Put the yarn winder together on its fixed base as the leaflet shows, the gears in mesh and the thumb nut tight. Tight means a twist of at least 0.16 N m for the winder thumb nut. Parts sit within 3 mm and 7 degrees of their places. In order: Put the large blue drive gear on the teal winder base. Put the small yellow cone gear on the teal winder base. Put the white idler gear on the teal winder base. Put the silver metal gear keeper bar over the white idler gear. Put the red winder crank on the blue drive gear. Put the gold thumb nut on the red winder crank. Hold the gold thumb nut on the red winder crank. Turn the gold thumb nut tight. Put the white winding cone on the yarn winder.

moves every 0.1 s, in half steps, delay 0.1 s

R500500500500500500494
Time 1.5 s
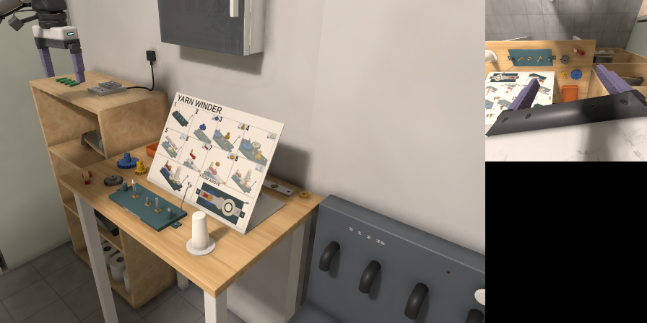C527 R385557479500600500412500547110e305536495

R504510509
R509528522503498499479
R516552544503494499500
R522574563504492497479
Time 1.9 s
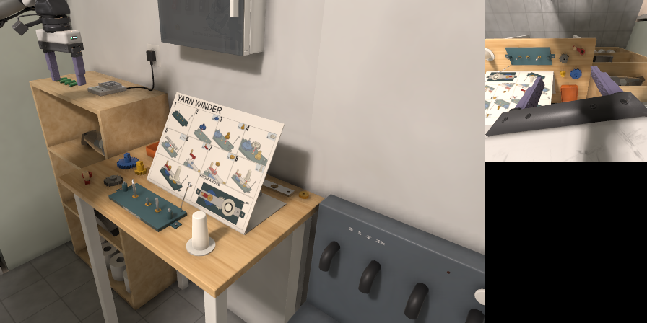C527 R387562484500600502411500545089e305538497

R525590574504490497500
R526596576505488498474e501540521
R524596575503486499500e506536519
R524594575500484500484
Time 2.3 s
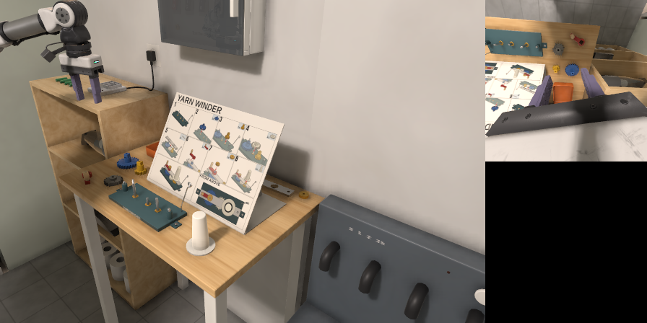C527 R392581499501600503407500537049e305547501

R526594576500484500500
R529594576498484499500
R528596573497486501500
R527596570497488501500
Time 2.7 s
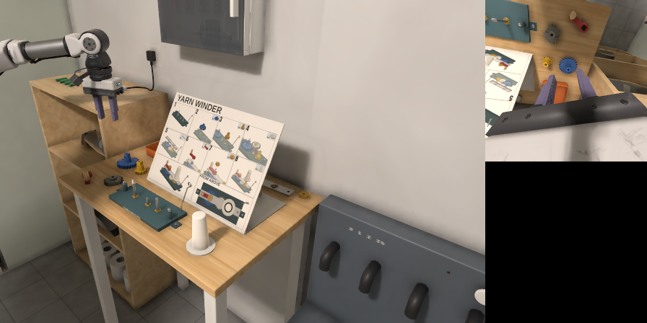C527 R398601514500600501404500527040e309557506

R523602559498492499500
R519610546500494500500
R510602528500496500500
R505578512
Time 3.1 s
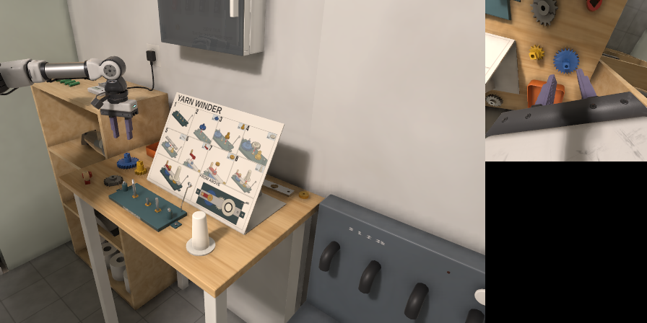C527 R402622524499600500403500523040e313568510

R502546505
R502520501
R500504500
hold
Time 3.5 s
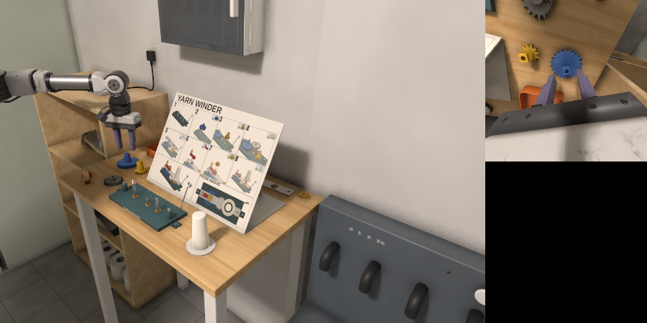C527 R402628524500600500403500522040e313571510

hold
hold
R500514500
R498530499
R498544499
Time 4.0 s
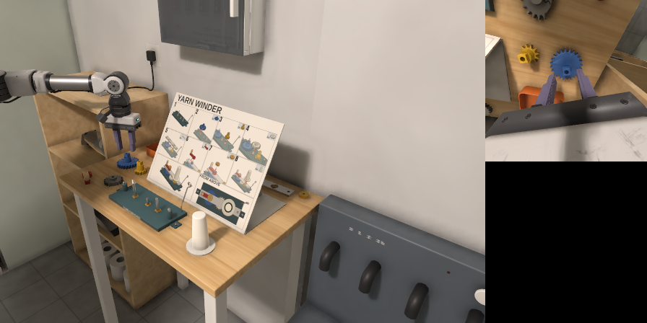C527 R402631524500600500403500522040e313572510

R498546499
R498538499
R500524500
hold
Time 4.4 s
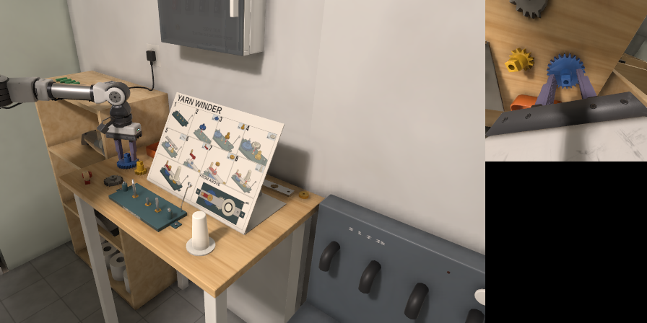C527 R402639524500600500402500522040e313576511

hold
R500500500
R500500500500500500460
hold
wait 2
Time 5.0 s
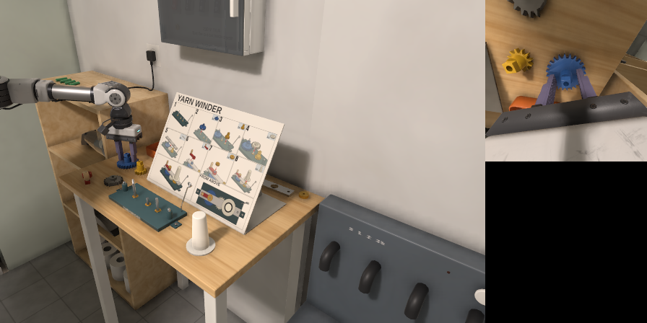C527 R402639524500600500402500522026e313576511

hold
hold
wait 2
R500478500
R503452495
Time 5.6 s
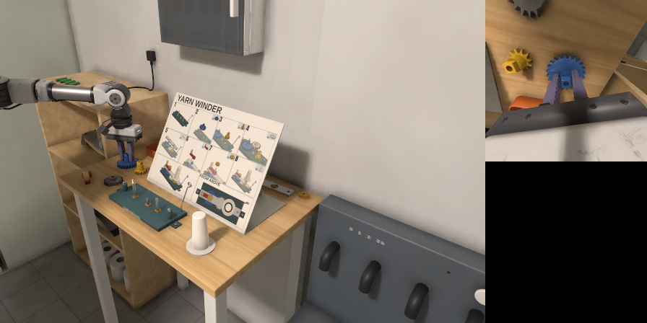C527 R402639524500600500402500522022e313575511

R511428474503506499500
R521418450504510500500
R532428424507514499500
R538446405508518497500
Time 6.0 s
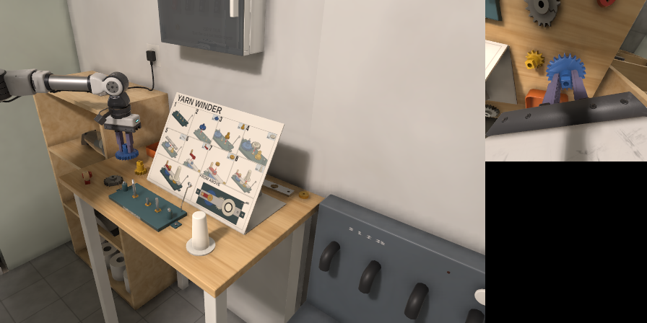C527 R405624517500600502404500527022e315566510

R540464392505520498500
R540472388503518499500
R542480384497516501500
R544486385496516500500
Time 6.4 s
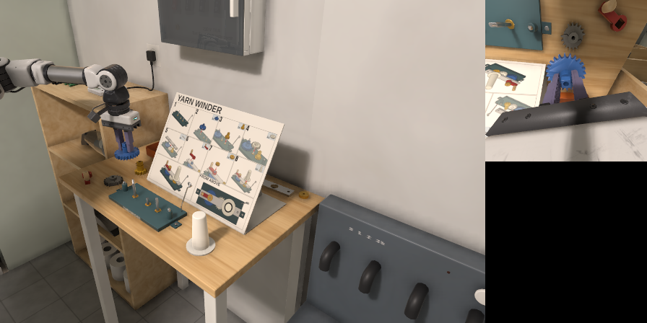C527 R413617495502600506408499539022e325561510

R548492385492516503500
R550498391491514504500
R540514417494512503500
R524526449495508502500
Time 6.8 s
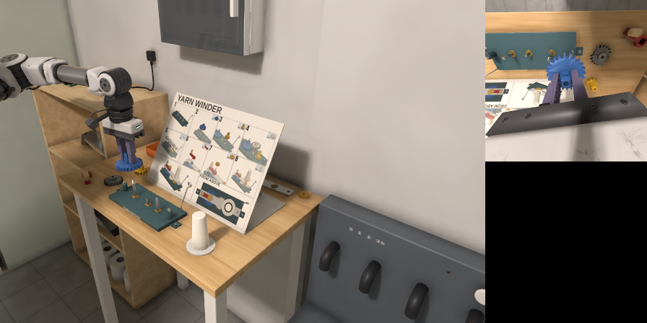C527 R422616472500600501413499549022e342560509

R509522478
hold
hold
hold
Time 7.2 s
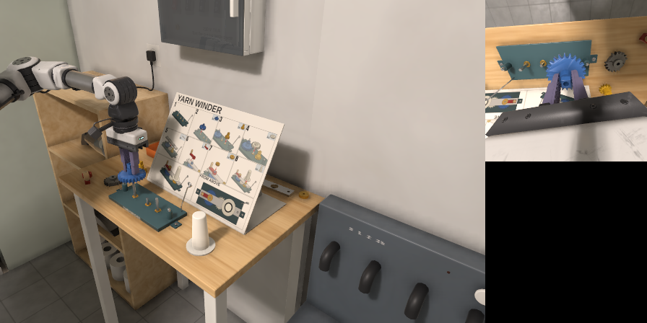C527 R424619468500600500414500551022e344562509

R501506503
R501514503
R502520501
R500520500
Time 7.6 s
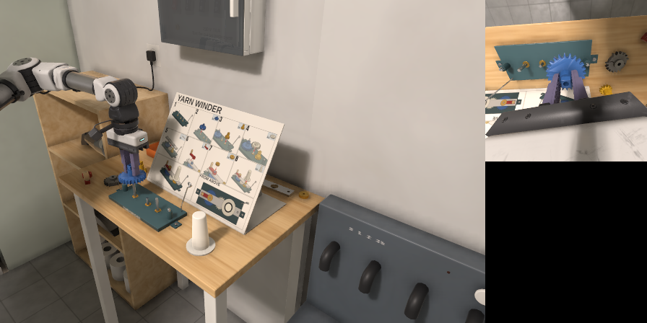C527 R424622468500600500414500551022e344563509

R500522500
R499522502
R500514500
hold
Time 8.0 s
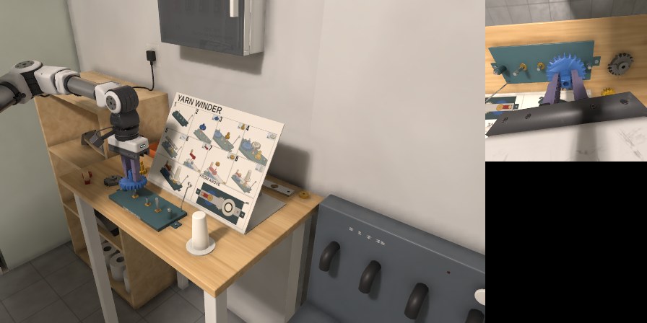C527 R424626468500600499414500551022e345565509

hold
R500514500
R499528502
R499540502
R500540500
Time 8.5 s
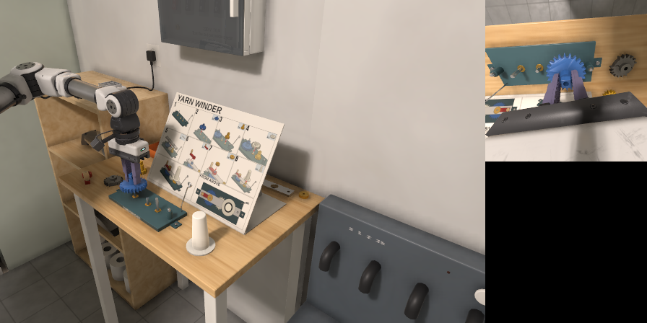C527 R424630468500600500414500551022e345567510

R500534500
R500522500
hold
hold
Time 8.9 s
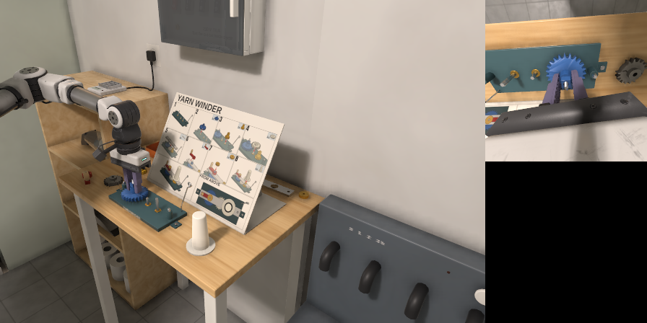C527 R424636468500600500414500551022e345570510

hold
R502500501500500500511
hold
hold
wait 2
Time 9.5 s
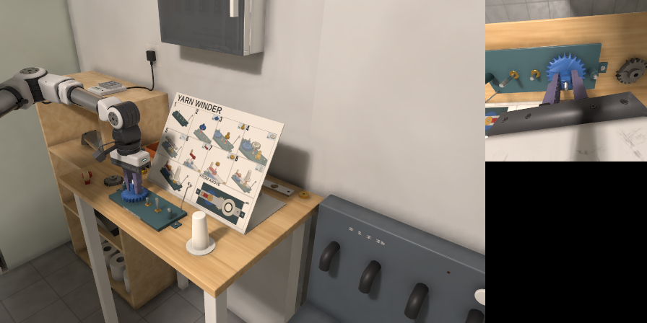C527 R424636468500600500414500551033e345570510

hold
R498490499
R500472500
R499450502
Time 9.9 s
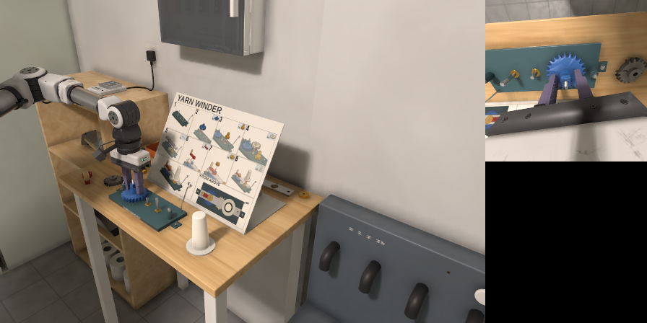C527 R424633468500600500414500551033e345568510

R501434503
R496440525500504500503
R490462562500512500500
R484486597500518500505
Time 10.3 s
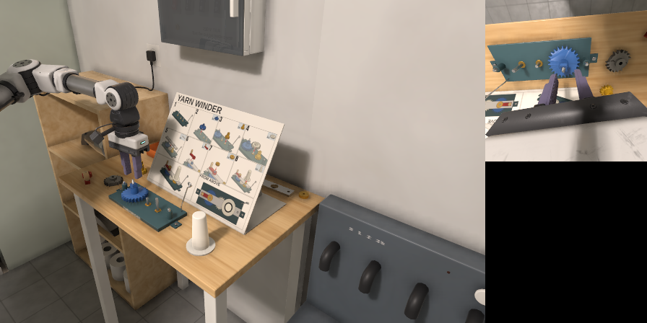C527 R423622474500600500416500554033e341564510

R480506618500522500500
R478516626500522500506
R479518629502522501500
R482522610502520501500
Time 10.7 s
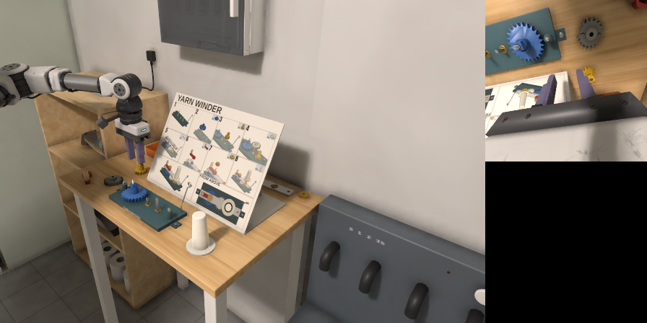C527 R419624499500600499425500566039e331568511

R485532578502514501500
R492532541500508500500
R498516517
R500504504
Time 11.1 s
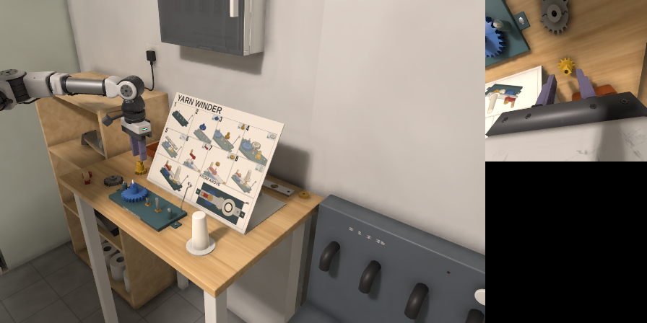C527 R418629510500600499430500572039e328572512

hold
hold
R499514497
R498528495
R498540495501500498500
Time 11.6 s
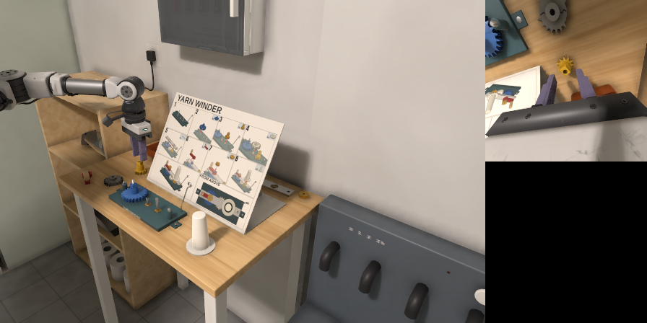C527 R417631510500600500430500572039e328573512

R499542497
R500536500
R500524500
hold
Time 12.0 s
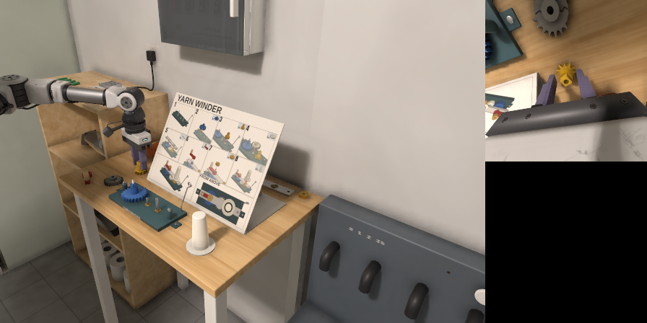C527 R417639509500600500430500571039e327577512

hold
R500500500
R500500500502500501461
hold
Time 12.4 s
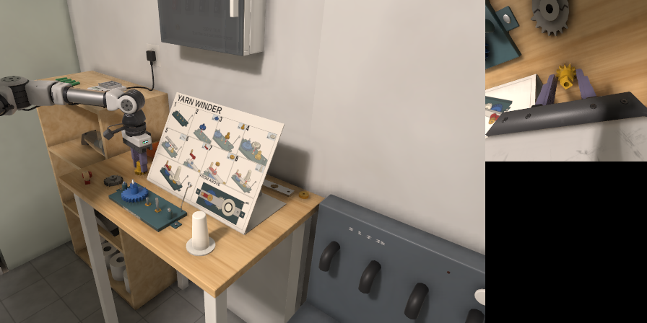C527 R417639509500600500430500571039e327577512

hold
hold
hold
hold
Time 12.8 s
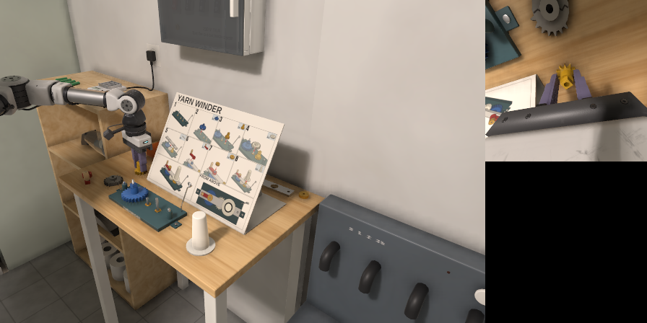C527 R417639509500600501430499571022e327576512

hold
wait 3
R501476498
R503450490500502500500
R514436460497510501500
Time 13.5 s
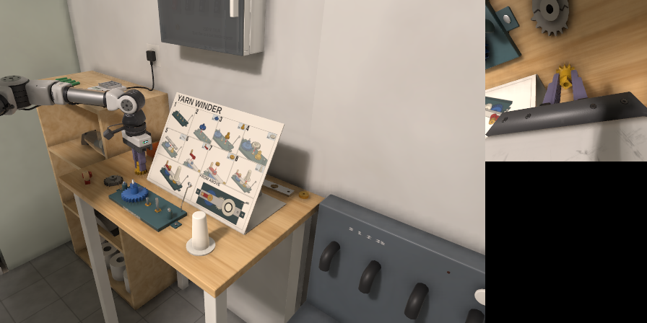C527 R417636509500600501430499572021e328574512

R524438427497518501500
R535448406499520502500
R543458396499520502500
R552464392500516500500
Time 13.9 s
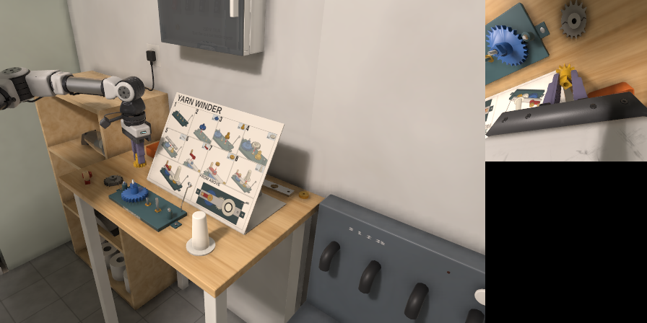C527 R423625494499600500439499579021e337568511

R559466391498514499500
R560474392500514500500
R559484391500514500500
R558498388501516498500
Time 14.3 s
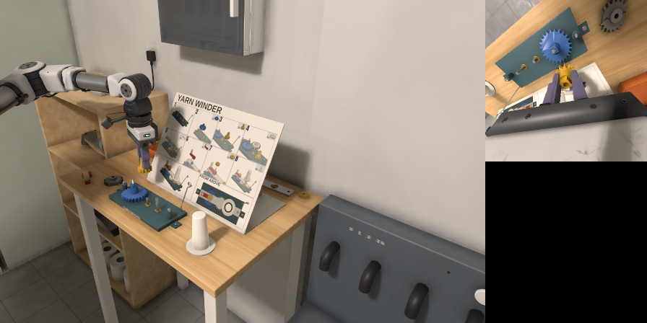C527 R434619471499600500448499585021e355564507

R557510390499518497500
R541528416499516497500
R526538450498510499500
R511526479
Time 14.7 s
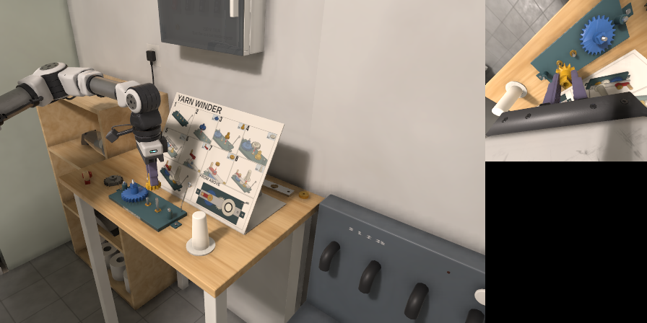C527 R444622451500600501458499591021e370566501

R504510493
hold
hold
R500504504
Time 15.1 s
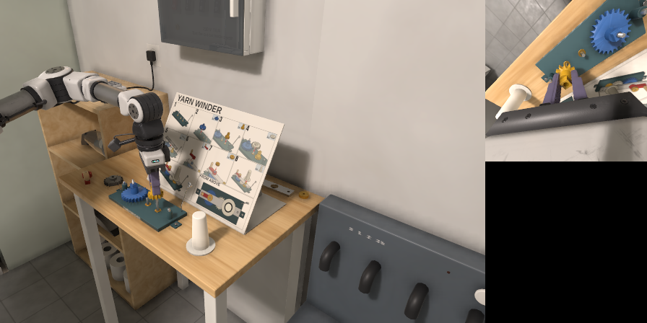C527 R445624450500600500458500591021e371567501

R502506505
R500508504
R499508502
R500510500
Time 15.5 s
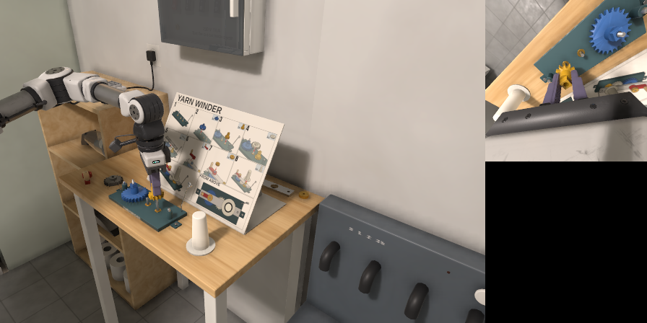C527 R445625450500600500458500591021e370567501

R500510500
R500508500
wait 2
R500500500
R500494500
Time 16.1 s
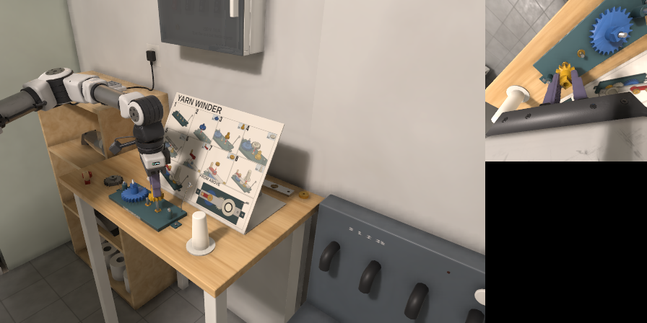C527 R445626451500600500458500591021e370568501

R501492498
hold
R500498500
hold
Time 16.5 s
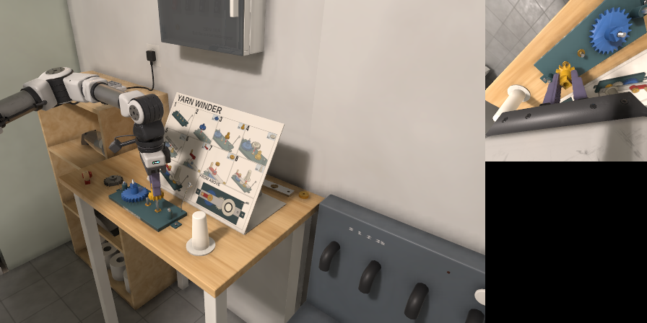C527 R445625450500600500458500591021e370567501

hold
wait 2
R500508500
R500514500
hold
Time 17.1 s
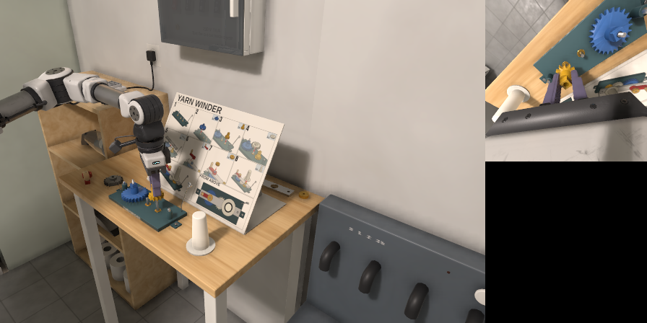C527 R445626450500600500458500591021e370568501

hold
R500500500
R500494500
R500492500
hold
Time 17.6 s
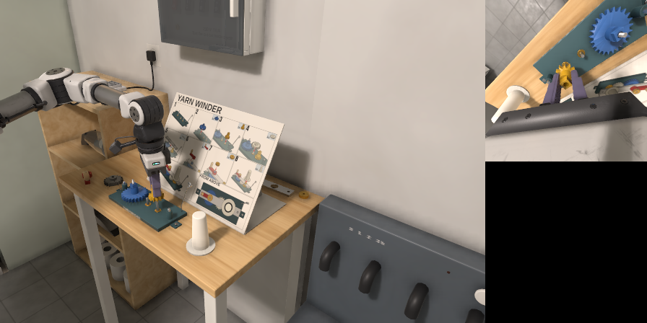C527 R445626450500600500458500591021e370567501

hold
hold
R501500498
R501500498500502500500
R501506498
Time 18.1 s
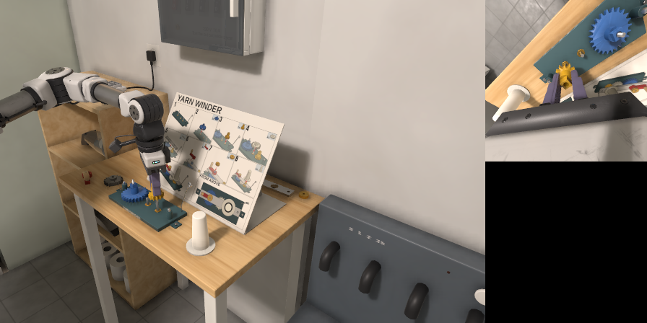C527 R445625450500600500459500591021e370567501

R500514500
hold
R500504500
hold
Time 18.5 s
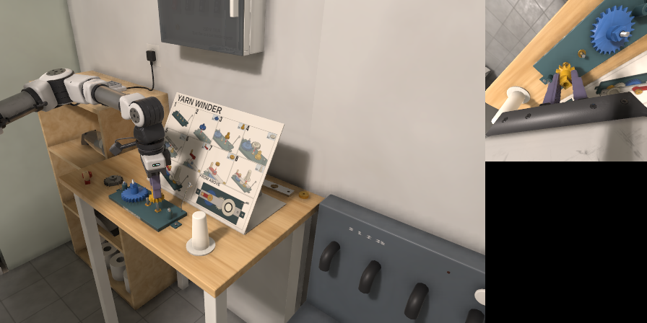C527 R445627450500600500459500591021e371568501

hold
R500514500
R500526500
R500536500
R500536500
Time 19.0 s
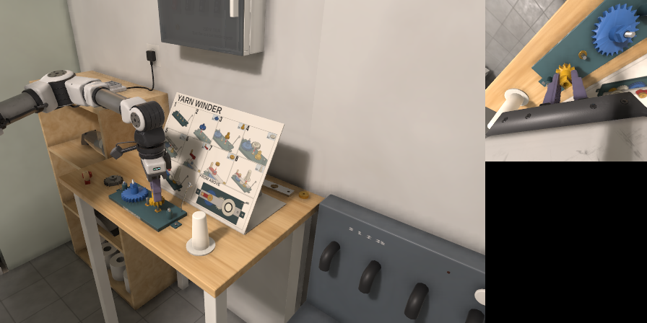C527 R445631450500600500459500591021e371570501

R500530500
R500520500
hold
hold
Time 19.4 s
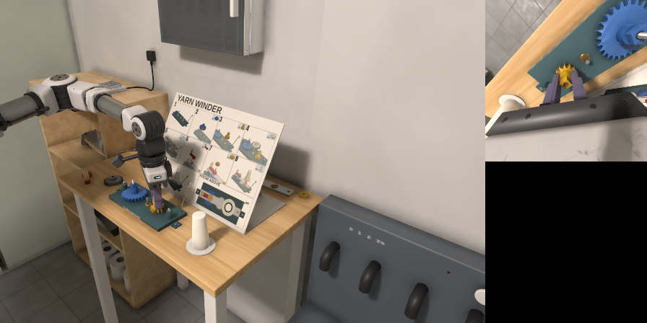C527 R445636450500600500459500591021e371572501

hold
R500500500500500500511
hold
hold
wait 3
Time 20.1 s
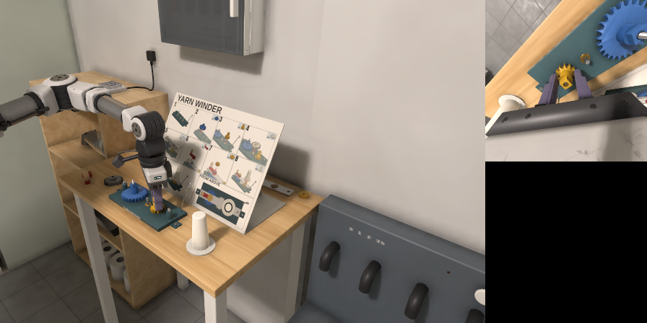C527 R445636450500600500459500591032e371572501

R500490500
R500474500
R497456505499496502500
R493446514500490504500
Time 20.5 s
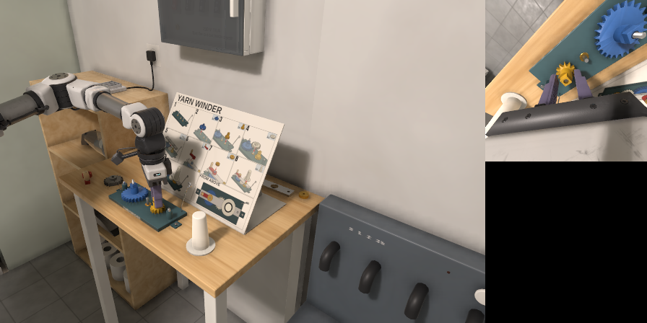C527 R445631450500600500458500591032e371570501

R482444536494476511500
R466448561488456519500
R453454586482440522503
R450458598476432524500
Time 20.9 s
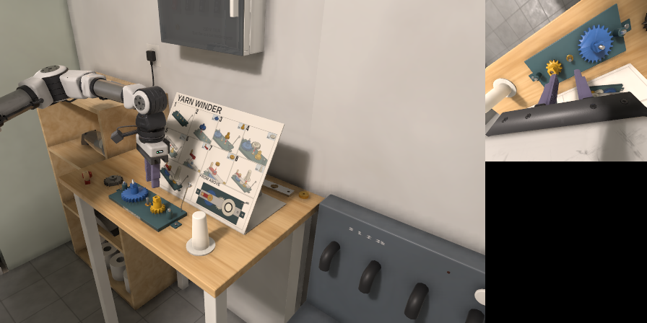C527 R439620462490599491435501576032e363566504

R450462600472432524500
R455464600470434523500
R460466603468436517500
R465466606466438514500
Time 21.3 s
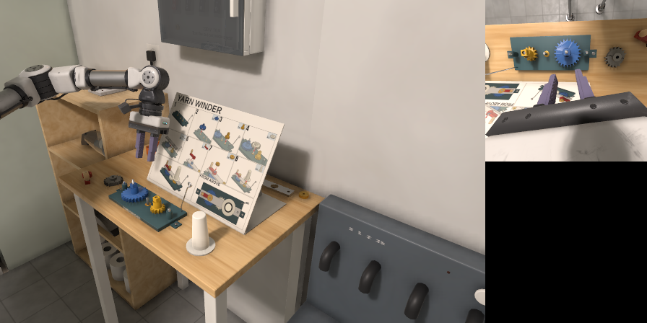C527 R429612483486592464407500537035e348568509

R473468605464442508503
R479474602465448507500
R494482598468448501500
R514496599470442498500
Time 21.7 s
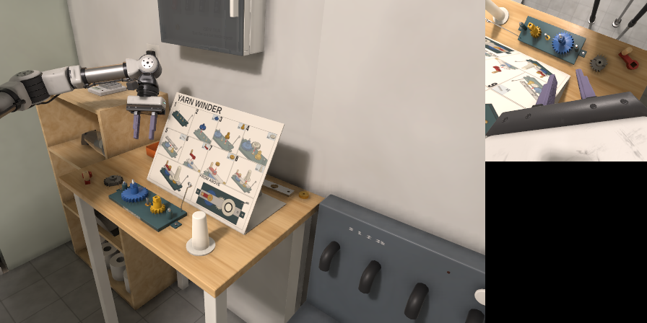C527 R425607502498581441400500503038e341572511

R538512596475436496500
R561530588482432495500
R581544578489428494500e506528501
R595556569496426495500
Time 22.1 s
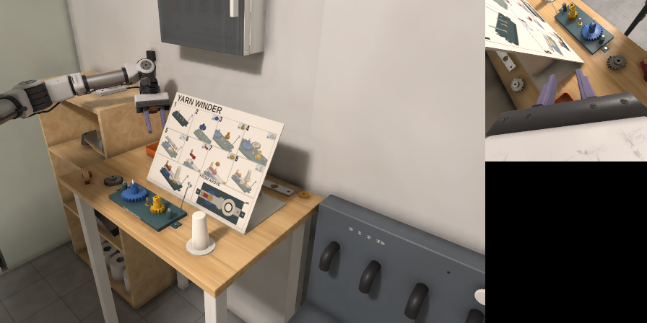C527 R436612523534569436412499452038e341580512

R601562561497428496500
R605560550500432496500
R607558537502438496500
R612556522504444497500
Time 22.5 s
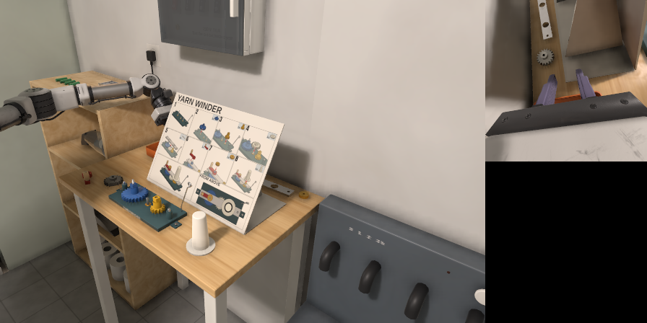C527 R457624534561567458444499417038e345586511

R614550502503452499500
R612540479503462499500
R596528466504474497500
R574516462
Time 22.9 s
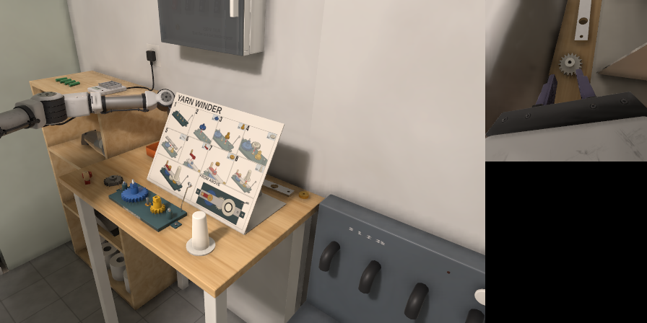C527 R479633532570567477469499405038e356588509

R545506469503496499500
R521502481
R505500494
hold
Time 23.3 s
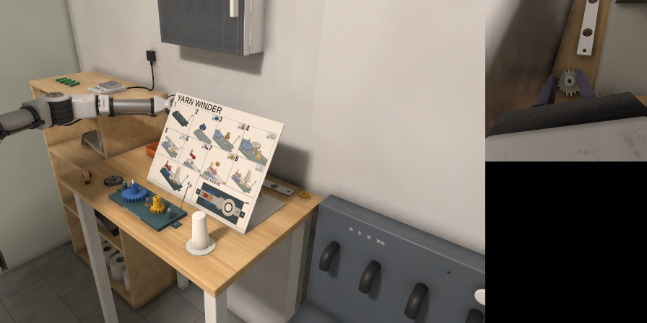C527 R485634528571567479471500404038e359587507

hold
R497506496
R495514497
R499522497
R506524497
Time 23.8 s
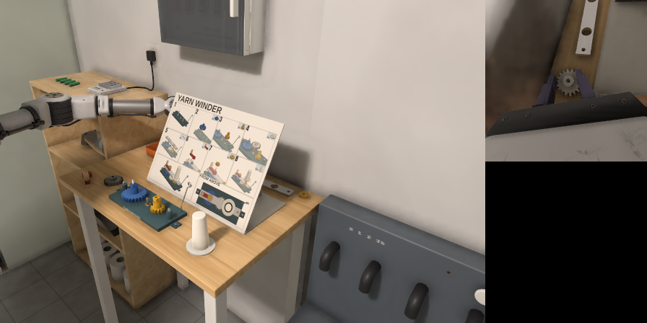C527 R484635527571567479471500404038e359589507

R506516497
R503506499500498500500
R500500500
R500500500500500500462
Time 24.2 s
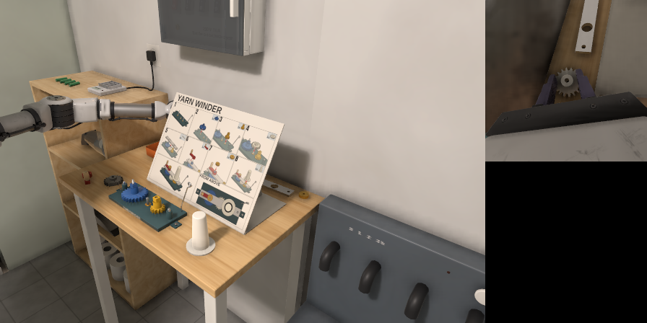C527 R485638527571567479472500404038e360590507

hold
hold
hold
hold
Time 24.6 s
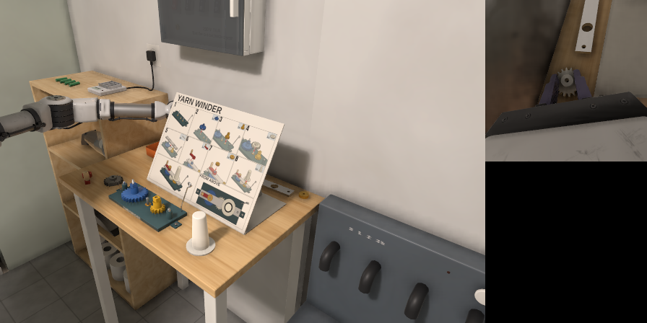C527 R485638527571567479471500404021e360590507

hold
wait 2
R492480503
R481462506
R476460512
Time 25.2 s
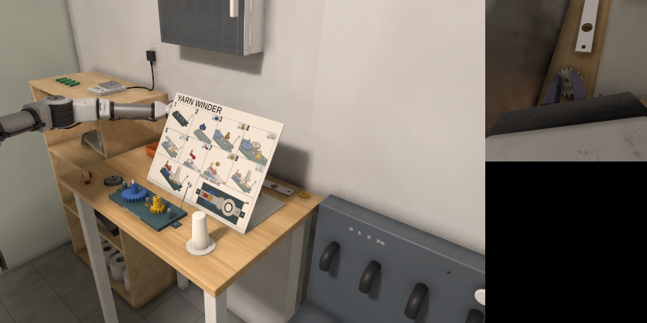C527 R484636527571567479472500404021e358588508

R469472516
R444480530
R415482542
R400478536499502502500
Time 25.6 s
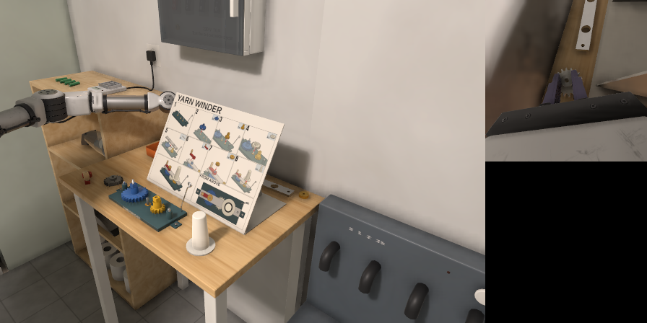C527 R475630532571567479472500404021e347585511

R400476518
R404470498500504504500
R403466483502504505500
R399460464502506505500
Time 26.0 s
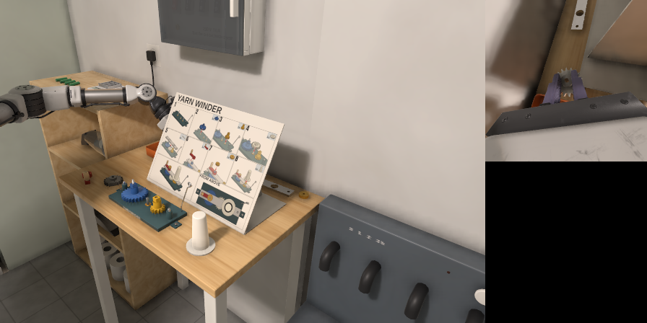C527 R455624535570568478470500405021e328581513

R394458448500506504500
R400458428499508506500e400452480
R413462417501512507500
R435470403502516505500
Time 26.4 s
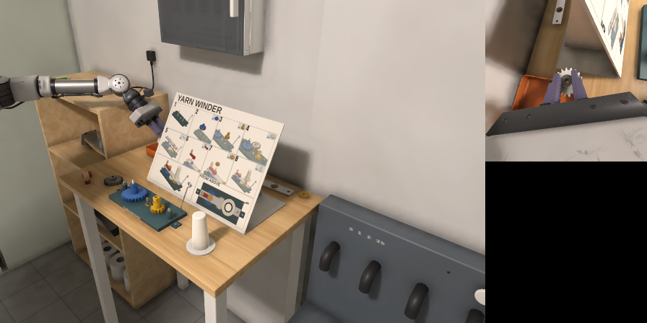C527 R434616524566571477466501406021e307572509

R457480397500518504500
R482490392498520504500
R502498386499522502500
R516506378498524499500
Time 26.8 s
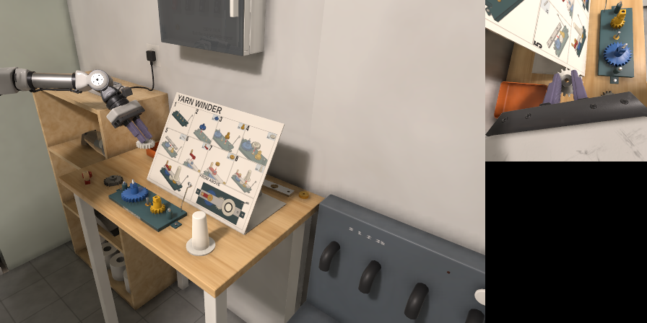C527 R426612505562573471456501410021e301568507

R526510372497526496500
R532512373496526495500
R537516377494526495500
R537522389495524493500e562520516
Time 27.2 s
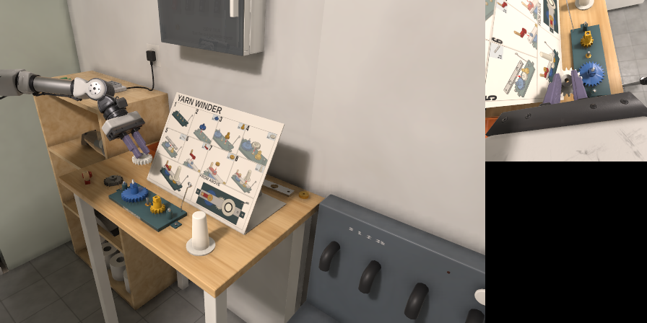C527 R431614477556571458440500420021e310570509

R535528401495522493500e562522514
R527534426494518495500e548524511
R517536450496512495500e532524508
R507524477e519516503
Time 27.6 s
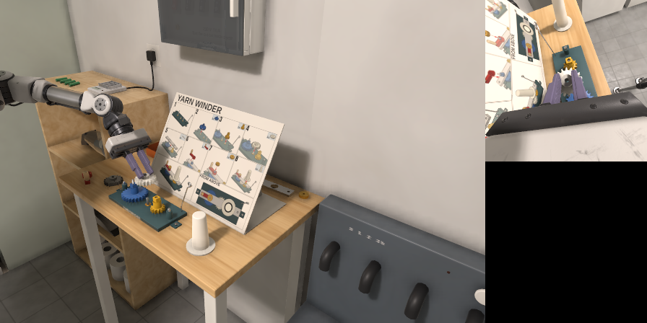C527 R437621458552567447429500430021e321574512

R502510492e506506501
Re500500500
hold
hold
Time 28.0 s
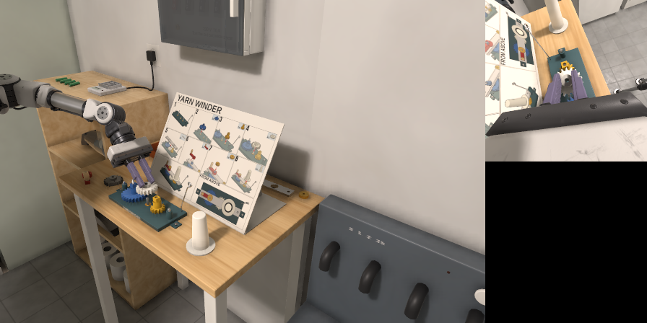C527 R438623456552567446428500431021e321575512

hold
R498502499
R499506497
R499506497
R499508497
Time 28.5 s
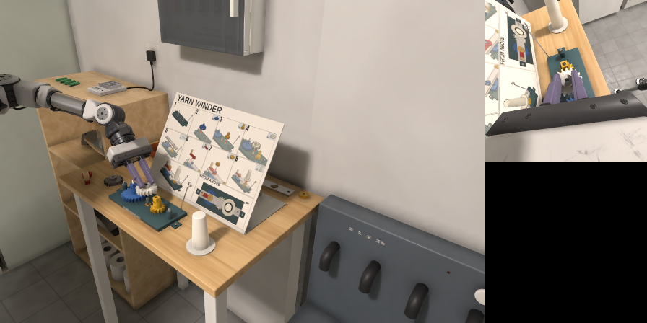C527 R438624456552567446428500431021e321575512

R498520499
R500532500
R500536500
R500534500
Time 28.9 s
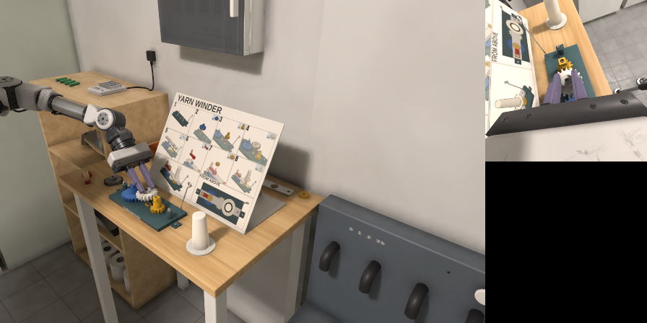C527 R438629456552567446428500431021e322578512

R500530500
R500526500
R500516500
R500506500
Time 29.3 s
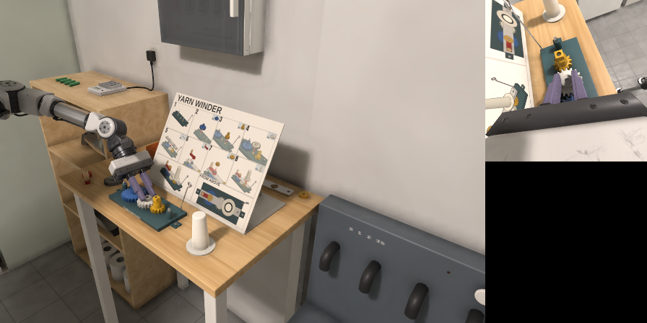C527 R438634456552567446428500431021e322580512

hold
hold
R500502500500500500511
hold
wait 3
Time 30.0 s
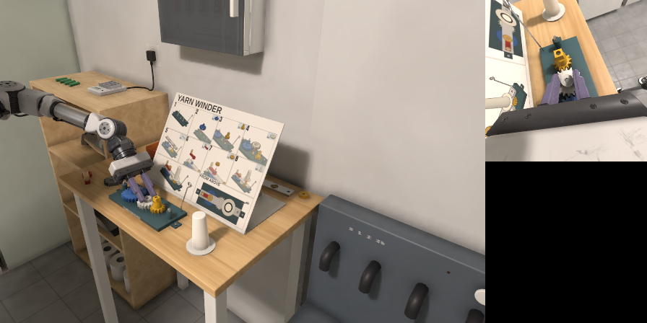C527 R438635456552567446428500431032e322581512

hold
R500488500
R500466500
R502442501
R502424501
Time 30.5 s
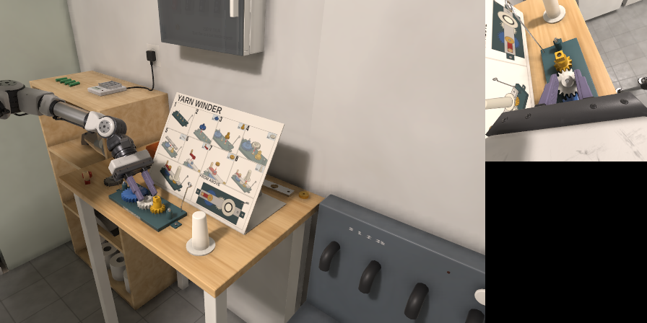C527 R438630456552566446428500431032e322578512

R500412500
R500408500
R500416500
R502432501
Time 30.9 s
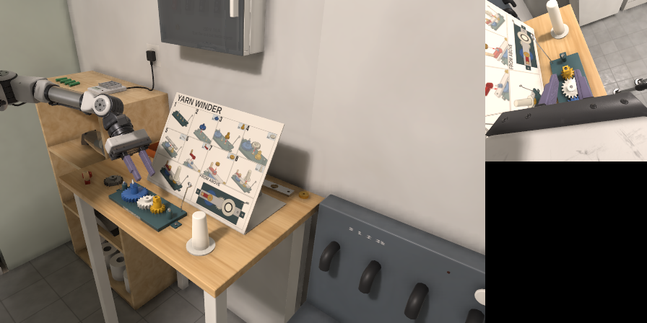C527 R438612456552567447428501431032e320570511

R502454501
hold
R501496498
hold
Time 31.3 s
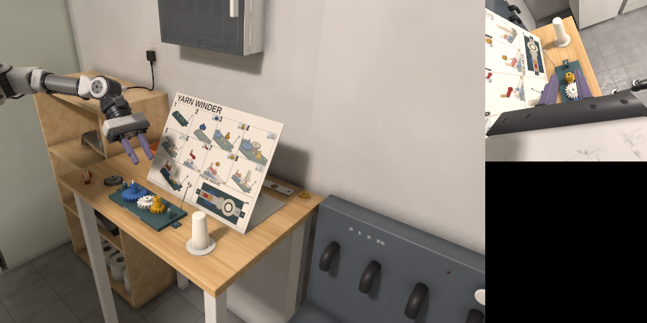C527 R438604456552567447428501431032e320567510

hold
R500496500
R500484500e500480500
R500466500e500460500
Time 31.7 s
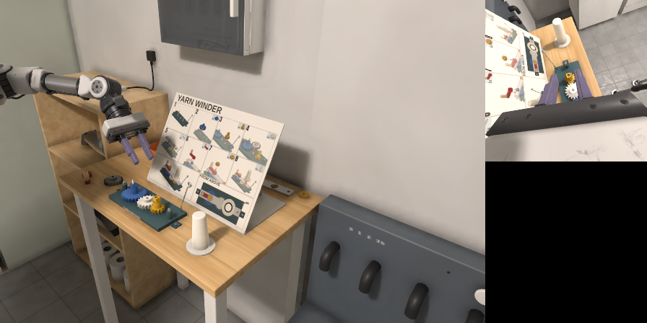C527 R438603456552567446428500431032e320566510

R500452500e500446500
R500446500e500448500
R500440500e501446498
R500444500e500450500
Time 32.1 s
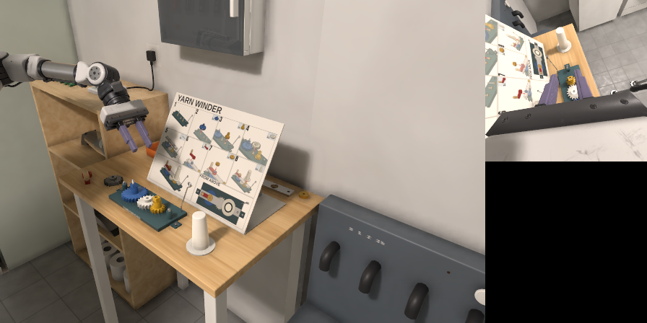C527 R438592456552567446428501431032e320555510

R500450500e500452500
R500460500e500456500
R500474500e500464500
Re502484501
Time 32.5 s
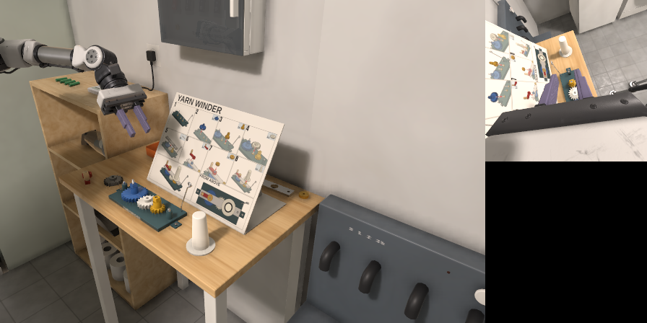C527 R438584456552567446428501431032e320546510

R500498500
hold
hold
hold
hold
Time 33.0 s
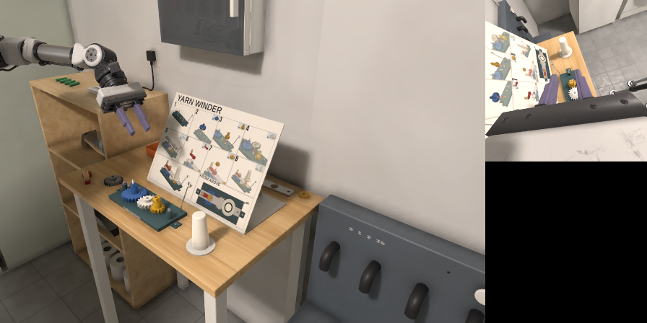C527 R438583456552567446428501431032e320546510

B500498499
B500494498
B499490497
B498486496
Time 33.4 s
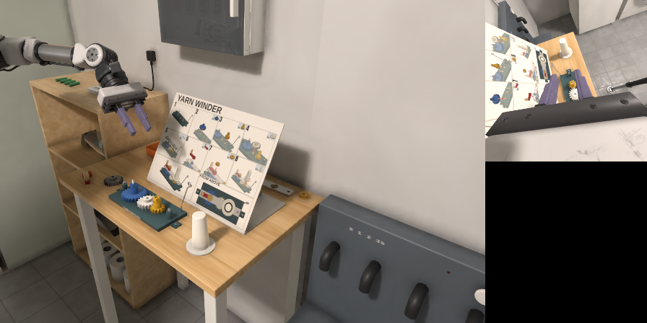C527 R440583454552567446428501431032e323546509

B498482495
B498478494
B498475494
B498472493
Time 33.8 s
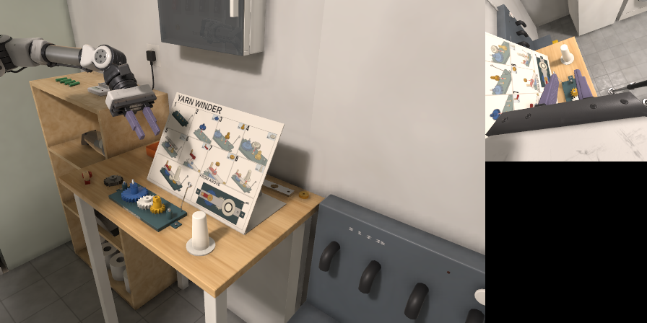C527 R448583447551567445426501432032e332546504

B498469491
B497466490
B496463490
B496461489
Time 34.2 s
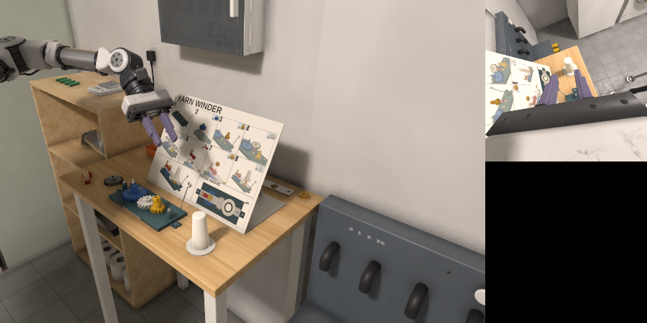C527 R462583436549567444425500434032e347546496

B496459489
B496457488
B496456488
B496455487
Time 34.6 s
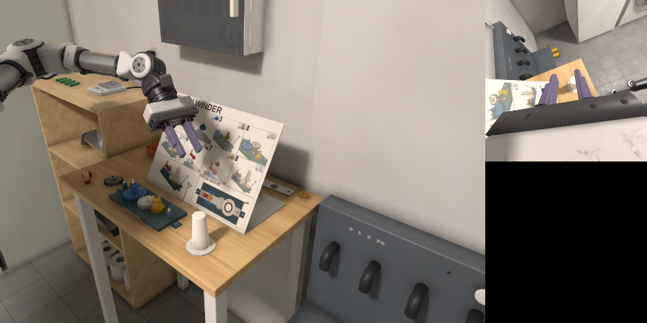C527 R479583421547567442422501437032e366546484

B496454487
B496453487
B496453487
B496453487
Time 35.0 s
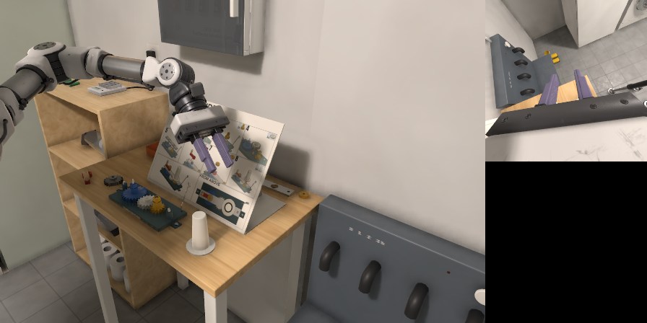C527 R497583403545567441420501440032e387546471

B495454487
B495454487
B496456488
B496457488
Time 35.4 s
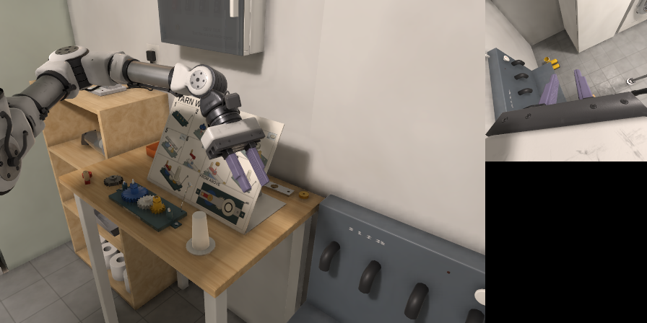C527 R514583385543567439418501443032e406546457

B496459488
B497461489
B497463490
B497466491
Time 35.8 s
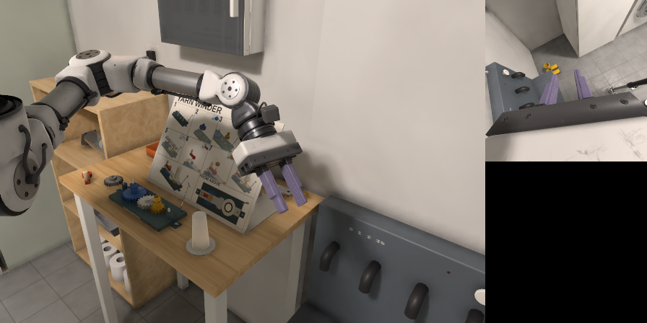C527 R528583370541567438416501445032e423546445

B497469491
B498472492
B498475493
B498479494
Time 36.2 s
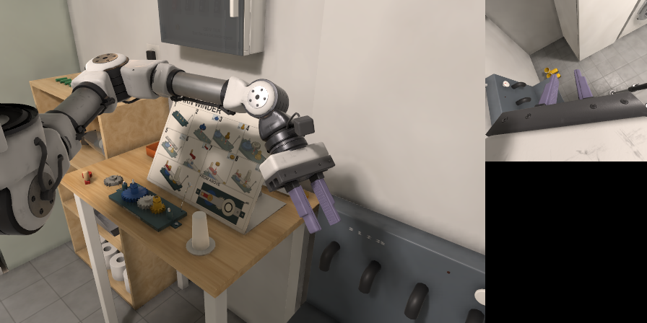C527 R537583359540567437415501447032e432546438

B498482495
B499486496
B499490497
B500494498
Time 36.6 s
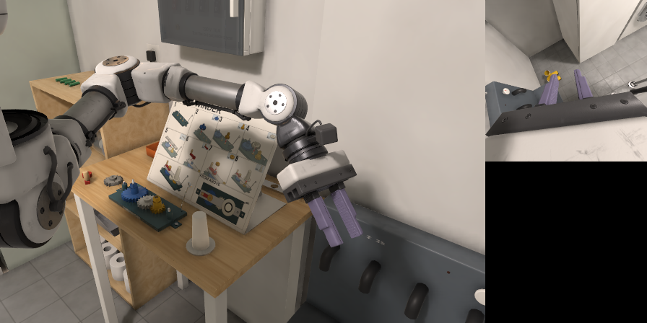C527 R543583352539567436414500448032e441546431

hold
hold
hold
E509500
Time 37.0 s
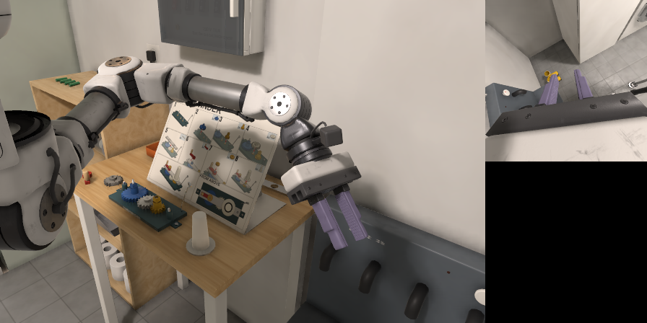C527 R544583351539567436414501449032e441546430

E532501
E565502
E599504
E626505
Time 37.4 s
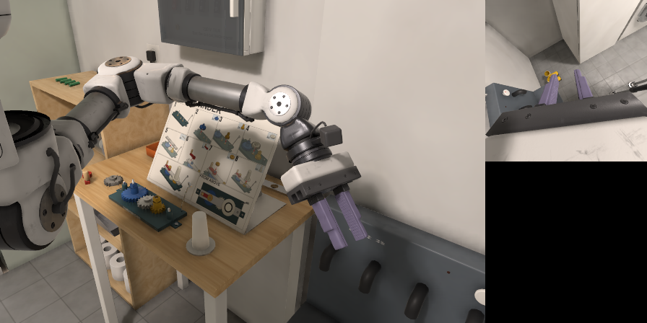C527 R544583351539567436414501449032e441546430

E640505
E638505
E622504
E592503
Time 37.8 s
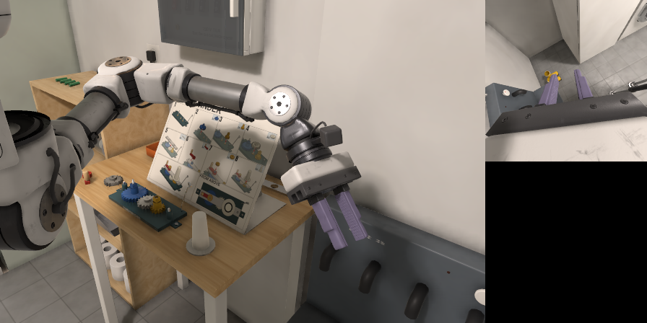C527 R544583351539567436414501449032e441546430

E556502
hold
hold
hold
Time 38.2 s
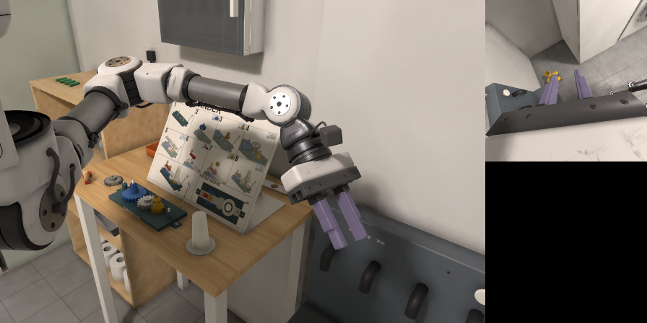C527 R544583351539567436414501449032e441546430

hold
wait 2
R504514524505492502500
R510530552511482507505
R516546584516470513500
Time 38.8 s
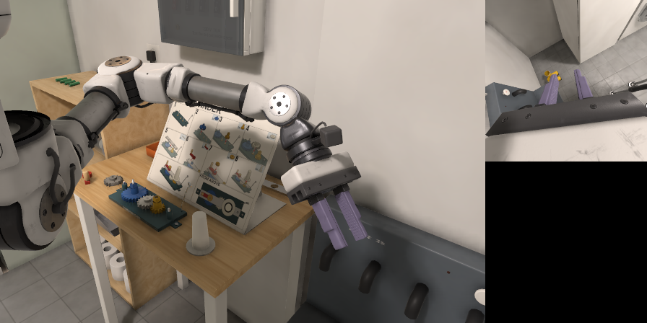C527 R544585354540568439416501445032e440544430

R519558604519460517508
R522564618519454518500e491450486
R520564618518452519500e499472492
R518560619515448518503e504496499
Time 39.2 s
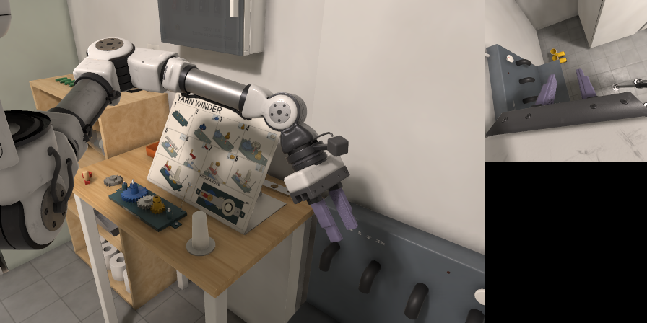C527 R549597375545580461435500424040e438535428

R515560618512446517505e508500499
R513558617508442516500e511510502
R513556617505438515500e517506500
R510554616504434511500e520496497
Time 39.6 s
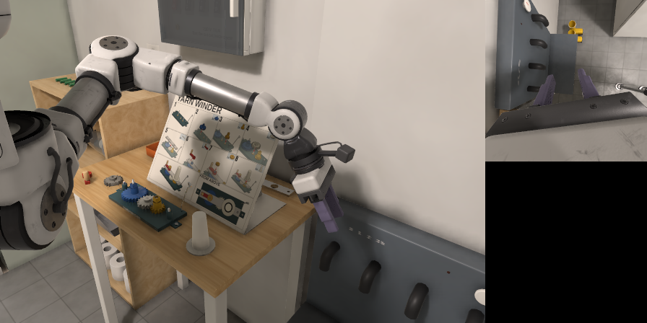C527 R552609399546587484469499405045e440537428

R508552614503430508504e517510500
R504546611501424504500e518516502
R503544607502420499500e523512500
R499536603504418494500
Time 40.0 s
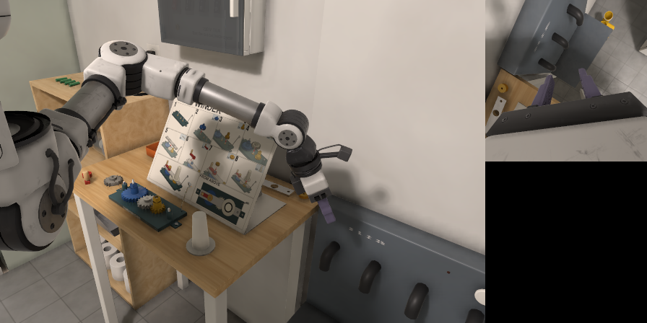C527 R554620423543590508520500402049e444539428

R496530593507416489500
R492522584512418485500
R489518576515420484500
R485514569520420484500
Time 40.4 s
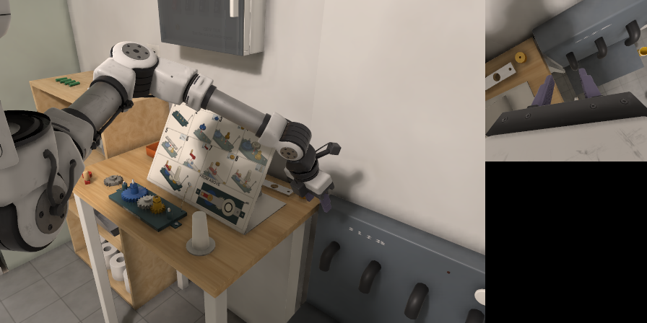C527 R553626442537585537570500429049e450540427

R482510566523420487500
R477506566526420490500
R473506565529420492500
R468508565530422495500
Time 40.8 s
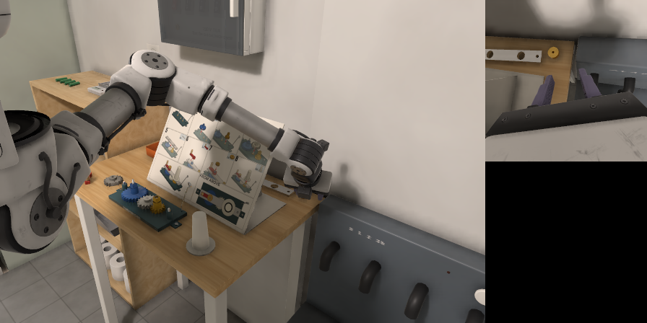C527 R548628456514575565598500478049e461545425

R465510566528422500500e584548474
R459510568527422505500e582554468
R454510568526424507500
R450514567521434510500
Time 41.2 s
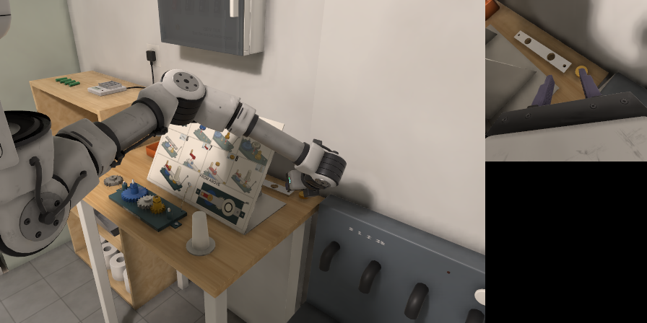C527 R542629469480563575597500526049e473553421

R450516563516446509500
R455514552511462507500
R464512541508476505500
R478508523
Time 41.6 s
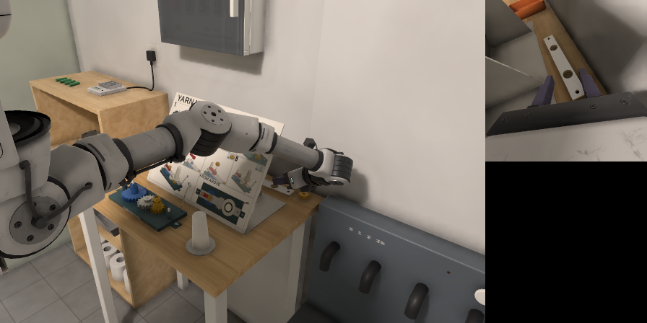C527 R532633482448552567579500561049e484567415

hold
R500500500
hold
R500502500
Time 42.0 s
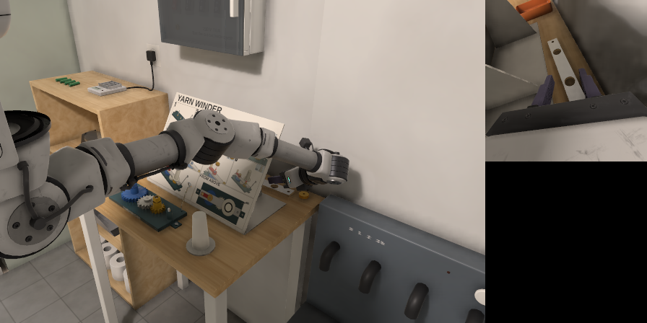C527 R529633485444550566576500565049e485569414

R497514503
R496524508
R495530510
R495528510498498501500
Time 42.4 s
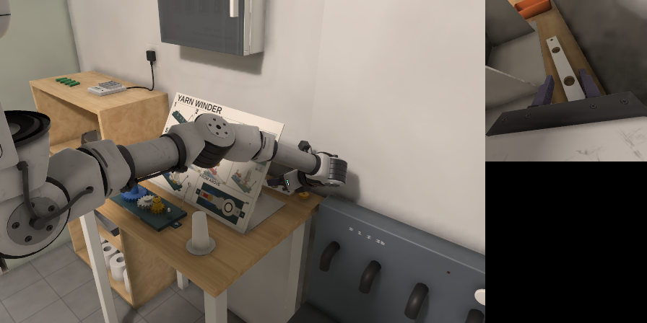C527 R529637486444550566576500565049e486573413

R493528509
R493524509500500500500
R494516506
hold
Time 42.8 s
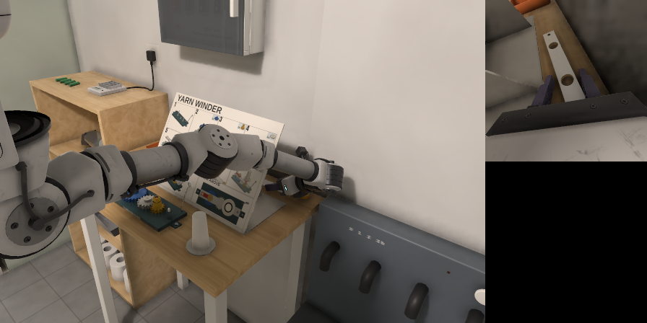C527 R527642488443550565576501565049e487577412

hold
R502500499500500500460
R502500499500500500460
R500500500500500500460
hold
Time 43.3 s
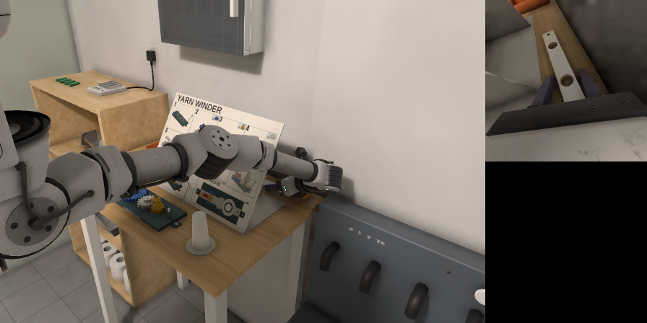C527 R527642488443550565576501565042e487577412

R500500500500500500462
hold
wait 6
R502502499
hold
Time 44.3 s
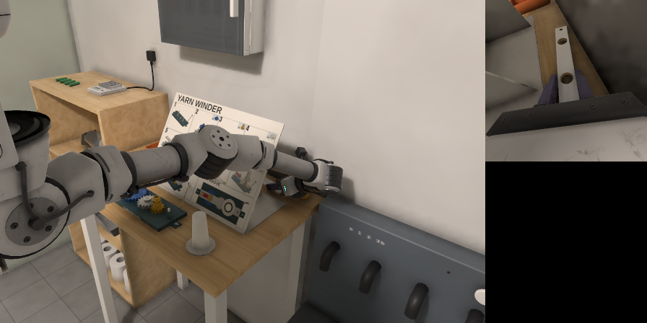C527 R527642488443550565575500566034e487577411

hold
hold
R508484493
R513468484
R518462481
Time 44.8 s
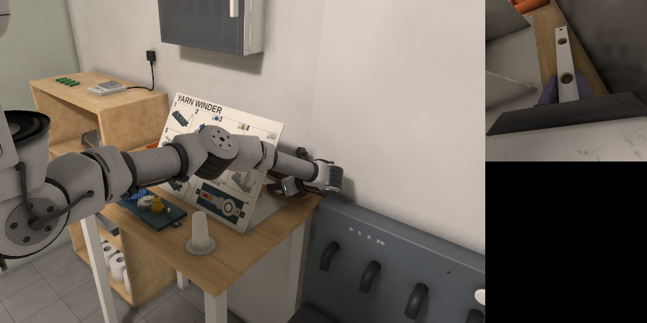C527 R528641487443550565576501565034e487574412

R517472481
R513486489
R505494496
hold
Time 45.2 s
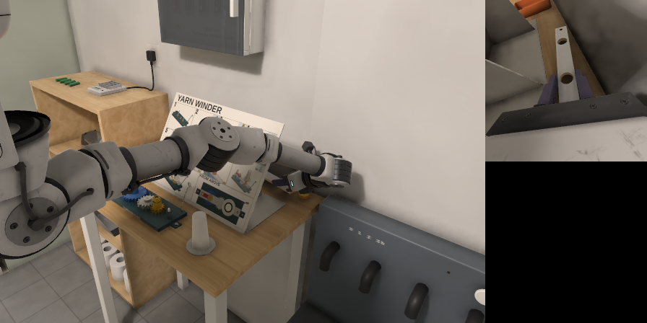C527 R531636484443550565576500565034e488572411

hold
hold
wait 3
R523494475500502500500
R547486447500506500500
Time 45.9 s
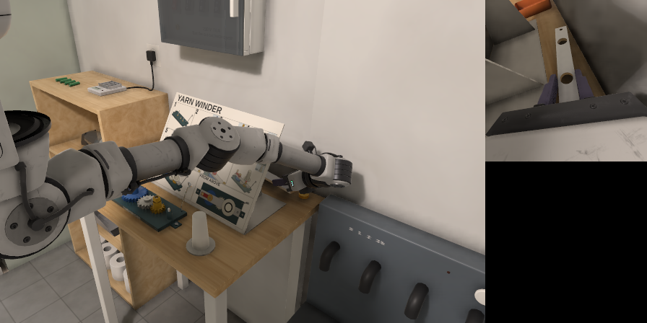C527 R531636484443550565576500565034e488572411

R557478424497514497500
R548472416492522496500
R528464413487530494500
R514458410485536493500
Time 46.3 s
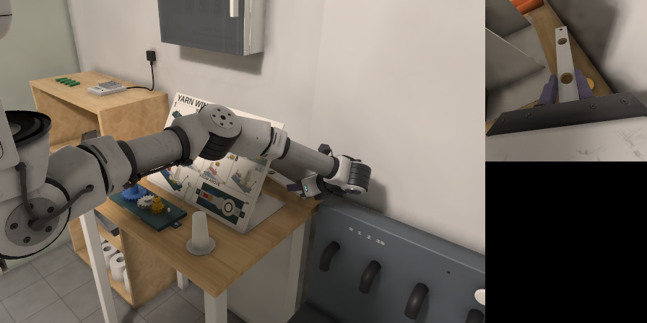C527 R542630465456555571585501553034e486562413

R494450408482542492500
R481446407478548493500
R465442409477554496500
R454440408476560498500e378424534
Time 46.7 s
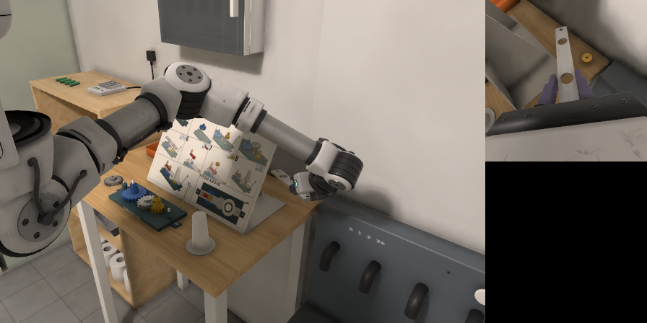C527 R539619447484567573598501521034e468543422

R443440414475566503500e356456538
R435442421478570504500e338484535
R430446436482574504500e327490523
R428452448488578502500e319512511
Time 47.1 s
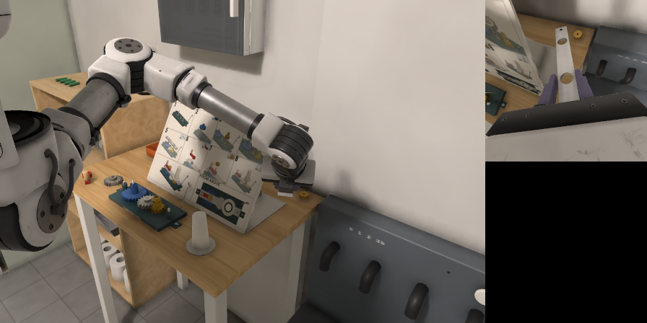C527 R527607431517577561596501471034e437536428

R424458462494580502500e307512491
R423466475498580501500
R421474488500580500500
R421480499501578496500
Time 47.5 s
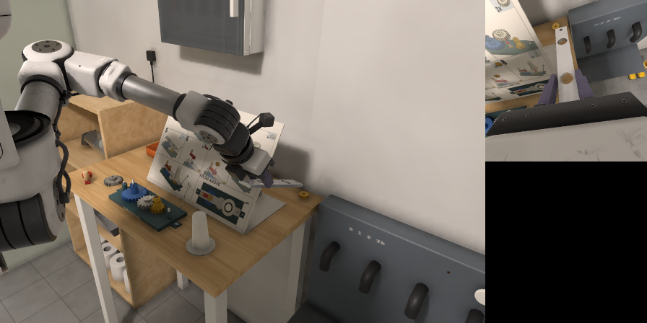C527 R511599425546579541565502424034e398539423

R424484507502570493500
R428486513503560490500
R432488518503554490500
R428490524502552489500
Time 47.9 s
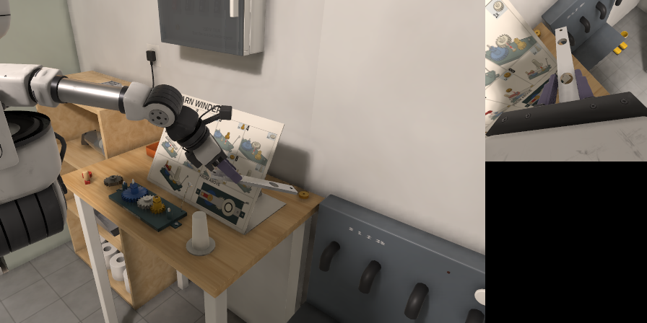C527 R496597427563576517525501403034e370545407

R422492531502550489500
R415494535502550487500
R405498543499550485500
R397500550498550484500
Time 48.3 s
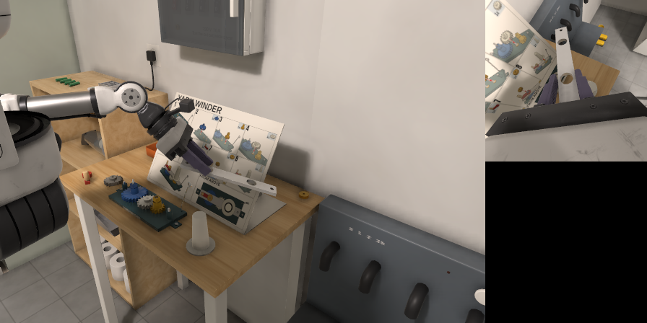C527 R481596432570572496493501400034e360560399

R393504558496546484500
R395506562497540486500
R394510566495532487500
R395512568493528488500e518518519
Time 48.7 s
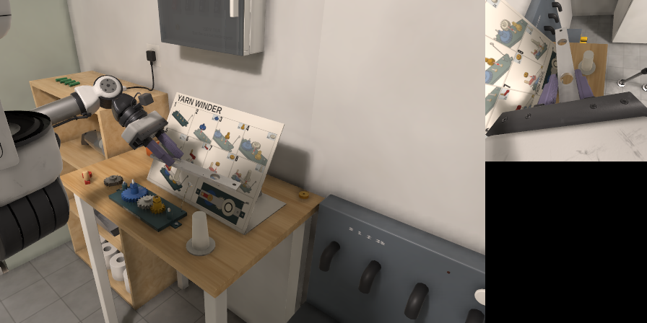C527 R457597446571563470460501408034e359579396

R398518569493526488500e523506528
R401528568493526488500e531500538
R404542565494524489500
R412556557494522489500
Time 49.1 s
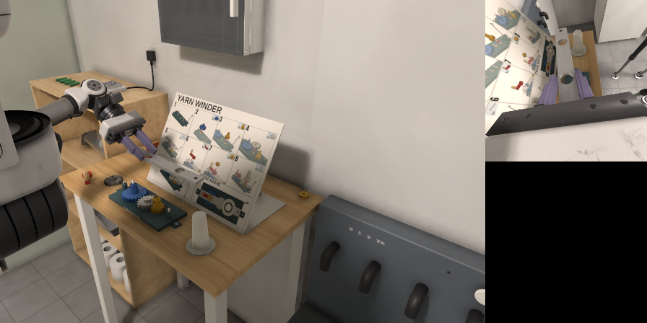C527 R436603459569555453444501417034e365580403

R428572548495518493500e547516542
R448580534496512495500e540502539
R469574520497506499500e529504526
R484558508e517514513
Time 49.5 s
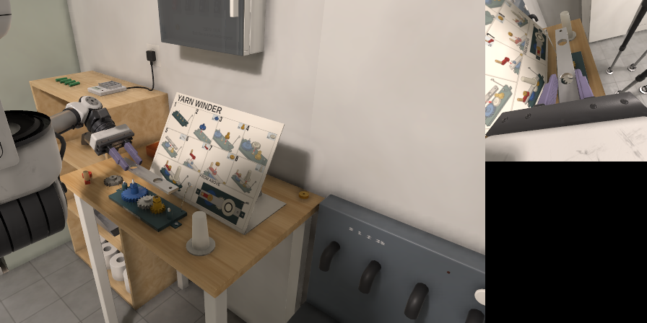C527 R425617467567550445436501423034e373581410

R494532502500502500500e510512505
hold
hold
hold
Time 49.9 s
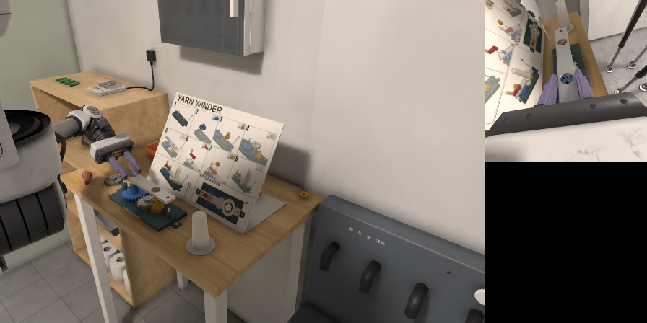C527 R425622467566551445436501423034e374583411

R500504500498500494500
R499508498495498491500
R501508497
R500506500
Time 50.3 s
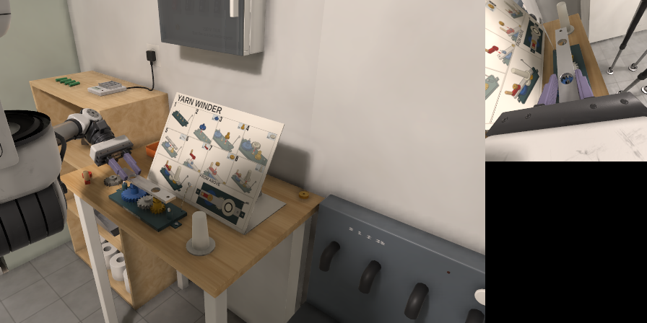C527 R425623467568547444436501423034e375585411

R500514500
R500524500
R500528500
R500528500
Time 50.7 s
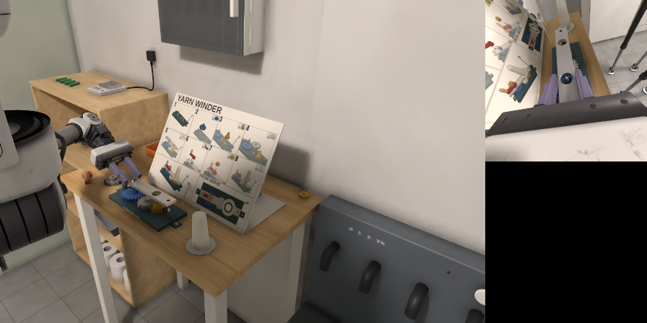C527 R425626467568547444436501423034e375586411

R500526500
R500522500
R500514500
R500506500500500500500
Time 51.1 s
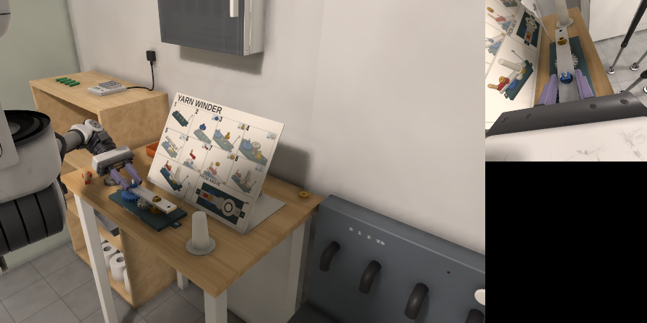C527 R425632467568547444436501423034e377589411

hold
hold
R500500500500500500511
hold
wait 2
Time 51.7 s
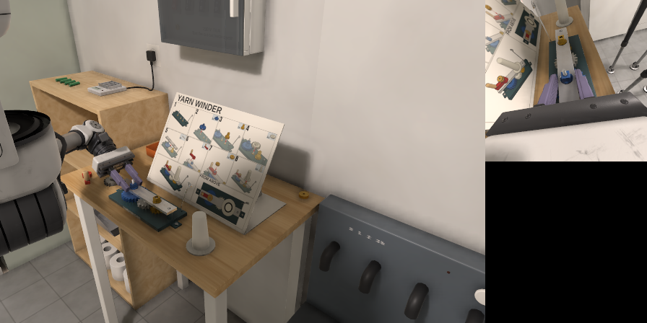C527 R425632467568547444436501423035e377589411

hold
hold
R498490501
R493472505503502503500
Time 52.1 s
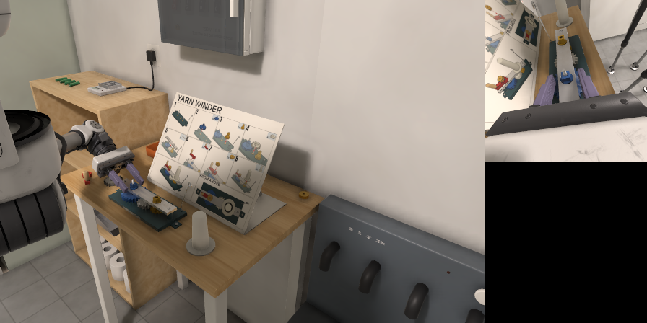C527 R425632467568547444436501423045e377589411

R472464517511508513500
R441472536525516527500e507428525
R414486555537522538500e515412529
R396494566545528543500e518414527
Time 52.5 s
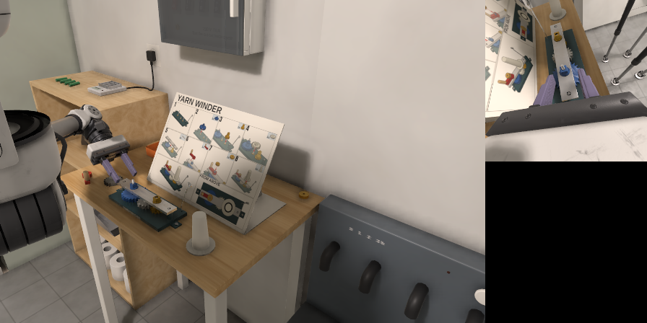C527 R414626474554566447429502430045e378576415

R386496573551530547500
R380496580558532547500
R380496584561532544500
R378496585564532541500
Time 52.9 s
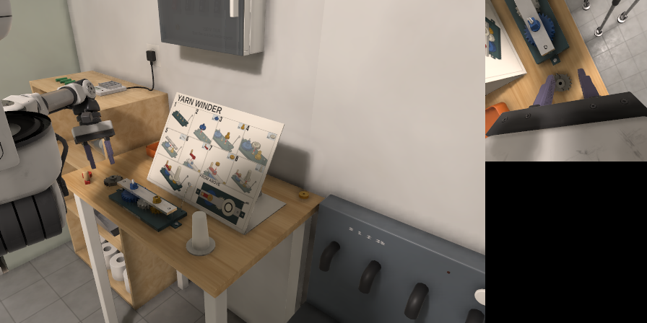C527 R394625487524591467416502445045e380565417

R397506574555526535500
R429522551541518524500
R464528530524512513500
R486518514
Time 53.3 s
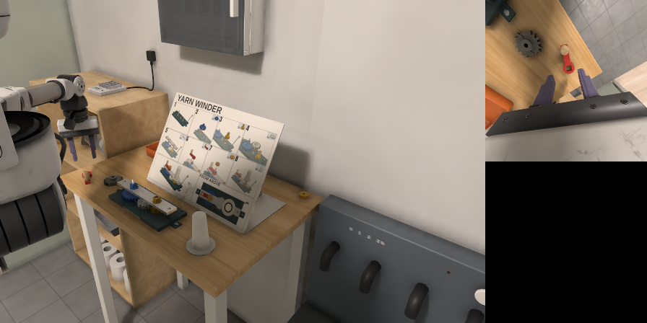C527 R375628501500600499408500460045e372561412

hold
hold
hold
R499520498
R499538496
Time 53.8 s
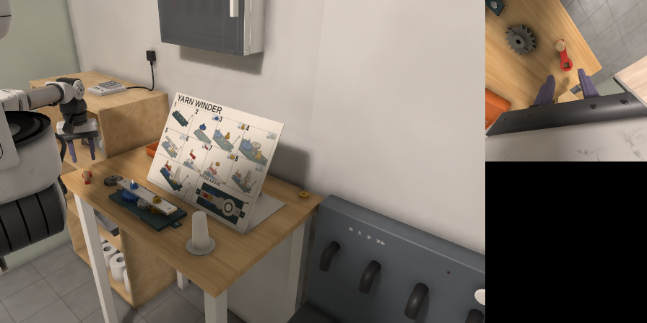C527 R375629501500600500408500461045e372562412

R499556496
R499558498500502500500
R502550499
R502532499
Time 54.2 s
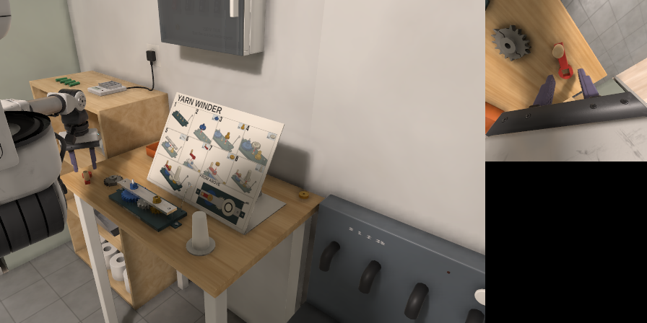C527 R375639501500600500408500461045e372566412

R500516500
hold
hold
R500500500500500500460
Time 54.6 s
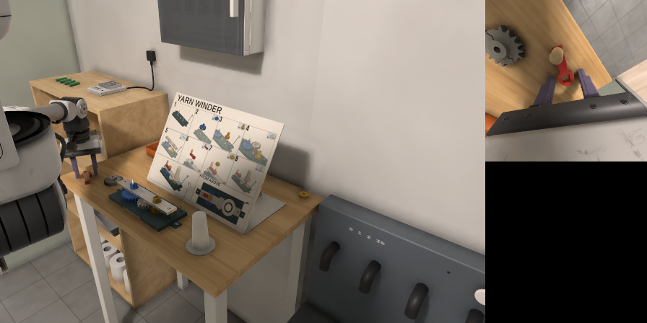C527 R375643501500600500408500461045e373568412

R500500500500500500460
R500500500500500500460
hold
R500500500500500500468
hold
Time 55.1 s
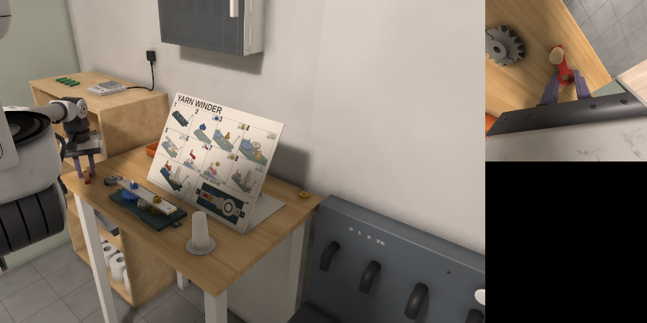C527 R375643501500600500408500461029e373568412

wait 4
R502476499500498500500
R506452498500492500500
R516436490502466499500
R529438481501440497500
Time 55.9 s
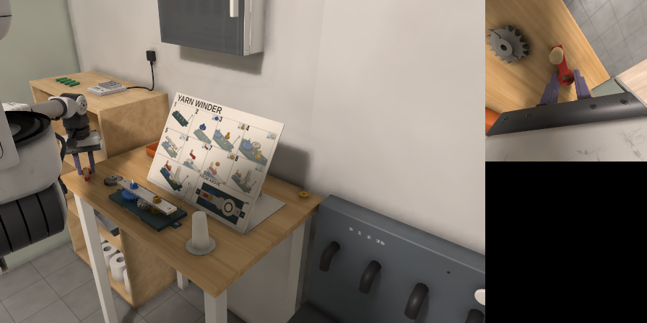C527 R375637501500600500410500457029e371564411

R535454474499426498500
R537472474500420500500
R539486473500418500500
R539490473499418498500
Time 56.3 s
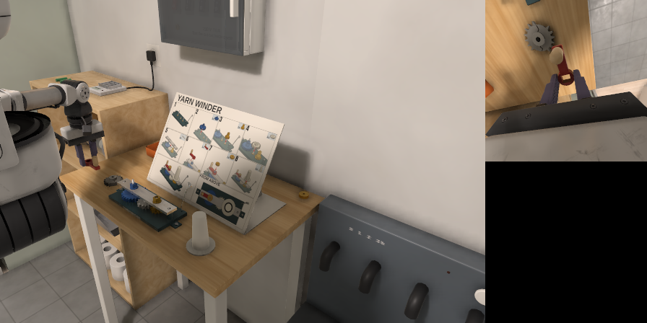C527 R383628496499600501444500417029e367557407

R539492473499420498500
R538492476500420500500
R538492476500418500500
R539492473501418497500
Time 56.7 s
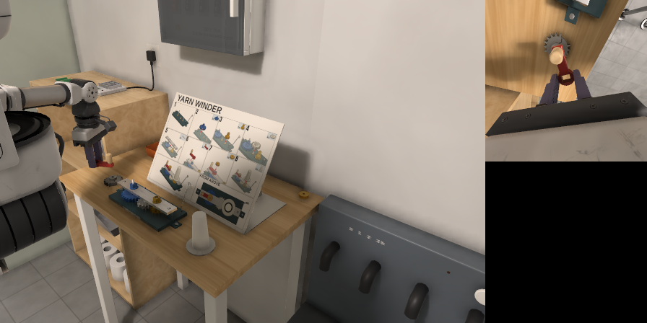C527 R391626490499600500498500400029e365554405

R539492473501418497500
R537490474500420500500
R537492474500420500500
R540492475500418500500
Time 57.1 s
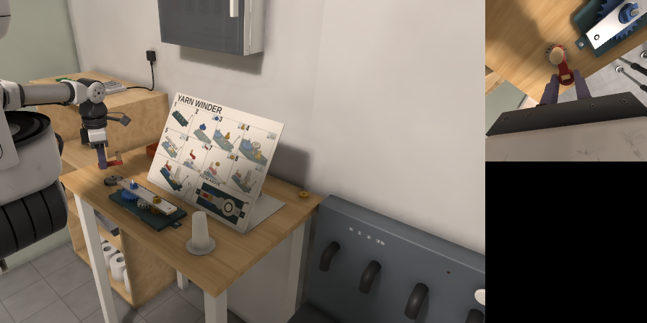C527 R398625485499600500553501415029e364549403

R540492475499418498500
R540490475499418498500
R537490474500418500500
R537492474500418500500
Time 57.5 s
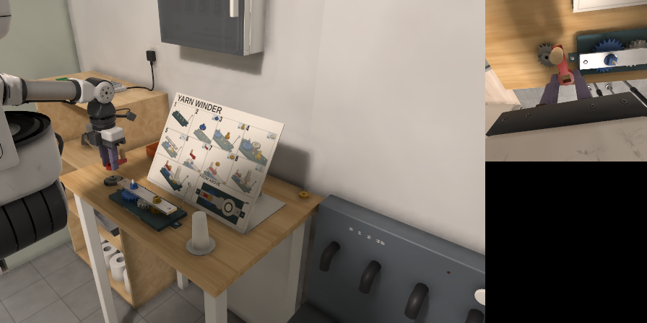C527 R407623479500600500591500459029e365544402

R540492475500420500500
R539492473500420500500
R539490473500418500500
R537492474502418499500
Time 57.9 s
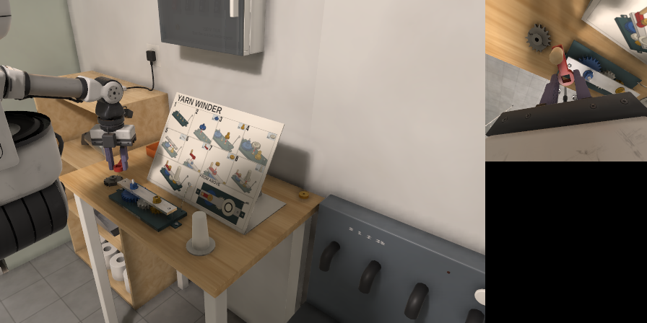C527 R415621473500600500599500515029e367538402

R538498476500420500500e504490501
R538504476500422500500e501502504
R531514480499436498500
R520522486500456500500
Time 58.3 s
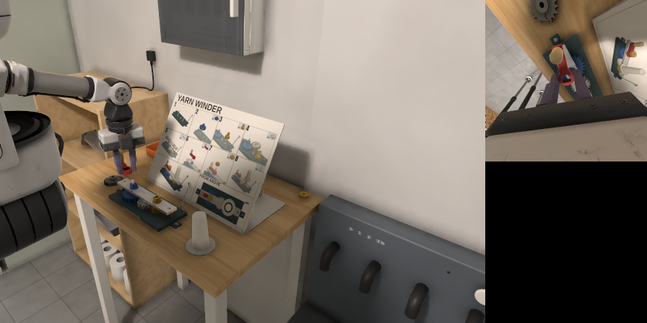C527 R421621469500600500579500561029e367537402

R510518492500478500500
hold
hold
hold
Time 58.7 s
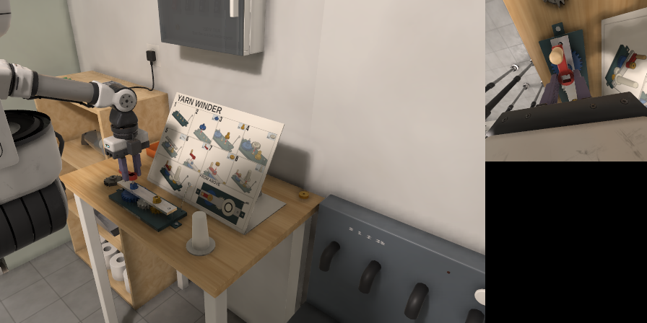C527 R424624467500600500566500576029e368537403

R501504502
R501510502
R503520501
R500530500
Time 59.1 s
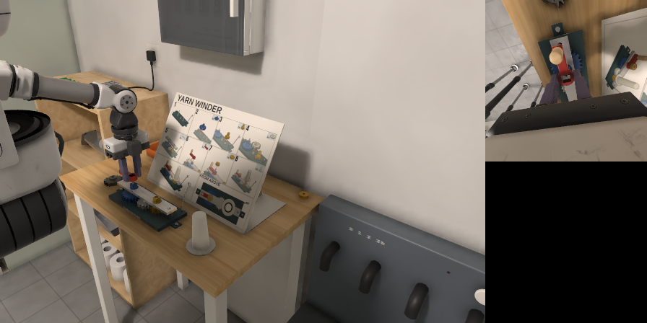C527 R424626467500600500566500575029e368538403

R500532500
R500528500
R499520498
hold
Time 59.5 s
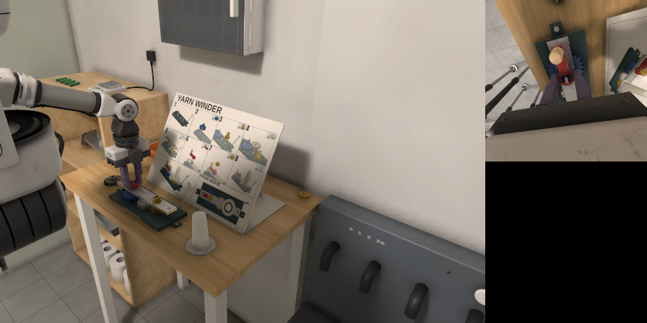C527 R424631467500600500566500575029e368541404

hold
hold
R500500500500500500511
hold
hold
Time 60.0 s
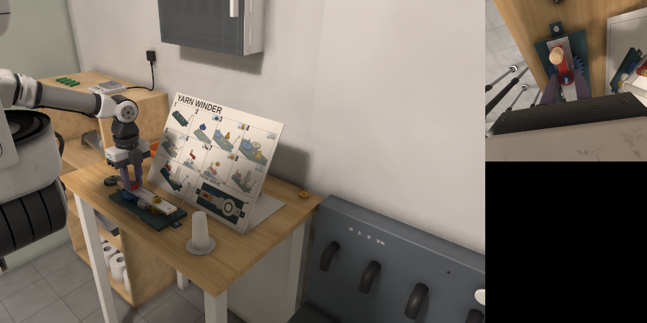C527 R424631467500600500566500575037e368541404

hold
R500490500
R500470500
R509446497501502502500
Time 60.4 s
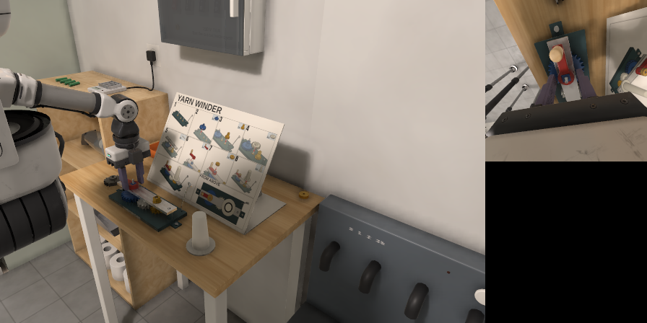C527 R424629467500600500566500575040e368540404

R529426485501506504500e503472490
R553422470504510505500e505482496
R576430457507516508500e506498506
R594444449510518509500e521492518
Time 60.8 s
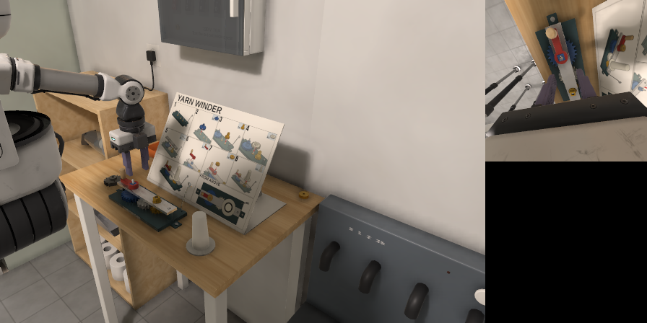C527 R434614462496600503571500571040e369536403

R603456443510520509500e531504531
R605462445510520509500e544498539
R608468446510518509500e558502549
R611476449512516510503e571504555
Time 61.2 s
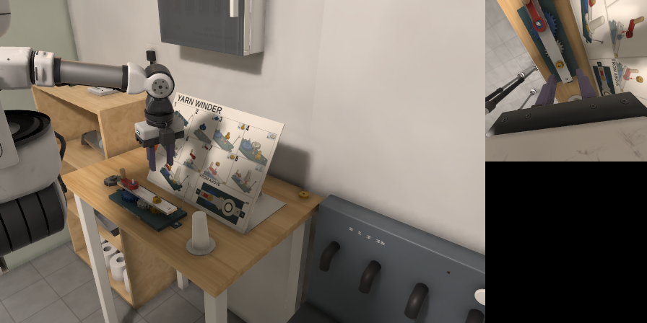C527 R455605450491599512580500560040e378535410

R612482451514514510500e586498556
R613486454514512510500e602482552
R616488456514510510500e614502556
R617494458514508510500e622514554
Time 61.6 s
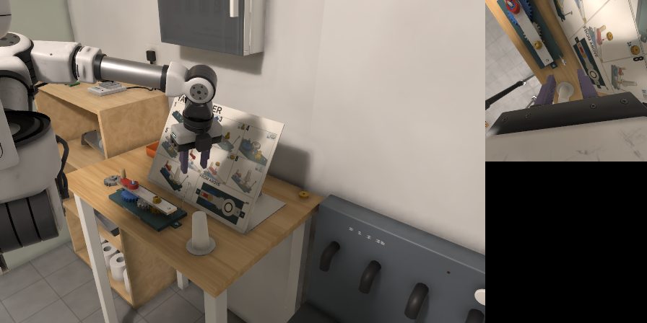C527 R478602440485596524585500553043e398534422

R617498459514508510500e632504541
R618500461516506509500e639488526
R619500463518506508500e645490513
R621500471518510508503
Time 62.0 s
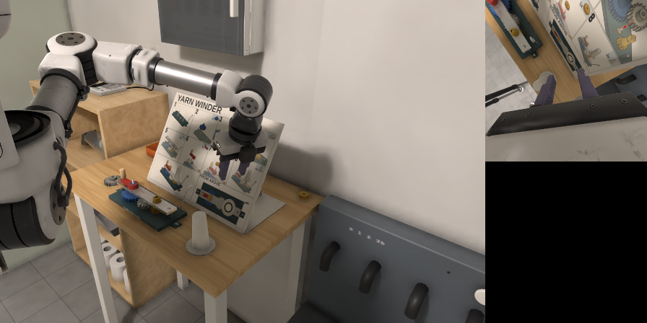C527 R503602432480592535587500549043e427534428

R624502483518514508500
R623500500520520508500
R623498521520528508500
R612496551520536508500
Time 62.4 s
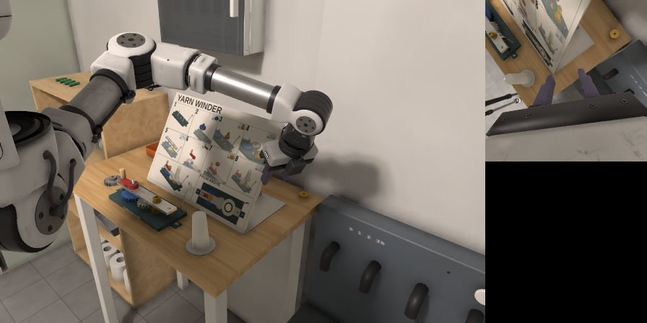C527 R528602431480585549593500537046e455534424

R593496585519546506500
R571508606518548502500
R553530615515546501500
R539558607511538500500
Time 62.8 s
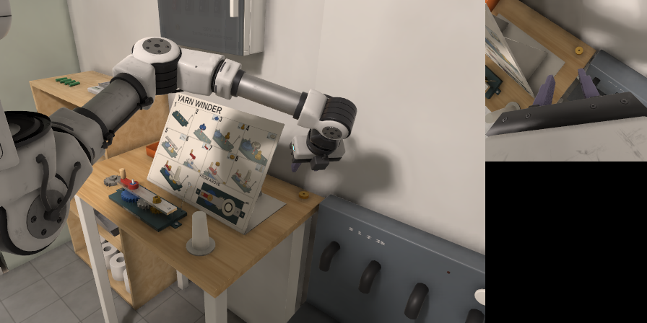C527 R545604450495577563600501507046e461537423

R529580596508530499500
R519596582506520498500
R511606571504514499500
R505600556
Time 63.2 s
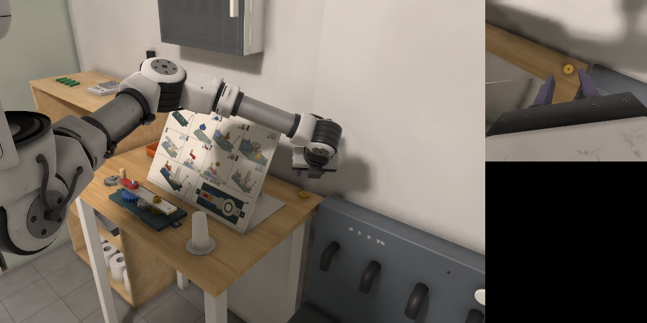C527 R550622467505575566600501492046e462550426

R502580540502504499500
R500550523
R497524510
hold
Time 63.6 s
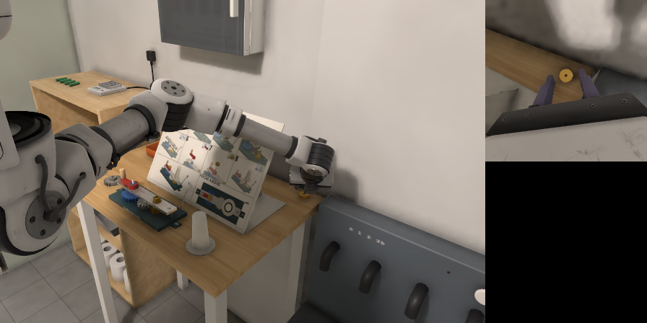C527 R551634472506574567600501491046e464557426

hold
hold
R498514511
R496528518
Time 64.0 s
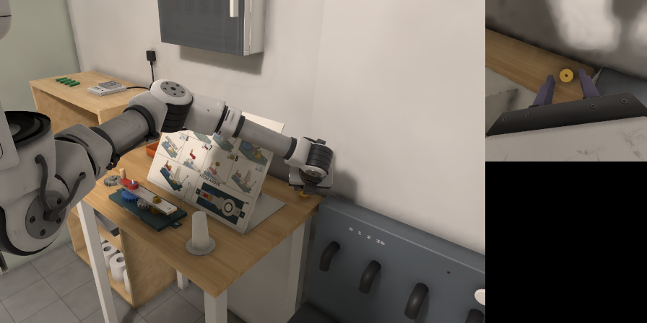C527 R550635473506574567600500490046e464558426

R496534518500502500500
R500530513
R501516508
R501506502
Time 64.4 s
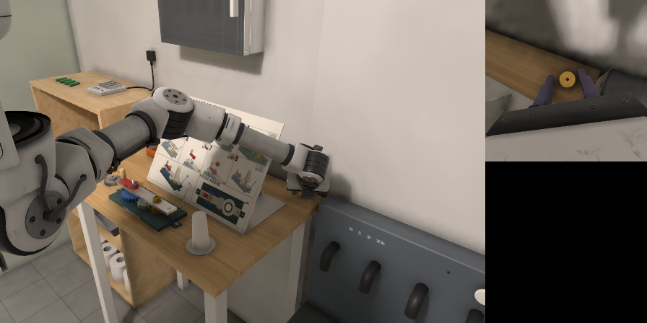C527 R550641476507574567599500490046e464562426

hold
R498500501498500501460
R500500500498500501460
R500500500500500500460
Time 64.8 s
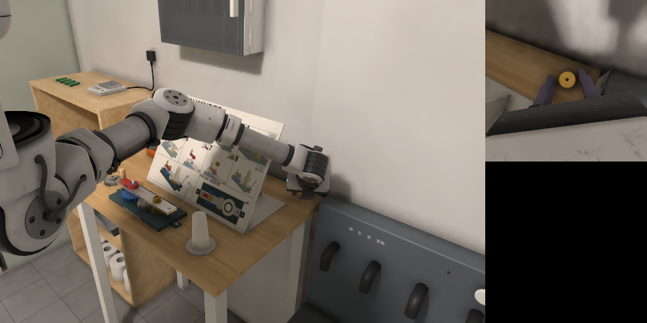C527 R550641476507575566599500490046e464562426

hold
hold
R500500500500500500467
hold
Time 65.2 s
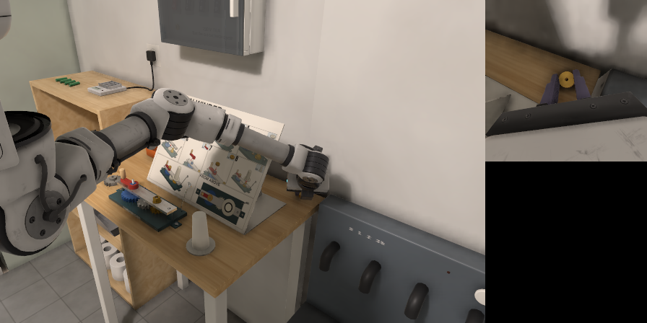C527 R550641476507574566599500490027e464562426

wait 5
R499480492
R498456484
R497422469500498500500e487444500
R495402457e487432498
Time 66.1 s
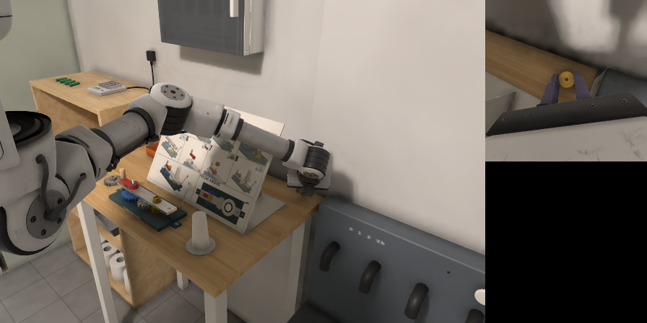C527 R550633472507574566599500490027e462556427

R493390445500496500500e483426495
R492394437500496500500e484426491
R490402425500494500500e489430487
R488412415500490500500e496440484
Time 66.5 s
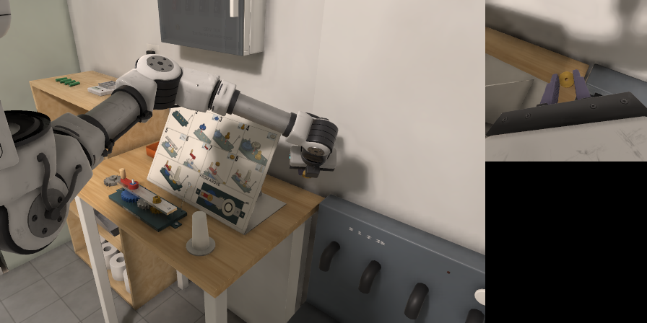C527 R548611459506574567600500492027e459541425

R483434400501486502500
R475456390501484502500
R448474400501482502500e492494501
R420482421498482501500e462504514
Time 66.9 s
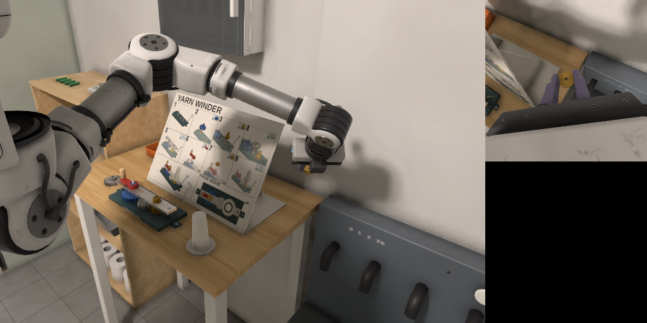C527 R542600439499574568600500502027e459534423

R393488463496486499500
R379488500496490499500
R376488528494494502500
R379490542492498503500e369492507
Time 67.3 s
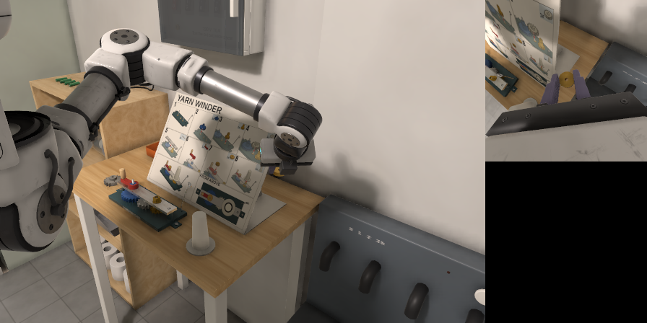C527 R519597436495575566600500509027e440531426

R382494549494500500500e360524508
R382496551496502499500e357530499
R382500549496502499500e361514480
R381504548
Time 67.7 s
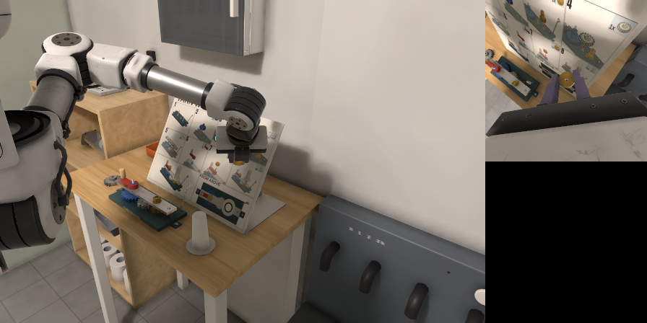C527 R495597447495578563600500508027e410535426

R382508545498504501500
R382512543498506501500
R383518541500508500500
R381522537502508499500
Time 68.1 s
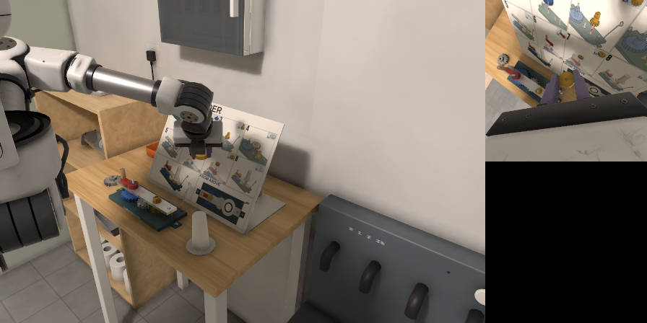C527 R470599456498578562600500504027e383537415

R383528534503508501500
R384532532504510501500
R386538531504510501500
R385544529504510499500e419530406
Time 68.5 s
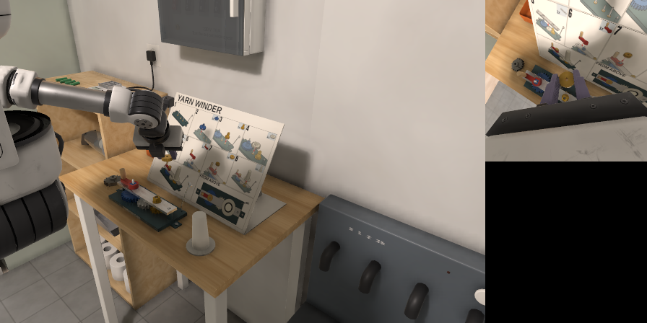C527 R446605463502577564600500497027e362542398

R391554527504510499500e431530410
R400562524504510501500
R431562516504506501500
R460552508502504499500
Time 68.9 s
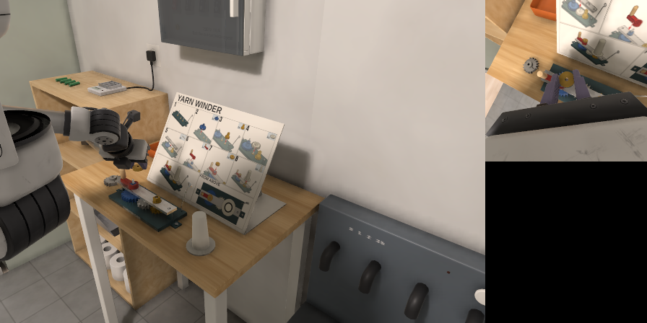C527 R427617468506575566600500490027e350550382

R484532504
hold
R502500499
hold
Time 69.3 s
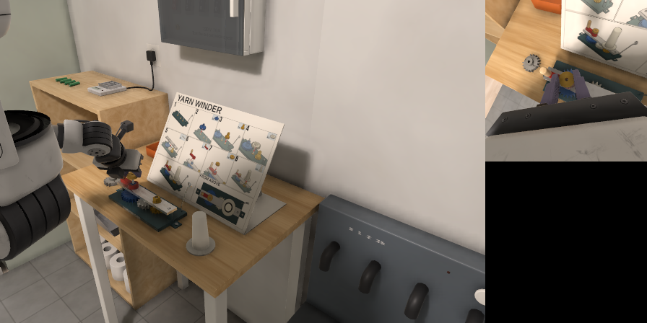C527 R425621469507575566599500490027e349553381

hold
hold
R496504501
R495508504
R495508504
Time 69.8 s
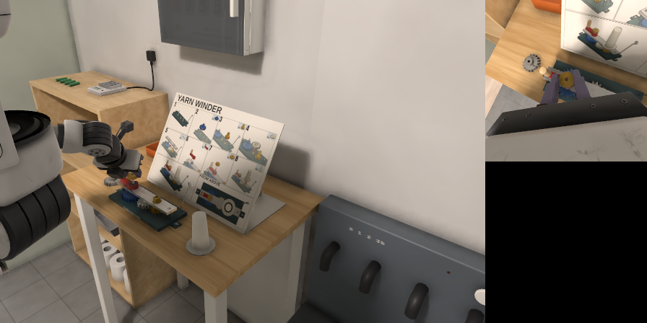C527 R424622469507575566599500490027e349553381

R499508503
R500512500
R500518500
R500514500
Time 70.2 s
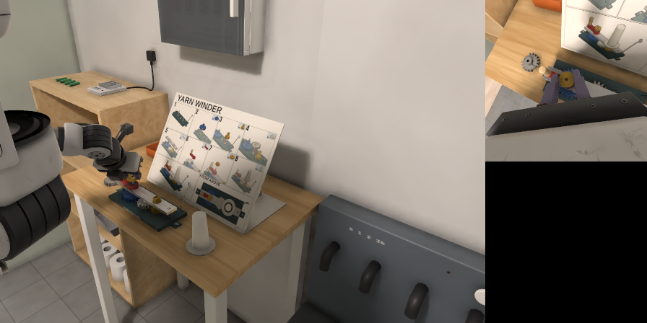C527 R424625469507575566599500490027e349555382

hold
hold
R498504501500500500511
hold
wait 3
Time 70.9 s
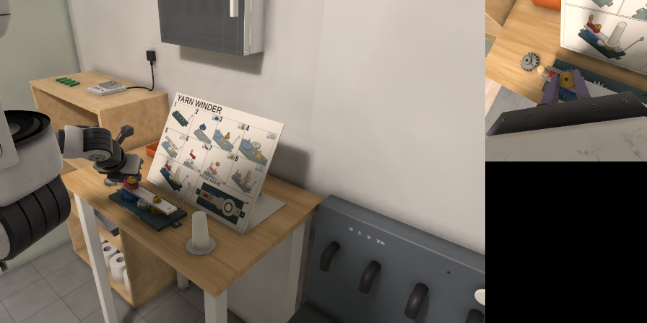C527 R424625469507574567599500490031e349556381

hold
R500500500496488499500e508492516
R500500500489468500500
R498502501480444499500
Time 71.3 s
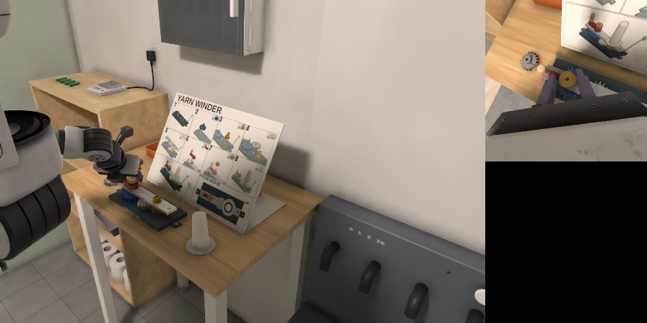C527 R424625469503576565600500495038e351555385

R497504499473422495500
R497502497469410492500e560510589
R499502496470404488500
R501502496472404482500
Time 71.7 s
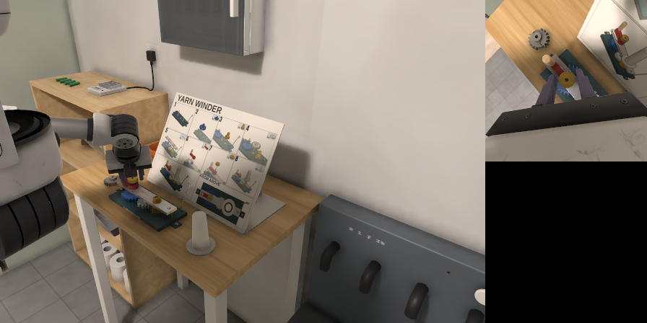C527 R423626469477587543587499548038e362558401

R502502495477404477500
R502502495482404473500
R502502495487404471500
R505502496493404469500
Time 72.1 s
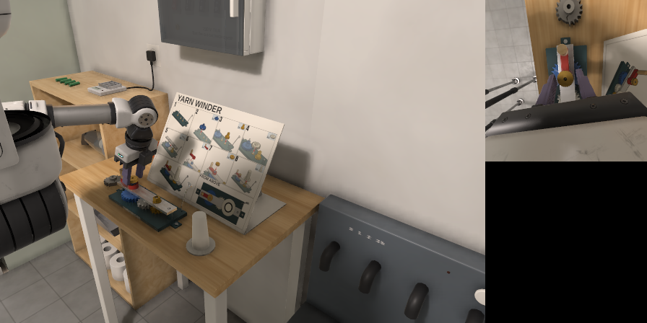C527 R424626468475596510536499593038e367566407

R505500496498406467500
R504500499502414470500
R502500499504430477500
R503502501505454485500
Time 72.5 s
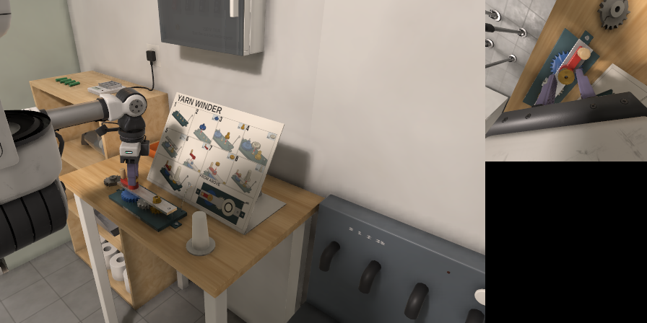C527 R424626467493600499480500598038e365572405

R502500499504480492500
hold
R500500500
hold
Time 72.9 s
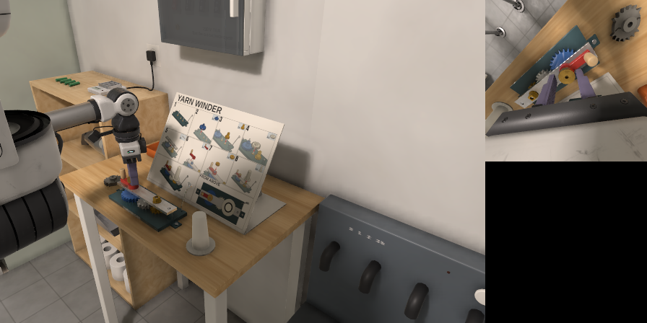C527 R425626467500600500460500592038e363575402

R498502501
R496502501
R496502501500500500462
hold
hold
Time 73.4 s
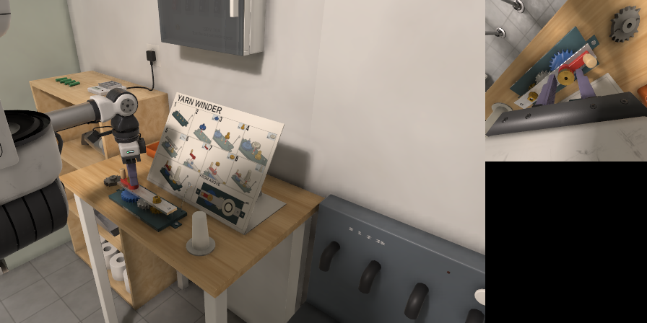C527 R424627467500600500460500592038e363575402

hold
hold
hold
R500500500500514500500
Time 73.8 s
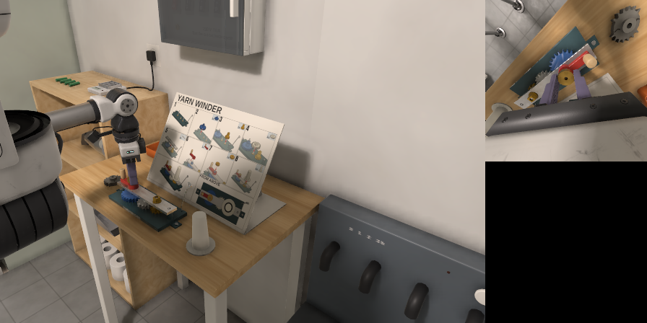C527 R424627467500600500460500592029e363575402

R500502500500538500500
R500502500500568500500
R498502501498596501500
R499502503498614501500
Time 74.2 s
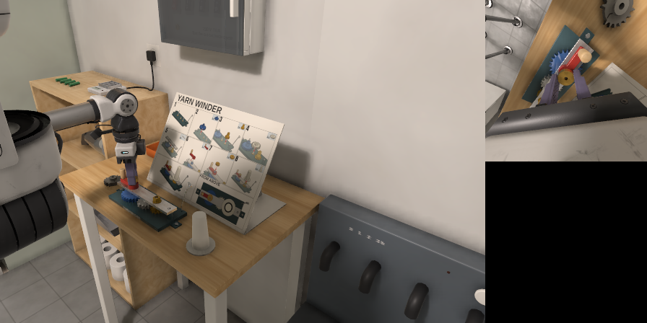C527 R424627467500600500503500600029e363573402

R499502503500618500500
R499502503500618500500
R499502503500620500500e500498500
R499502503500620500500
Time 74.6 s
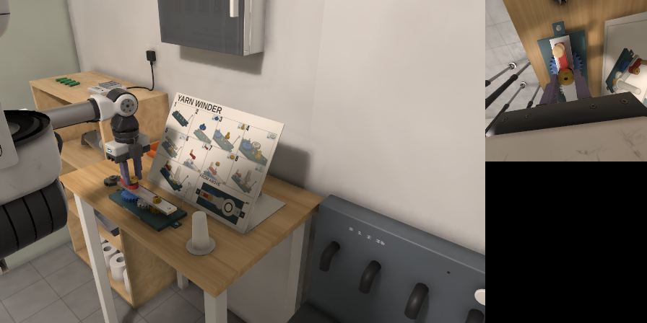C527 R424627467500600500570500572029e363571402

R499500503500620500500
R499500503500620500500
R501500504500620500500
R501500504500618500500
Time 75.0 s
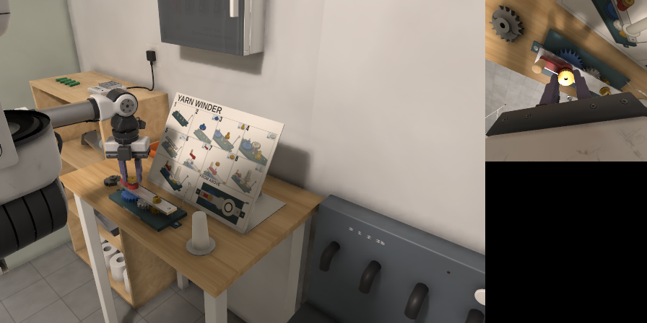C527 R424627467500600500600500494029e362570402

R501500504500618500500e500500500
R501500504499620498500
R501500504499620498500
R501500504499620498500
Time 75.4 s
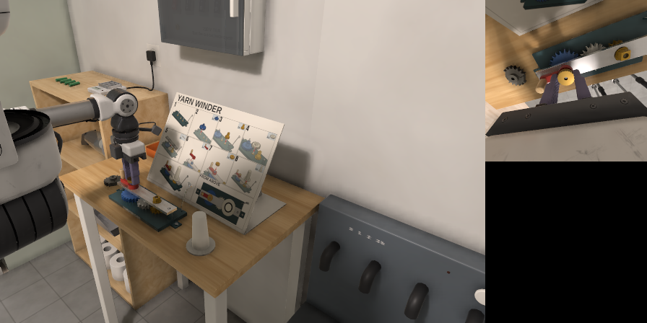C527 R424627467500600500553500415029e362568402

R501500504499620498500
R501500502499620498500
R501500502500620500500
R503500501500620500500e500504500
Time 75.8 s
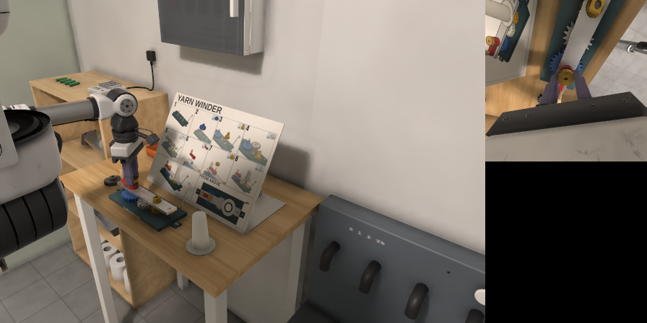C527 R424627467500600500471500404029e362567402

R503500501500620500500
R503500501498620501500
R501500502498620501500
R500500500498620501500
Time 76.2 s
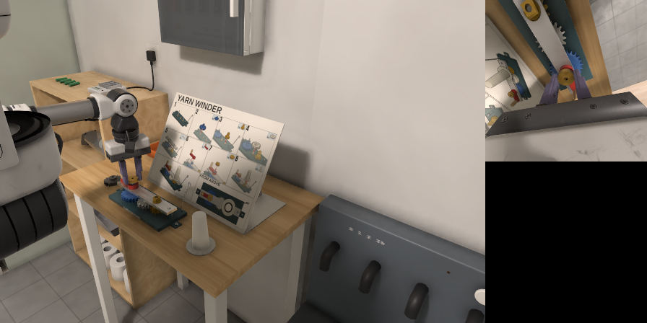C527 R424627468500600500409500459029e362566402

R500500500500620500500
R500500500500608500500
R500500500498588501500
R500500500498558501500e499504504
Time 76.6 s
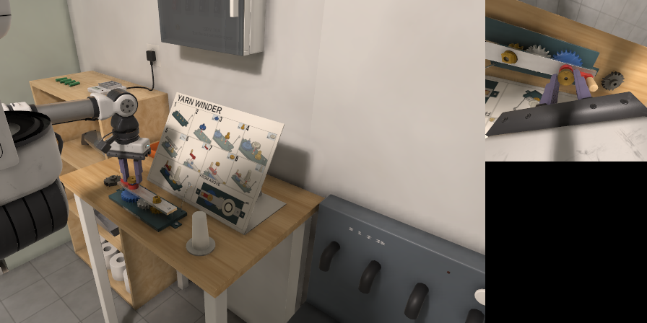C527 R424627468500600500406500533029e362565402

R500500500500526500500
hold
hold
R500500500500500500510
R500500500500500500506
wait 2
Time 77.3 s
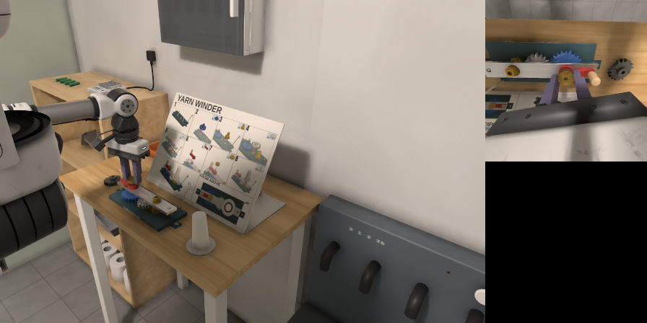C527 R424627468500600500410500544029e362566402

hold
hold
R500500500500496500500
R500500500500476500500
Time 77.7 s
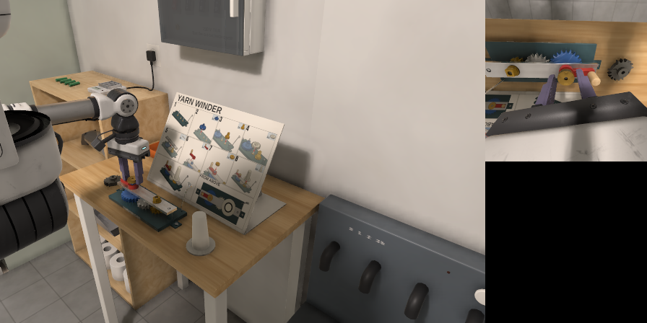C527 R424627468500600500410500543035e362566402

R500500500500448500500
R500500500500416500500
R500500500500396500500
R500500500500386500500
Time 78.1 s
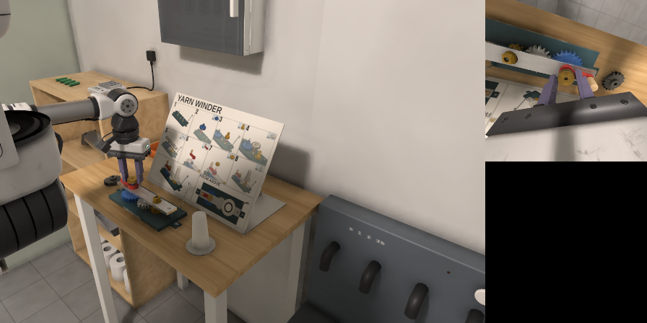C527 R424627468500600500400500501035e362566402

R500500500500382500500e500506500
R500500500500382500500
R500500500500382500500
R500498500503382501500e499510498
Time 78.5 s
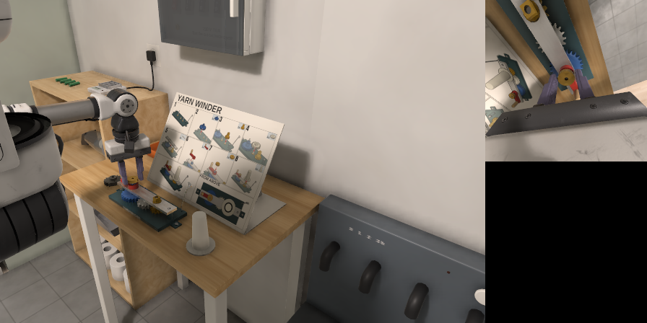C527 R424627468500600500432500427035e362566402

R500500500501382502500
R500500500500382500500
R500502500500382500500
R500500500502382499500
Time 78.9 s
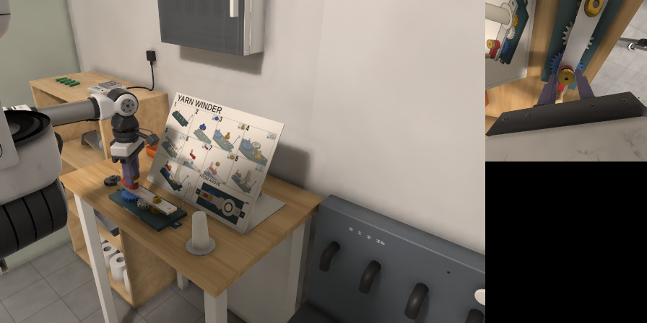C527 R424627468500600500509500400035e362568402

R500500500502384499500
R500500500500384500500
R500500500500382500500e503508503
R500500500501382502500
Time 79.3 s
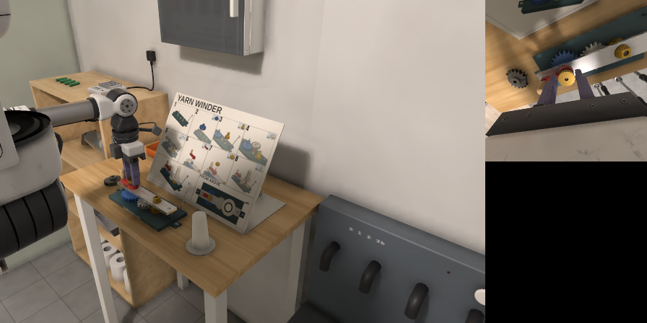C527 R424627468500600500580500440035e362569402

R500500500501382502500
R500500500500382500500
R500500500500382500500e503514501
R500500500500382500500
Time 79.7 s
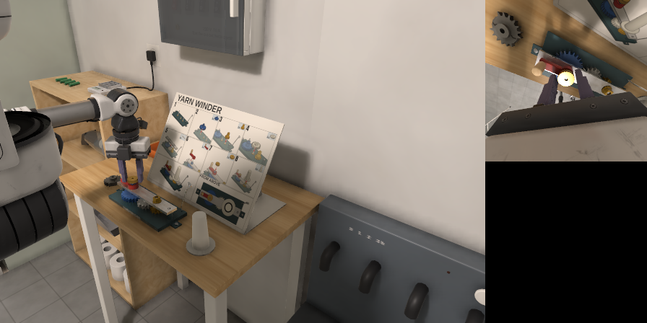C527 R424627468500600500598500520035e363570402

R502500499503382501500
R500500500503382501500
R500500500500384500500
R500500500500384500500
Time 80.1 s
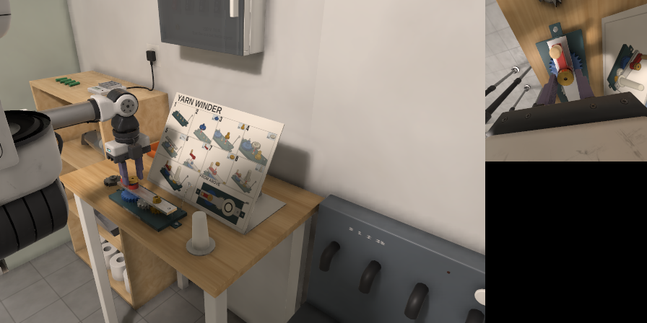C527 R424627468500600500551500586035e363572402

R500500500500386500500e503512501
R500500500500402500500
R500500500500426500465
R500500500500460500500
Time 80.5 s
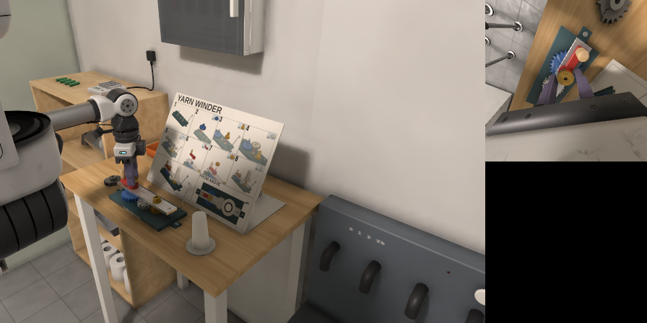C527 R424627468500600500479500598035e363574402

R500500500500486500500
R500500500
hold
hold
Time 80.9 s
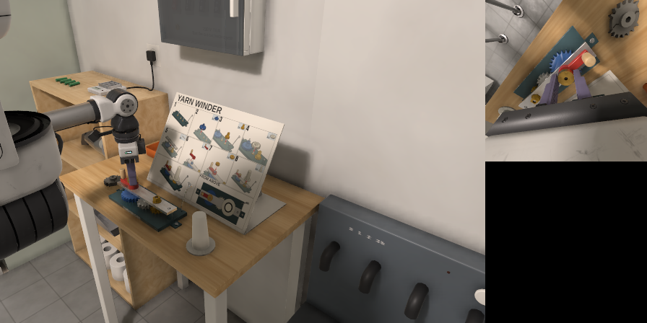C527 R424627467500600500468500595029e363574402

R501500502500504500500
R501500502500524500500
R501500502500552500500
R501500502500584500500
R501500502500606500500
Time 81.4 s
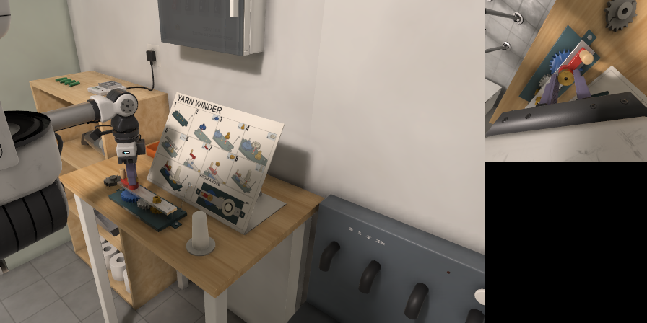C527 R424627467500600500484500599029e363573402

R501500502500616500500e500498500
R501500502500620500500
R501500502500620500500
R499500503500620500500
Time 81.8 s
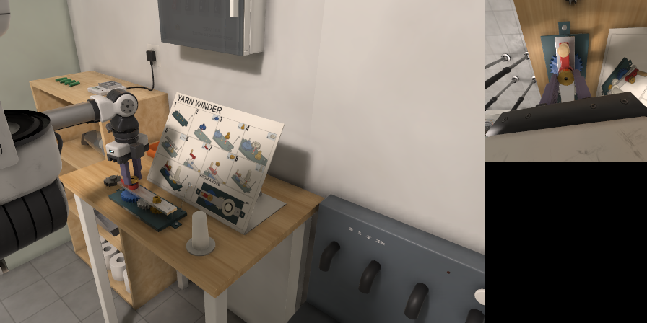C527 R424627467500600500567500574029e362572402

R499500503500618500500
R501500502500618500500
R501500502500620500500
R501500502498620501500e500500500
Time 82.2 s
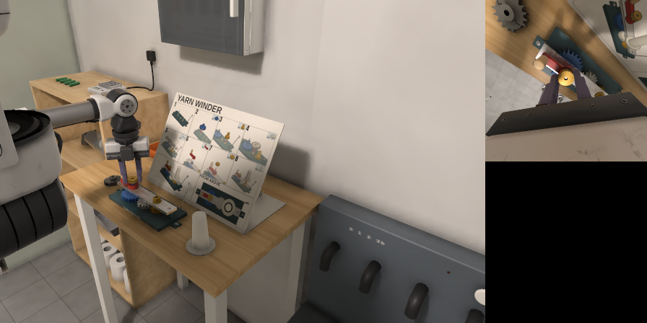C527 R424627467500600500600500500029e362569402

R501500502498620501500
R501500504500620500500
R501500504499620498500
R501500502499620498500
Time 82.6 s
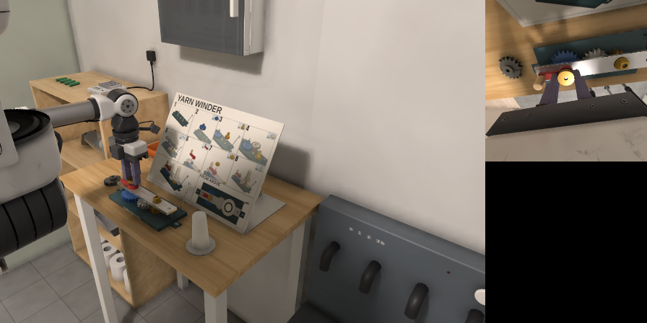C527 R424627467499600500574500433029e362569402

R501500502499618498500
R501500502499618498500
R501500502499620498500e500500500
R501500502500620500500
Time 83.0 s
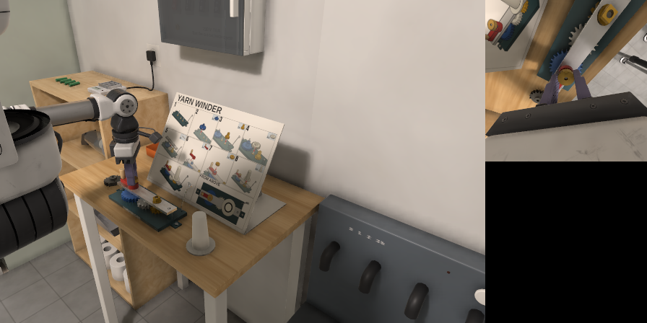C527 R424627467500600500489500401029e362567402

R501500502500620500500
R501500502500618500500
R501500502498618501500
R501500502498620501500e500502500
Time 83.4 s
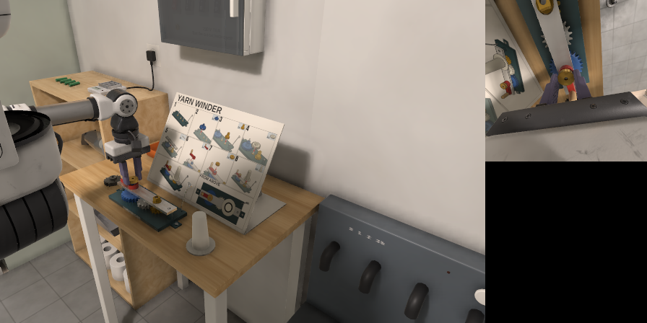C527 R424627467500600500419500442029e362566402

R500500500500620500500
R500500500500616500500
R500500500500596500500
R500500500500572500500
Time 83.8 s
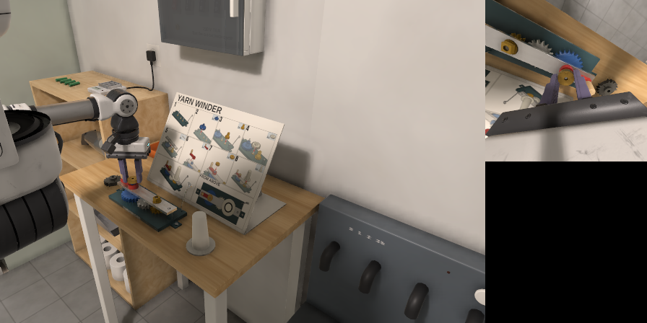C527 R424627468500600500401500511029e362566402

R500500500500542500500
hold
hold
hold
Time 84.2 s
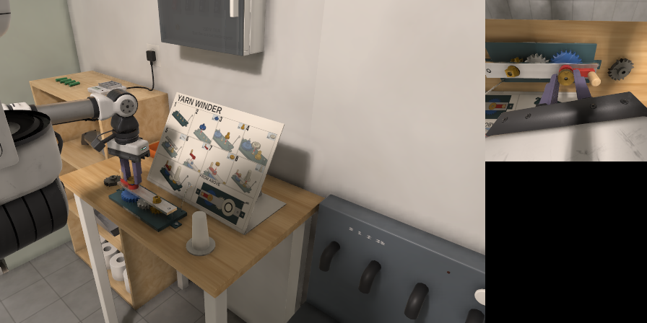C527 R424627467500600500410500544029e362565402

R500500500500500500510
R500500500500500500506
hold
hold
R500500500500486500500
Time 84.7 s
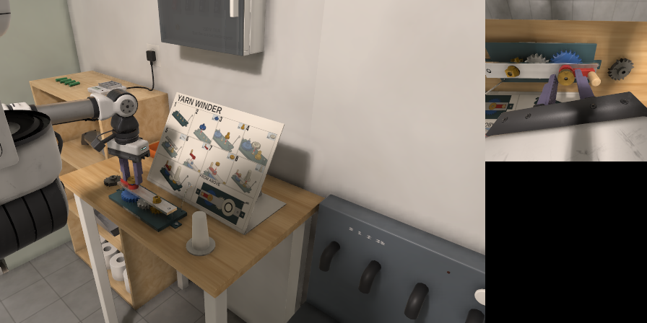C527 R424627468500600500410500544035e362565402

R500500500500462500500
R500500500500432500500
R500500500500404500500e500506500
R500500500500388500500
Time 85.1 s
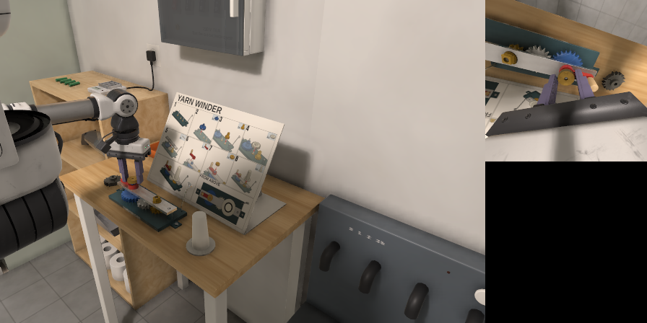C527 R424627468500600500400500502035e362566402

R500500500500384500500
R500500500500382500500
R500500500500382500500e500506500
R500500500500382500500
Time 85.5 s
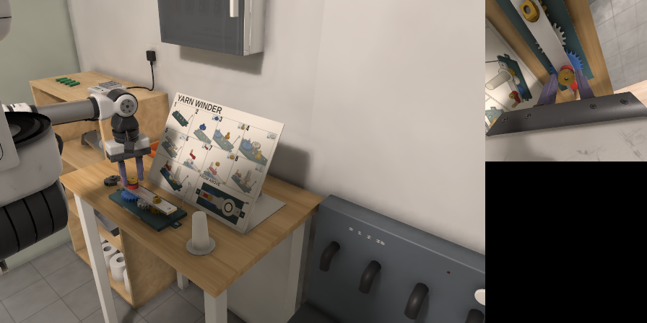C527 R424627467500600500432500427035e362566402

R500500500500382500500
R500500500501382502500e499510498
R500500500501382502500
R501500502502384499500
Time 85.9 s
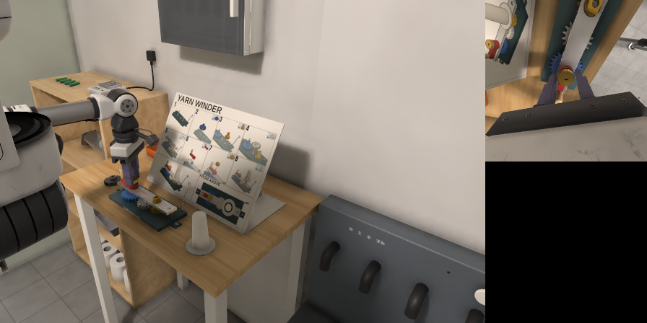C527 R424627468500600500509500400035e363568402

R500502500502384499500
R500500500500382500500
R500500500500382500500
R500500500500382500500
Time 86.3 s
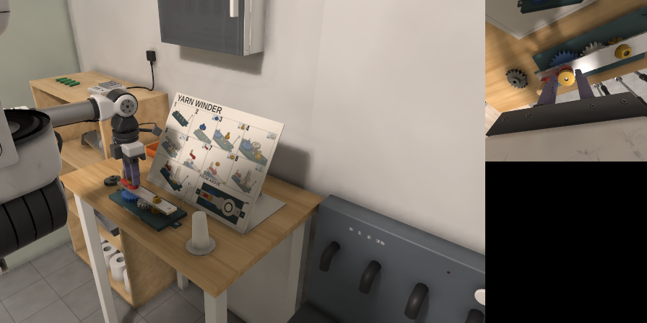C527 R424627468500600500573500432035e362569402

R500500500500382500500e499512498
R500500500501382502500
R500500500501382502500
R502500499500384500500
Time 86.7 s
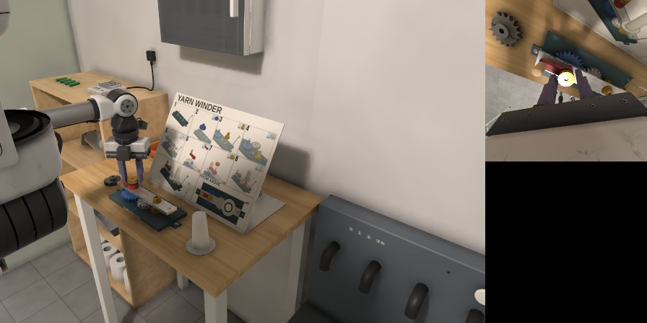C527 R424627468500600500598500520035e363570402

R500500500500382500500
R500500500500382500500
R500500500501382502500e503514501
R500500500501384502500
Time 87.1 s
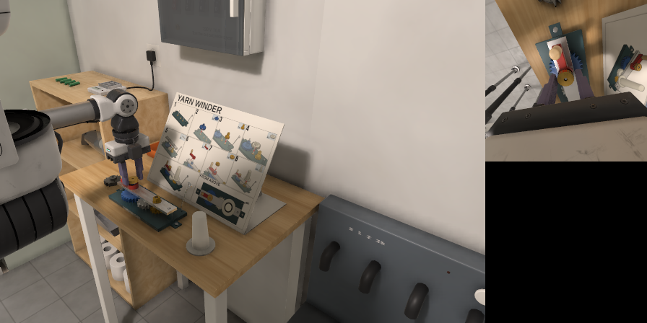C527 R424627468500600500551500586035e363572402

R502500499500382500500
R500500500500394500500
R500500500500414500500
R500500500501442502465
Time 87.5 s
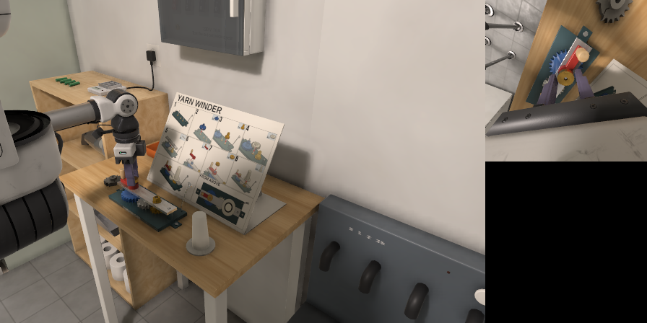C527 R424627468500600500479500598035e363574402

hold
R500500500500494500500
hold
hold
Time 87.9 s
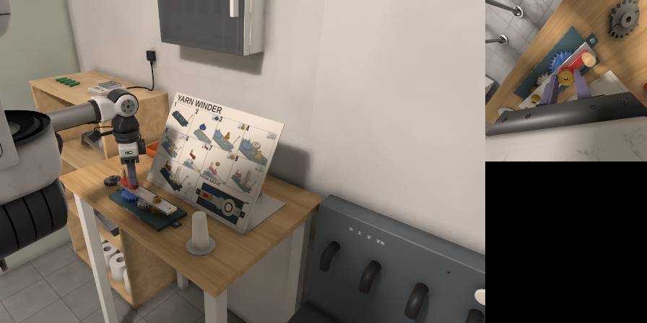C527 R424627467500600500468500595029e363574402

hold
R501500502500514500500
R501500502500538500500
R501500502500568500500
R501500502500596500500
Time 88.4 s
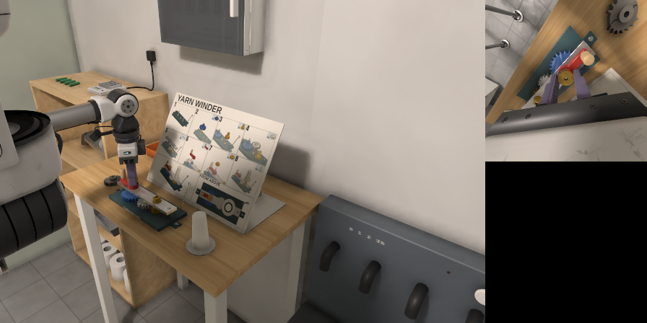C527 R424627467500600500485500599029e363573402

R501500502499612498500e497496497
R499500503499618498500
R499500503500620500500
R499500503500620500500
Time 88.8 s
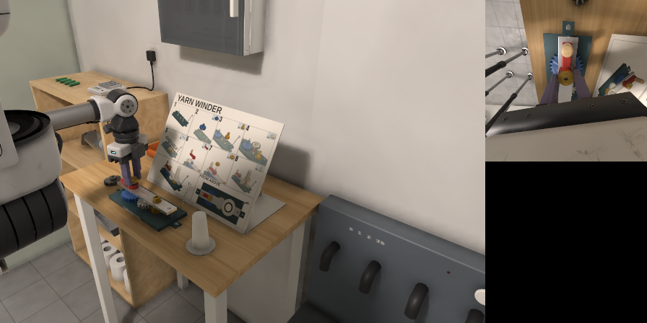C527 R424627467500600500559500581029e363572402

R499500503500618500500
R499500503500618500500e501494502
R501500502500618500500
R501500504500620500500
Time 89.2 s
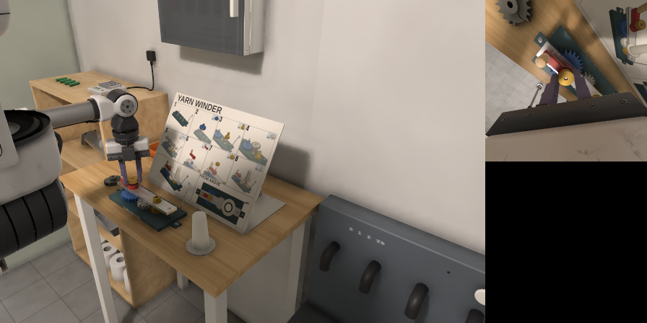C527 R424627467500600500599500511029e362570402

R501500504500620500500
R501500504500620500500
R501500504499618498500e500498500
R501500504499620498500
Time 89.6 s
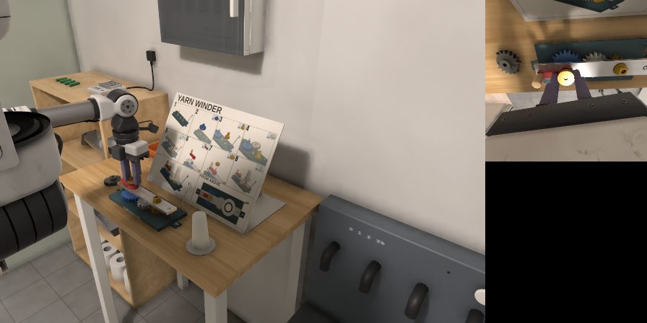C527 R424627467499600500574500433029e362568402

R501500502499620498500
R501500502499620498500
R501500502499618498500
R503500501499618498500e500500500
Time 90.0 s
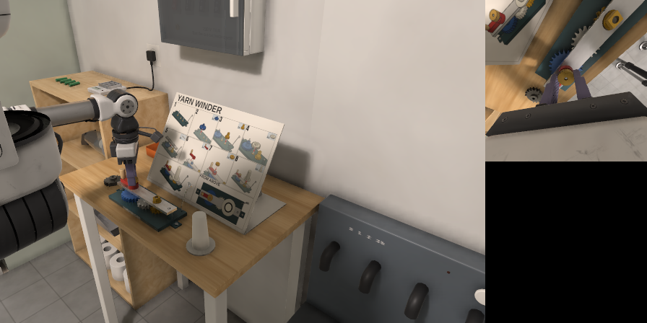C527 R424627467500600500510500401029e362567402

R503500501500620500500
R503500501500620500500
R501500502498618501500
R501500502498618501500
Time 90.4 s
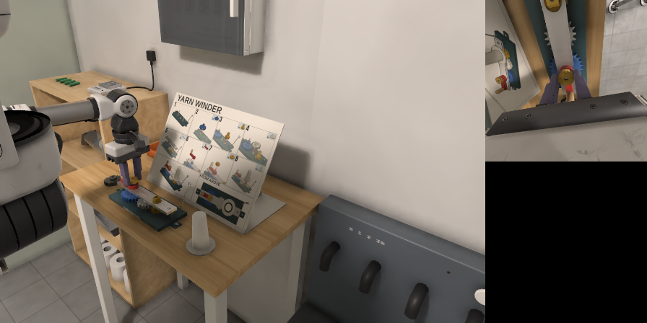C527 R424627467500600500433500426029e362566402

R500500500498620501500e500502500
R500500500500620500500
R500500500500608500500
R500500500500586500500
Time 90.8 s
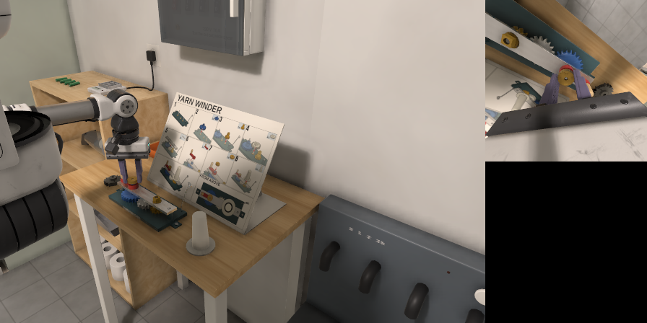C527 R424628468500600500401500511029e362566402

R500500500498556501500
R500500500498526501500
R500500500500508500500
hold
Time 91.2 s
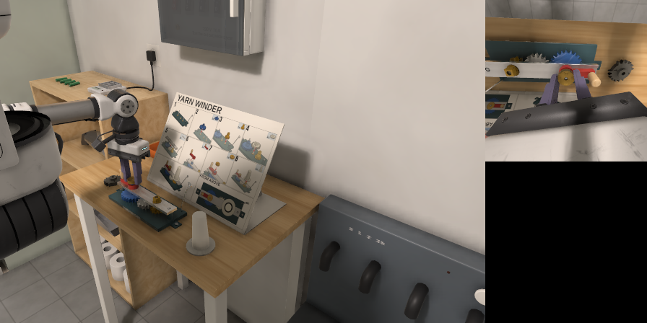C527 R424628468500600500410500544029e362565402

hold
R500500500500500500510
R500500500500500500506
hold
hold
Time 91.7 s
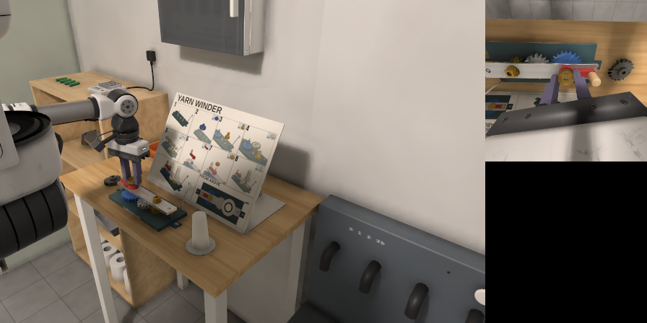C527 R424628468500600500410500544038e362565402

R500500500500486500500
R500500500500462500500
R500500500500432500500
R500500500500404500500e500504500
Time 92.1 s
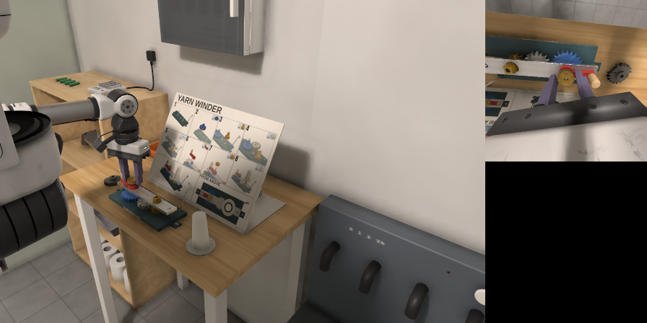C527 R424628468500600500404500527035e362565402

R500500500500388500500
R500500500500384500500
R500498500501382502500e500506500
R500500500501382502500
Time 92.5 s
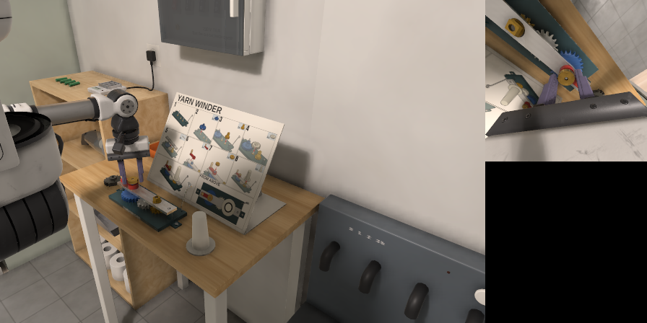C527 R424627468500600500413500451035e362566402

R500500500502382499500
R500500500502382499500
R500500500500382500500e499510498
R500500500500384500500
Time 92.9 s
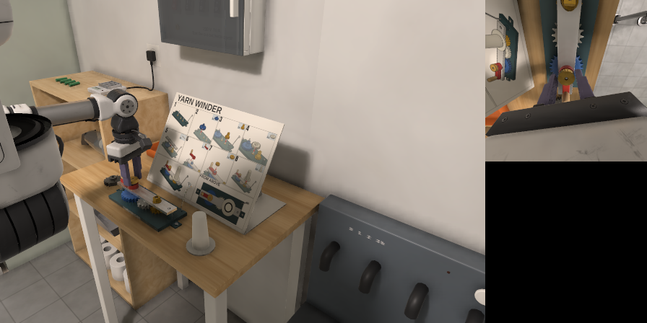C527 R424627467500600500478500402035e362567402

R501500502500382500500
R500502500500382500500
R500500500500382500500
R500500500501384502500
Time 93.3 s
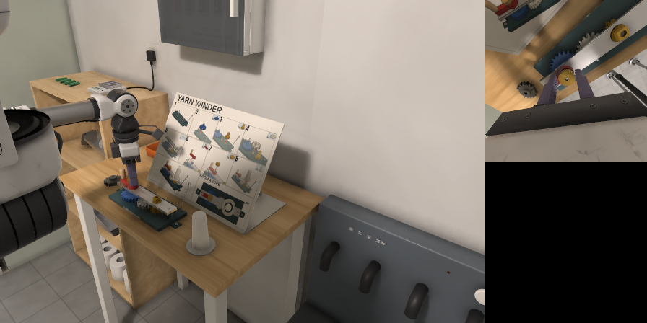C527 R424627468500600500549500413035e363568402

R500500500501384502500e499512498
R502500499503382501500
R502500499502382499500
R500500500500382500500
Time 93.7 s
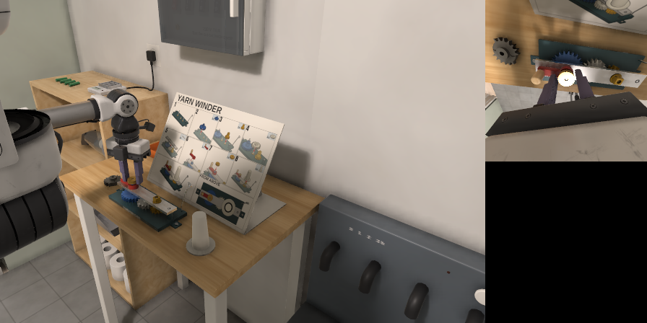C527 R424627468500600500599500489035e363570402

R498500501500382500500
R500500500500382500500
R500500500500382500500
R500500500500382500500e499512498
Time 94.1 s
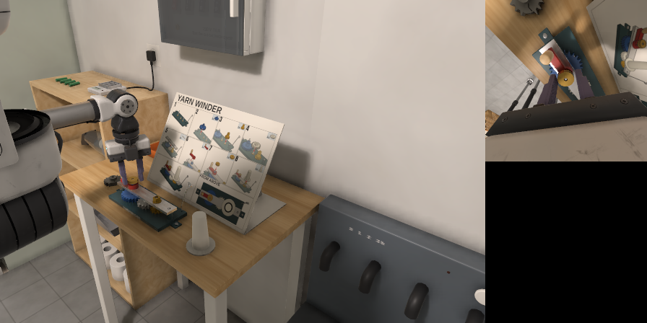C527 R424627468500600500575500566035e363571402

R500500500501382502500
R502500499501382502500
R502500499500394500500
R500500500500414500500
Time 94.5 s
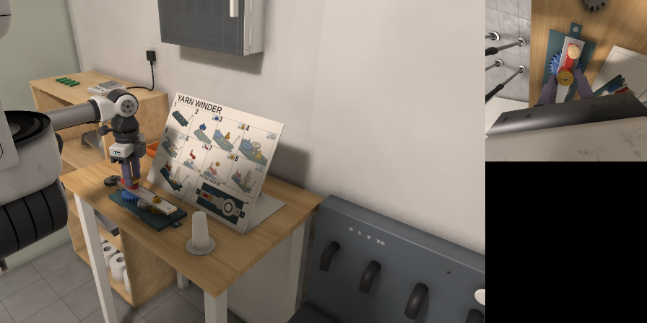C527 R424627468500600500501500600035e363573402

R498500501500444500465e503510501
R500500500500474500500
hold
hold
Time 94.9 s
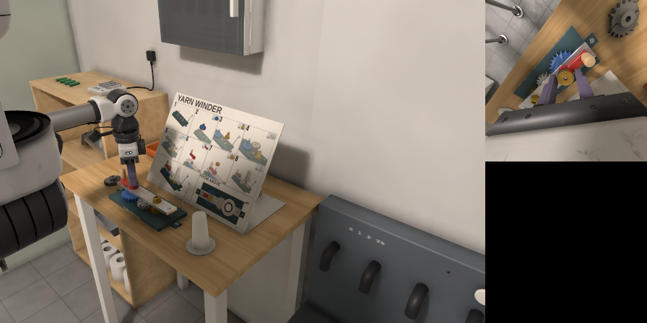C527 R424627468500600500467500594033e363574402

hold
hold
R500500500500514500500
R500500500500538500500
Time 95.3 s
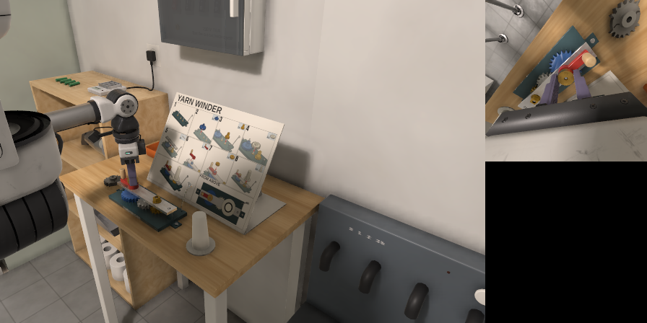C527 R424627467500600500468500595029e363574402

R500500500500568500500
R501500502500596500500
R499500503500612500500
R499500503500616500500
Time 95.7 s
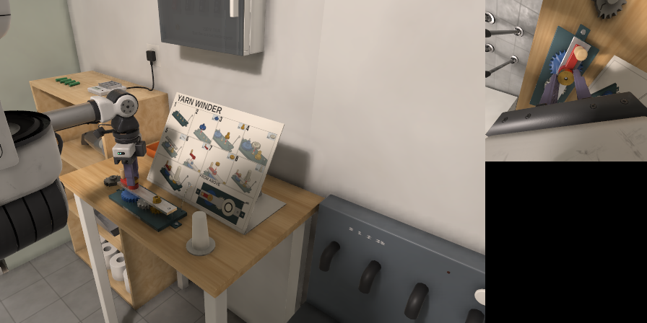C527 R424627467500600500521500598029e363572402

R499500503500616500500
R499500503500618500500e500496500
R499500503500618500500
R499500503500618500500
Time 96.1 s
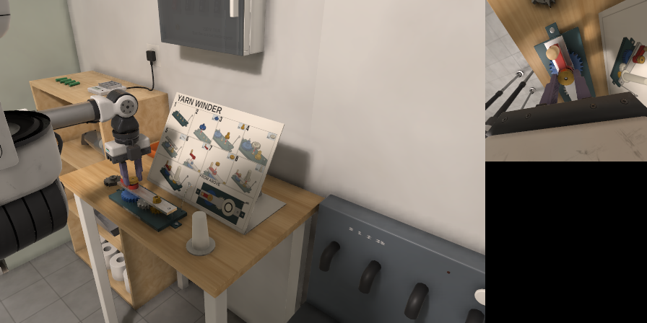C527 R424628467500600500587500550029e362571402

R499500503500618500500
R501500504500618500500
R501500504500618500500e500500500
R501500504500618500500
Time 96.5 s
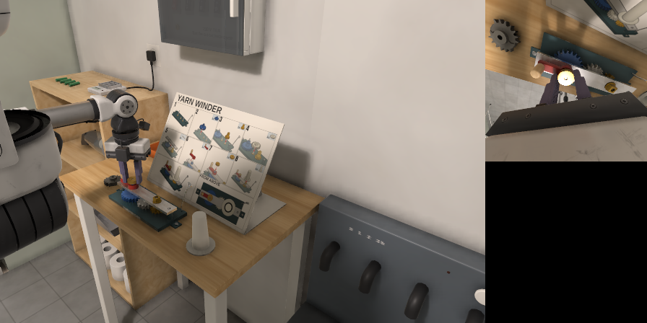C527 R424628467500600500595500469029e362569402

R501500504499618498500
R501500504499618498500
R501500504499618498500
R501500502500618500500
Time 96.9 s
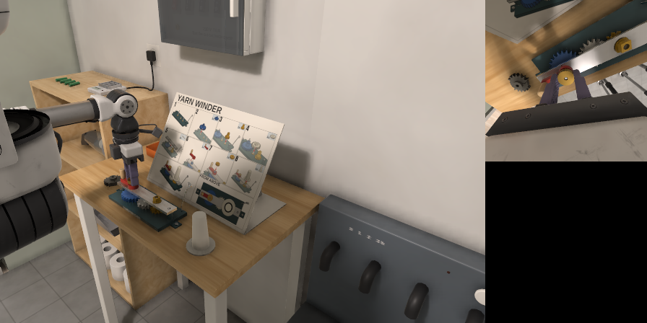C527 R424628467500600500540500408029e362568402

R501500502500618500500e500500500
R503500501499618498500
R503500501499618498500
R503500501498618501500
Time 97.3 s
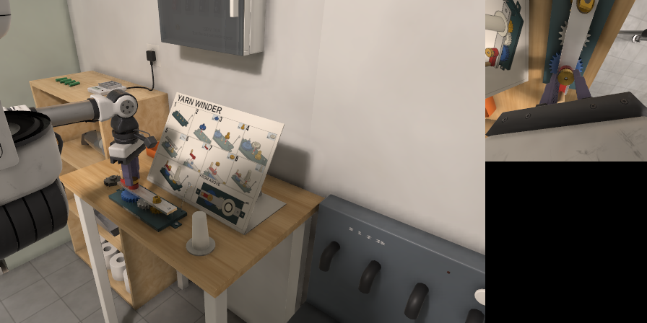C527 R424628467500600500458500409029e362567402

R503500501498618501500
R501500502500618500500
R500500500500618500500
R500500500500618500500e500500500
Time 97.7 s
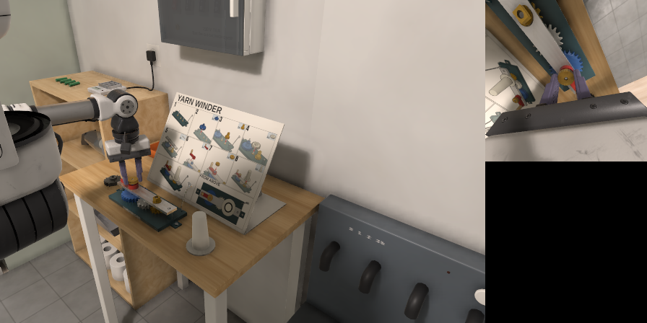C527 R424628468500600500408500460029e362566402

R500500500498606501500
R500500500498586501500
R500500500500556500500
R500500500500526500500
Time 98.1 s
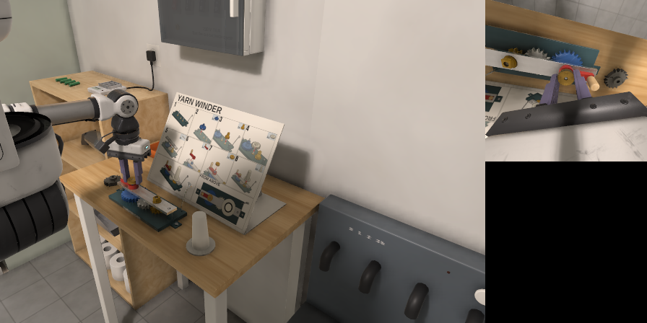C527 R424628468500600500407500538029e362565402

R500500500500508500500
hold
hold
R500500500500500500510
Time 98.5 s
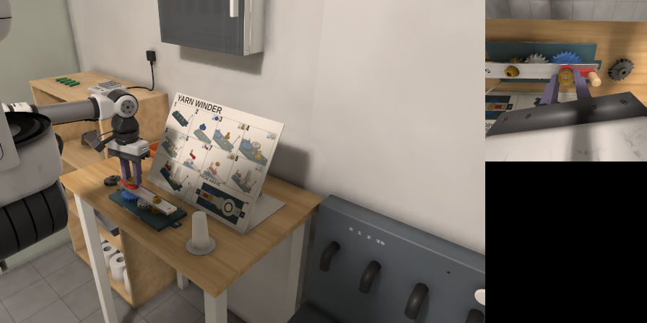C527 R424628468500600500410500544029e362565402

R500500500500500500506
hold
hold
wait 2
R500500500500486500500
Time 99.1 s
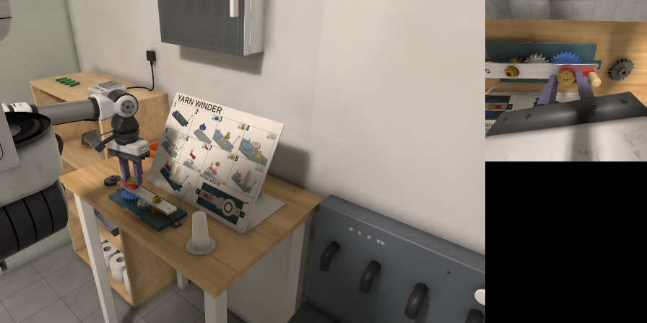C527 R424628468500600500410500544035e362565402

R500500500500460500500
R500500500500430500500
R500500500500402500500
R500500500500386500500
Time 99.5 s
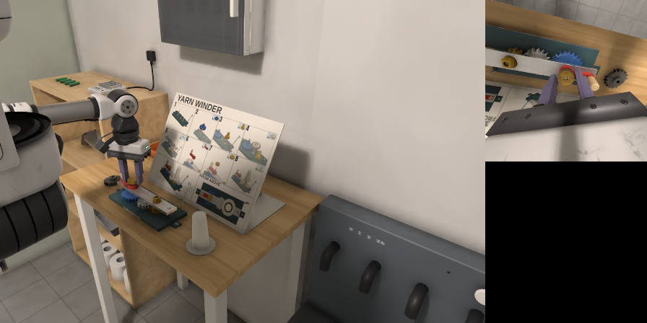C527 R424628468500600500401500510035e362565402

R500500500500380500500e499514498
R500500500500378500500
R500500500501378502500
R500502500501380502500
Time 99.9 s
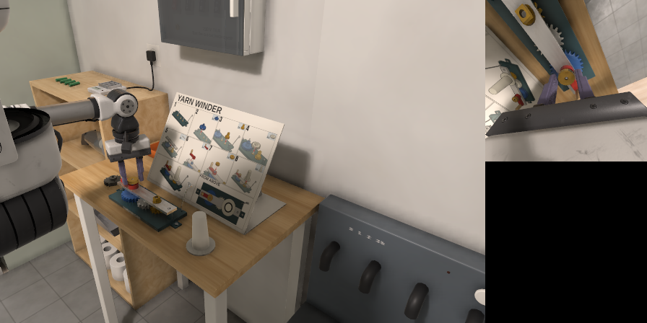C527 R424628468500600500427500432035e363567402

R500500500502380499500
R500500500502378499500
R500500500500378500500e500510500
R500500500500380500500
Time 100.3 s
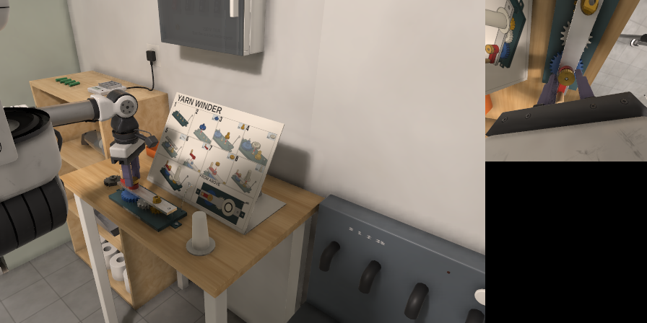C527 R424628468500600500505500400035e362568402

R500500500500380500500
R500498500501378502500
R500500500501378502500e500506500
R500500500500380500500
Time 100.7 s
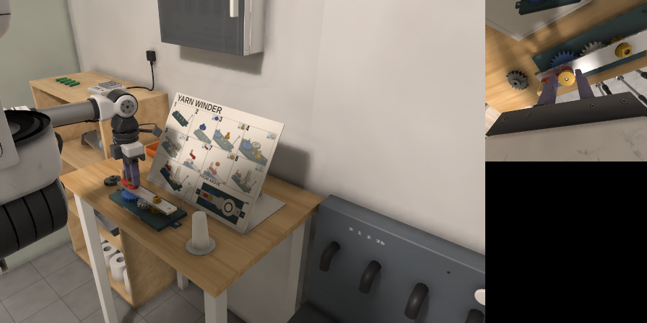C527 R424628468500600500579500439035e363569402

R500500500502380499500
R500500500500390500500e499508498
R500500500500410500500
R500500500500442500465
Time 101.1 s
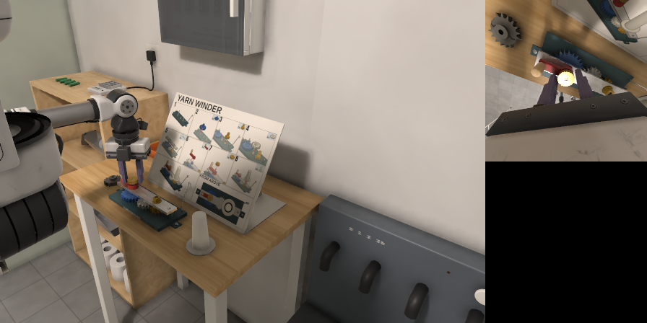C527 R424628468500600500599500514035e362570402

R500500500501474502500
hold
R500500500500500500500
hold
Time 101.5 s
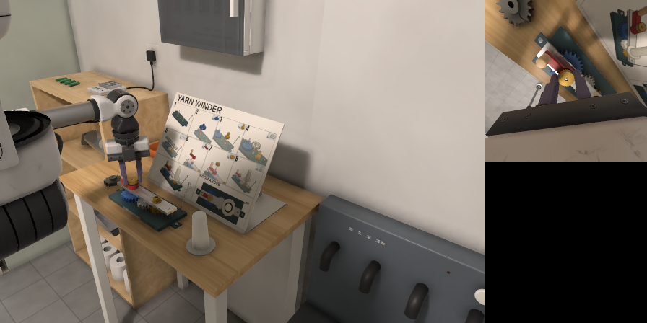C527 R424628468500600500595500532029e362570402

hold
R500500500500514500500
R500500500500540500500
R500500500500570500500
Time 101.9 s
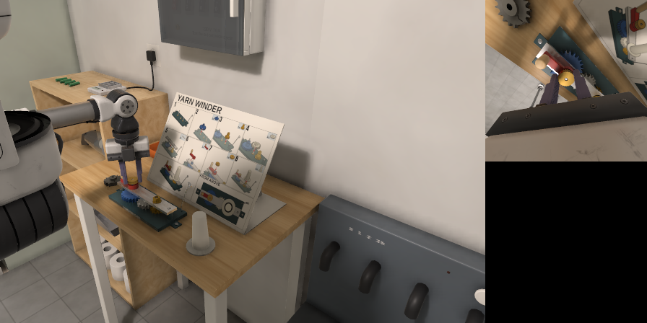C527 R424628468500600500598500521029e362570402

R500500500500598500500
R500500500500614500500e500500500
R500500500500620500500
R500500500498622501500
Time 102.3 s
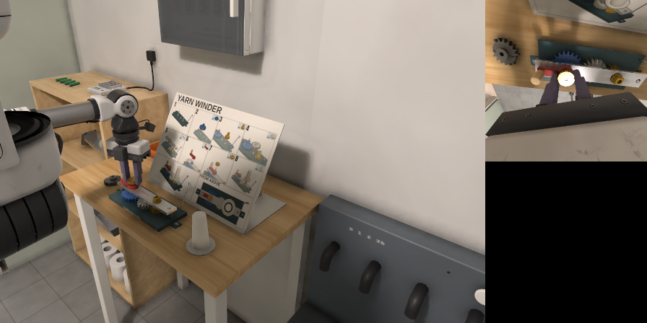C527 R424628468500600500590500457029e362569402

R500500500498622501500
R500500500499622498500
R500500500499622498500
R498500501498622501500
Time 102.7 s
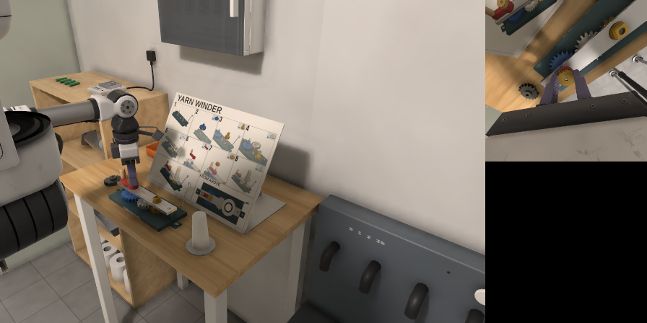C527 R424628467500600500515500401029e362567402

R498500501498622501500e500500500
R499500503498608501500
R499500503498584501500
R499500503500568500500
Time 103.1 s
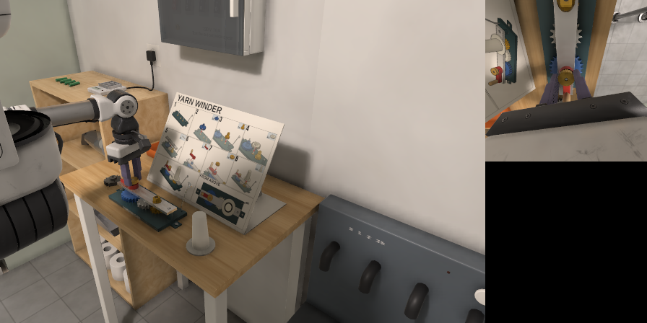C527 R424628467500600500443500418029e362567402

R499500503500562500500
R499500503500560500500
R499500503500560500500
R499500503500562500500
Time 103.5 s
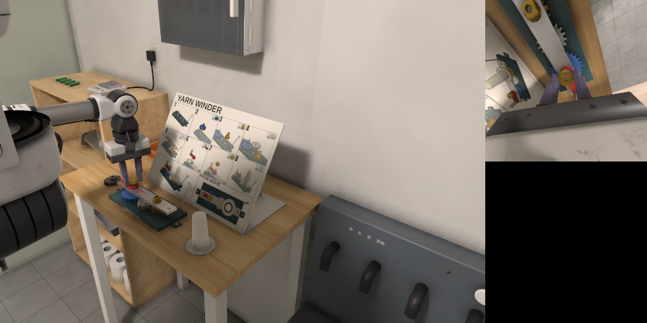C527 R424628467500600500414500449029e362566402

R499500503500562500500
R501500502500550500500
hold
R500500500500508500500
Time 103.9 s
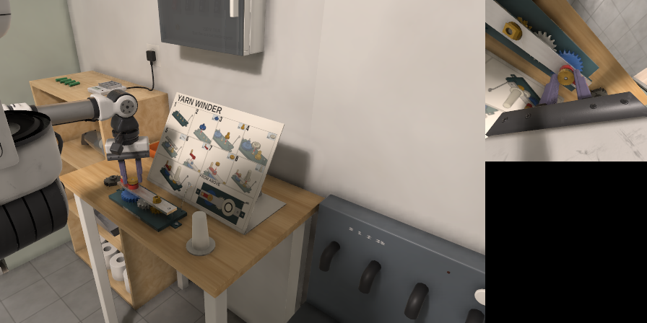C527 R424628468500600500402500479029e362566402

R500500500
hold
R500500500500504500500
R500500500500512500500
R500500500500518500500
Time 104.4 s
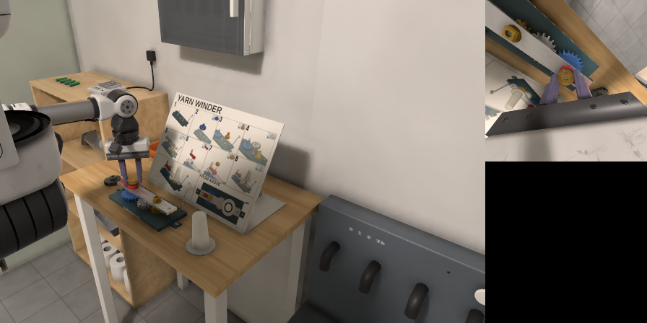C527 R424628468500600500402500481029e362566402

R500500500500520500500
R500500500500518500500
R500500500500518500500
R500500500500518500500
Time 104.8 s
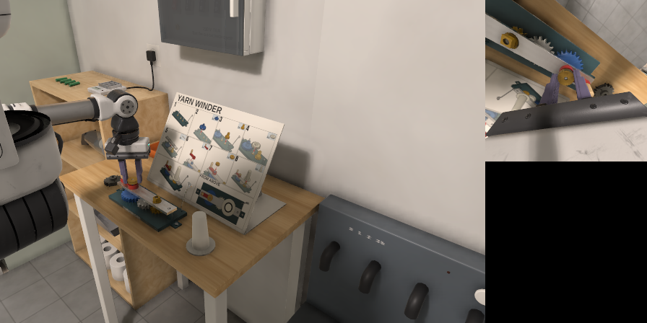C527 R424628468500600500400500494029e362565402

R500500500500518500500
R500500500500514500500
hold
R500500500500502500500
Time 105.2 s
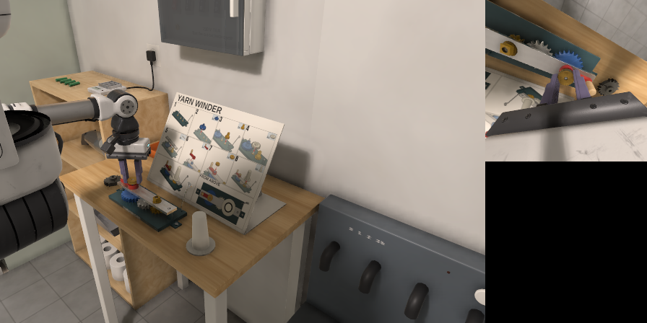C527 R424628468500600500400500505027e362565402

hold
hold
R500500500500508500500e500506500
R500500500500516500500e500504500
R500500500500520500500
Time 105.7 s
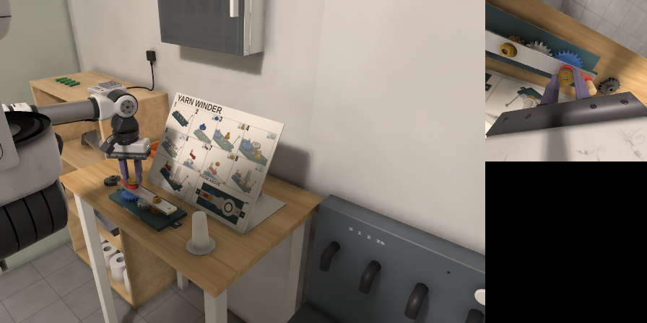C527 R424628468500600500400500508028e362566402

R500500500500522500500
R499500498500522500500
R499500498500522500500
R500500500500522500500
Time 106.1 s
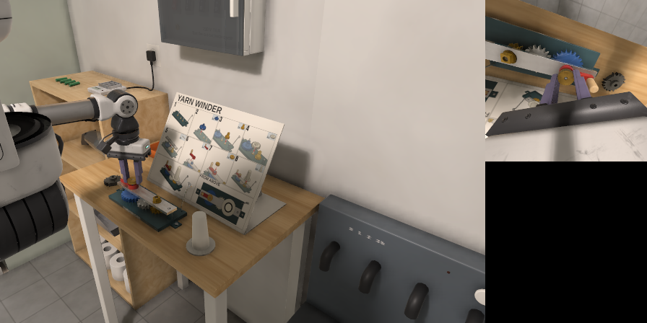C527 R424628468500600500402500522028e362566402

R500500500500520500500
R500500500500514500500
hold
hold
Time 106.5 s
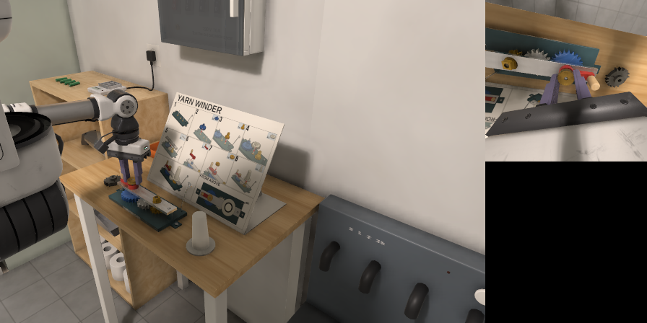C527 R424628468500600500405500530029e362565402

R500500500501504502510
R500500500501504502508
R500500500500502500500
hold
hold
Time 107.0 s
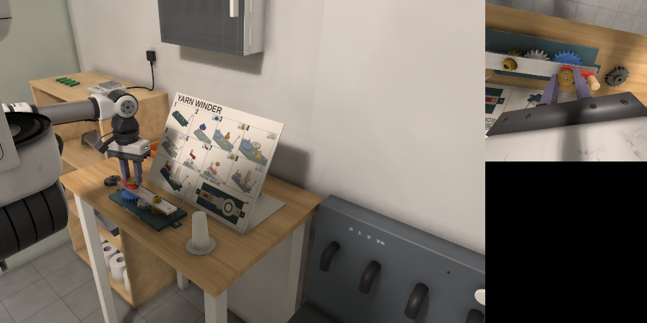C527 R424628468500600500405500531038e362565402

hold
R500498500
R500482500
R505466496
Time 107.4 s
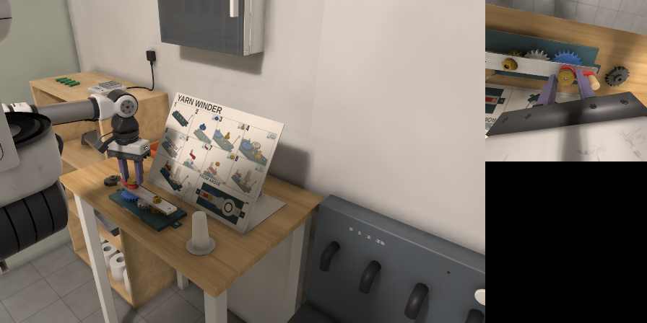C527 R424627468500600500405500531037e362565402

R527458475500494500503
R551458454500486500506
R573468433500480500500e507490508
R585482422500476500512
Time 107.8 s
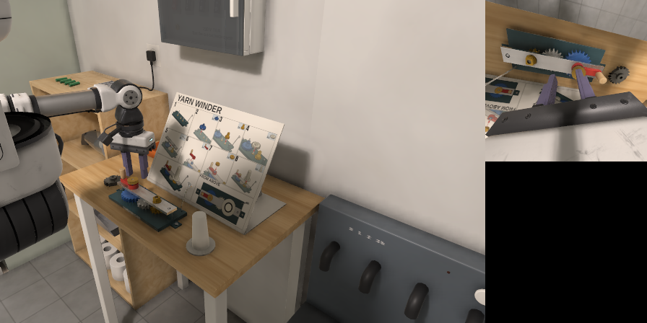C527 R433618459500600500403500523043e363561403

R589488418500474500500
R589490418498474501505
R586490422497476499500
R581490426499478498500
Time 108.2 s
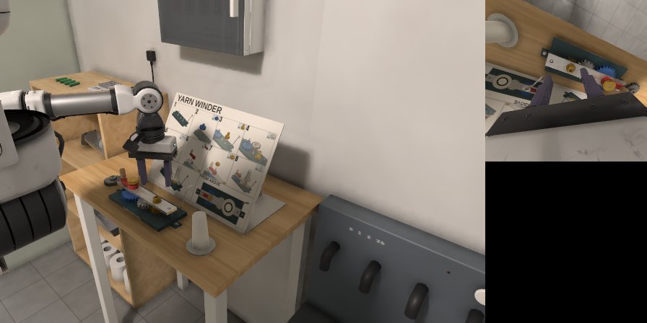C527 R449616444499600500400499507054e366559407

R580490426500478500500
R583490423500478500500
R586492420497476499500
R583496423497476499503
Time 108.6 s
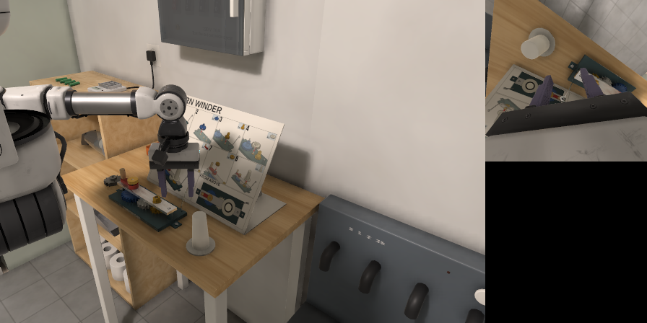C527 R466614429500600501400500491054e376557414

R564508441500482500500
R541518462500488500500
R519516482
R506506494
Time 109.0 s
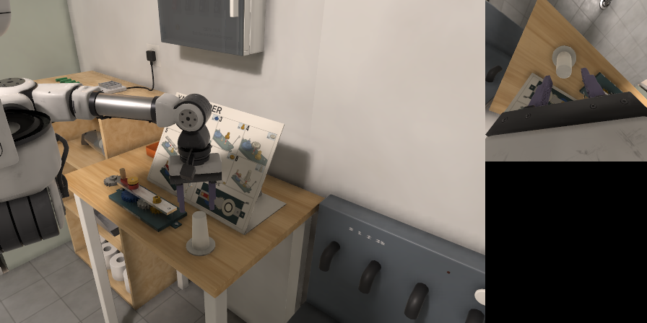C527 R478617417500600500402500480057e388556422

hold
hold
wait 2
R501518504
R502536506
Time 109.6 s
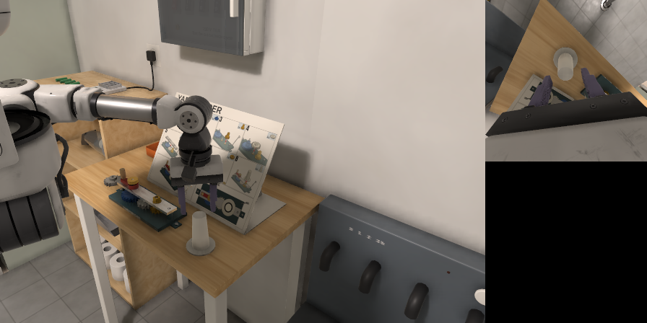C527 R478617417500600500402500480057e388557422

R501554504
R501562504
R501564502e501538504
R500560500
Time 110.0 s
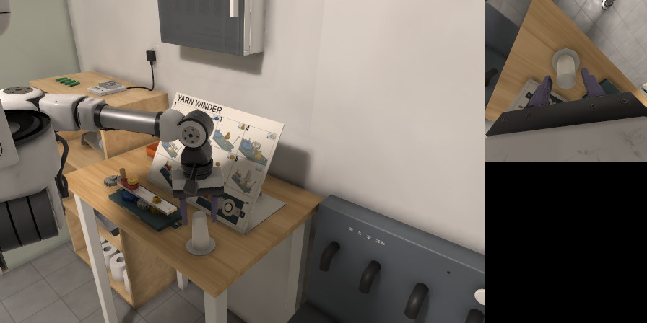C527 R478628418500600500402500480057e389563423

R499548498
R500530500
R500514500
hold
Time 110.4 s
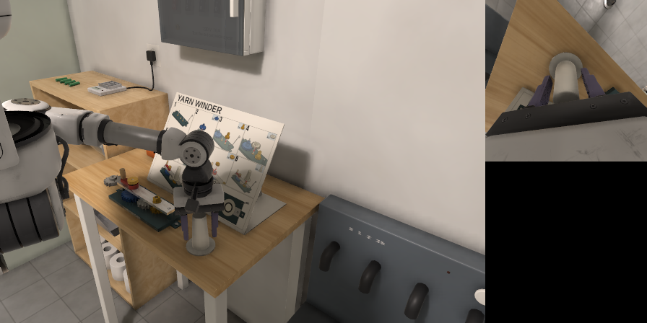C527 R478637418500600500402500480057e389567423

R500500500
R500500500500500500460
R500500500500500500460
R500500500500500500460
hold
R500500500500500500460
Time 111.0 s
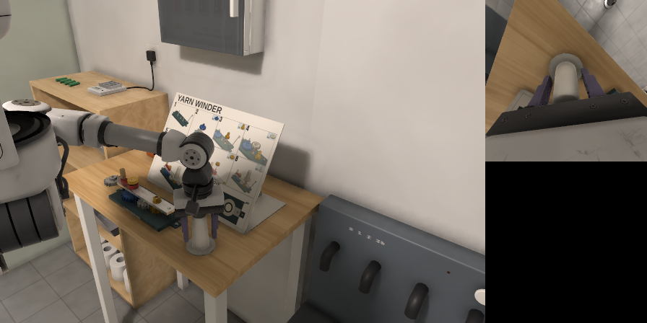C527 R478637418500600500402500480046e389567423

R500500500500500500460
hold
hold
R497480503502498499500
R490458508503492501500
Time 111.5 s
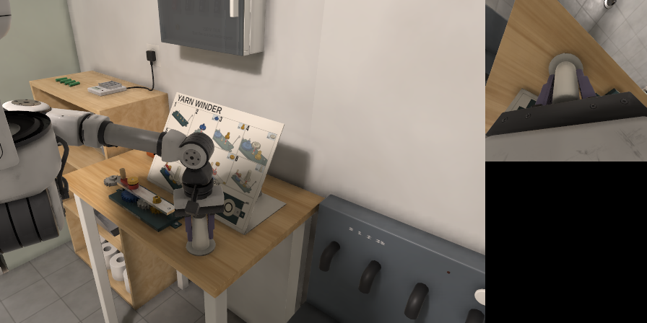C527 R478637418500600500402500479039e389566423

R459444521508470504500
R427444539512446504500e441460462
R413450553510436503500e426468450
R418458562503436501500e433480452
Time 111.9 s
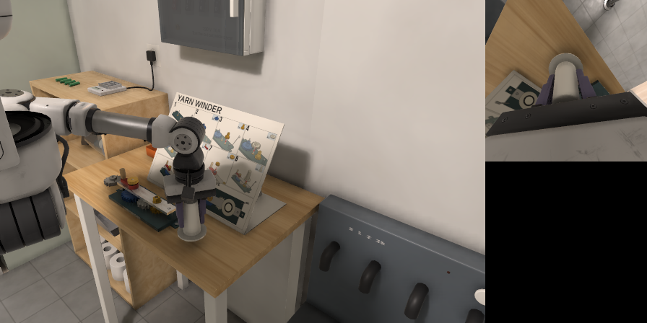C527 R468626424497600506411500455039e378559416

R427466569497436499500e444490457
R433472573494436496500
R437480578494436494500
R441488579496438495500
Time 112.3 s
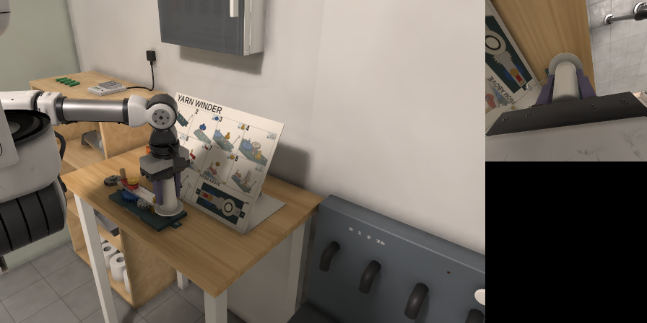C527 R453619438498600502440500420039e368557408

R457508563499452496500
R472522540501468497500
R488520519502484499500
hold
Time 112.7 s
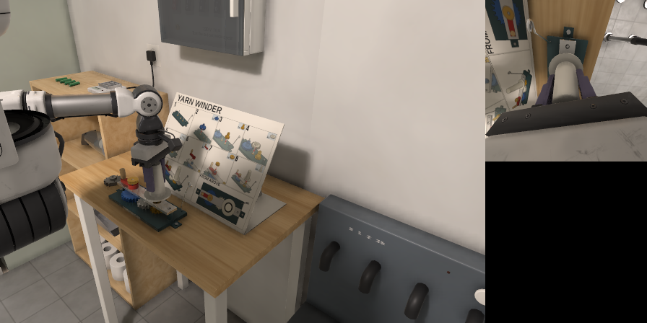C527 R445621450500600500468500405039e366559406

R500500500
hold
hold
R498504501
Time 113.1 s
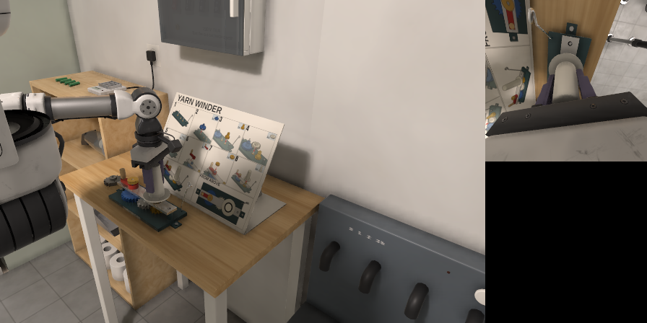C527 R445621450500600500469500405039e366559406

R498506501
R498508501
R497506499
R499508498
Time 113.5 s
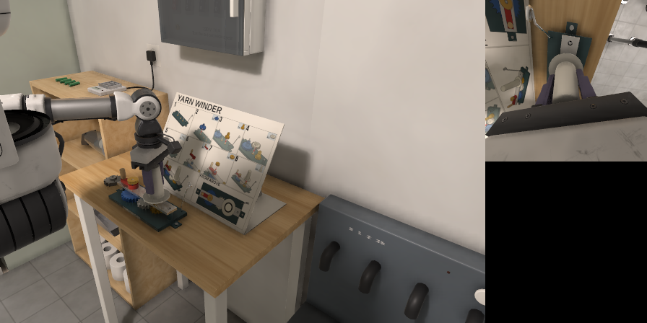C527 R445623450500600500468500405039e366560406

R500508500
hold
hold
R500506500500530500500
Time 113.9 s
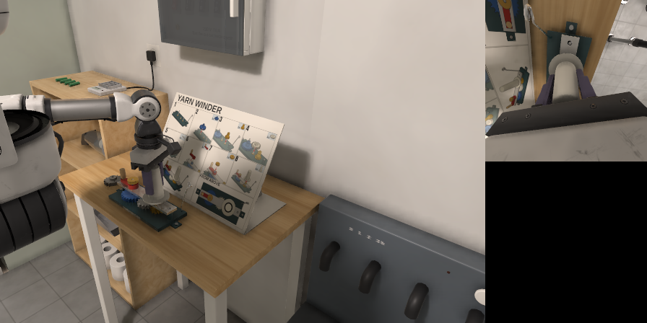C527 R444623450500600500468500405039e366560406

R500504500500558500500
R500504500500572500500
R500504500500570500500
R500504500498546501500
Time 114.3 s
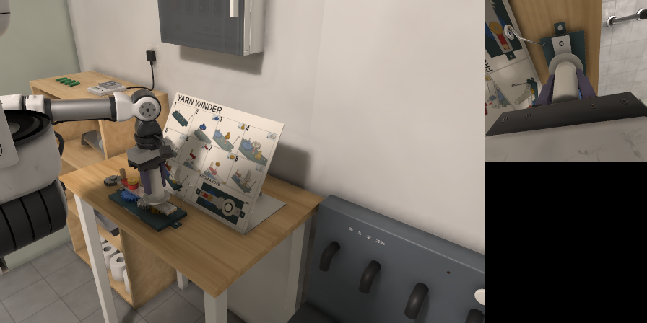C527 R445623450501600500431501428039e366560406

hold
R498504501501504502500
hold
hold
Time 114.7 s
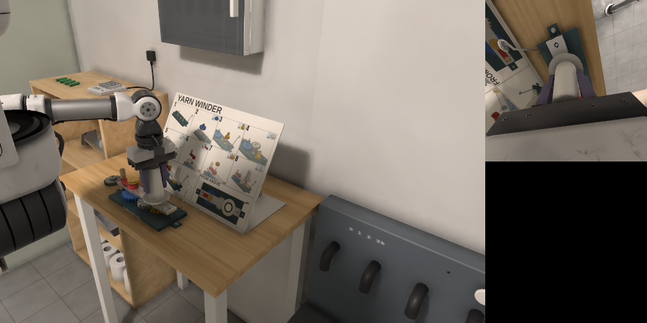C527 R445623450500600501425500434039e366560406

R500504500500528500500
R500504500498558501500e497510499
R500504500498572501500
R500504500500570500500
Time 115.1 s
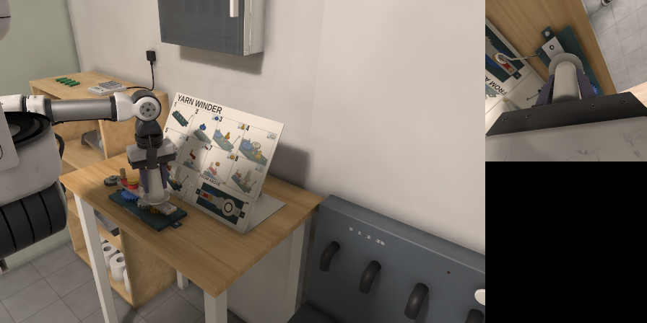C527 R445623450500600500408500461039e366561406

R500504500500546500500
hold
hold
hold
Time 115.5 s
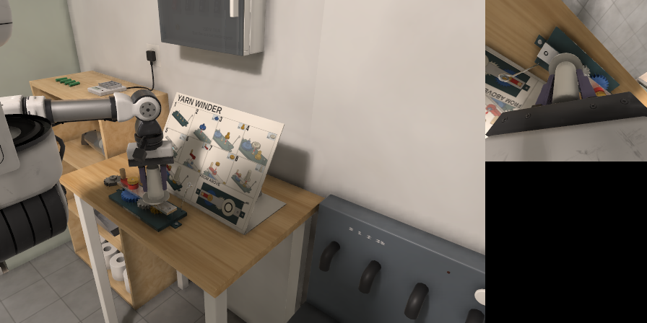C527 R445623450500600500402500480039e366561406

R500504500500530500500
R500504500500558500500
R500504500500572500500
R500502500500568500500
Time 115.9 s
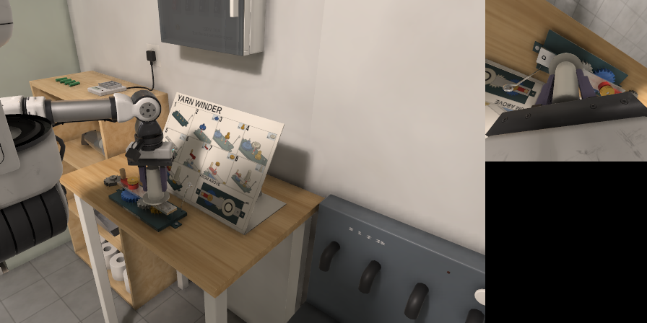C527 R445623450500600500401500512039e366561406

R500500500500544500500
R500500500501518502500
hold
hold
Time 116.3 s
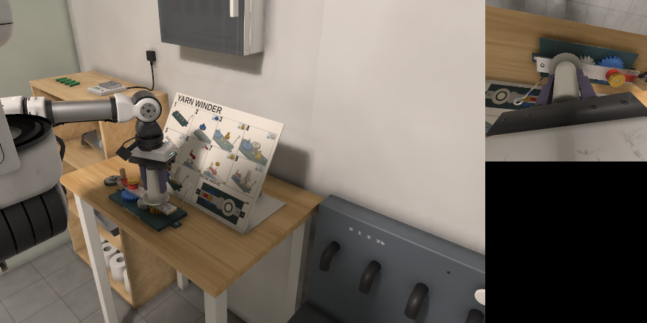C527 R445624450500600501405500532039e366561406

hold
R500504500500482500500
R500510500500466500500
R500512500500458500500
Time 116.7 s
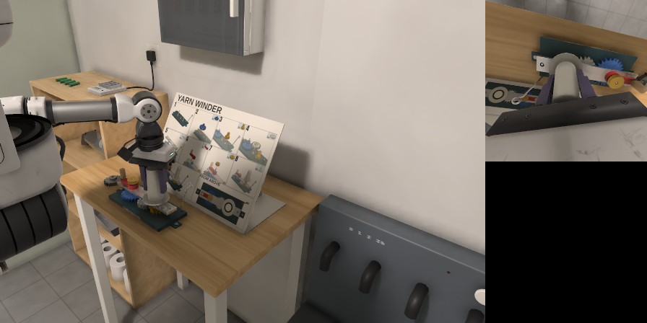C527 R445624450500600500403499524039e366561406

R500512500500460500500
R500506500500474500500
R500502500
hold
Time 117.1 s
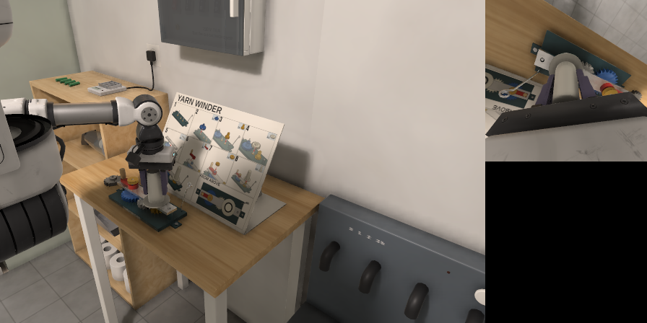C527 R445626450500600500400500502039e366562407

hold
R500502500500500500511
hold
hold
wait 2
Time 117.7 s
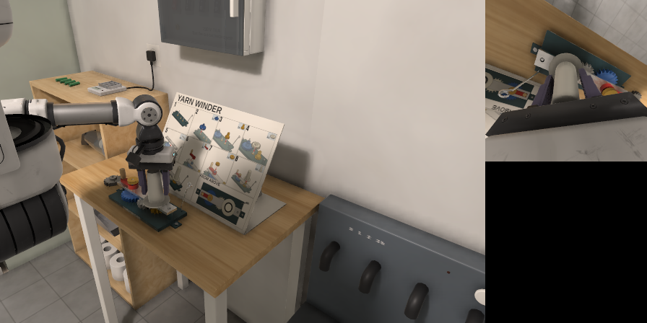C527 R445626450500600500400500501050e366562407

hold
R500488500
R500470500
R500446500
R500426500
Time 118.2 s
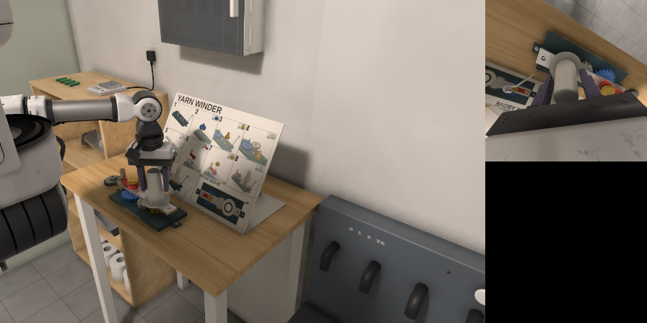C527 R445620450500600500400500502050e366559406

R500416500
R499412498e501466496
R489420487499500498512e493472486
R474430469
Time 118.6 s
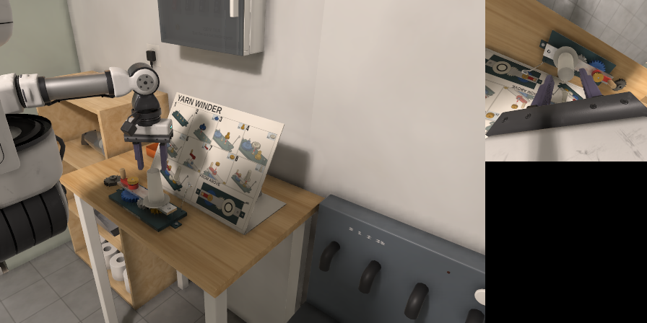C527 R444603449500600501400500502050e366551405

R463448456500500500520
R463468456
R474486469498500501500
R486496486
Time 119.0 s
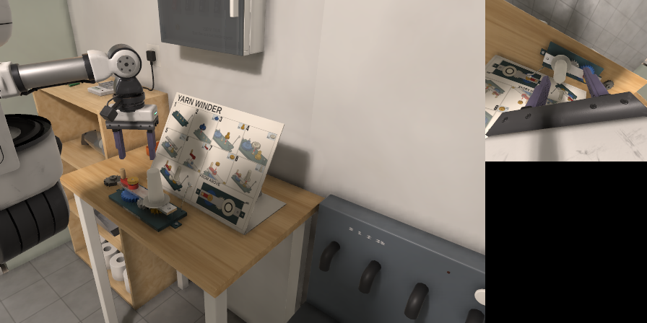C527 R437595441500600501400500502070e360548396

hold
R500500500
hold
hold
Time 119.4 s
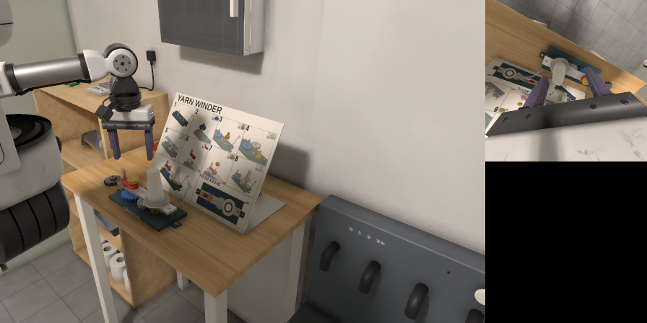C527 R436595441500600500400500502070e359548396

hold
hold
hold
hold
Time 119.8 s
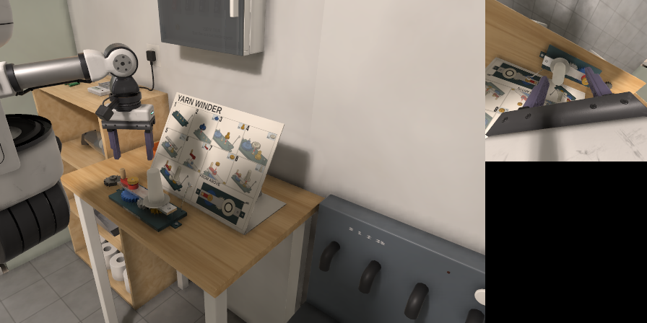C527 R436595441500600500400500502070e359548396

done
